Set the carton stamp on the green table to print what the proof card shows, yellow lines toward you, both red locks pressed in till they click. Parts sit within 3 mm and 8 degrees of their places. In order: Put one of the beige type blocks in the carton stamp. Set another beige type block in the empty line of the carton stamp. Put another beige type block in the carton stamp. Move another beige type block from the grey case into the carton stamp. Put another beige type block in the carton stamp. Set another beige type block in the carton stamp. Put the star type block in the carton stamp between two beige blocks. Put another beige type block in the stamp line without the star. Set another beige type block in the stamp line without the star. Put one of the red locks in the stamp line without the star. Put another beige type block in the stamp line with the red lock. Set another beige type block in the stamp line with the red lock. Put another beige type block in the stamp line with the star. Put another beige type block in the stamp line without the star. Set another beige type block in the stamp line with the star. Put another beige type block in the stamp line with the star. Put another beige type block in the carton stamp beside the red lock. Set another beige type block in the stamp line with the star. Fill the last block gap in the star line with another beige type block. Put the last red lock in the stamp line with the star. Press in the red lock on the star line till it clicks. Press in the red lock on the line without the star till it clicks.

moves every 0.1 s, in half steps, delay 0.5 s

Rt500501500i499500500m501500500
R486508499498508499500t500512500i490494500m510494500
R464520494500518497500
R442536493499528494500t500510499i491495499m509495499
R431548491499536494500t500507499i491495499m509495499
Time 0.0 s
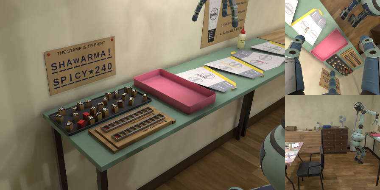C529 R567568518500600499451499413142t500418647i571541647m429541647e607489442

R426554490499538494500t500506500i490495500m510495500
R426556490499538494500t500506500i490494500m510494500
R427556489499538494500t500506500i489494500m511494500
R425558489499538494500t500507500i490494500m510494500
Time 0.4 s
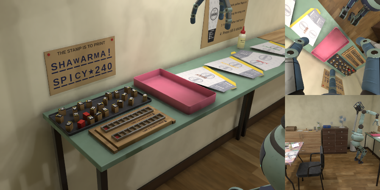C529 R560572517503600499441501420124t500430647i560535647m440535647e604490446

R425558489499538494500t500508500i490494500m510494500
R427558489502538494500t500508500i490494500m510494500
R427558489502538494500t500509500i490494500m510494500
R427558489502536494500t500509500i490494500m510494500
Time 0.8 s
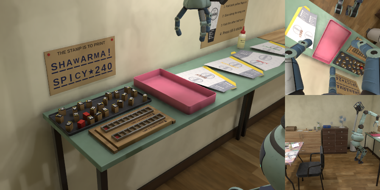C529 R545584514508600497420504440101t500438646i549528647m451528647e596493456

R426560490502536494500t500511500i490494500m510494500
R426560490502536494500t500512500i490494500m511494500
R427560489503536492500t500512500i491495500m509495500
R427558489503536492500t500512500i495497500m505497500
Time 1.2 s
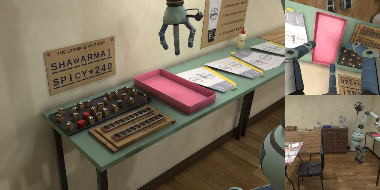C529 R529597512513599495407510464076t500448646i537521647m463521647e582499465

R427560489505536494500t500512500i496498500m503498500
R427562489505536494500t500501500i497498499m503498499
R427562489505536494500t500499499i497498499m503498499
R429560490505534494500t500502499m502499499
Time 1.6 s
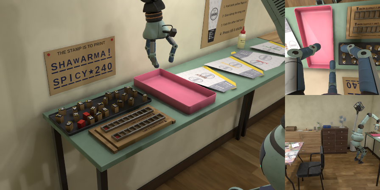C529 R513610509517598493402517491049t500462647i526515647m475515647e568510471

R439556490505530494500
R449552490504524495500t500504500
R468534495502516497500
R487514500t500502501i502501501m498501501
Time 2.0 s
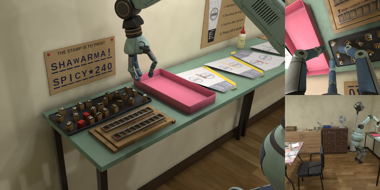C529 R497623507522597492404523518038t500469646i521512646m479512646e553525475

R497502500t500499500i499500500m501500500
Rt500499501i501501501m499501501
Rt500501500
R501502508
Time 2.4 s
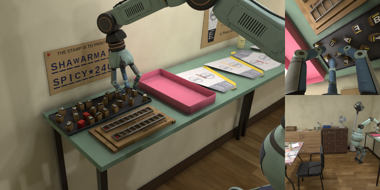C529 R486634505525596490410527535034t500473646i520512646m480512646e544540476

R502508520t500502500m499500500
R502518520
R501528511
R499528504
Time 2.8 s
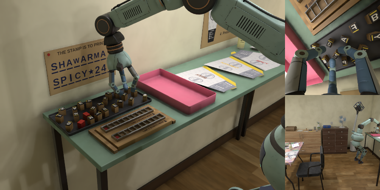C529 R486634505524596490410526536035t500473647i521512647m479513646e543540476

R500520500t500501500i499499500m501500500
R500510500t500505500i495497500m509495500
R500504500
R500502500t500505500i495497500m505497500
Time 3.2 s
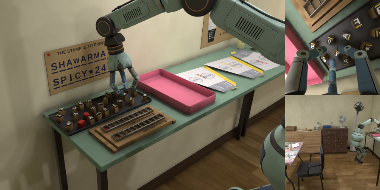C529 R486638508524596490410526536035t500475647i521513647m478513647e543543478

Rt500505500i499500499m500500499
Rt500505500i499500499
Rt500500499i496499498m505498498
Rm505498499
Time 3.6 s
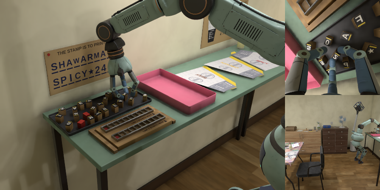C529 R486640508524596490410526536026t500478647i519511647m483510647e542545478

hold
hold
R500488500
R500474500
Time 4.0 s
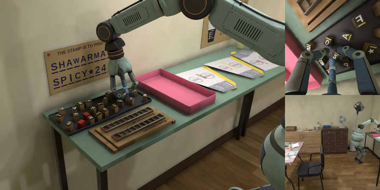C529 R486641508524596490410526536022t500483646i518510647m483509646e542545478

R500460500
R501452496500498500500
R504458475500486500500
R510472449500470503500
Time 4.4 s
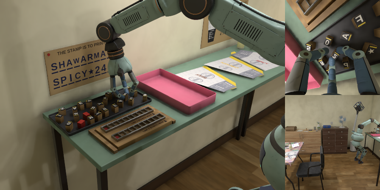C529 R486640508524596490410526536023t500481646i518510647m484508647e542544478

R514484424502458504500
R516488408502450504500
R516490403500446503500
R515492400499444502500
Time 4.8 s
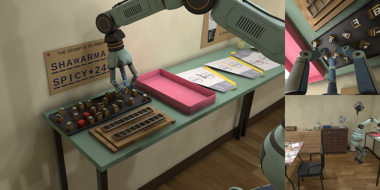C529 R487631506524597491409526532023t500481646i518510647m484508647e544538476

R515496400500444500500
R515498400501444498500
R514500404501446496500
R514504404501446496500
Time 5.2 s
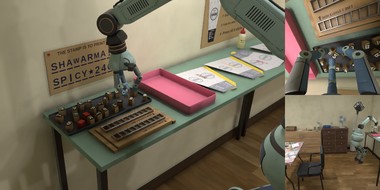C529 R490628488523597501403523498023t500481646i518510647m484508647e549525464

R511510415501452496500
R509512433501464496500
R504510462500480497500
R503504487
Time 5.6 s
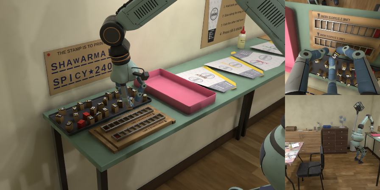C529 R493627467521597511412524459023t500481646i518510647m484508647e552517453

R501500498
hold
hold
hold
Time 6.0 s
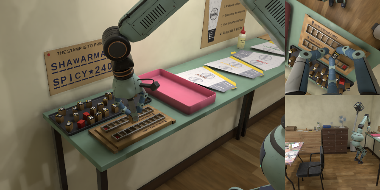C529 R495629453520596517428526436023t500481646i518510647m484508647e552516446

hold
hold
hold
hold
hold
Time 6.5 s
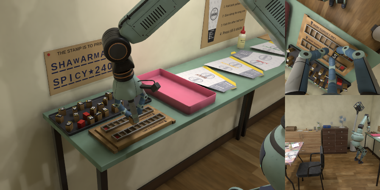C529 R495629453520597517428526436023t500481646i518510647m484508647e552516446

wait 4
R499504502499492502500
R498510503498486503500
R499516502499490502500
R500522500
R500524500
R500520500
R500518500
R500514500
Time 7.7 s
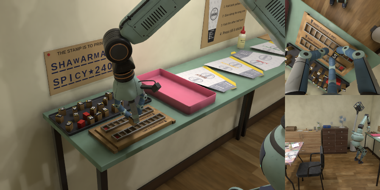C529 R495631453518597517431525432023t500481646i518510647m484508647e552516446

R502510501t500499500i498500499m502501499
Rt500496501i501502500m497503500
Rt500494501i503503500m495504500
Ri503503500m495504500
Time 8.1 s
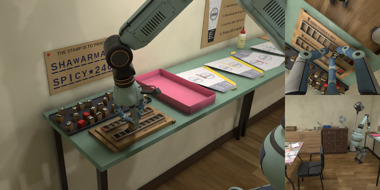C529 R495635453518597517432525431023t500481646i518510647m484508647e550518446

Ri503502500m496503500
hold
R500496500m499501500
R500480500
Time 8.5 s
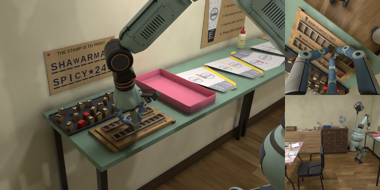C529 R495637453518597517432525431026t500479646i519510647m482509647e550519446

R495464503499502502500t500501500i499499500m501500500
R475466519492510504500t500502499i498499499m503499499
R454480535484518508500t500503500i497498500m503498500
R435490553477526510500t500502499i498499499m502499499
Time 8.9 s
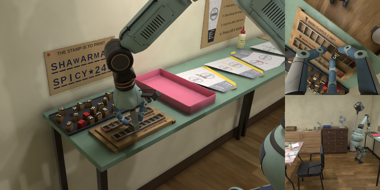C529 R495637453518597517432525431035t500475647i522513647m478513647e550519446

R422498563471534510500t500501500
R417504567469536511500t500501500i499499500m502499500
R418508565468534508500m501499500
R418510565469534506500m501499500
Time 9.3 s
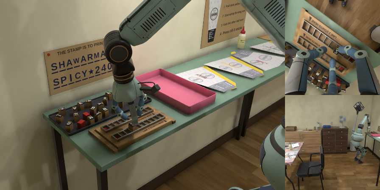C529 R492631456516598513428521434033t500476646i521512646m479512646e551518449

R420514562471532505500t500499500i501501500m499500500
R436520552475526503500t500499500i500500501
R452522538480520500500
R474514520489512501500i499500500
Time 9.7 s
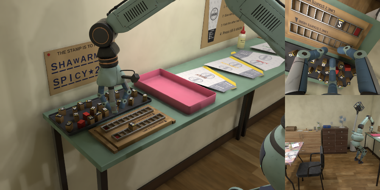C529 R475631468510599488413503451029t500478646i519511646m481511646e543531461

hold
R500500500
R500500500500500500500
hold
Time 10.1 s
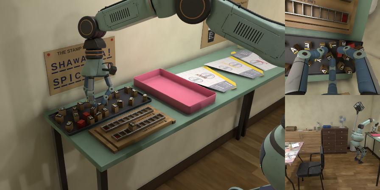C529 R459634479503594467404494472029t500478646i520511647m481511646e535554472

hold
R500512500
R500522500
R500524500
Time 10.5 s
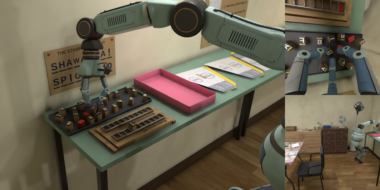C529 R457635481502593464403492475029t500478646i519511646m480511646e535556473

R500520500t500504500i496498500m504498500
R500514500m508496500
R500508500t500504500i496498500m503498500
R500504500t500504500i496497500m504498500
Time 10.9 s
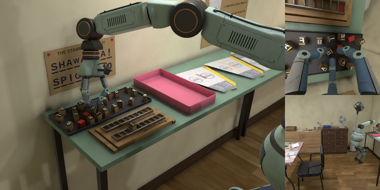C529 R457637481502593464403492475029t500478646i519511646m480511646e535558473

Rt500504500m503498500
Rt500500499i499499499m502499499
Rt500499499m501498499
R500498500
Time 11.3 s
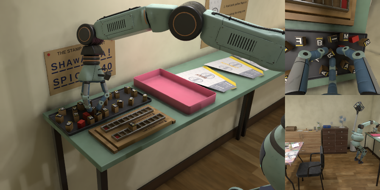C529 R457640481502593464403492475021t500481646i516510646m485509646e534559473

R500486500t500502500i499500500
R500472500
R500458500
R502452497500498500500
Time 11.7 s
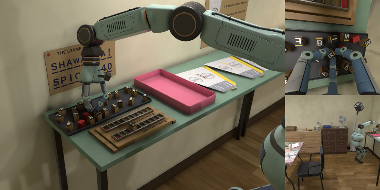C529 R457641481502593464403492475017t500482646i513507646m486509646e534559473

R516460490503484500500m502498499
R535472482504468501500
R551482471504454501500
R560486466504444501500
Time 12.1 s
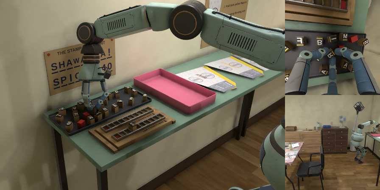C529 R457637481502593464403492475017t500482646i512508646m486508646e535556473

R564490464504440498500
R566494465502440497500
R566500465500438497500
R563502468497442495500
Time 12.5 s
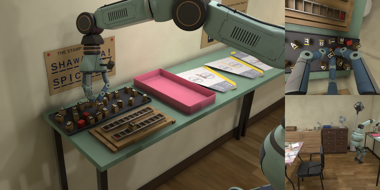C529 R462629478507594467409492460016t500482646i512507646m486508646e538546470

R552508472497450495500
R540512478497460495500
R523510487497476498500
hold
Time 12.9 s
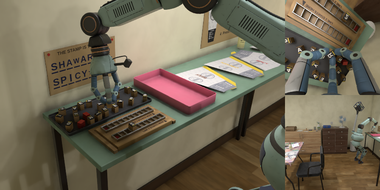C529 R477627471520595475435493424016t500482647i512507646m486508646e542534464

hold
hold
R500514500500502497500
R501528498498504496500
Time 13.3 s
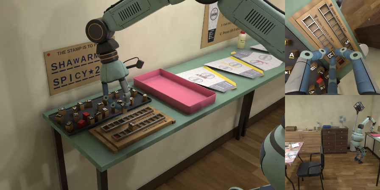C529 R487629466530593481464492407016t500482647i512507646m486508646e544530461

R500530500
R500524500
R502520501
R500514500m501498500
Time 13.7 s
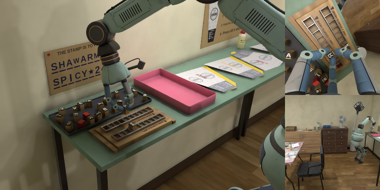C529 R488629466531593481465492407016t500482647i512507646m486508646e543531461

R500508500t500501500m500499500
R501504498t500499500i501501500m499501500
Rt500496500i503502500m497502500
Rt500495500i504502500m496502500
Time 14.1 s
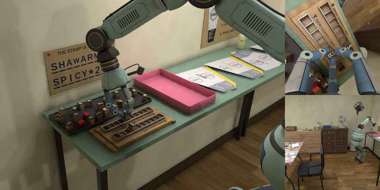C529 R488635465532592479464492407016t500482647i512507646m486508646e541534461

Rt500497500i504502500
Ri504502501
R500496500
R500476500i502501501m499501500
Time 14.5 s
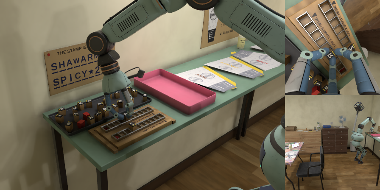C529 R488637465532593479464492407018t500482647i512508646m485509647e541534461

R498458503503500500500t500497500i505502500m496502500
R490462525514504498500
R480476551527508495500
R470490573538510494500
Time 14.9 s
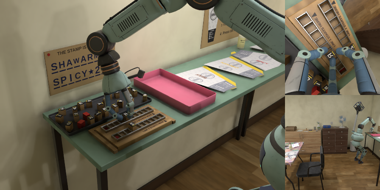C529 R488637465532593479464492407026t500478647i517510646m482511647e541534461

R465498587545512495500
R462504593549514496500
R462508593551514497500
R461514594552512498500
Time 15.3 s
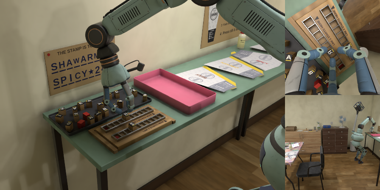C529 R487630469532594485462499408033t500475647i521512646m479512647e542533461

R463518588548512500500
R469522575543510501500
R476524560534506502500
R487516533520502500500
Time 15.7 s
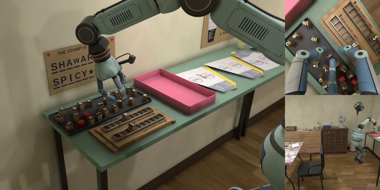C529 R479629489536593513454530416035t500475647i522512646m478513647e536544462

hold
hold
hold
R494506508
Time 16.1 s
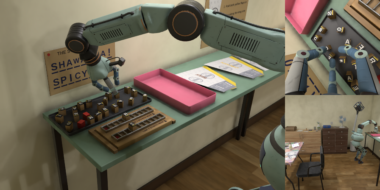C529 R472633507538584539448554434035t500475647i522512646m478513647e530562463

R489512514
R491520511
R498524503
R500520500
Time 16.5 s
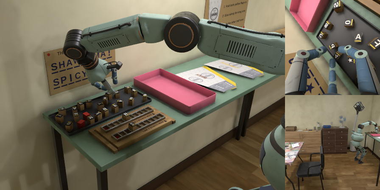C529 R471634510538582543447558438035t500475647i522512646m478513647e530564462

R500514500t500505500i495498500m505497500
R500508500i491495500
R500504500t500505500i494497500
Rt500505500i496498500m505497500
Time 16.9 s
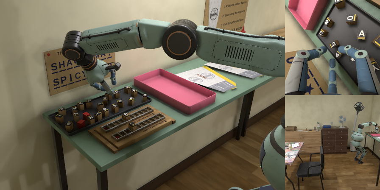C529 R469637512538582543448558437035t500475647i522512646m478513647e528572463

Rt500501499i499500499m502499499
Rt500501499i497499498m503499498
Ri497499498
Ri497499499
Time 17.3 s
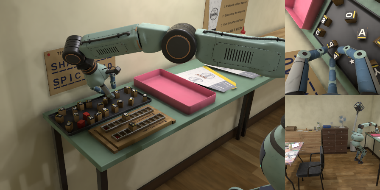C529 R470640512538582543448558438026t500479647i517510647m481510647e528573463

hold
R500496500
R500486500
R500472500
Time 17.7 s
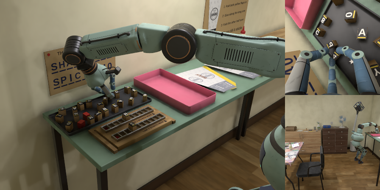C529 R469640512538582543448558438023t500482646i517509646m482509647e528573463

R500458500
R503452492
R511462470
R518476445500502500500
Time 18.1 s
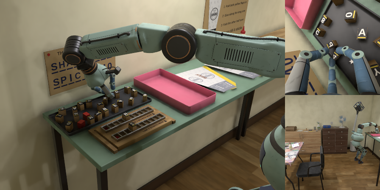C529 R469639512538582544448558438023t500482646i517509646m482509646e528572463

R524484425500506500500
R528490413500508500500
R531492410500506500500
R531494410499506502500
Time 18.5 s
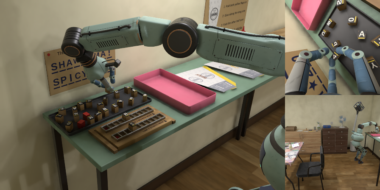C529 R470631511538582544447558438023t500482646i517509646m482509646e530562462

R532496408497508500500
R532496408498508499500
R530498407498506499500
R530500404498506499500
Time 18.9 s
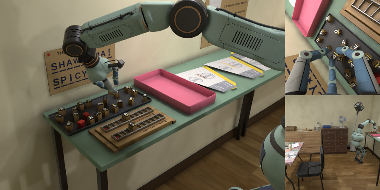C529 R476628494539581543445558440023t500482646i517509646m482509646e533547454

R530502407498508499500
R528506413498508499500
R524510427
R518512445500504500500
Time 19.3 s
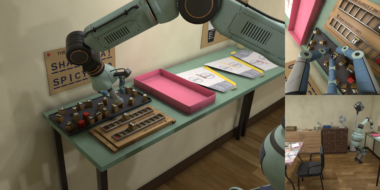C529 R483627474541582541442558442023t500482646i517509646m482509646e536537446

R510508472
hold
R500500500
hold
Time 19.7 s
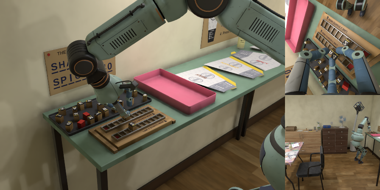C529 R489627454543582539440558445023t500482646i517509646m482509646e538534438

hold
hold
hold
hold
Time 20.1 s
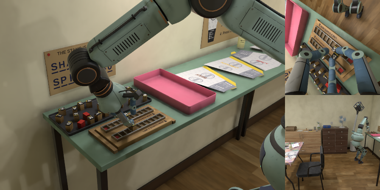C529 R491629449543582538439558446023t500482646i517509646m482509646e538534436

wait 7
R502514501497504498500
R502530501494506498500
R500532503
R500524500
R501516498
R500514500
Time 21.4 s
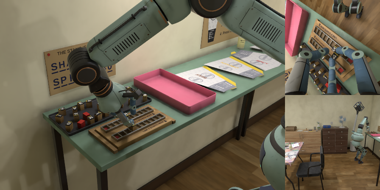C529 R491629449544582538439558446023t500482646i517509646m482509646e538534437

Rt500498501i499500500m501501500
R502506501t500495501i502502500m498502500
Rt500493500i504504500m496503500
Rt500495500i505504500m496503500
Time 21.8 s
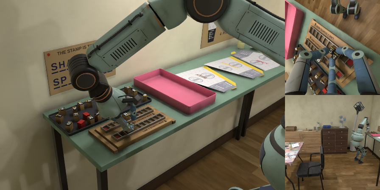C529 R491635449545582535438557446023t500482646i517509646m482509646e536537437

Rm498502500
Ri502501500
R500496500
R500478500
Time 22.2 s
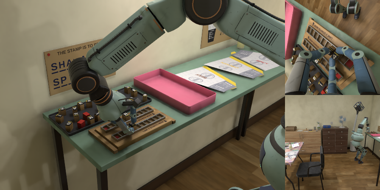C529 R491637449545582535438557446027t500479647i518510647m481510646e536538437

R498460503500502503500
R485464522500510510500
R472478545498518519500
R459490565496524528500
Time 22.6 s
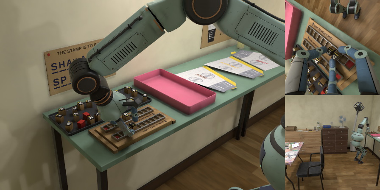C529 R491637449545582535438557446035t500475646i522513647m478513646e536538437

R453496572495530532500
R451500578494534533500
R451504578492534532500
R451506578491534531500
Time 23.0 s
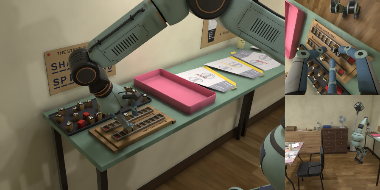C529 R489630452543584532432554449035t500475646i522513647m478513646e538534441

R452510577489534530500
R452512577486536530500
R455516574486534527500
R461520566487530523500
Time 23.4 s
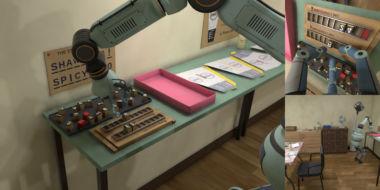C529 R479630468528594521412534466035t500475646i522513647m478513646e539533452

R470522550489522517500
R483514528494512511500
hold
hold
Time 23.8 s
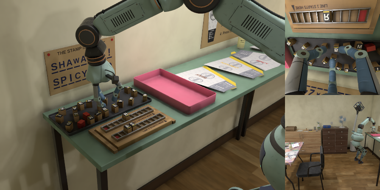C529 R468632484511599506401511489035t500475646i522513647m478513646e539538463

hold
R500510497
R500520497
R500522500
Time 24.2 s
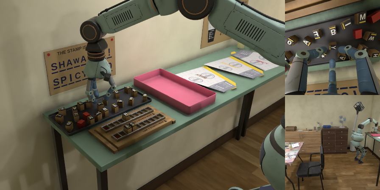C529 R462636493501600499400501503035t500475646i522513647m478513646e539542468

R500520500t500505500i495497500m505497500
R500514500t500501500i498499500m502499500
R500508500t500501499i498499499
R500504500t500505500i496497500m504498500
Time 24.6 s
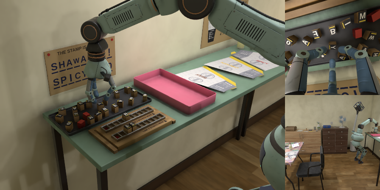C529 R462637492501600499400501502035t500475646i522513647m478513646e538543468

Rt500504500i496498500
hold
Ri499499500m501500500
R500498500i498498499m501499499
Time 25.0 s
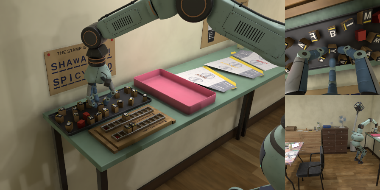C529 R462641492501600499400501502029t500477646i520511647m481511646e538544468

R500488500
R500474500
R500458500
R502450497500502500500
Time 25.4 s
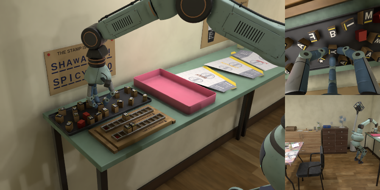C529 R462641492501600499400501502024t500480647i517511647m484509646e538544468

R520458485500518500500
R541474471501538498500
R559482457501554498500
R568488449500564500500t500502499i499497499
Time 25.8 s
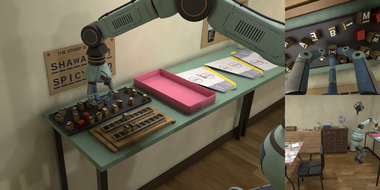C529 R462638492501600499400501502023t500480647i517511647m485509646e539542467

R572492445500568500500
R573494443498568499500
R573496443498568499500
R573498443498568499500
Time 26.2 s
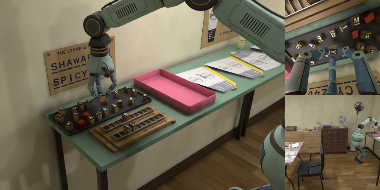C529 R468630488501600500402501522023t500480647i517511647m485509646e545530464

R574500441500568500500
R567502444500566500500
R558508452498558499500
R545512462498544499500
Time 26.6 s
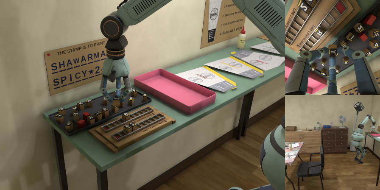C529 R483628476501600500424500566023t500480646i518510647m485508646e555516459

R525510479498524499500
hold
R500500500
hold
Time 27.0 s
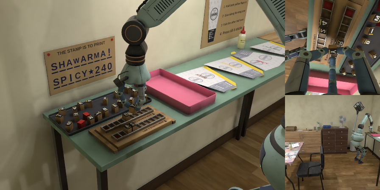C529 R499628464500600500465500594023t500480646i518510647m485508646e564507454

R500502500500502500500
R500516500
R502528501502502501500
R502528501
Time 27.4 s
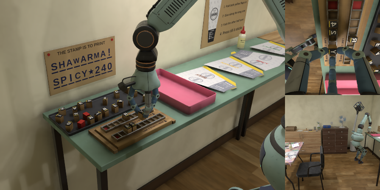C529 R504630460501600500480500598023t500480646i518510647m485508646e565506453

R500522500
R500518500
R500514500t500501500i499498499
R502510501i500499500
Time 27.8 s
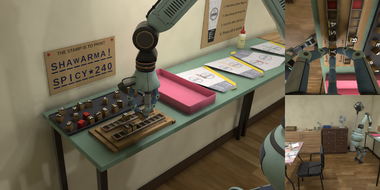C529 R504632460501600500481500598023t500480646i518510647m485508646e564507453

Rt500499500i501501500m499501500
Rt500497500i503502500m497502500
Rt500495500i504502500m496503500
hold
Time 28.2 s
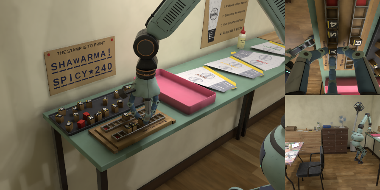C529 R504637460500600500481500598023t500480646i518510647m485508646e561509454

Rt500498500m496502501
R500498500
R500480500
R498464503499500502500t500501500i499499500
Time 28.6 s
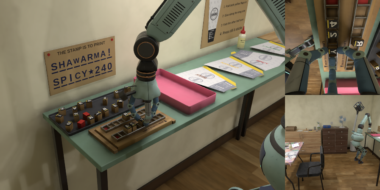C529 R504638460500600500481500598027t500478647i519512647m483510646e561509454

R476466517498492509500t500502499i497498499m502499499
R448478533496484518500t500503500i497498500m502499500
R426490549497478523500t500502499i498499499
R414496557498474529500t500501500i498499499m501499500
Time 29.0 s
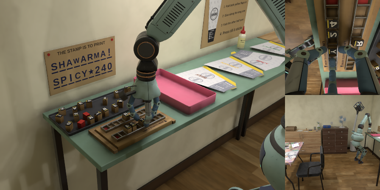C529 R504637460500600500481500598034t500475647i522513647m480512646e562509453

R410500559500472533500t500501500i498499500m501499500
R410500559501472534500t500501500i498499500
R413504559502474532500
R414508557502474532500i501501500m499501500
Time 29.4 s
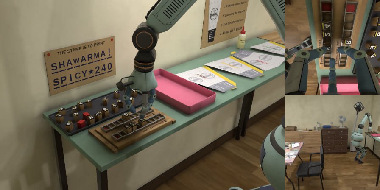C529 R496631465491600498474500596030t500477646i520511647m481511646e563508456

R414510557504476534500
R419512554505478532500
R429516548506480528500
R443518537505484522500t500499500
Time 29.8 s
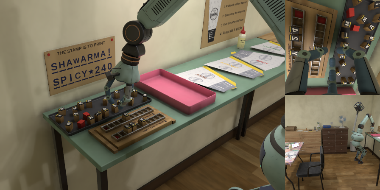C529 R476631477470595493455492589026t500478646i518510646m482510646e557515463

R467514520503492515500
hold
R500500500
hold
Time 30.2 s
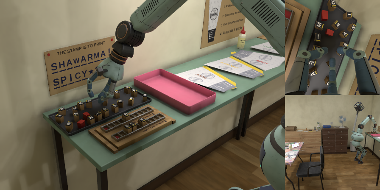C529 R458633489451587489444479580028t500478646i519511646m481511646e551525470

R499502502
R497506508
R493510512
R494516511
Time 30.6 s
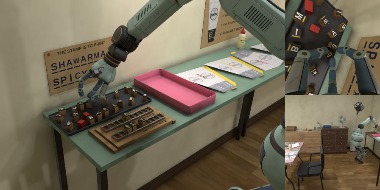C529 R452635492444582488442472576029t500478646i519511646m481511646e549529472

R496522505
R500520500
R500512500t500505500i496498500m504498500
R500508500t500509500
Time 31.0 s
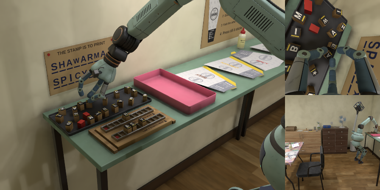C529 R451636494444582488442472576029t500477646i519511646m481511646e548530473

Rt500504500i496498500
R501502498t500504500i496498500m504498500
Rt500499500i496498500m499500500
Rt500501499i499499499m501499499
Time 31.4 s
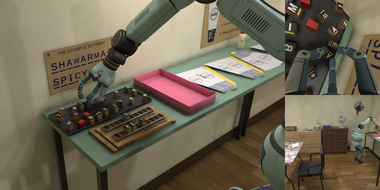C529 R451640494444582488442472576029t500478646i519511646m481511646e547533474

hold
R500498500t500502499i500500499m502498499
R500488500t500502500
R500474500
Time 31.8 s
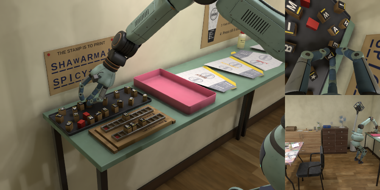C529 R451640494444582488442472576018t500484646i514509646m485510647e547533474

R500460500
R501450498501496498500
R515460491509478492500
R530474485517460485500
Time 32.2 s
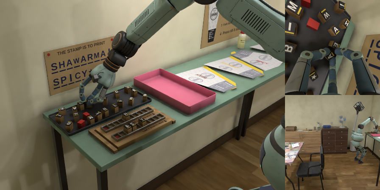C529 R451640494444582488442472576017t500484646i513508645m484509646e547532474

R543486481518444481500
R553488475519432479500
R558492475517426478500
R558496475512424479500
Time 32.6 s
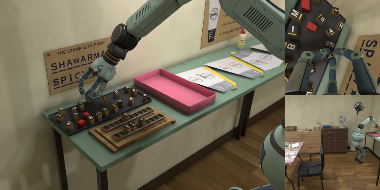C529 R451631494446583487439472574017t500484646i513508645m484510646e550527472

R557496476506422482500
R558498475501422483500
R560498476497422485500
R559500477490422487500
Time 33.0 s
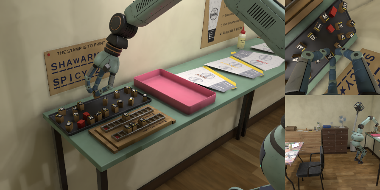C529 R462628489465591479410474536017t500484646i513508645m484510646e551525471

R559500477484422488500
R560502479480422490500
R560504479475424493500
R559506480472428493500
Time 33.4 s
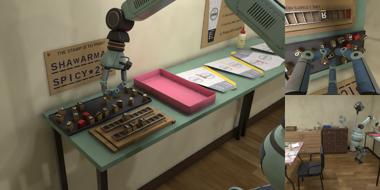C529 R475627484492595470403485480017t500484646i513508645m484510646e550526471

R550508486471438495500
R537512489475452496500
R521508493484474498500
R508502496494490498500
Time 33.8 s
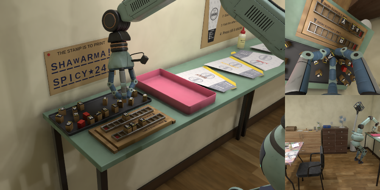C529 R489627479518591462429486431017t500484646i513508645m484510646e548530472

hold
hold
R500516500500498500500
R502530501500494500500
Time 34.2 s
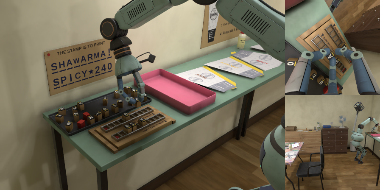C529 R499629476537582457460472412017t500484646i513508645m484510646e545534473

R500532500
R500524500502498501500
R500518500
R500514500m501499500
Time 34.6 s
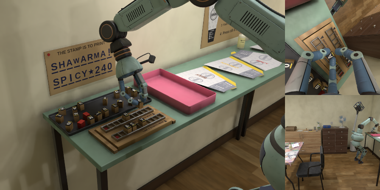C529 R500629476539581457462471412017t500484646i513508645m484510646e545535473

R500510500t500501500
R503506500t500499500i501501500m499500500
Rt500496500i503502500m497502500
Rt500496500m496502500
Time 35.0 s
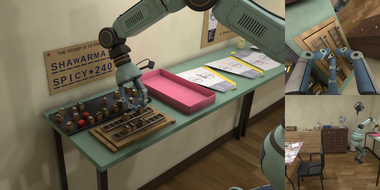C529 R500635476540582458465471411017t500484646i513508645m484510646e543538473

Rt500496500i503501500
Rt500497500i503501501m499500500
R500496500i503501501
R500478500
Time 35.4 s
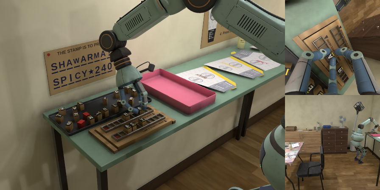C529 R500637476540582458465472411018t500484646i513508645m484510646e543538473

R500460503501502498500t500496500i504503500m497501500
R504464514512516494500i504502500
R508476529526530490500
R512488540536542487500
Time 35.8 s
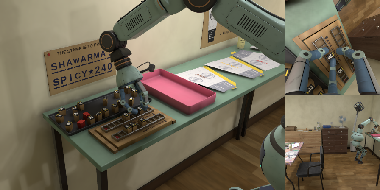C529 R500637476540582458465472411026t500479646i517510646m481511646e543538473

R511494547544552486500
R512500550546556488500
R512502550544558489500
R514504550543560493500
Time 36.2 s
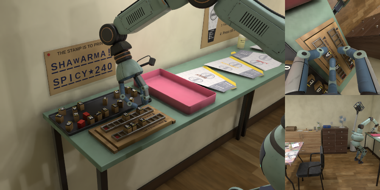C529 R501630478539583461457479412033t500475646i521512646m479512646e546533473

R513508548542560495500
R511512547542560498500
R510516546541560499500
R509518537534552502500
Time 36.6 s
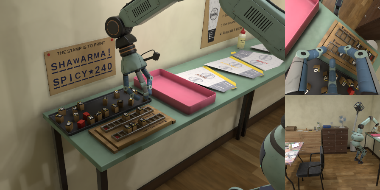C529 R503629489535590474426509434035t500475646i522512646m478512646e550528473

R508520529526540503500
R504514518516522502500
hold
R498500499500502500500
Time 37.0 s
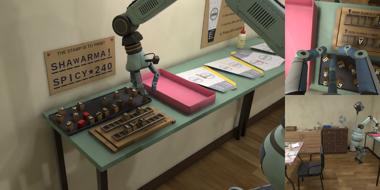C529 R506632500529595489406527479035t500475646i522512646m478512646e553524473

hold
hold
R498504509500498500500
R498510516
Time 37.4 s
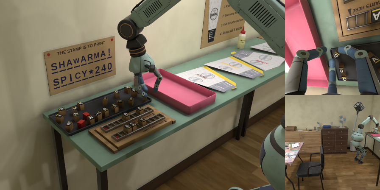C529 R507635505526596498404526506035t500475646i522512646m478512646e554524474

R499518512
R499522504
R500518500
R500514500t500505500i496498500m505497500
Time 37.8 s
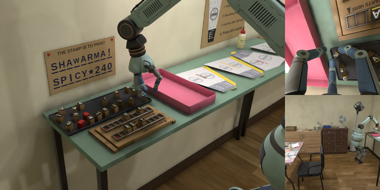C529 R507635505526596498404526507035t500475646i522512646m478512646e553525474

R500508500t500501500i499500500m502499500
R500504500t500501500i498499500m502499500
Rt500505500i496498500m504498500
Rt500505500
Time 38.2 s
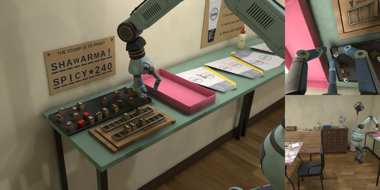C529 R507639507527596498404527506035t500475646i522512646m478512646e552527475

Rt500505500m504498500
Rt500501500i499500500m502499499
Ri498499499m503499499
hold
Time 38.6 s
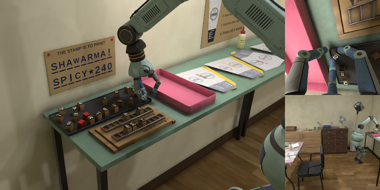C529 R507640507526596498404526506030t500477646i520511646m481511647e551528475

R500496500
R500484500
R500468500
R500456500
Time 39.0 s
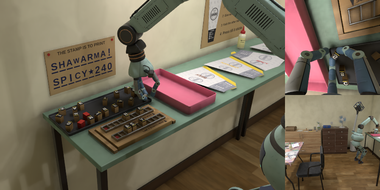C529 R507640507526596498404526506023t500482646i518510647m482509647e551528475

R501452493500494500500
R503462477499478502500
R505472458499460502500
R506482444500446503500
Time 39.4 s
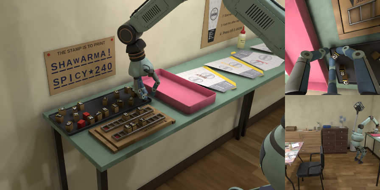C529 R507638507526596498404527506023t500482647i518509646m483509647e553526475

R505488435502438501500
R505494433501436498500
R505502435500440497500
R504510447500450497500
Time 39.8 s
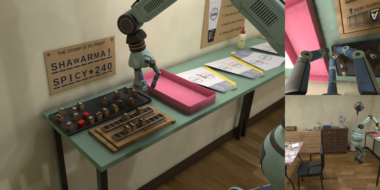C529 R507629504525597500403525495023t500482647i518509646m483509647e556519470

R503512464500464497500
R502508481501482498500
hold
hold
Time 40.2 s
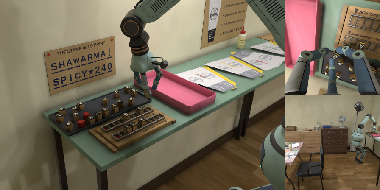C529 R508627491522597512415525453023t500482647i518509646m483509647e560512461

hold
hold
hold
hold
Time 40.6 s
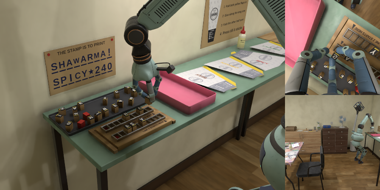C529 R509629484520596517428527436023t500482647i518509646m483509647e560511458

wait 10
R499516502500498500500
R499530502
R499530502
R500522500
R500518500
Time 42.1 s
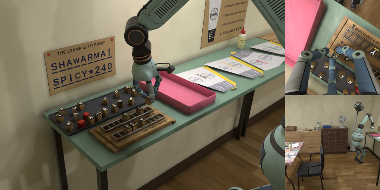C529 R509629484520596517428527436023t500482647i518509646m483509647e560511458

R500516500m502500499
Rt500498499i500501499m500501499
R502504501t500495500i502502500m498502500
Rt500493500i504503500m496503500
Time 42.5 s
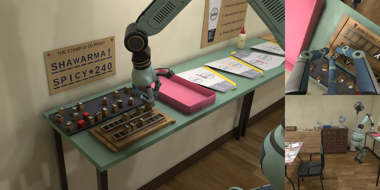C529 R509635485520596517428527436023t500482647i518509646m483509647e557514459

Rm496503500
hold
hold
R500480500
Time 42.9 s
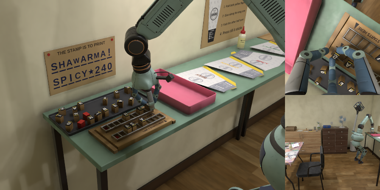C529 R509637485520596517428527436026t500480646i519510646m482510646e556515460

R497462500499502502500
R482466504500520513500
R464480510500542526500
R450490514497560536500
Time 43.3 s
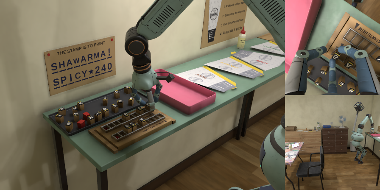C529 R509637485520596517428527436035t500475646i522512646m478513646e556515460

R441496517493568541500
R440498519488572541500
R438500520483574540500
R440502521479574539500
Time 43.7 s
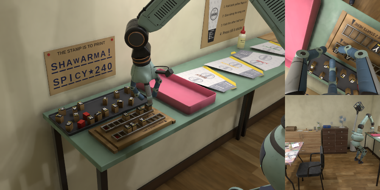C529 R505631486513598515417519447035t500475646i522512646m478513646e560512460

R440504521475572539500
R441506523470572538500
R441506523466570534500
R443508524460570535500
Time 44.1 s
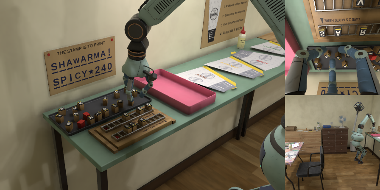C529 R491630489489599506401490498035t500474646i522512646m478513646e561512463

R443512524457566532500
R453518521461554527500
R462520516467542522500
R478512508480524512500
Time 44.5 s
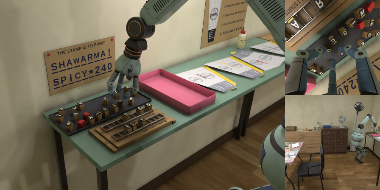C529 R477631494465594498420471553035t500474646i522512646m478513646e559515468

hold
R500500500
hold
hold
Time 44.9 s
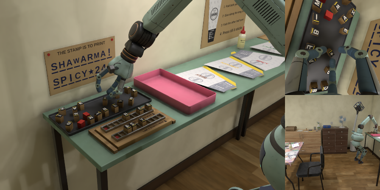C529 R466634498445583492455479587035t500474646i522512646m478513646e556521473

R497504508
R496510515
R497518510
R498522503
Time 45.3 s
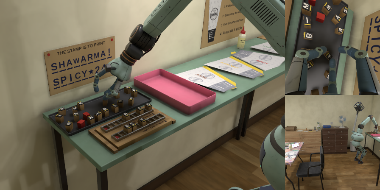C529 R466635498444582491459481589035t500474646i522512646m478513646e555522474

R500520500
R500512500t500505500i495498500m505497500
R500508500t500501500i498499500m502499500
Rt500501499i498499499m502499499
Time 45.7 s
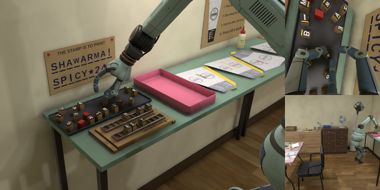C529 R465637500444582491459481589035t500474646i522512646m478513646e554524475

R500502500t500504500i496498500m504498500
Rt500504500
Rt500503501
Rt500498500i496498500m499500500
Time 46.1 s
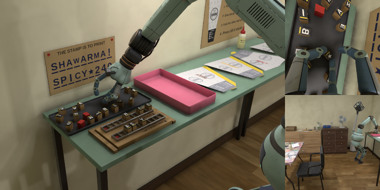C529 R465640500444582491459481589030t500477646i520511646m480511647e553526476

R500498500t500501499i499499499m502498498
R500488500t500502499m502498499
R500474500i500500499m503498499
R500460500
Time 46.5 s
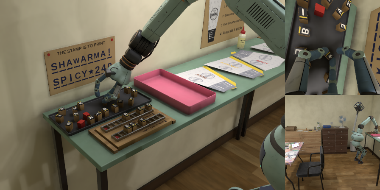C529 R465640500444582491459481589024t500479647i517510646m483511647e553526476

R502450497500498500500
R515458478500490500500
R529472457501480498500
R542484437501472496500
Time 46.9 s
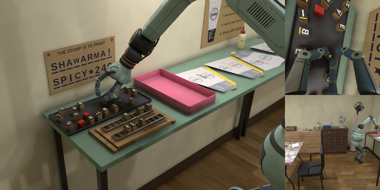C529 R465638500444582491459481589023t500479646i515509645m483511646e554524475

R551488426502466494500
R555492421501464496500
R554494423500464497500
R555496421498462499500
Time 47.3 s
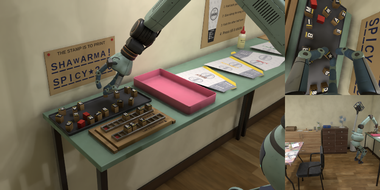C529 R468629496445582487452481586023t500479646i515509645m484511646e559518472

R555500421497462500500
R555502421496462502500
R554504423496464502500
R545510436496470502500m501497499
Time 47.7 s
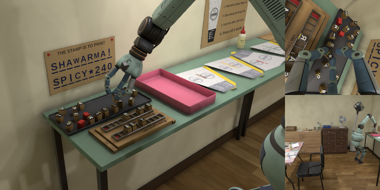C529 R480627479452584475432482571023t500479646i515509645m484511646e564511467

R536514452496476502500
R521510471497486500500
hold
R501500498500498500500
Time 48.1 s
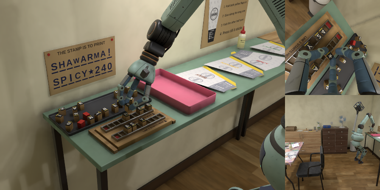C529 R492627461459583461415481550023t500479646i515509645m484511646e568507464

hold
hold
R499516502498502499500
R499530502498504499500
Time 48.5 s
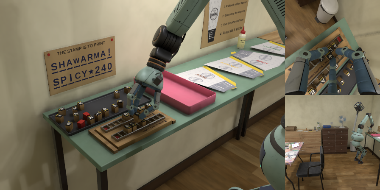C529 R497629454463581455410481540023t500479646i515509645m483510646e568507463

R499530502
R499522502500502500500
R500518500
R500514500m501498500
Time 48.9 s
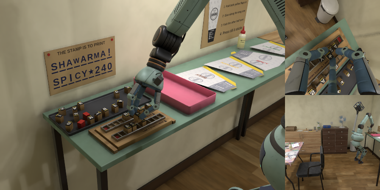C529 R497630454463581455410482540023t500479646i515509645m483510646e567508463

R498510499t500501500m500499500
Rt500499500i501501500m499501500
Rt500496500i503502500m497502500
R500500500t500496500i504502500
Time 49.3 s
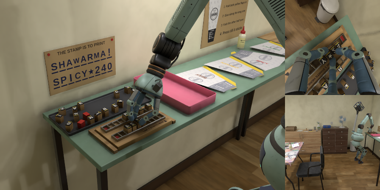C529 R497635455463581455411482542023t500479646i515509645m483510646e564511465

Ri504502500m496502500
Ri504502501
R500496500
R500476500i502501501m499500500
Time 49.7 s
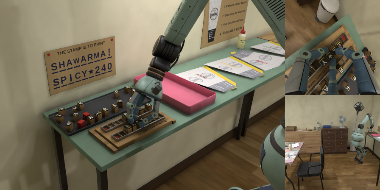C529 R497636454463581455411482542025t500478647i516509645m482511647e563511465

R497460500501504498500t500501500m500499500
R481464508500516490500t500502500i499499500m502498499
R462480516499530482500t500503500m503498500
R446492523500542477500t500501499i498499499m502499499
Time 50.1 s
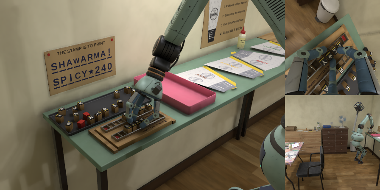C529 R496636454463581455411482542033t500475647i520512646m479513647e563511465

R441496527501550476500t500501500i500501500m499500500
R441498527503554477500t500502500i498499500m501499500
R441500527503556477500i499499500m501499500
R442502525503556480500t500501500
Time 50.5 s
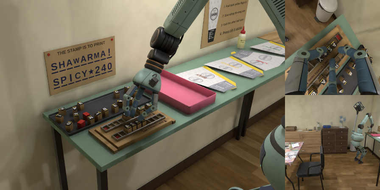C529 R493630456464584460415488552031t500477647i520511646m480512646e566508462

R443502527504554482500t500499500i500500501m500500501
R443504527506556487500
R443504527506558489500
R442504528505560491500
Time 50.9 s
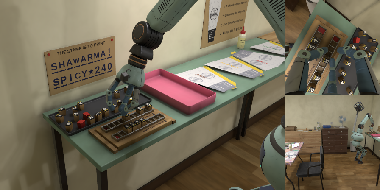C529 R480629462467591475440500580028t500479646i519511646m481511646e561512461

R441506530506564492500m500500499
R437508532508568496500
R432508531510570497500
R431510532512572501500
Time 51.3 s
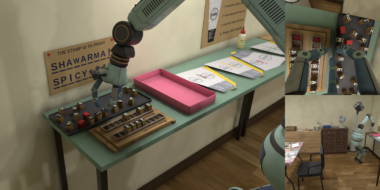C529 R467630469471595491477502597028t500478646i519511647m480511647e553518459

R432512531512572504500
R441516527511566509500
R454518520510552510500
R476512511506528505500
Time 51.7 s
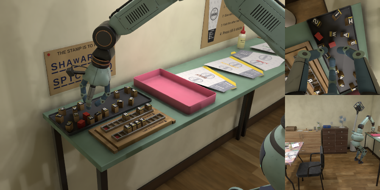C529 R454632476476597509525497597028t500478646i519511647m481511646e544528457

hold
hold
R500500500
hold
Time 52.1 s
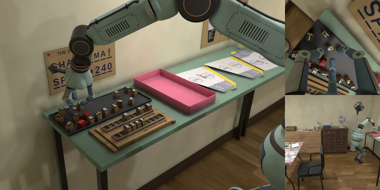C529 R441635482480594527566492575028t500478646i519511647m481511646e534544454

hold
R504504501
R507510501
R504518501
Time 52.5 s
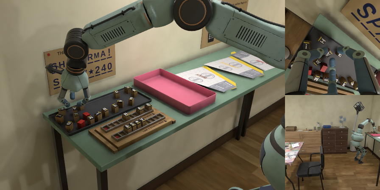C529 R440635483481594529569491572028t500478646i519511647m481511646e533546454

R500522500
R500520500
R500512500t500505500i495497499m504498500
R500508500
R500506500i495497500
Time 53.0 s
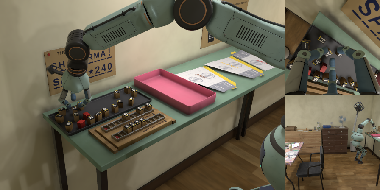C529 R441637483481594529569491572028t500478646i519511647m481511646e533546454

Rt500505500i496498500m504498500
Rm504498500
Rt500501500i499499500m501499500
Rt500500499i499499499m501498499
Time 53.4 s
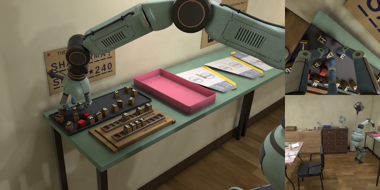C529 R441641483481594529569491572022t500481646i516509646m483510646e533548454

R500498500
R500488500
R500474500
R500458500
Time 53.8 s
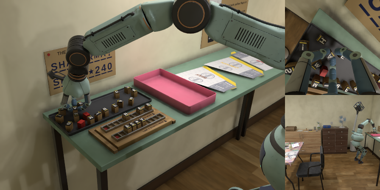C529 R441641483481594529569491572016t500484647i512507646m485510647e533548454

R501450498500498500500
R507462495502478491500
R513476490502456478500
R517488485501438473500
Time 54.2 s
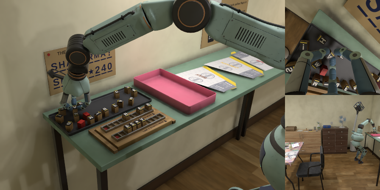C529 R441638483481594529569491572016t500483646i511506646m485509647e533547454

R519494482501426470500
R523494480499420469500
R525496479498420470500
R526496477494418472500
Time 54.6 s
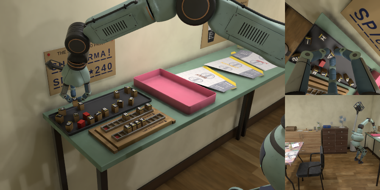C529 R443630482483595527555486582016t500483646i511506646m485509646e535542454

R526498477493418474500
R527498478491416475500
R530500478490418477500
R532500479488418480500
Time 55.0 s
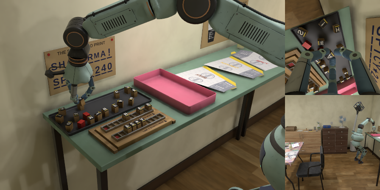C529 R448629477491598519497481598016t500483646i511506646m485509646e535541454

R530500478486418482500
R533498478485418483500
R533498478484418485500
R535498479480416487500
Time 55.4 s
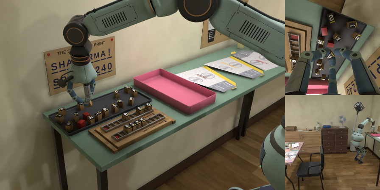C529 R454629472500599510439492579016t500483646i511506646m485509646e536540455

R535500482479418488500
R536500483477420490500
R536500483476418491500
R535498484474418495500
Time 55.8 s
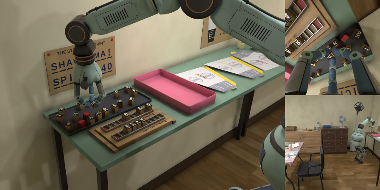C529 R461628467509600502405508529016t500483646i511506646m485509646e537538455

R537500486471420495500
R537502486470420496500
R536504487470422499500
R530506491472432500500
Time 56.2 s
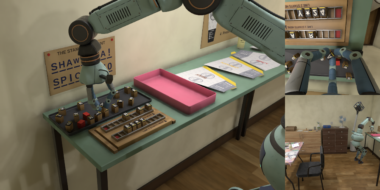C529 R469628463518598493407515466016t500483646i511506646m485509646e539535455

R523508493476446501500
R512506497484470500500
hold
hold
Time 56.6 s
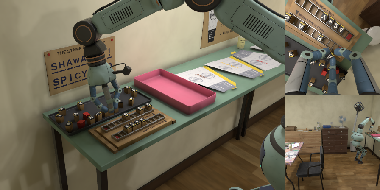C529 R477628459526595484442503418016t500483646i511506646m485509646e540534456

hold
R501516498499502502500
R504530498495502503500
R503530500
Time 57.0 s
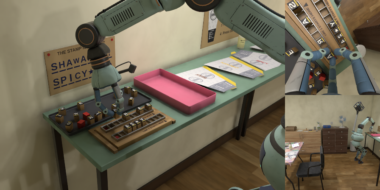C529 R481629458530593480464492407016t500483646i511506646m485509646e540534457

R500522500
R500518500
R500514500m500499499
R500510500t500501500m500499500
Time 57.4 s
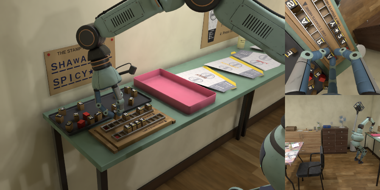C529 R481633458529593478464490407016t500483646i511506646m485509646e540535458

R501504498t500499500i501501500m499501500
R501502498t500496500i503502500m497502500
Rt500495500i504502500m496502500
Ri505503500m497501500
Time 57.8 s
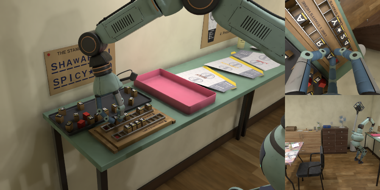C529 R481637458529593478464489408016t500483646i511506646m485509646e539537458

Ri505503501
R500496500
R500476500
R497458500502504501500t500497500i504503500m497502500
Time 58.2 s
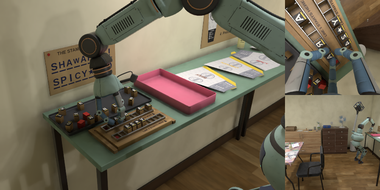C529 R481637458529593478464489407022t500480646i513508645m483510646e539537458

R489462501505522504500i504502500
R476480504507540508500t500497500
R465490508509556512500
R459496511509568512500
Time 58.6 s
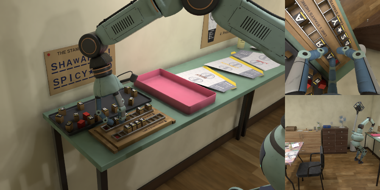C529 R481635458529593478464489408027t500478646i518510646m481511646e539536458

R456500511506572512500
R454500512502572514500
R456502514497572513500
R456502514493572512500
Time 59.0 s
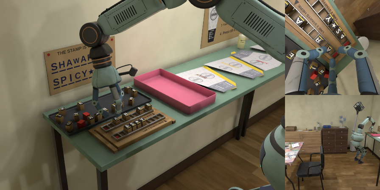C529 R476630459518596476441491420034t500475647i522512646m478513647e542531459

R455504515489572511500
R456504517486572512500
R456506517482572514500
R456506517477568513500
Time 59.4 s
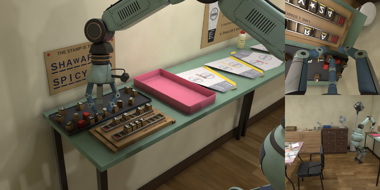C529 R466630461496597475409486461035t500475647i522512646m478513647e544529460

R458508518473566512500
R460512519471564510500
R468516515473554509500
R474516513475542509500
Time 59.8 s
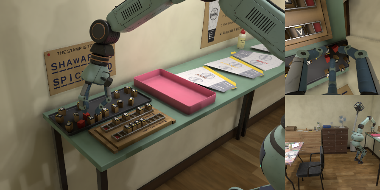C529 R456631465474593473404477515035t500475647i522512646m478513647e545529462

R485510509488524506500
R495504503496508502500
hold
hold
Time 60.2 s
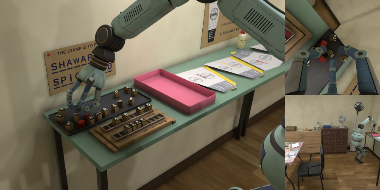C529 R447633468454585472424479561035t500475647i522512646m478513647e544531465

R496504505
R490510510
R491518508
R498522503
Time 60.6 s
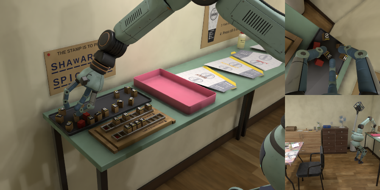C529 R445635469450582472431482570035t500475647i522512646m478513647e544532466

R500518500
R500514500t500506500i495498500m505497500
R500508500t500502499i498499499m502499499
R500504500t500502499m502499499
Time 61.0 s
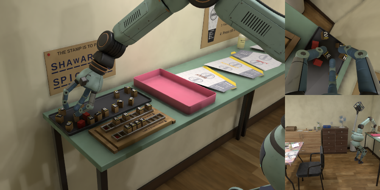C529 R443637471450582472431482570035t500475647i522512646m478513647e542535467

Rt500504500i497498500m504498500
Rt500503501i498499501m503498501
Rt500503501i498499501
Rt500498500i497498500m499500500
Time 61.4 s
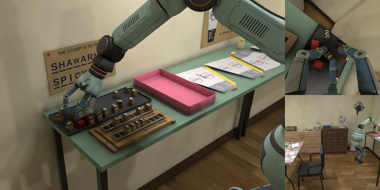C529 R443640471450582472431481570029t500478646i519511646m481511646e541537467

R500498500i496498500
R500488500t500503499i498499499m503497498
R500474500
R500460500m504498499
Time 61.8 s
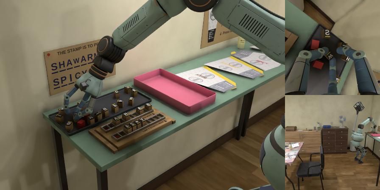C529 R443640471450582472431481570025t500480647i518510646m482511647e541537467

R506452499500498500500
R530458501500492500500
R560472501501488498500m502497499
R586482504501482498500
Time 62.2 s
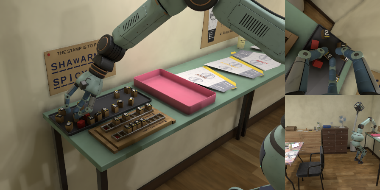C529 R443637471450582472431481570022t500480647i515509646m483510646e542535467

R603488505501478498500
R610492506498476499500
R609496504498476499500
R612500504498476499500
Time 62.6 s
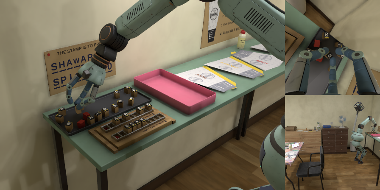C529 R450629471451582470428481566022t500481647i515509646m484511646e548527467

R609504504500476500500
R596510504500480500500
R574514503498484499500
R540510501498490499500
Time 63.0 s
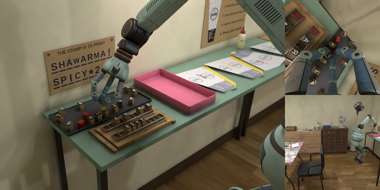C529 R473627472457582462418481554022t500481647i515509646m484510646e558516468

hold
R500502500
hold
hold
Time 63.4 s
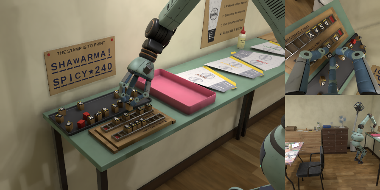C529 R493628472462581456411480542022t500481647i515509646m484510646e566511470

hold
R501504498509502507500
R502510497519504512500
R504512498515504510500
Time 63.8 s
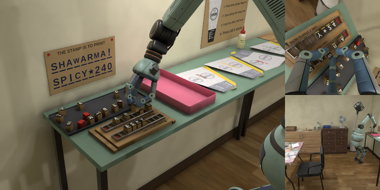C529 R494629472463581455410481540022t500481647i515509646m484510646e566511471

R503512500
R502514501
R500518500
R500518500
R500514500m501498499
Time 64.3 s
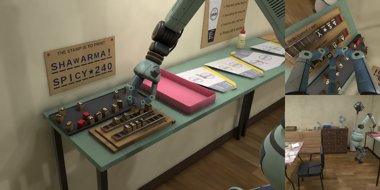C529 R495630472458582463412473540022t500481647i515509646m484510646e567509469

R498510499t500501500m500499500
Rt500499500i501501500m499501500
Rt500496500i503502500m497502500
R500500500t500494500i505503500m496502500
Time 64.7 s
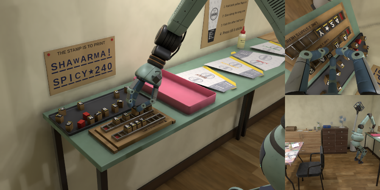C529 R495633472457582464413472540022t500481647i515509646m484510646e566511469

Ri504502500m496502500
Ri503502501
R500498500i502501501
R500484500i502501501m499500500
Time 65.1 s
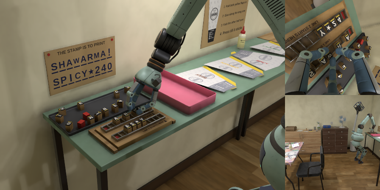C529 R495635472457582464413472540023t500480647i515509646m483511647e565512470

R497472500498502499500t500501500i501500501m500499500
R484474500496514492500t500503499i498499499m502498499
R466484501495526483500t500503500i498499500m502498500
R452490503495536478500t500502499i498499499m502499499
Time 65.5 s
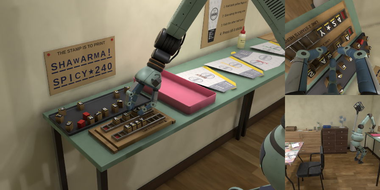C529 R495635472457582464413472540033t500475647i520512646m479513647e565512470

R446496503494542475500t500499500i501500500m499500500
R448498502493546477500t500501500i498499500m502499500
R448500502495546478500
R446500503496548479500t500502500
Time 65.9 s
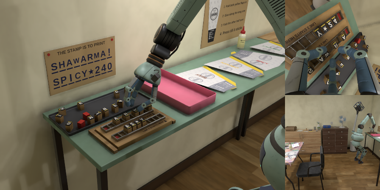C529 R493630472458584465415476546032t500476646i520512646m479512646e566510468

R446504503496548479500t500501500i501500500m500500501
R446504503498550480500m499501500
R446506503499552482500t500499500
R445506502498556483500
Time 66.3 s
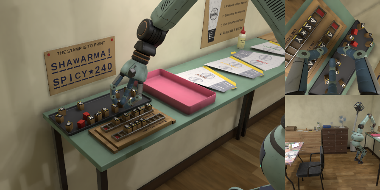C529 R481630473464589474430493571029t500477646i519511646m481511646e561513465

R445508502500558484500
R441510504502560484500
R439512503503562487500
R445516502503558490500
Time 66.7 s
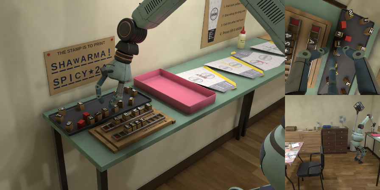C529 R470631474471594484459503591027t500479646i519511646m481511647e553519463

R456518504503546492500
R476512501501526496500
R492504501501510498500
R500500500
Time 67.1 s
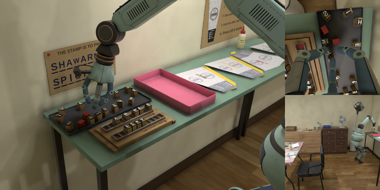C529 R458633475479598495501505600029t500477646i519511646m481511646e544530460

hold
hold
hold
R503504500
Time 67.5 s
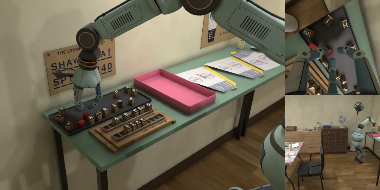C529 R450636476484599502528502596029t500477646i519511646m481511646e538538459

R506512502
R504522501
R502530501
R500526500
R500516500t500504500i496498500m504498500
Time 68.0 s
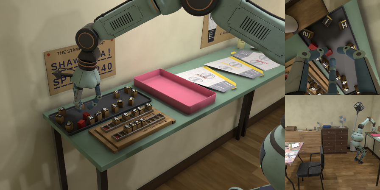C529 R450636476484599503529502596029t500477646i519511646m481511646e538537459

R500508500
R500504500t500504500m504498500
Rt500504500i496498500m504497500
Rt500504500i496498500m504498500
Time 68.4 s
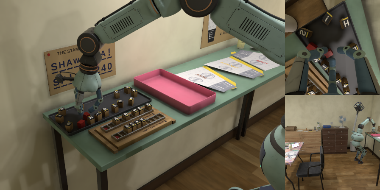C529 R451641476484599503529502596029t500477646i519511646m481511646e537539459

Rt500501500i499500500m500499500
Ri500500499m501499499
R500498500t500500499
R500488500t500503499i498499500m503497499
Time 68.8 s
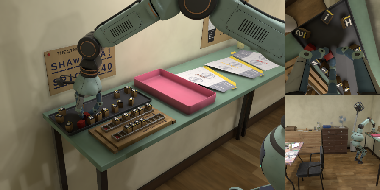C529 R451642476484599503529502596021t500482646i516509646m484509646e537540459

R500474500i498499500
R500458500
R500450500500496500500
R503462492502476497500
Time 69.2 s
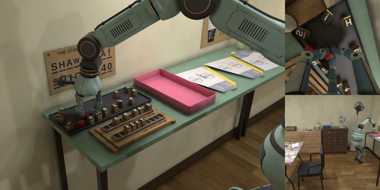C529 R451642476484599503529502596018t500483647i514508646m486509647e537540459

R506478487505454494500
R509488479507436491500
R513492474509426489500
R514494473509422489500
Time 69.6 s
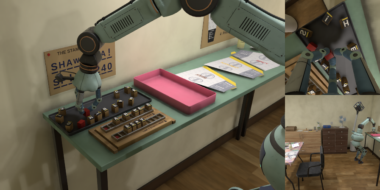C529 R451636476484599503528502596016t500483647i512507646m486509647e539536459

R515494474507420491500
R515494474505420491500
R517496475503422490500
R518498474503420490500
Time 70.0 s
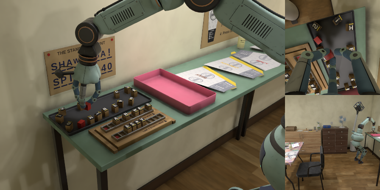C529 R453631473488599501491497600016t500483647i512507646m486509647e540535457

R520498475502420491500
R520498475499420492500
R520498475497418490500
R521500476497420490500
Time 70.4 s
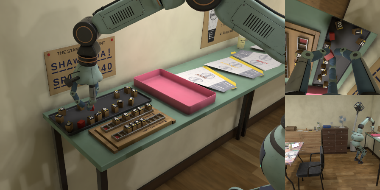C529 R456630467494600500437496577016t500483647i512507646m486509647e540534455

R523500477496420492500
R523500480496422492500
R523498480493422492500
R523500480491420493500
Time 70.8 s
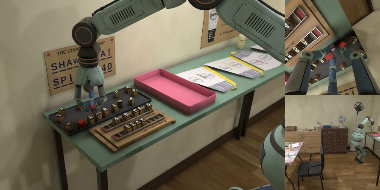C529 R461629461500600499404501528016t500483647i512507646m486509647e540532453

R525500481491420493500
R524502483491422493500
R522504485488422493500
R518508486488432493500
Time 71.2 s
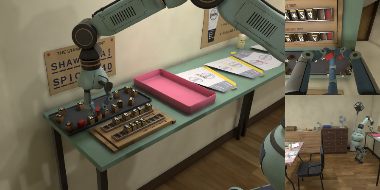C529 R466629457507600498405506469016t500483647i512507646m486509647e541531451

R513510490491448495500
R508506493494470498500
R504502498498490499500
R502500501500498500500
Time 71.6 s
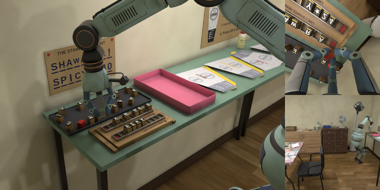C529 R471629453514599497439506421016t500483647i512507646m486509647e541530450

R500500500
hold
R500502500
R500514500499504504500
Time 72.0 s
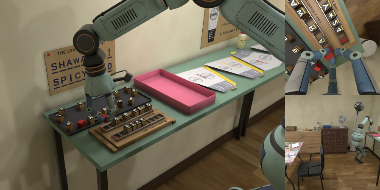C529 R474631451518598496467502406016t500483647i512507646m486509647e541530450

R500526500497506508500
R502528501497504508500
R502524501
R500518500
R498516499t500501500m502498499
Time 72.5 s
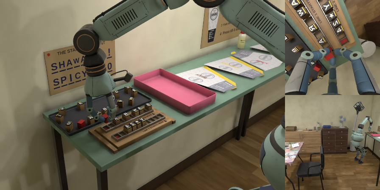C529 R474631451517598496467502405016t500483647i512507646m486509647e541530450

R501510498m501499500
Rt500499500i501501500m499501500
Rt500497500i503502500m497501500
Rt500495500i505503500m495502500
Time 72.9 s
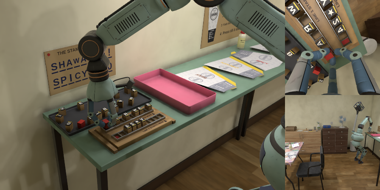C529 R474637451513599494465499406016t500483647i512507646m486509647e541531450

Rm496502500
Ri504502501
R500496500
R500476500i502501501m499500500
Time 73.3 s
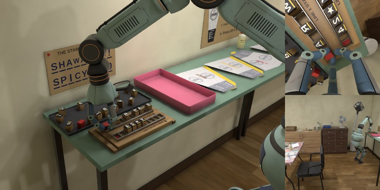C529 R474638451513599494465499406017t500483647i512507646m485510647e541531450

R500456503501498498500t500497499i504502500m497501499
R505460527510496500500t500497500i504502500
R509476553522492502500t500497500
R513488577532486502500
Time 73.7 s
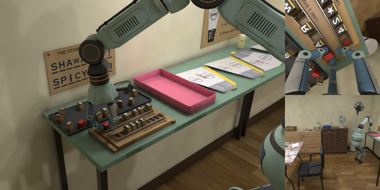C529 R474638451513599494465499406027t500478647i517510646m481512647e541531450

R516496589537484501500
R515502594540484501500
R517506598542482498500
R517510595542482498500
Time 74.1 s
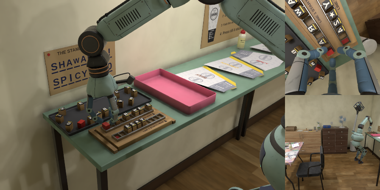C529 R475631455513599499467504406033t500476647i521512646m479512646e544527451

R517514592542484498500
R514520580535486497500
R510524561528490497500
R507514533517494498500
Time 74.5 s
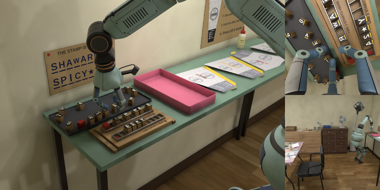C529 R478630475511596527478529407035t500475647i522512647m478513646e546525452

R501506511
hold
R500500500
R500502500
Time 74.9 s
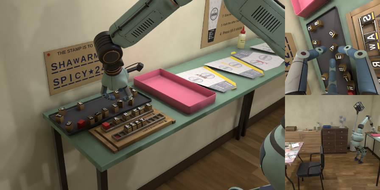C529 R481633494508585552489553416035t500475647i522512647m478513646e544527454

R499512502
R496520502
R496522502
R499518502t500505500i496498500m504497500
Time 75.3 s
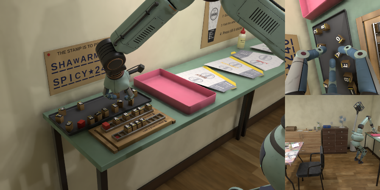C529 R482635497508582557491557418035t500475647i522512647m478513646e544527454

R500514500m508495500
R501510498t500505500i496498500m505497500
Rt500505500i496497500m504498500
Rt500503500i499500500m501500500
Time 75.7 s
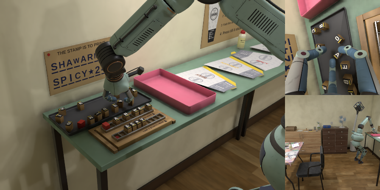C529 R481638497508582557491557418035t500475647i522512647m478513646e542530454

Rt500501499i498499499m503499499
hold
hold
Rm502500499
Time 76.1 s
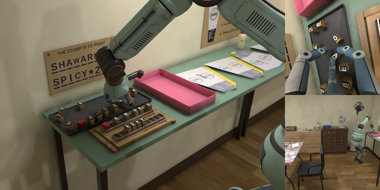C529 R481640497508582557491557418024t500481647i519510647m483509647e542531455

R500492500
R500480500
R500466500
R500454500
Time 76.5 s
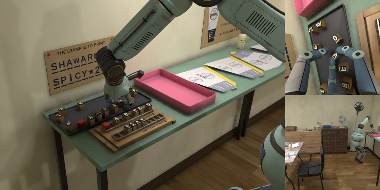C529 R481640497507582557491557418023t500482646i519510647m483509646e542531455

R502456497498512509500
R508470493493530525500
R511484489487548539500
R515490484483562548500
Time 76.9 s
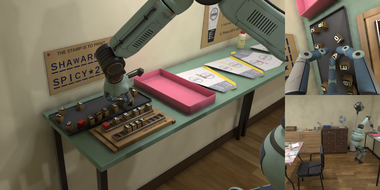C529 R481636497508582557491557418023t500482646i519509647m483509646e543529454

R516496482480568548500
R516496480478572547500
R516498480477574545500
R515498478474576543500
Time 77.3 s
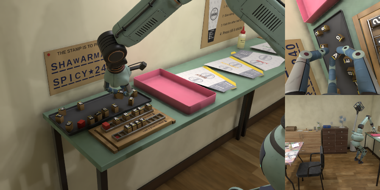C529 R483629495505586551465550420023t500482646i519509647m483509646e548522455

R513500477472576539500
R513500477470576535500
R510500477467578532500
R509500476466578530500
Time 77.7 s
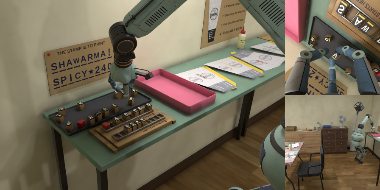C529 R486629491496593538417518448023t500482646i519509647m483509646e555515456

R507498478466578524500
R507498478464578520500
R505498478462580519500
R506498479459576516500
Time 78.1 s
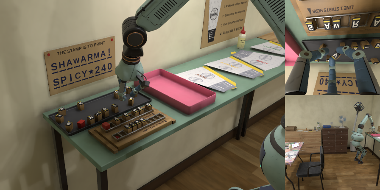C529 R488629485488597521401487503023t500482646i519509647m483509646e560511458

R505498478457578512500
R503498480457578509500
R502498481455576505500
R504498482452574503500
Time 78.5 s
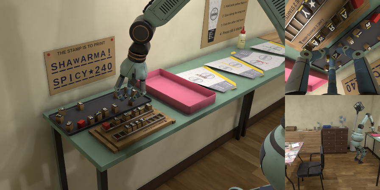C529 R489629480480598506424480562023t500482646i519509647m483509646e564508459

R502498484452574500500
R504498485450574496500
R504500485448572492500
R503502487447570489500
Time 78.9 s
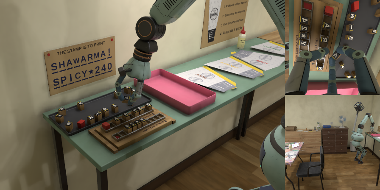C529 R490628475471595489473503596023t500482646i519509647m483509646e567507461

R503504490450564489500
R503508492457552489500
R501508496471534492500
R501504498487516494500
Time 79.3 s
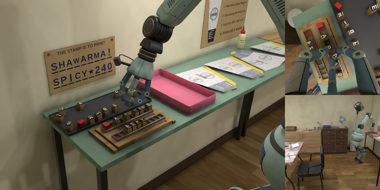C529 R491627471463589473528538588023t500482646i519509647m483509646e568507464

hold
hold
hold
hold
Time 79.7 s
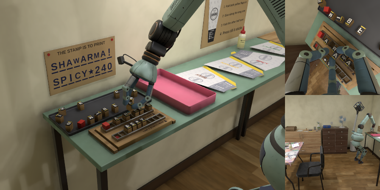C529 R491629469457582462561557556023t500482646i519509647m483509646e566509467

hold
hold
hold
hold
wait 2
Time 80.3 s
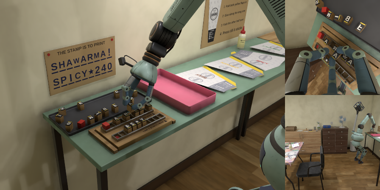C529 R491629469458582462562557554023t500482646i519509647m483509646e566509467

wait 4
R500516497502500501500
R500530497
R500530497502498501500
R500524500
R500518500
R500514500
R498510499t500498500i499501499m500501499
Rt500495501i501502500m497503500
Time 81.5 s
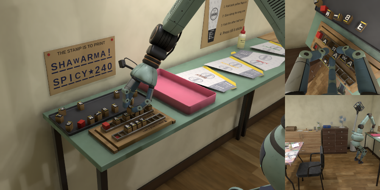C529 R491633469457582463562557554023t500482646i519509647m483509646e564512468

Rt500494501i503503500m495504501
R500500500t500495501
Rt500497500
Rm499501500
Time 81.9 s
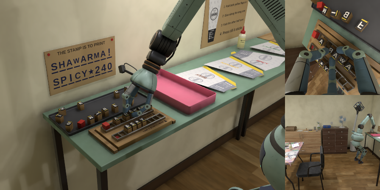C529 R491636468457582462561557555023t500482646i519509647m483509646e562513469

R500496500
R500478500
R496462499
R473464499
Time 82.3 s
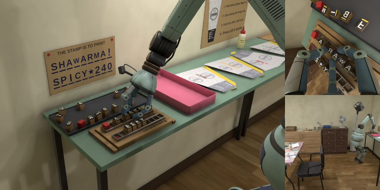C529 R491637468457582463561557555034t500475647i521512647m479512647e562513469

R446478498
R420494498
R406502497
R401508496497500500500
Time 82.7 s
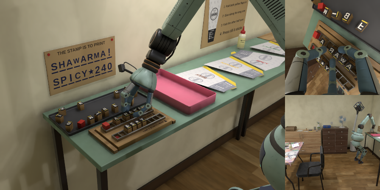C529 R490632468457582463561557555035t500475647i522512647m478513647e564511468

R404512496
R417520498
R438522497
R466516498
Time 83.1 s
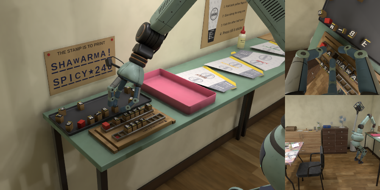C529 R475630468458583462562556555035t500475647i522512647m478513647e558516467

R489506501
hold
hold
R503504492
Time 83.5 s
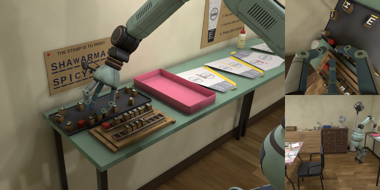C529 R457634467458582461562557554035t500475647i522512647m478513647e548528468

R507510485
R507518488
R502522497
R500518500
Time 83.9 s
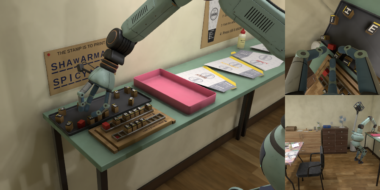C529 R456635467458582461561557554035t500475647i522512647m478513647e547529468

R500512500t500506500i496498500m505497500
R500508500t500510500
R500506500t500505500i496498500
Rt500505500i496497500m505497500
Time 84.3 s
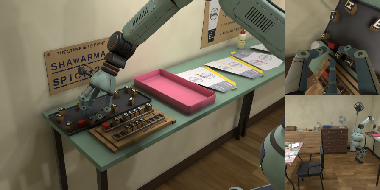C529 R457638465457582462561557554035t500475647i522512647m478513647e546530468

Rt500501499i499499499m502499499
Ri498499499m503499499
hold
hold
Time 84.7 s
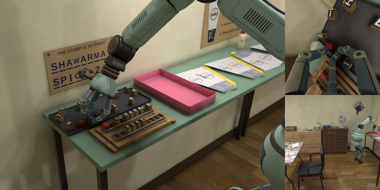C529 R457640465457582462561557554024t500482647i519511647m482510647e545531468

R500498500
R500486500
R500474500t500501500
R500460500
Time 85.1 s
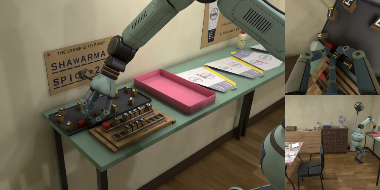C529 R457640465457582462561557554022t500483646i519510647m483509647e545531468

R501452498503496500500
R508462496516480502500
R513476493530462504500
R520488490542444502500
R523492490546432500500
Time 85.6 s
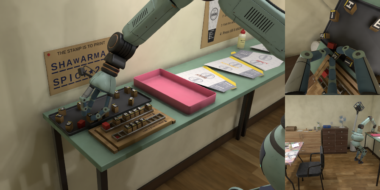C529 R457635465457582462561557554022t500484646i519510647m483509647e547528467

R525494491545426498500
R525496491542424495500
R526498493539424493500
R528498494536422490500
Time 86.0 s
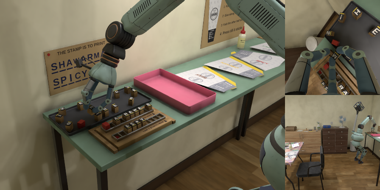C529 R460629464465588468543545578022t500484646i519510647m483509647e550523464

R527496495532422485500
R525498497529420482500
R525500497526420480500
R525498497520422478500
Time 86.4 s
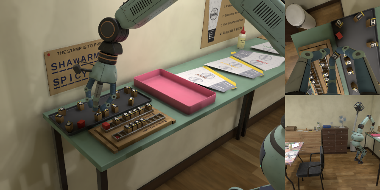C529 R466628463482597482491516598022t500484646i519510647m483509647e550521459

R525498497518420474500
R523500500515420471500
R523500500512420466500
R520498500509422463500
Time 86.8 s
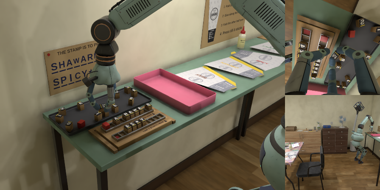C529 R472628462499600498438501578022t500484646i519510647m483509647e548522454

R520500500503422461500
R518500499499424459500
R517502501498426455500
R516504500494430452500
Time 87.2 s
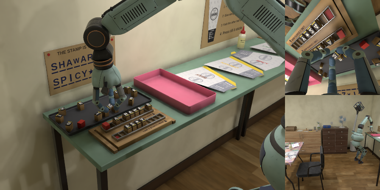C529 R478627463517598514405512529022t500484646i519510647m483509647e544526450

R513508500493440457500
R508510499493454467500
R506508499495474481500
R503504500
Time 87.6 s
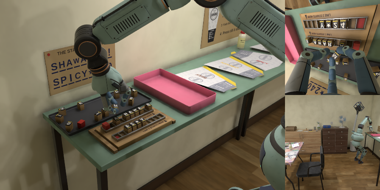C529 R482627463533590528412540475022t500484646i519510647m483509647e540532446

hold
R500500500500500500500
hold
hold
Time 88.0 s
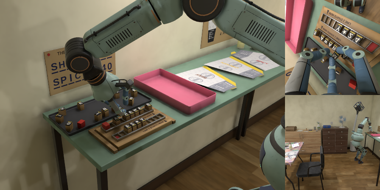C529 R485628464543582538438557446022t500484646i519510647m483509647e536538443

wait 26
R500514500500498500500
R500528500498496499500
R500530500
R499524502
R500518500
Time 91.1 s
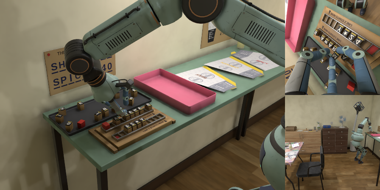C529 R485629464543582538439557446022t500484646i519510647m483509647e536538443

R502514501m502500499
R502510501t500497500i499501499m500501499
Rt500493501i501502500m497502500
Rt500491501i503503500m495503500
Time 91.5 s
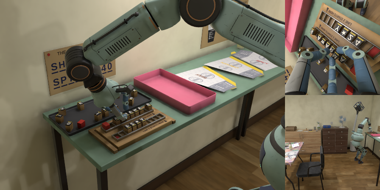C529 R485634464543582538440558444022t500484646i519510647m483509647e534541443

Rm496503500
hold
hold
R502480501
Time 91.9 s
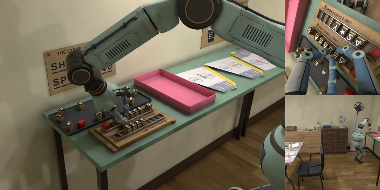C529 R485636464543582538440557444025t500481646i519510646m482510646e534542443

R499462502499502502500t500501500
R488464503496514512500t500502499i498499499m502499499
R475478506493526525500t500503500i498498500m503498500
R464492510488538534500t500501499i498499499m502499499
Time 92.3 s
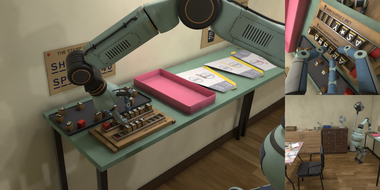C529 R485636464543582538440557444034t500475647i521512647m478513646e534542443

R457498512482546539500t500501500
R456504514479550537500t500501500i499499500m501499500
R456506514477552535500
R458512515472552532500
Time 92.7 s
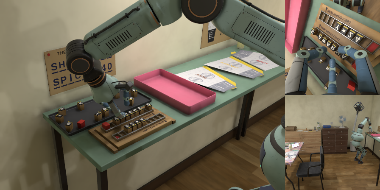C529 R482630464539587532430550449032t500476646i520512646m479512646e536538445

R458516515472552529500t500499500i501501500m499501500
R463520514475544521500t500501500i499500500m501500500
R473522512478536515500t500500501i500500501m500500501
R485516506485520509500
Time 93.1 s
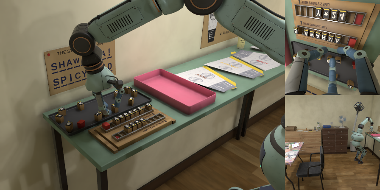C529 R472631466521598507406522475029t500478646i519511646m481511646e539535453

hold
hold
hold
R496506512
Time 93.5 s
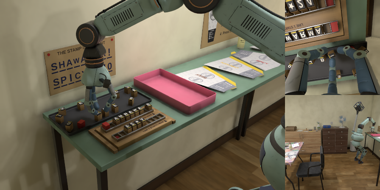C529 R464635468503599485400504506028t500478646i519511646m481511646e539537461

R491510521
R493518515
R498522503
R500518500
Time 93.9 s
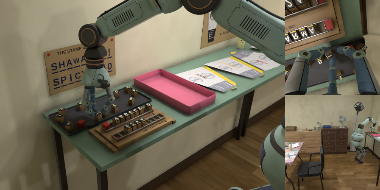C529 R463636468501598482400503509029t500478647i519511647m481511647e539537462

R500512500t500506500i495497500m505497500
R500508500
R500504500t500506499i494497499m505497499
R500502500m503498499
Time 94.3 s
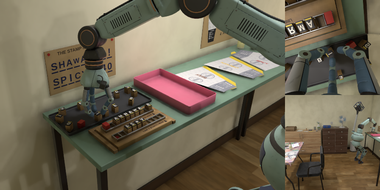C529 R462639471502598482400503509028t500478647i519511647m481511647e538541463

hold
hold
R500488500
R500472500
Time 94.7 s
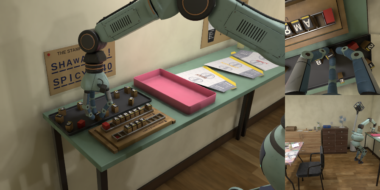C529 R462641471502598482400503509019t500483647i515508647m485509647e537542463

R500456500
R504452498500504500500
R518462496503522500500
R535476494505544497500
R552482492505562497500
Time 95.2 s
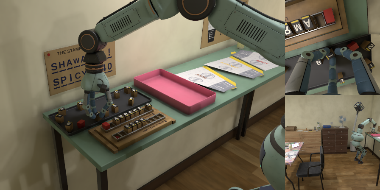C529 R462639471501598482400503509017t500484647i513507646m485509647e538540463

R563488491505572497500
R567490492505576497500
R565494492504576498500
R566496494503576500500
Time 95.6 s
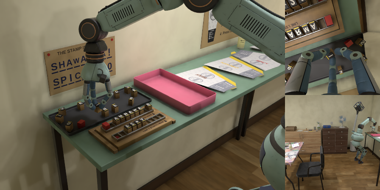C529 R465631471500599484402503520017t500484647i513507646m485509647e543531462

R569496493503576500500
R569498493502576501500
R569500490502576504500
R570502492499576504500
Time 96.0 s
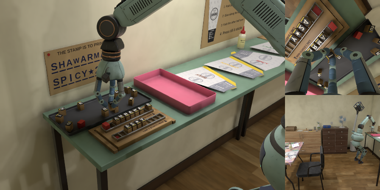C529 R478628469495599490426503567017t500484647i513508646m485509647e554517459

R570502492498574506500
R559508493498564506500
R546512493498550506500
R525508497499528502500
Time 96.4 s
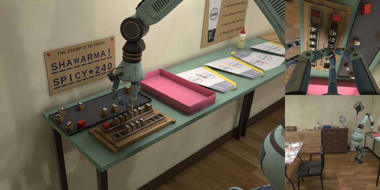C529 R493628468489599496474501597017t500484647i513508646m485509647e565507456

R508502499
Rm502497498
hold
R500502500
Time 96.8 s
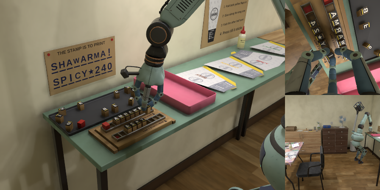C529 R506629467484599503525502597017t500484647i513507646m485509647e574501454

R497516500501500498500
R497528500501502496500
R497528500
R500522500
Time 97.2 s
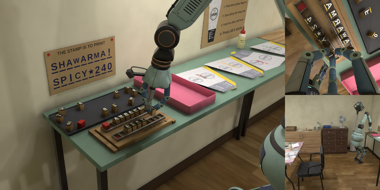C529 R509630466484599504533502594017t500484647i513507646m485509647e574501454

R502518501
R502516501m501498499
R500510500t500501500m500499500
R499504502t500499500i501501500m499501500
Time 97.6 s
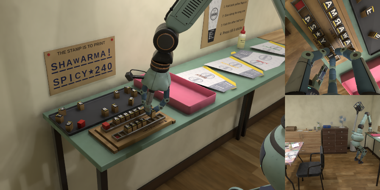C529 R508634466486599504533501594017t500483647i513507646m485509646e570503455

Rt500497500i503502500m497502500
Rt500495500i505503500m496502500
hold
Rt500497500i504502500m499501500
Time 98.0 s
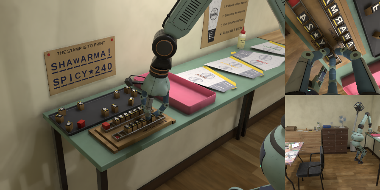C529 R508637467486599504533501594017t500483647i513507646m485509646e568505455

R500498500
R501480498m499500500
R496460499502500501500t500497499i504502500m497501500
R472462503506500502500
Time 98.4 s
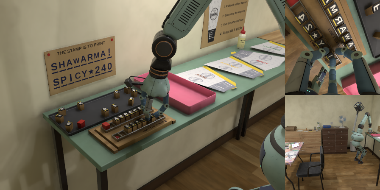C529 R508637467486599504533501594024t500480647i516509646m482511646e568505455

R443480508509502505500t500497500
R416492513513504506500
R402496514515504507500
R399496515517504508500
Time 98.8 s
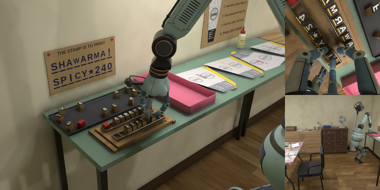C529 R508635467486599504534501594028t500478647i519511646m481511646e571503454

R399498515515504510500
R399502515515504510500
R398504516517504511500
R396504515517504511500
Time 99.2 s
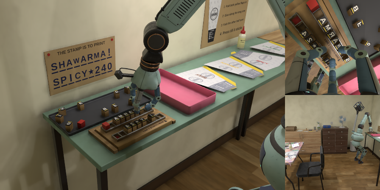C529 R494630469483598512535495593035t500474647i522513646m479512647e564507453

R396504515517502511500
R399506515517502511500
R396508515517504511500
R399510515517504511500
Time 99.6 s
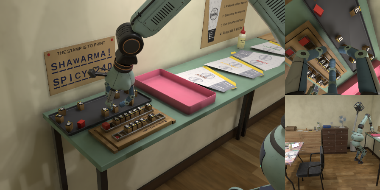C529 R473630472478595524539486591035t500474647i522513646m479512647e552517452

R402512514517502511500
R417516511514502508500
R434516509509502507500
R465510506506500505500
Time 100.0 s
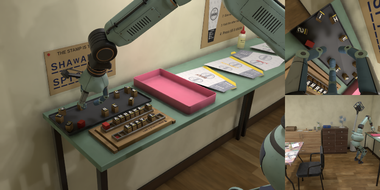C529 R450631476473589535542478588035t500474647i522513646m479512647e540532450

R488504503
hold
hold
R507506508
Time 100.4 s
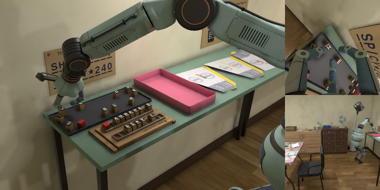C529 R431634479469584545546472584035t500474647i522513646m479512647e530551447

R510512513
R508518509
R503520502
R500520500
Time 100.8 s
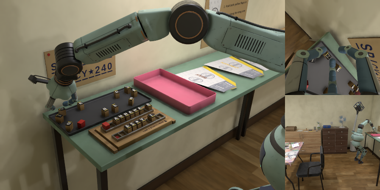C529 R428635479467582547546471584035t500474647i522513646m479512647e530553447

R500514500t500506500i495497500m504498500
R500508500t500510500i491495500
R500504500t500505500m504498500
Rt500505500i496498500m504497500
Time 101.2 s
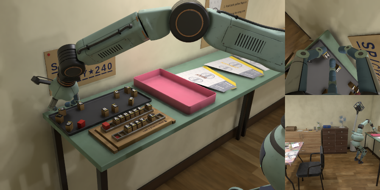C529 R429638481467582547546471584035t500474647i522513646m479512647e530553448

Rt500502499i499500499m502498499
hold
hold
R500488500
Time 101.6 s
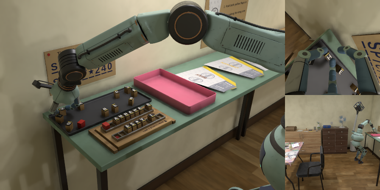C529 R429640481467582547546471584025t500481647i517510647m481511647e530554448

R500472500
R500458500
R503452500500498500500
R526460500497484495500
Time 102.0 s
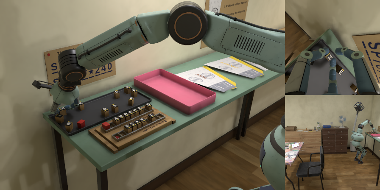C529 R429640481467582547546471584022t500481647i515509646m482511647e530554448

R551474500493468487500
R572484503491454483500
R583490502491446483500
R586492501491442485500
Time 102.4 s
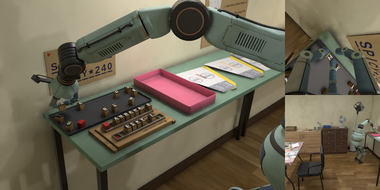C529 R429632481467582546545471584022t500481647i515509646m482512647e531549448

R581494500491446488500
R574496500492450491500
R566498501492454494500
R560498501492458497500
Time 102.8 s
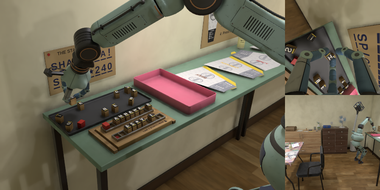C529 R443629481464588531514473595023t500481647i515509646m482512647e542530454

R558498500493460499500
R558498500494460501500
R556500501496462502500
R557502499496460502500
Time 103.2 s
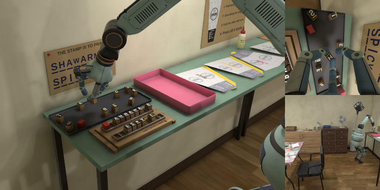C529 R459627480461591511476478595023t500481647i515509646m482512647e552518458

R560500499495458503500
R564500500495456506500
R570502499495456509500
R574504500494452513500
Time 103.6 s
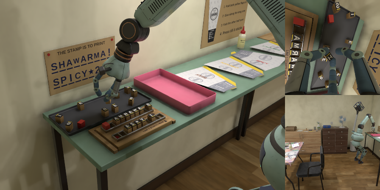C529 R472627480459591496450481585023t500481647i515509646m482512647e560512462

R577506500495450516500
R568508500496456518500
R557510499496464515500
R531508499499480507500
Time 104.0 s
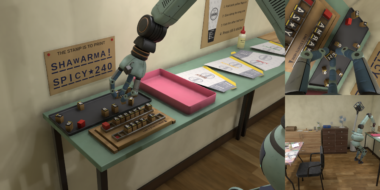C529 R486627479458589480427481566023t500481647i515509646m482512647e567509465

R512504501500492503500
hold
hold
R498514499498496496500
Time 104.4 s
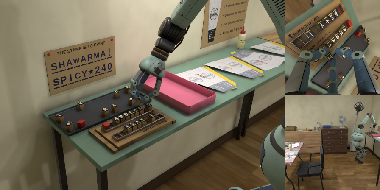C529 R501628479457582463413473541023t500481647i515509646m482512647e571508470

R500528497495494493500
R500530497495496496500
R500524500
R500520500
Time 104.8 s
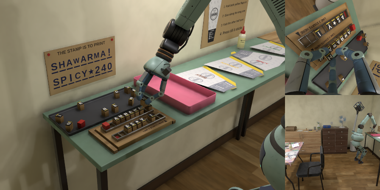C529 R502629479457582462412471538023t500481647i515509646m482512647e571508471

R500514500
R500510500t500501500m500499500
R498504499t500499500i501501500m499501500
R498502499t500496500i503502500m497502500
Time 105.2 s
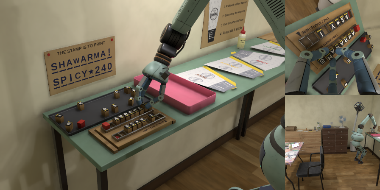C529 R502634478460582458410475536023t500481647i515509646m482512647e567512474

Rt500494500i505503500m495503500
Rt500494500i505503501m496502500
Ri504502501m499500500
R500496500t500499500i503501501
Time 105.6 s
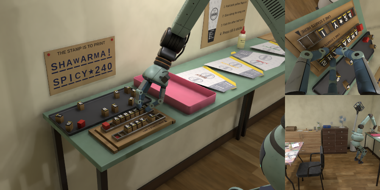C529 R502636478460582459410475536023t500481647i515509646m481512647e566513475

R500478500
R498460503501500498500m500499500
R484464520503504492500
R466478540508510486500
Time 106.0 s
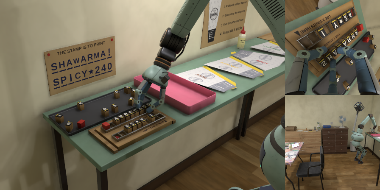C529 R502637478460582459410475536034t500475647i520512646m477514647e566513475

R450492557513514480500
R440498567516516477500
R437504573517518475500
R437508573519520476500
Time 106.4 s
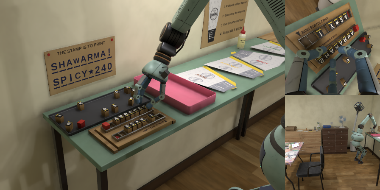C529 R501631480461583460410476537035t500475647i521512647m478513647e569510473

R436512574520520478500
R439516571520520478500
R446522562519518482500
R460522547514514488500
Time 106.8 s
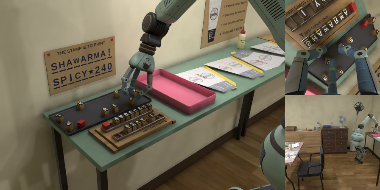C529 R489630494472592473412487545035t500475647i521512647m478513647e562516474

R479514527508508493500
R494506508504504498500
hold
hold
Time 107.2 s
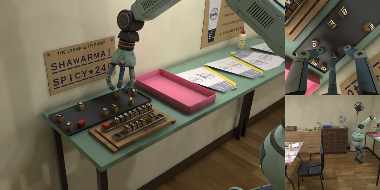C529 R477634509485598489417494555035t500475647i521512647m478513647e551529478

R500512500
R500522500
R500522500
R500518500t500506500i496498500m504497500
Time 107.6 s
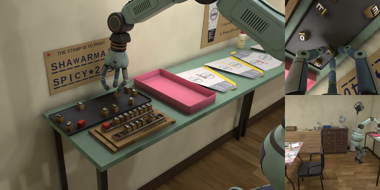C529 R474636513488599494419494558035t500475647i521512647m478513647e549533479

R500514500
R500510500t500506500i495497500m505497500
Rt500506500i495497500m505497500
Rt500501500i496497500m501500500
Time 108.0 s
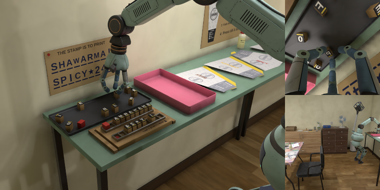C529 R474639513488599494419494558035t500475647i521512647m478513647e548535479

Rt500502499i499499499m502498499
Rm502497498
R500500500
R500488500
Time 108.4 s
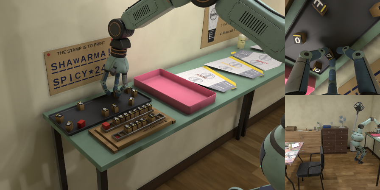C529 R474641513488599494419494558024t500481647i517510647m482511647e547536479

R500472500
R500458500
R502452497500496500500
R508462486504476498500
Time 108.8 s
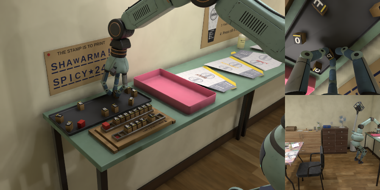C529 R474641513488599494419494558022t500481647i515508646m482511647e547536479

R518478474508454499500
R526488464510436497500
R531492461510426497500
R535494459510422497500
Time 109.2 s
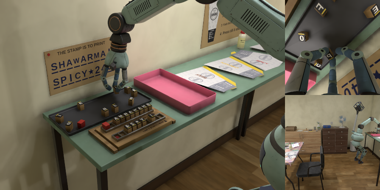C529 R474633513488599494418494558023t500481647i515509646m482511647e550532478

R536494457510420497500
R537496460509420495500
R535498462509420495500
R535496462508420496500
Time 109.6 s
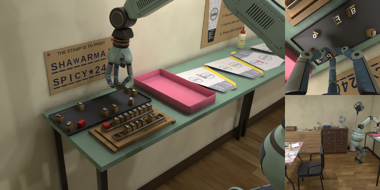C529 R479630506491600496402492517023t500481647i515509646m482511647e553525474

R537496463507420495500
R537498463506420492500
R536498464505420491500
R534498466503418492500
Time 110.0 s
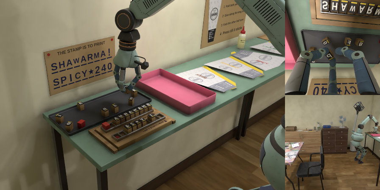C529 R487629497495600499409495458023t500481647i515509646m482511647e557518468

R536498467503418492500
R533498468502420491500
R533500468502420491500
R532500469502418491500
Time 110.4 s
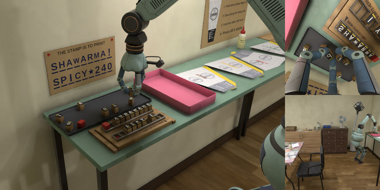C529 R495628489499600501449501414023t500481647i515509646m482511647e561513464

R532500469500420490500
R529500470499418489500
R529502470499420489500
R528502468497420488500
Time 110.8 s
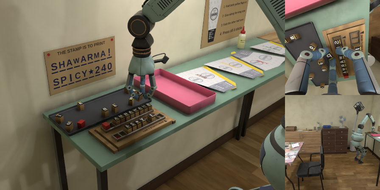C529 R503628482503600504508503400023t500481647i515509646m482511647e564508460

R526504470497422488500
R521508473496432489500
R516510480496448492500
R509506489498468496500
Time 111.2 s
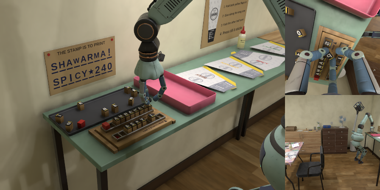C529 R510628476507600507563500423023t500481647i515509646m482511647e567506457

R502502497
hold
hold
R499514502
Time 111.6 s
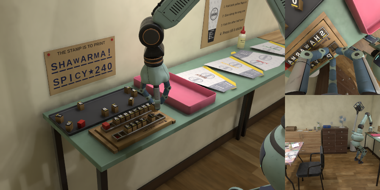C529 R515629470511599509593493463023t500481647i515509646m482511647e568505455

R499528502502502501500
R502530501
R500524500
R500518500
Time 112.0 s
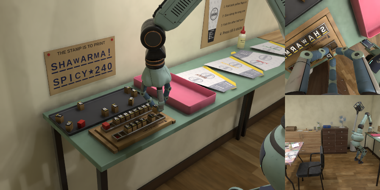C529 R515630470511599509594492468023t500481647i515509646m482511647e568505454

R500514500m501498499
R502510501t500501500m500499500
Rt500499500i501501500m499501500
Rt500496500i503502500m497502500
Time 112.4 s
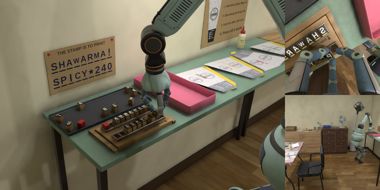C529 R515635470511599510594493467023t500481647i515509646m482511647e565507455

Rt500494500i505503500m496503500
Rt500494500m496502500
Ri504502501m498500500
R500496500t500499500
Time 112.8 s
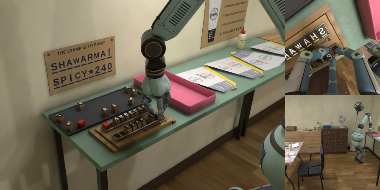C529 R515637470511599510594493467024t500481647i516509646m482512647e563508455

R500480500
R498464506500502503500t500505499i497499500m504497500
R486466530501506506500t500503499i498499499m503498499
R474478556504510508500t500504500i497499500m504498500
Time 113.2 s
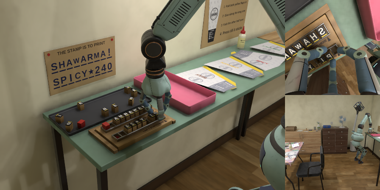C529 R515637470511599510594493467034t500474647i520511646m478514647e563508455

R461488579504516511500t500502499i498499499m502499499
R452494592503520515500t500501500i501500500m500500501
R450498598505522517500i500500501m501500500
R450500598505520517500
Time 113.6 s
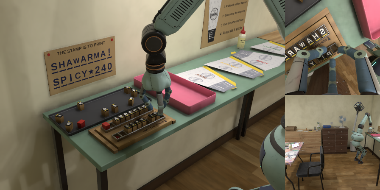C529 R514632473509599510594495465030t500477647i520511646m480512647e567506456

R451502601504520518500i499500500
R453504598504520518500
R451508601504520518500
R452512597502520517500
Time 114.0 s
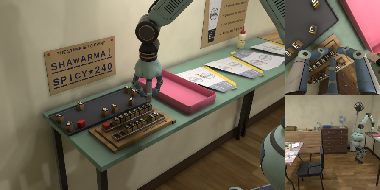C529 R504630491501599512588505453028t500479646i519511646m481511647e565509462

R458516582502518514500
R468516564503514512500
R483510535
R494504513502502504500
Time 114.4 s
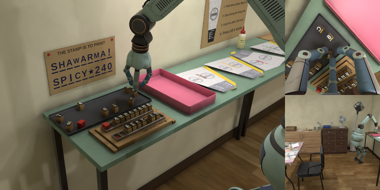C529 R493631513490599514578516440027t500479646i518511646m482511647e560516471

hold
hold
R497508490
R494516485
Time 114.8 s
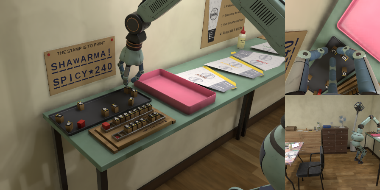C529 R486634527484597516570523433027t500479646i518511646m482511647e557523478

R494522488
R498526496
R500522500
R500516500t500505500i497498500m504497500
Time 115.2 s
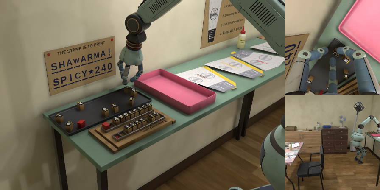C529 R486635527483597516570524433027t500479646i518511646m482511647e556523478

R500510500
R500506500t500505500i497498500m504497500
Rt500504500i496498500m504497500
Rt500503500i499499500m501500500
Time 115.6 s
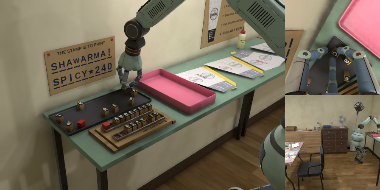C529 R485640525483597517570524433027t500479646i518511646m482511647e555526478

Rt500500499i499499499m502499498
Rm502500499
hold
R500494500
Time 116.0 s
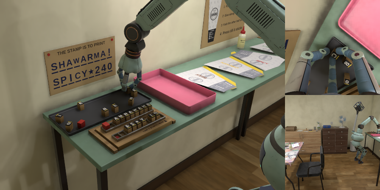C529 R485641525483597517570524433018t500484647i515509647m485508647e554526478

R500480500
R500468500
R500460500
R493458492
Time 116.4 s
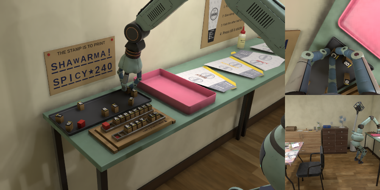C529 R485641525483597517570524433017t500485646i516508646m486508646e554526478

R486466476
R475480457
R466494443
R464506439
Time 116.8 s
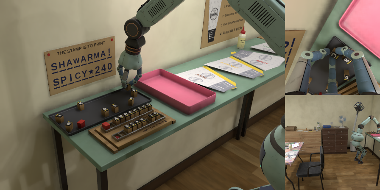C529 R485635525483597517570524433017t500484646i516508646m486508647e556523477

R471518449
R480526467
R491530485
R498530496
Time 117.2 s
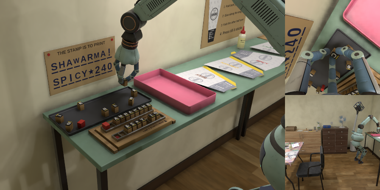C529 R480630517483597517570524433017t500484646i516508646m486508647e555521473

R500528500
R500522500
R500514500
R500510500
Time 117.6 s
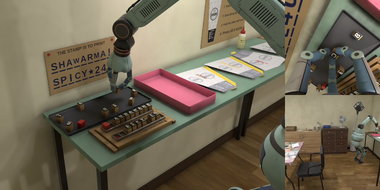C529 R476635509483597517570524433017t500484646i516508646m486508647e552524470

Rt500498501i500501500m499501500
R500504500t500496501i502502500m497502500
Rt500495501m496503500
Ri502502500
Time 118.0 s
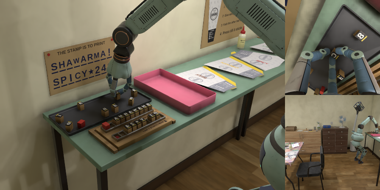C529 R476640509483597517570524433017t500484646i516508646m486508647e550526471

hold
hold
R500480500
R502464501498504499500t500495500i504502500m496502500
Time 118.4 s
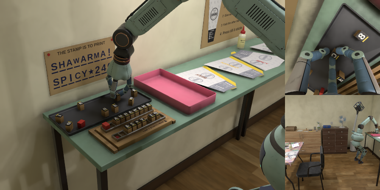C529 R476641509483597517570524433022t500481647i517509646m484509647e550527471

R502470501501524496500
R501488498502546491500
R500498497504562488500t500499500
R503500500509574489500
R504498498515580491500
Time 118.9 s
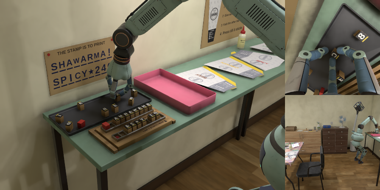C529 R476638509483597517570524432026t500479647i518511646m482511647e551525470

R504498498519580492500
R502500494523578493500
R502500494527576495500
R503500492530576498500
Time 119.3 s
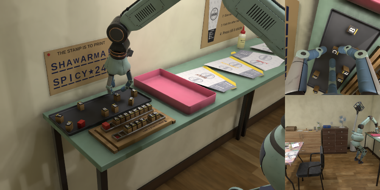C529 R477635509497597522542522412035t500475647i522513646m478512647e547529468

R503500492534572499500
R502502491533562500500
R501502493528548500500
R501502496517528501500
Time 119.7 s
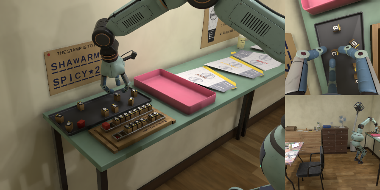C529 R478635509519593533489535407035t500475647i522513646m478512647e540538465

hold
hold
hold
R495506509500502500500
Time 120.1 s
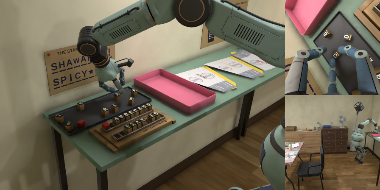C529 R479634507537584540449554433035t500475647i522513646m478512647e534550463

R490510515500506500500
R493518512
R498522503
R500518500
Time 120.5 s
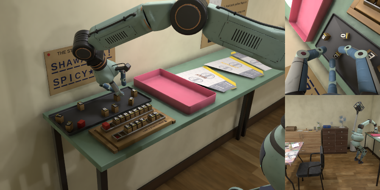C529 R479635507540582541444557441035t500475647i522513646m478512647e533551463

R500512500t500505500i495497500m505498500
R500508500i491495500
R500504500t500505500i495497500m505497500
R500502500t500505500i496498500m505497500
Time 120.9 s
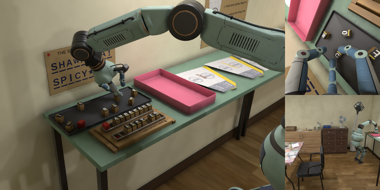C529 R478637509541582540442557442035t500475647i522513646m478512647e532557464

Rt500503500i499500500m502499500
Rt500501499i497499499m503499498
hold
hold
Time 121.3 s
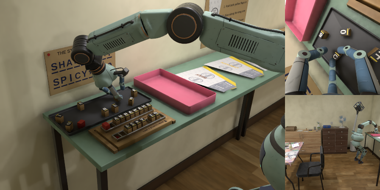C529 R478640509541582540442557442026t500479647i517510647m481511647e531558464

hold
R500488500
R500472500
R500458500
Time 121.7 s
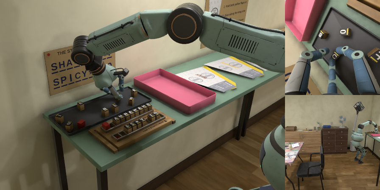C529 R478640509541582540442557442023t500482646i517509647m482509647e531558464

R501452496
R513458477
R528474455501502498500
R538482436
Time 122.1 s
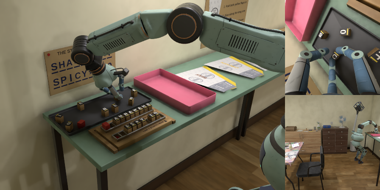C529 R478638509541582540442557442023t500482646i517509647m482509646e532557464

R544486425500504500500
R549490419
R550494417498504499500
R550496417498504499500
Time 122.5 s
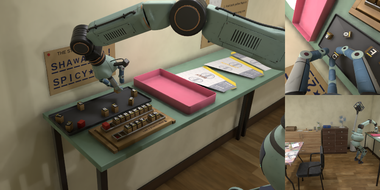C529 R480630506541582540442557442023t500482646i517509647m482509646e534547461

R550498417498504499500
R549500419498504499500
R549502419498504499500
R540508430
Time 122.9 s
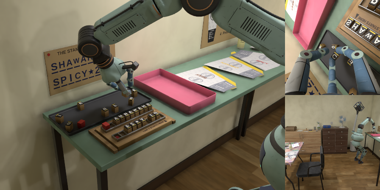C529 R490627490542582540441558444023t500482646i517509647m482509646e540533454

R532512446
R518510471500502500500
hold
hold
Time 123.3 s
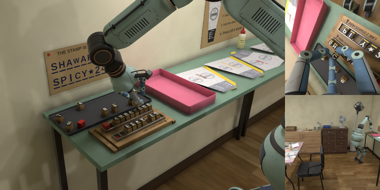C529 R501627472543582539440558445023t500482646i517509647m482509646e545524447

hold
hold
hold
hold
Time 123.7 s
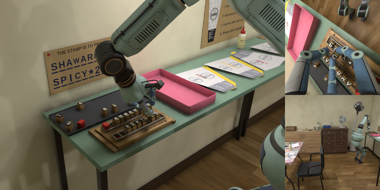C529 R507628463543581539439558446023t500482646i517509647m482509646e547522444

hold
hold
hold
hold
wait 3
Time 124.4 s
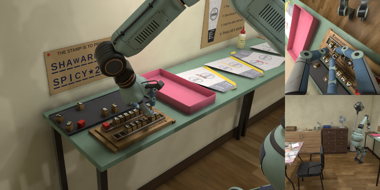C529 R507628463544581538439558446023t500482646i517509647m482509646e547522444

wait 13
R500514500495504496500
R500528500492508497500
R499532502494508498500
R499524502
R500518500
R501514498
R501510498t500498500i499501499m501501499
R502504501t500495501i502503500m498502500
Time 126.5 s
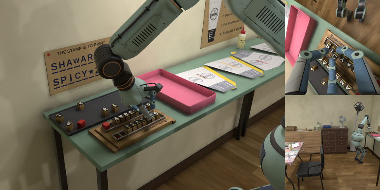C529 R507633463547582533438557446023t500482646i517509647m482509646e544525445

Rt500494501i505504500m496503501
R500500500t500495501
Rt500497500m498502500
hold
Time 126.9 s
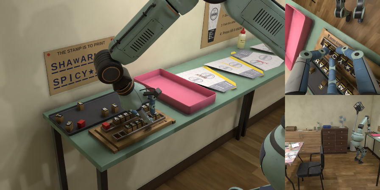C529 R507636463547582533438557446023t500481646i517509647m482509646e543527445

R500496500
R500478500
R494462501
R473464502494504511500
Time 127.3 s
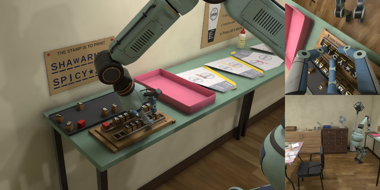C529 R507636463547582533438557446034t500475647i522512647m478512647e543527445

R448478505487512520500
R427490509482516526500
R413496507478520531500
R407498508476522534500
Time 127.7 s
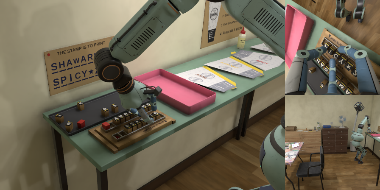C529 R506632463547582533438557446035t500475647i522513647m478513646e544525445

R407500508473522535500
R406502510471522533500
R406504510471524533500
R407506511471524530500
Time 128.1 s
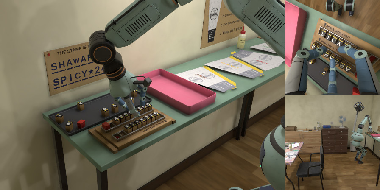C529 R491629463533593517423537448035t500475647i522513647m478513646e545525450

R406506510468524528500
R406508510465524528500
R406512510465522528500
R406514510463522527500
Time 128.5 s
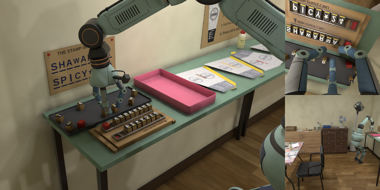C529 R470630464511599494409508459035t500475647i522513647m478513646e542531456

R407516511463522524500
R423518510470518519500
R441520507475514516500
R466514504484508510500
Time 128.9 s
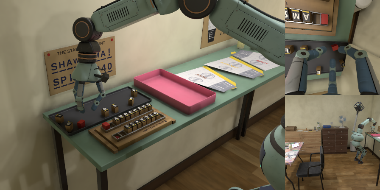C529 R450631465489595470405481476035t500475647i522513647m478513646e536544463

hold
R498500499499502502500
hold
hold
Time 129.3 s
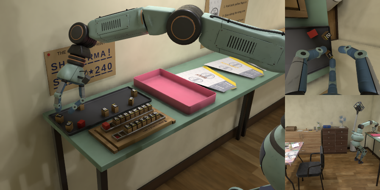C529 R432634467472583453406465495035t500475647i522513647m478513646e531565469

R496506502
R494512501
R494520501
R497522500
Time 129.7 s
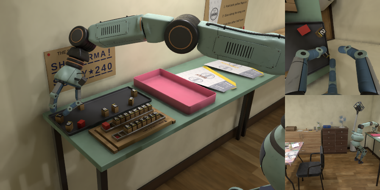C529 R431635467469581451407463498035t500475647i522513647m478513646e531567470

R500520500
R500512500t500506500i495497500m505497500
R500506500t500510500m508495500
R500504500t500505500i495497500m504498500
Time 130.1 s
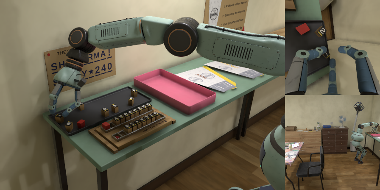C529 R430637467469581451407463498035t500475647i522513647m478513646e531572470

Rt500500499i495497500m500499500
R500502500t500502499i498499499m503497499
Rt500503499
Ri500500499m503497499
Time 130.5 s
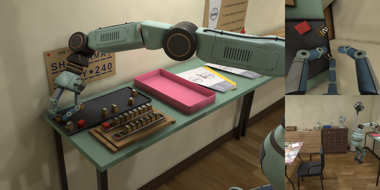C529 R430640467469581451407463498027t500479647i519511647m482511647e530574470

R500498500
R500488500
R500474500
R500458500
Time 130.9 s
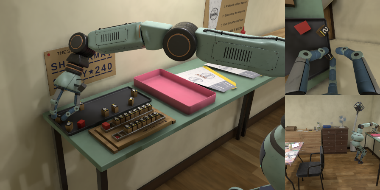C529 R430640467469581451407463498023t500481646i515509646m483511647e530574470

R503450500503496500500
R515462494515480504500
R527476488525462507500
R538486484535446507500
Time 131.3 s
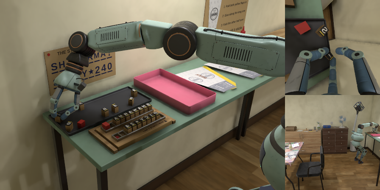C529 R430638467469581451407463498023t500481647i515509646m483511647e531572470

R544492483539434505500
R548492482539426503500
R548496484536426500500
R548496484532424498500
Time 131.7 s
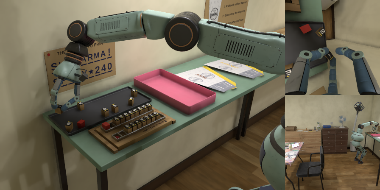C529 R433630466473585455410462481023t500481647i515509646m483511647e532562468

R548496487531422494500
R548496487526422490500
R547498489521420486500
R544498489516422482500
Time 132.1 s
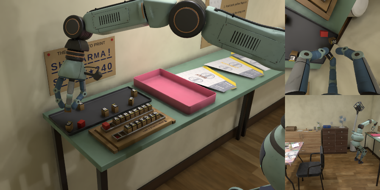C529 R443629463490595470436471429023t500481647i515509646m483511647e533551462

R544498489515420478500
R544498489511422476500
R541500489508424473500
R540500491504424470500
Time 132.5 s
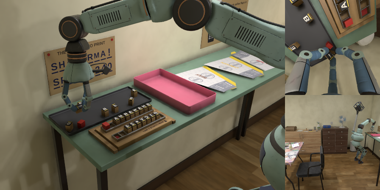C529 R454628461508599488486489402023t500481647i515509646m483511647e533546455

R540500491500424464500
R539502490497426462500
R537506489494428459500
R531508489493440461500
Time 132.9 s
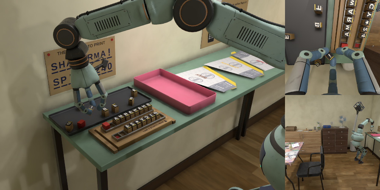C529 R464627459526596507542495410023t500481647i515509646m483511647e532546449

R525510491493454467500
R514508496496474482500
hold
hold
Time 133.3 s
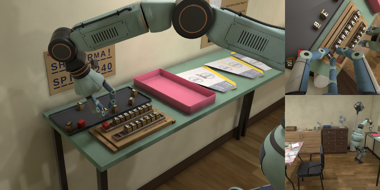C529 R473627458543587524580476445023t500481647i515509646m483511647e531550443

R500500500500500500500
R500504500
R502516501502504501500
R502528501502506501500
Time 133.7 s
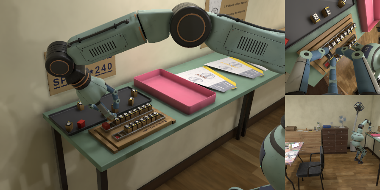C529 R477629457549581532585462465023t500481647i515509646m483511647e529553440

R500530503502504501500
R499524502
R500518500
R500514500t500502500m502497499
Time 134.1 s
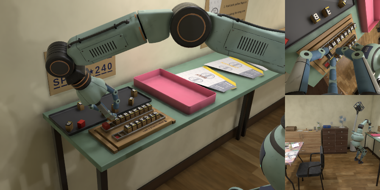C529 R477630457549581531585462464023t500481647i515509646m483511647e529553441

R502510501t500501500m501499500
Rt500499500i501501500m499501500
Rt500496500i503502500m497502500
Rt500494500i505503500m495502500
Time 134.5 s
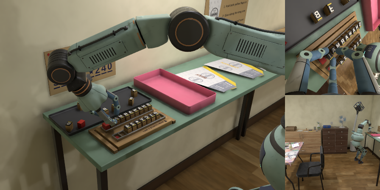C529 R477635457549581531585463462023t500481647i515509646m483511647e528556441

hold
Ri504502501m497500500
R500496500
R500478500m500499499
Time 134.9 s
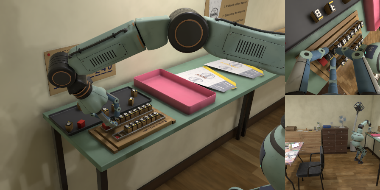C529 R477637457549581531585463462025t500479647i516510646m482512647e528556441

R497460500499500502500
R479462501494498513500
R456476504490494528500
R439490506486492540500
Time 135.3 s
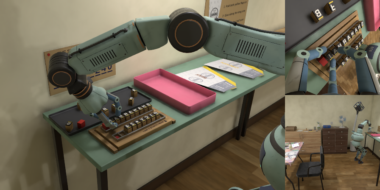C529 R477636458549581531585463462035t500475647i521512646m478513647e528556441

R428496507482490549500
R424502506482488552500
R424506506483488553500
R424512506482490555500
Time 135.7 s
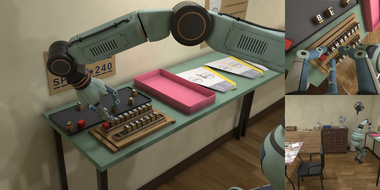C529 R472630458540587529589470465034t500474647i521512647m478513646e530550442

R427516509483490553500
R437522506487490546500
R452524506491492537500
R473516502495496522500
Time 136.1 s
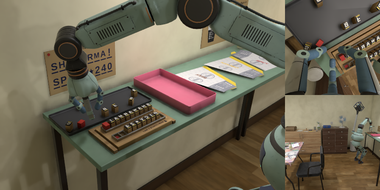C529 R455631459504598519597501474035t500474647i522512647m478513646e535540446

hold
hold
hold
R499506492
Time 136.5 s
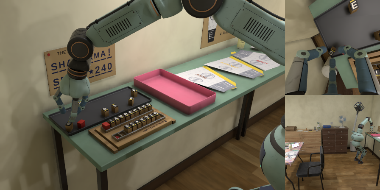C529 R441635460471595508593530479035t500474647i522512647m478513646e537537450

R500512484
R500518487
R499522494
R500520500
R500512500t500506500i495497500m505497500
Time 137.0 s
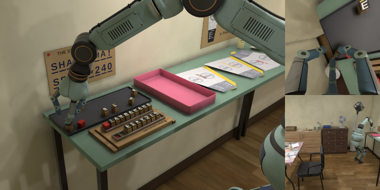C529 R440635460468594507592533479035t500474647i522512647m478513646e537536450

R500506500m508495500
R500504500t500506500m504498500
Rt500506500i495497500m505497500
Rt500502499i497499499m502500499
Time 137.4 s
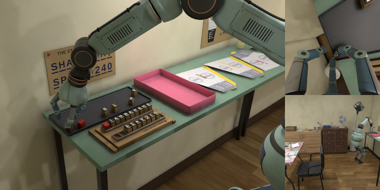C529 R440639457468594507592533479035t500474647i522512647m478513646e536538449

hold
hold
Rm502500499
hold
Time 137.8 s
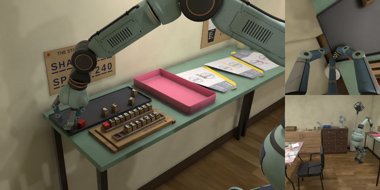C529 R440641457468594507592533479024t500481647i518510647m483509647e536539449

R500496500
R500482500
R500466500
R500454500
R510454503497508500500
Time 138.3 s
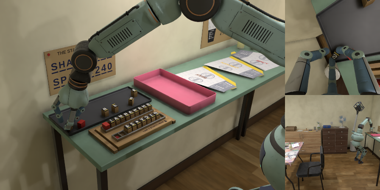C529 R440641457468594507592533479023t500482646i518509647m482509647e536539449

R532468508492528497500
R556482513489546491500
R572488519487558487500
R582490522487568487500
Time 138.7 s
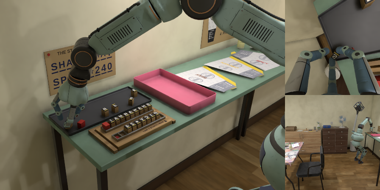C529 R440636457468594508592533479023t500482646i518509647m482509647e538536449

R587494523490572487500
R585496521493570487500
R585496519494570488500
R585496519497570490500
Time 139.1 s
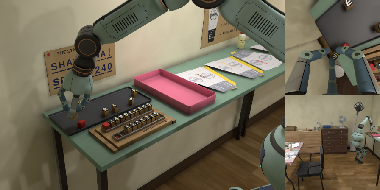C529 R448630460473596509585528456023t500482646i518509647m482509647e543528450

R588498518500572490500
R589498517503572490500
R587500515506572489500
R584500516507570491500
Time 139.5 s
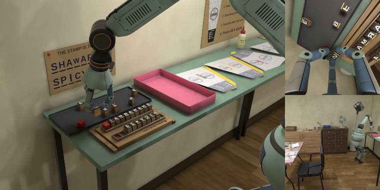C529 R467628464487598513553518417023t500482646i518509647m482509647e550519451

R587500515509570492500
R588500514512570494500
R585504511515570494500
R580506512518566494500
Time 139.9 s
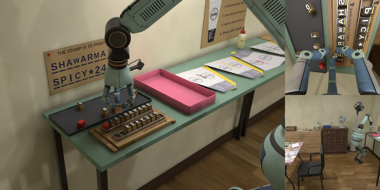C529 R486627468501599517505517402023t500482646i518509647m482509647e556513452

R565508508515554494500
R546510506511540496500
R523506503
R506502502503504500500
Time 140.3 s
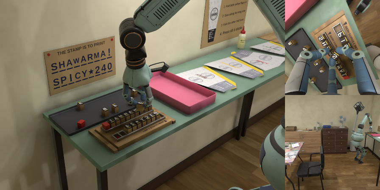C529 R506627471516597520456525414023t500482646i518509647m482509647e562509453

R500500500
hold
hold
hold
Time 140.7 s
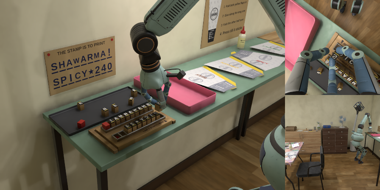C529 R518629473526594522430534437023t500482646i518509647m482509647e563508453

hold
hold
hold
hold
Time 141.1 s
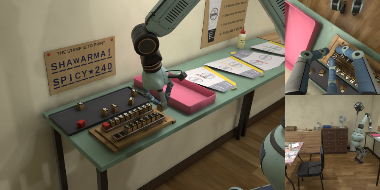C529 R519629473526594523430535438023t500482646i518509647m482509647e563508453

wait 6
R500516500497502500500
R500530500
R500530500
R498522499
R500518500
R500514500
R502508501t500498500i499501499m501501499
R502504501t500495501i502503500m498502500
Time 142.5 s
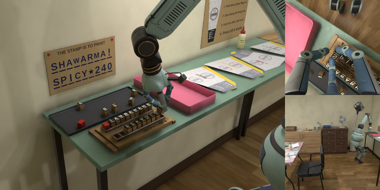C529 R519633473526594521429534438023t500482646i518509647m482509647e560510453

Rt500493501i504503500m496503500
Ri504503500m496503500
Rt500497500
hold
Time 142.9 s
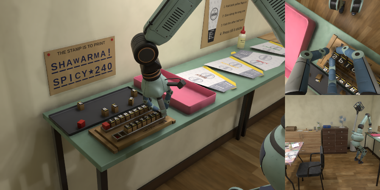C529 R519637473526594521429534438023t500482646i518509647m482509647e559511454

R500496500
R500480500
R498464503
R482466516496498505500
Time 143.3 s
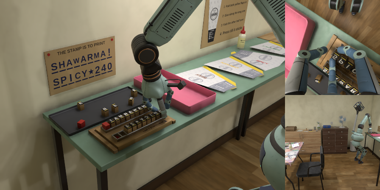C529 R519637473526594521429534438033t500475647i521512647m479512646e559511454

R464480536491496508500
R449492552487496513500
R439500558486494514500
R436504562486494514500
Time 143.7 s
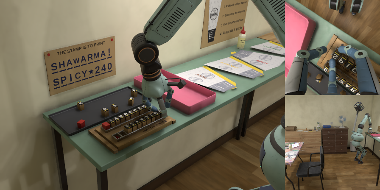C529 R519634473526594521429534438035t500475647i522513647m478513646e561510454

R436508562485494516500
R436512562486494517500
R439516561486494517500
R449520552489494514500
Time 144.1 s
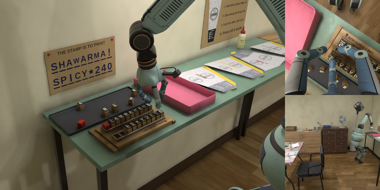C529 R510630481519597515429524434035t500475647i522513647m478513646e560511459

R462520539493496512500
R480514519497498508500
hold
R500500500
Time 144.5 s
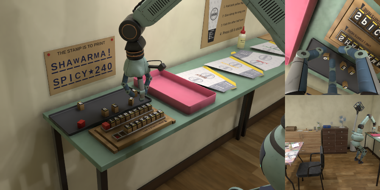C529 R495633494507600504430508429035t500475647i522513647m478513646e555519467

hold
R500502500
R500512500
R500520500
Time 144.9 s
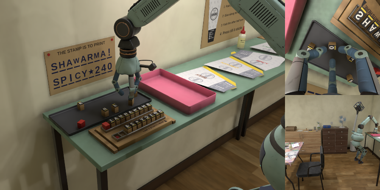C529 R488636501501600499432500427035t500475647i522513647m478513646e553523471

R498522499
R500518500t500505500i495497500m505497500
R500514500i491495500m509495500
R500508500t500505500i496498500m506497500
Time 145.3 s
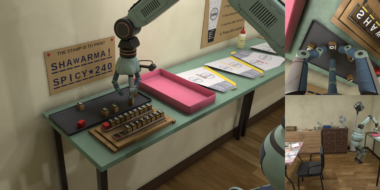C529 R488637501500600500432500427035t500475647i522513647m478513646e553524471

R500504500t500505500i495497500m504498500
Rt500502499i498498499m501499499
hold
hold
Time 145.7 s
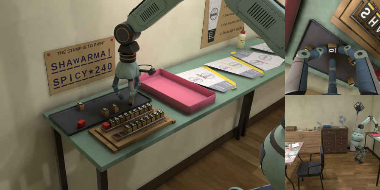C529 R488641501501600500432500427027t500478647i519511647m481511647e551526472

R500488500
R500472500
R500458500
R499450494500496500500
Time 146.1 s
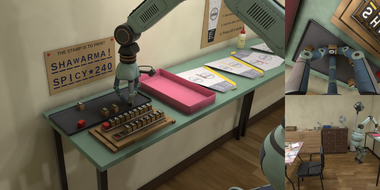C529 R488641501501600500432500427022t500480647i517511647m485508646e551526472

R497460472500486500500
R495472445500474500500
R495484419500464500500
R493488403498456499500
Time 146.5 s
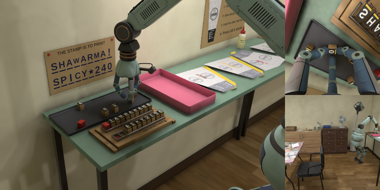C529 R488636501500600500432500427022t500479647i516510647m485508646e553523471

R492490397498452499500
R492492400500452500500
R494496398500452500500
R492498400498452499500
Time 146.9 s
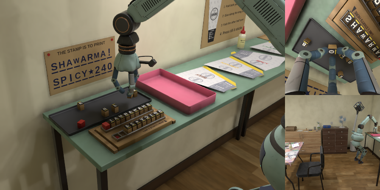C529 R487629491500600500445500416022t500479647i516510647m485508646e555518465

R494502398498452499500
R496506402500454500500
R497510416500462500500
R496512433498468499500
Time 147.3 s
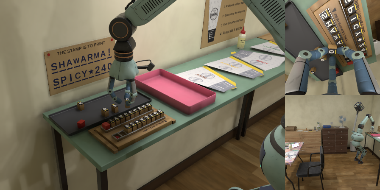C529 R486628469501600500478500402022t500479647i516510647m485508646e556515456

R497508465497482500500
hold
hold
hold
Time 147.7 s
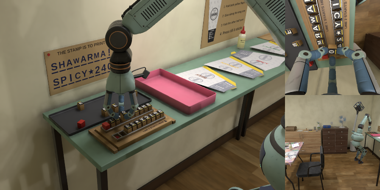C529 R485629448501600501512500401022t500479647i516510647m485508646e554514448

R498516499501494498500
R498530499501490498500
R498530499
R500524500500498500500
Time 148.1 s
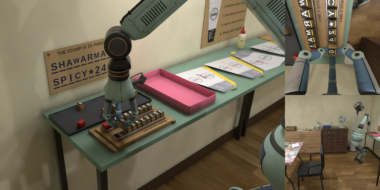C529 R485630443501600500520499402022t500479647i516510647m485508646e554515446

R500518500
R500516500i499498499
R500510500t500501500i500499500
R500504497t500499500i501501500m499501500
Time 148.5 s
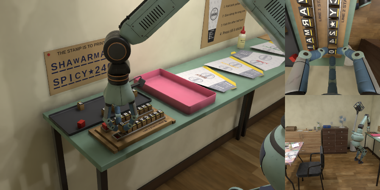C529 R485635443502600500524500403022t500479647i516510647m485508646e551517446

Rt500496500i503502500m497502500
Rt500495500i504502500m495503500
Ri505502500
Rt500499500m496502501
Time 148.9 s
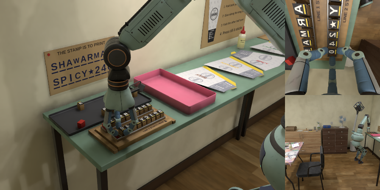C529 R485638443502600500525500403022t500479647i517511647m485508646e550519446

R500496500m497502501
R500480500
R495464503
R476466517500504497500
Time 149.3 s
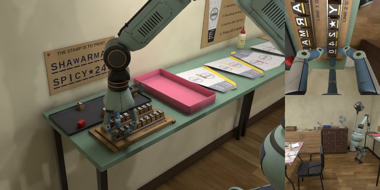C529 R485638443502600500525500403031t500475647i520513647m481511646e550519446

R454478532498510493500
R432492548496514492500
R420502556495514491500
R416508558495514491500
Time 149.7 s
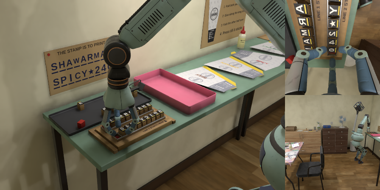C529 R484634443502600500525500403035t500475647i522513647m479512646e551517446

R418514555496514492500
R433520546498514493500
R451522533498510496500
R474514517
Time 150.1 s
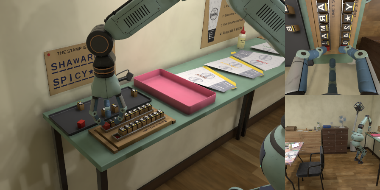C529 R471631452507600497516496401035t500475647i522513647m479512646e543527450

R489504507500502500500
hold
hold
R489506491
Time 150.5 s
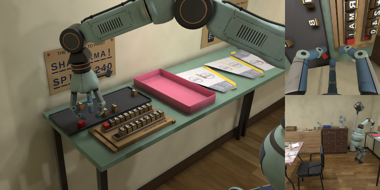C529 R457635462513599493506493400035t500475647i522513647m479512646e532549454

R480512484
R484524488
R494530495
R498524499
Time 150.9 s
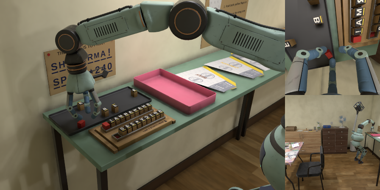C529 R456635463513599493505492400035t500475647i522513647m479512646e531552455

R500516500t500505500i495497500m504498500
R500508500
R500504500t500505500i495497500m504498500
R500502500t500505500i495496499m504498500
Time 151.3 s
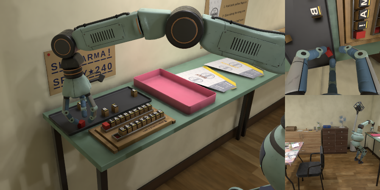C529 R453640460513599493505493400035t500475647i522513647m479512646e529559453

Rt500501500i498498499m501499500
Rt500501499i498499499m502498499
Rm501498499
R500498500
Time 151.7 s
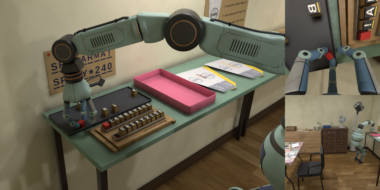C529 R453642460513599493505493400026t500479647i518511647m482511647e528560453

R500486500
R500474500
R500460500
R502452497502504501500
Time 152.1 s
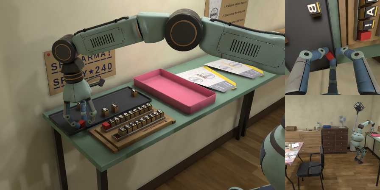C529 R453642460513599493505493400023t500480647i515509646m483511647e528560454

R513458490503524502500
R526474480504546501500
R534484473504564501500
R539488470505576504500
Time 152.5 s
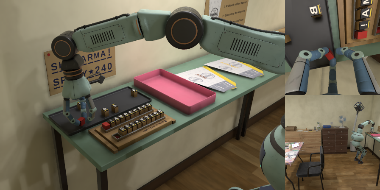C529 R453637460513599493505493400023t500480647i515509646m483511647e529558453

R543490468505582504500
R543492468502582504500
R540494468500582503500
R541496471499582502500
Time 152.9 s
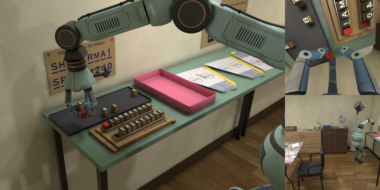C529 R457631456510599493475496403023t500480647i515509646m483511647e534543452

R541498471499584502500
R541498471498582503500
R541500474495582503500
R540504475493580502500
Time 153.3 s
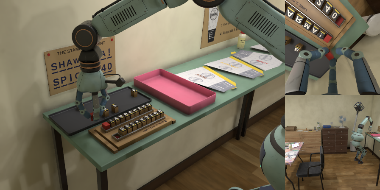C529 R466629450502600492424496435023t500480647i515509646m483511647e543528450

R536508480492570501500
R528510484493556499500
R515508491497532500500
hold
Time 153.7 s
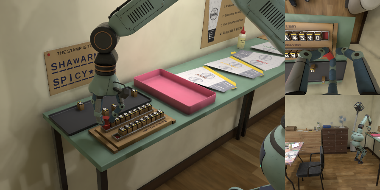C529 R475629444494600492401494491023t500480647i515509646m483511647e551518448

hold
R502500501498500499500
R502500501
hold
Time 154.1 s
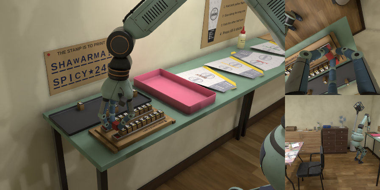C529 R481630440490599491405493532023t500480647i515509646m483511647e555513447

R500502500
R498516499502500501500
R498528499503502502500
R500528500
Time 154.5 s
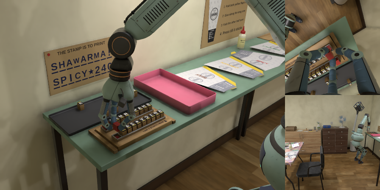C529 R481630440490599491406494533023t500480647i515509646m483511647e555513447

R500522500
R500518500
R500516500
R500510500t500501500m500499500
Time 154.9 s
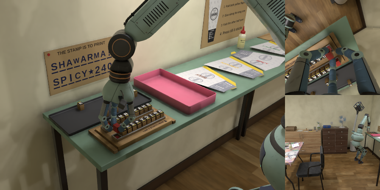C529 R481634440490599492406493533023t500480647i515509646m483511647e554515447

R498504499t500499500i501501500m499501500
Rt500496500i503502500m497502500
Rt500495500i505503500m496502500
Ri505503500
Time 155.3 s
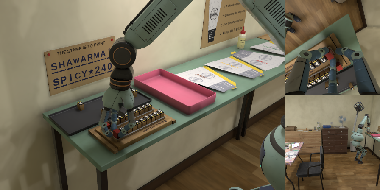C529 R481638440489599492406493533023t500480647i515509646m483511647e552517447

hold
R500498500
R500486500i502501501
R500476500t500505500i497498501m504497500
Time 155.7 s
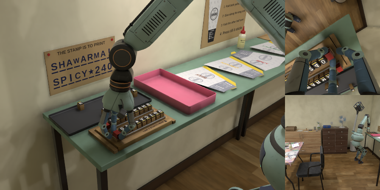C529 R481638440489599492406492533029t500477647i518511646m480512647e552517447

R500478500
R500486500t500505500i495497500m505497500
R499494502501500498500t500505500i495497500m505497500
R500498503502500497500t500505500i495497500m505497500
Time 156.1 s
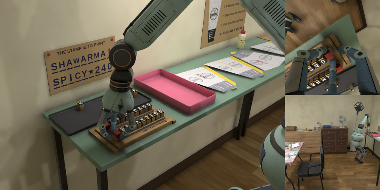C529 R481637440489599492406492533034t500475647i521513646m478513647e552516447

R503502502502500494500t500505500i495497500m505497500
R505502504502498494500t500505500i495497500m505497500
R503502502504498495500t500505500i495497500m505497500
R503500502504500495500t500505500i495497500m505497500
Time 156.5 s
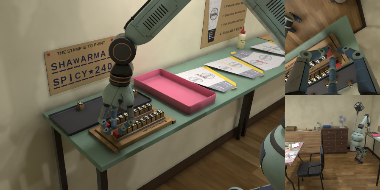C529 R481634440490599492406493533023t500481647i517510647m483510647e554515447

R502500501t500505500i494496499m505497499
R502502501500500497500t500505500i494496499m505497499
R500506500t500505500m505497500
R500510500t500503499i496498498m504498498
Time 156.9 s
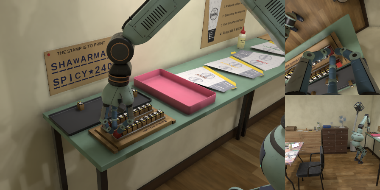C529 R482634441493600494405495532010t500487647i511507647m489507647e553516447

R500514500t500504498i495497497m505497497
R500520500t500504498i494497497
R500524500
R500528500
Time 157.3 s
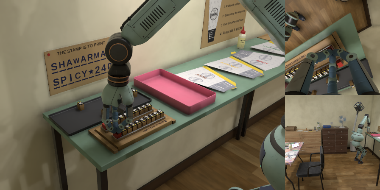C529 R482635441495600495405497532000t500492647i507504648m493504647e552516447

R499530502
R497530500
R497522500
R497514500
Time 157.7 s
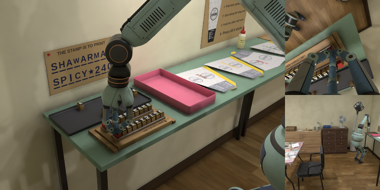C529 R482635441495600495405497532000t500493647i506504647m494504647e551517447

R500502500t500498500i500499499m500499500
R500494500t500489500i509505499m491505500
R497494498499500504500t500483500i515508499m485508500
R495498496497500508500t500485500i514508500m486508500
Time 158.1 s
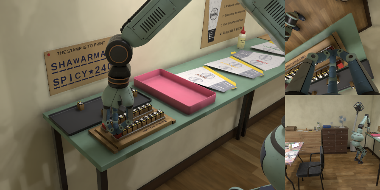C529 R482635441495600495405497533000t500493646i506504647m494505646e551517447

R495502496494500508500
R494504498493500505500
R497510498496500505500
R498516499t500505500i495497500m504497500
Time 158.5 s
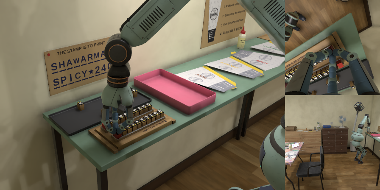C529 R482635441495600495405497533015t500484647i512507646m487507646e552516447

R500516500m504497500
R500512500t500505500m505497500
Rt500501500i495497500m505498500
R500502500t500501500i498499500m501500500
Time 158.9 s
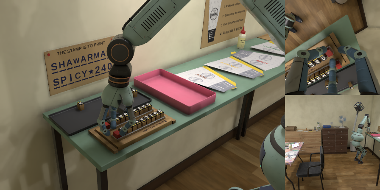C529 R481636440490599491406494533034t500475647i522512647m478513647e552516447

Rt500503499i497498498m503498498
hold
R500500500t500504499i498499499m504496498
R500498500
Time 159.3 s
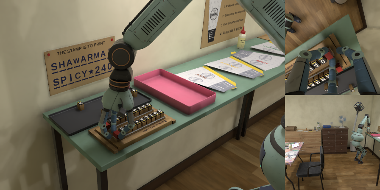C529 R481638440490599491406493533024t500479647i516509647m482511647e551517447

R500496500
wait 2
R500496500t500502499m502497499
R500490500t500501500m501499500
R500476500t500499500i501501500m499501500
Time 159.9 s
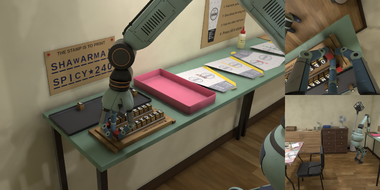C529 R481638440490599491406493533021t500480647i513507646m483511647e552517447

R499464502t500501499i498499501m501499499
R494466508501500498500
R489476517501500496500i497498501
R481486528502500494500i496497500
R476492534504498495500i495497500m499500500
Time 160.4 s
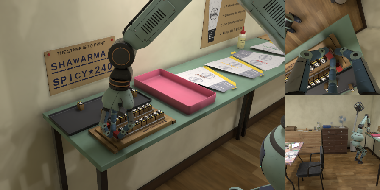C529 R481637440490599491406493533021t500480647i513507646m482511647e553516447

R473500537505498497500i495497499
R473506537504500495500i495497499
R478514528502502497500t500502499i497499498m503498499
R485518519
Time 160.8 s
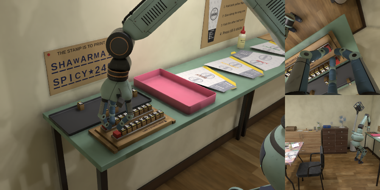C529 R479630443491599492406495533018t500481646i511506647m483510646e553515448

R494520511503500500500t500504501i499499501m504498501
R498518503
R500516500t500503501m503498501
R500512500t500505500m505497500
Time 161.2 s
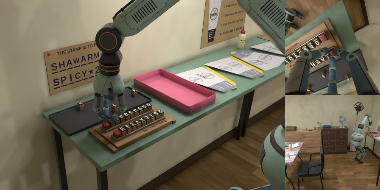C529 R473630450495600494405497532014t500481646i505503646m482510646e549520450

R500512500t500506500m505497500
R501516498t500505500m505497500
R501522498t500501499m504497500
R500526500t500500499m504498500
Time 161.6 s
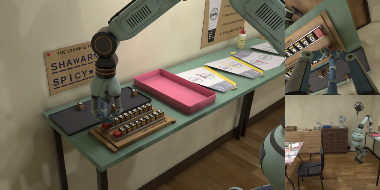C529 R472634452495600495405497532008t500485647i504502647m486508647e547523451

R500528500
Rm503499501
R501520498
R501510498t500500499i507506499m495504501
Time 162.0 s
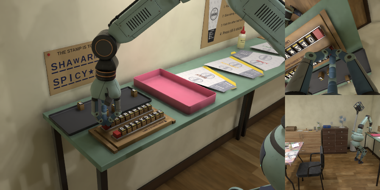C529 R472636452495600496405497532002t500488648i505502647m492505646e546523451

R501500498t500488499i516512499m483511501
R501492498t500486498m480513500
R498490499496500502500t500488499m480512500
R497496498493500505500t500497500m493504500
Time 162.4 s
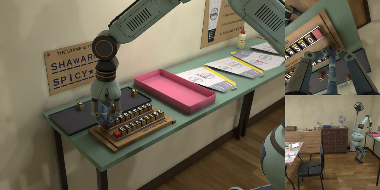C529 R472636452495600496405496532003t500486647i506501647m493503646e546524451

R495502496494500508500t500501501m501499501
R495506496494500508500m505497501
R497510498
R498516499t500506500i495497500m504497500
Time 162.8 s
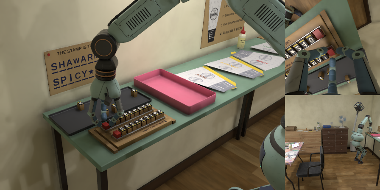C529 R472635452495600495405497532036t500473646i520512646m476514646e547523451

R500516500t500506500i496497500m505497500
R500512500t500503499i497498499m503498499
R500506500t500504500i497498500m504498500
Rt500505500i496498500m504497500
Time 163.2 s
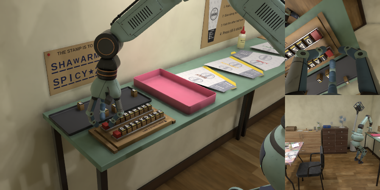C529 R471636451490599491406494533036t500474647i522513646m477514647e547522452

Rt500502500m499500500
Ri499500500m502498499
Rt500502499i499499499m504497498
R500498500t500503499i499499499
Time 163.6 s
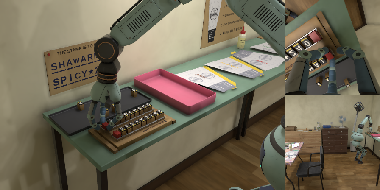C529 R471638451490599491406494533026t500479646i518510646m481511646e546524452

R500496500
R500496500
hold
hold
hold
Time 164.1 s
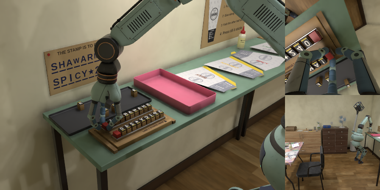C529 R471638451490599491406494533023t500481647i515509646m482511647e546524452

R500496500t500502499m501498499
R500492500t500501500m499500500
R500476500t500498500i502501500m498501500
R500460500t500499500i501501500m499500500
R508452499502500497500t500493500i506504501m495503500
R518450499504500495500t500483500i517510501m485508500
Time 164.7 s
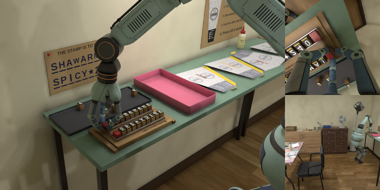C529 R471638451490599491406494533022t500481647i514508646m482511647e547523452

R534446499505500494500t500472500i526515501m476514500
R547440499506500492500t500465500i533519501m469517500
R560436499506500492500t500463499i535520499m466519499
R567436499506500492500t500466499i533518499m469517499
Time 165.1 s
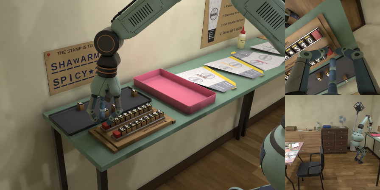C529 R471630451491599491406494532026t500478647i516509646m480512647e550520451

R568440500506500492500t500477499
R564450500505500494500i511506499
R552460498503500492500
R538472500
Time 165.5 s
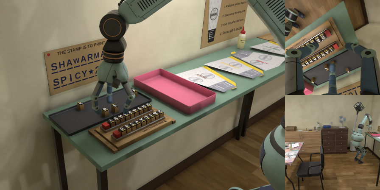C529 R481618451495600495405497532102t500440648i549529648m449530648e559511450

R520486500t500501500
R506496499501500498500
hold
hold
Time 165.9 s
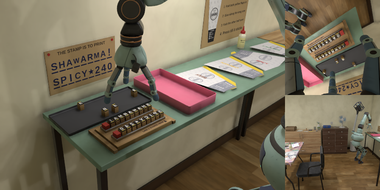C529 R495606451499600499405500532142t500417647i571541647m429541646e571502449

hold
hold
hold
hold
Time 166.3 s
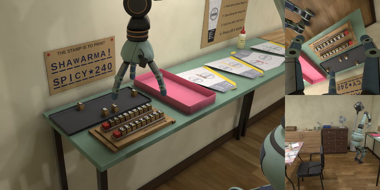C529 R497605451501600500405501532142t500418647i571541647m428541646e573500449

hold
hold
hold
hold
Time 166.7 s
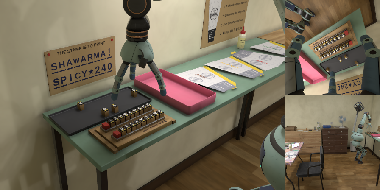C529 R497605451501600500405501532142t500418647i571541647m428541646e573500449

hold
hold
hold
hold
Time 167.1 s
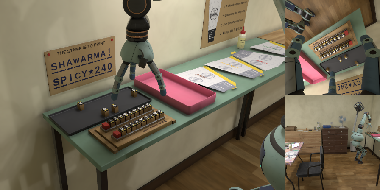C529 R497605451501600500405501532142t500418647i571541647m428541646e573500449

done
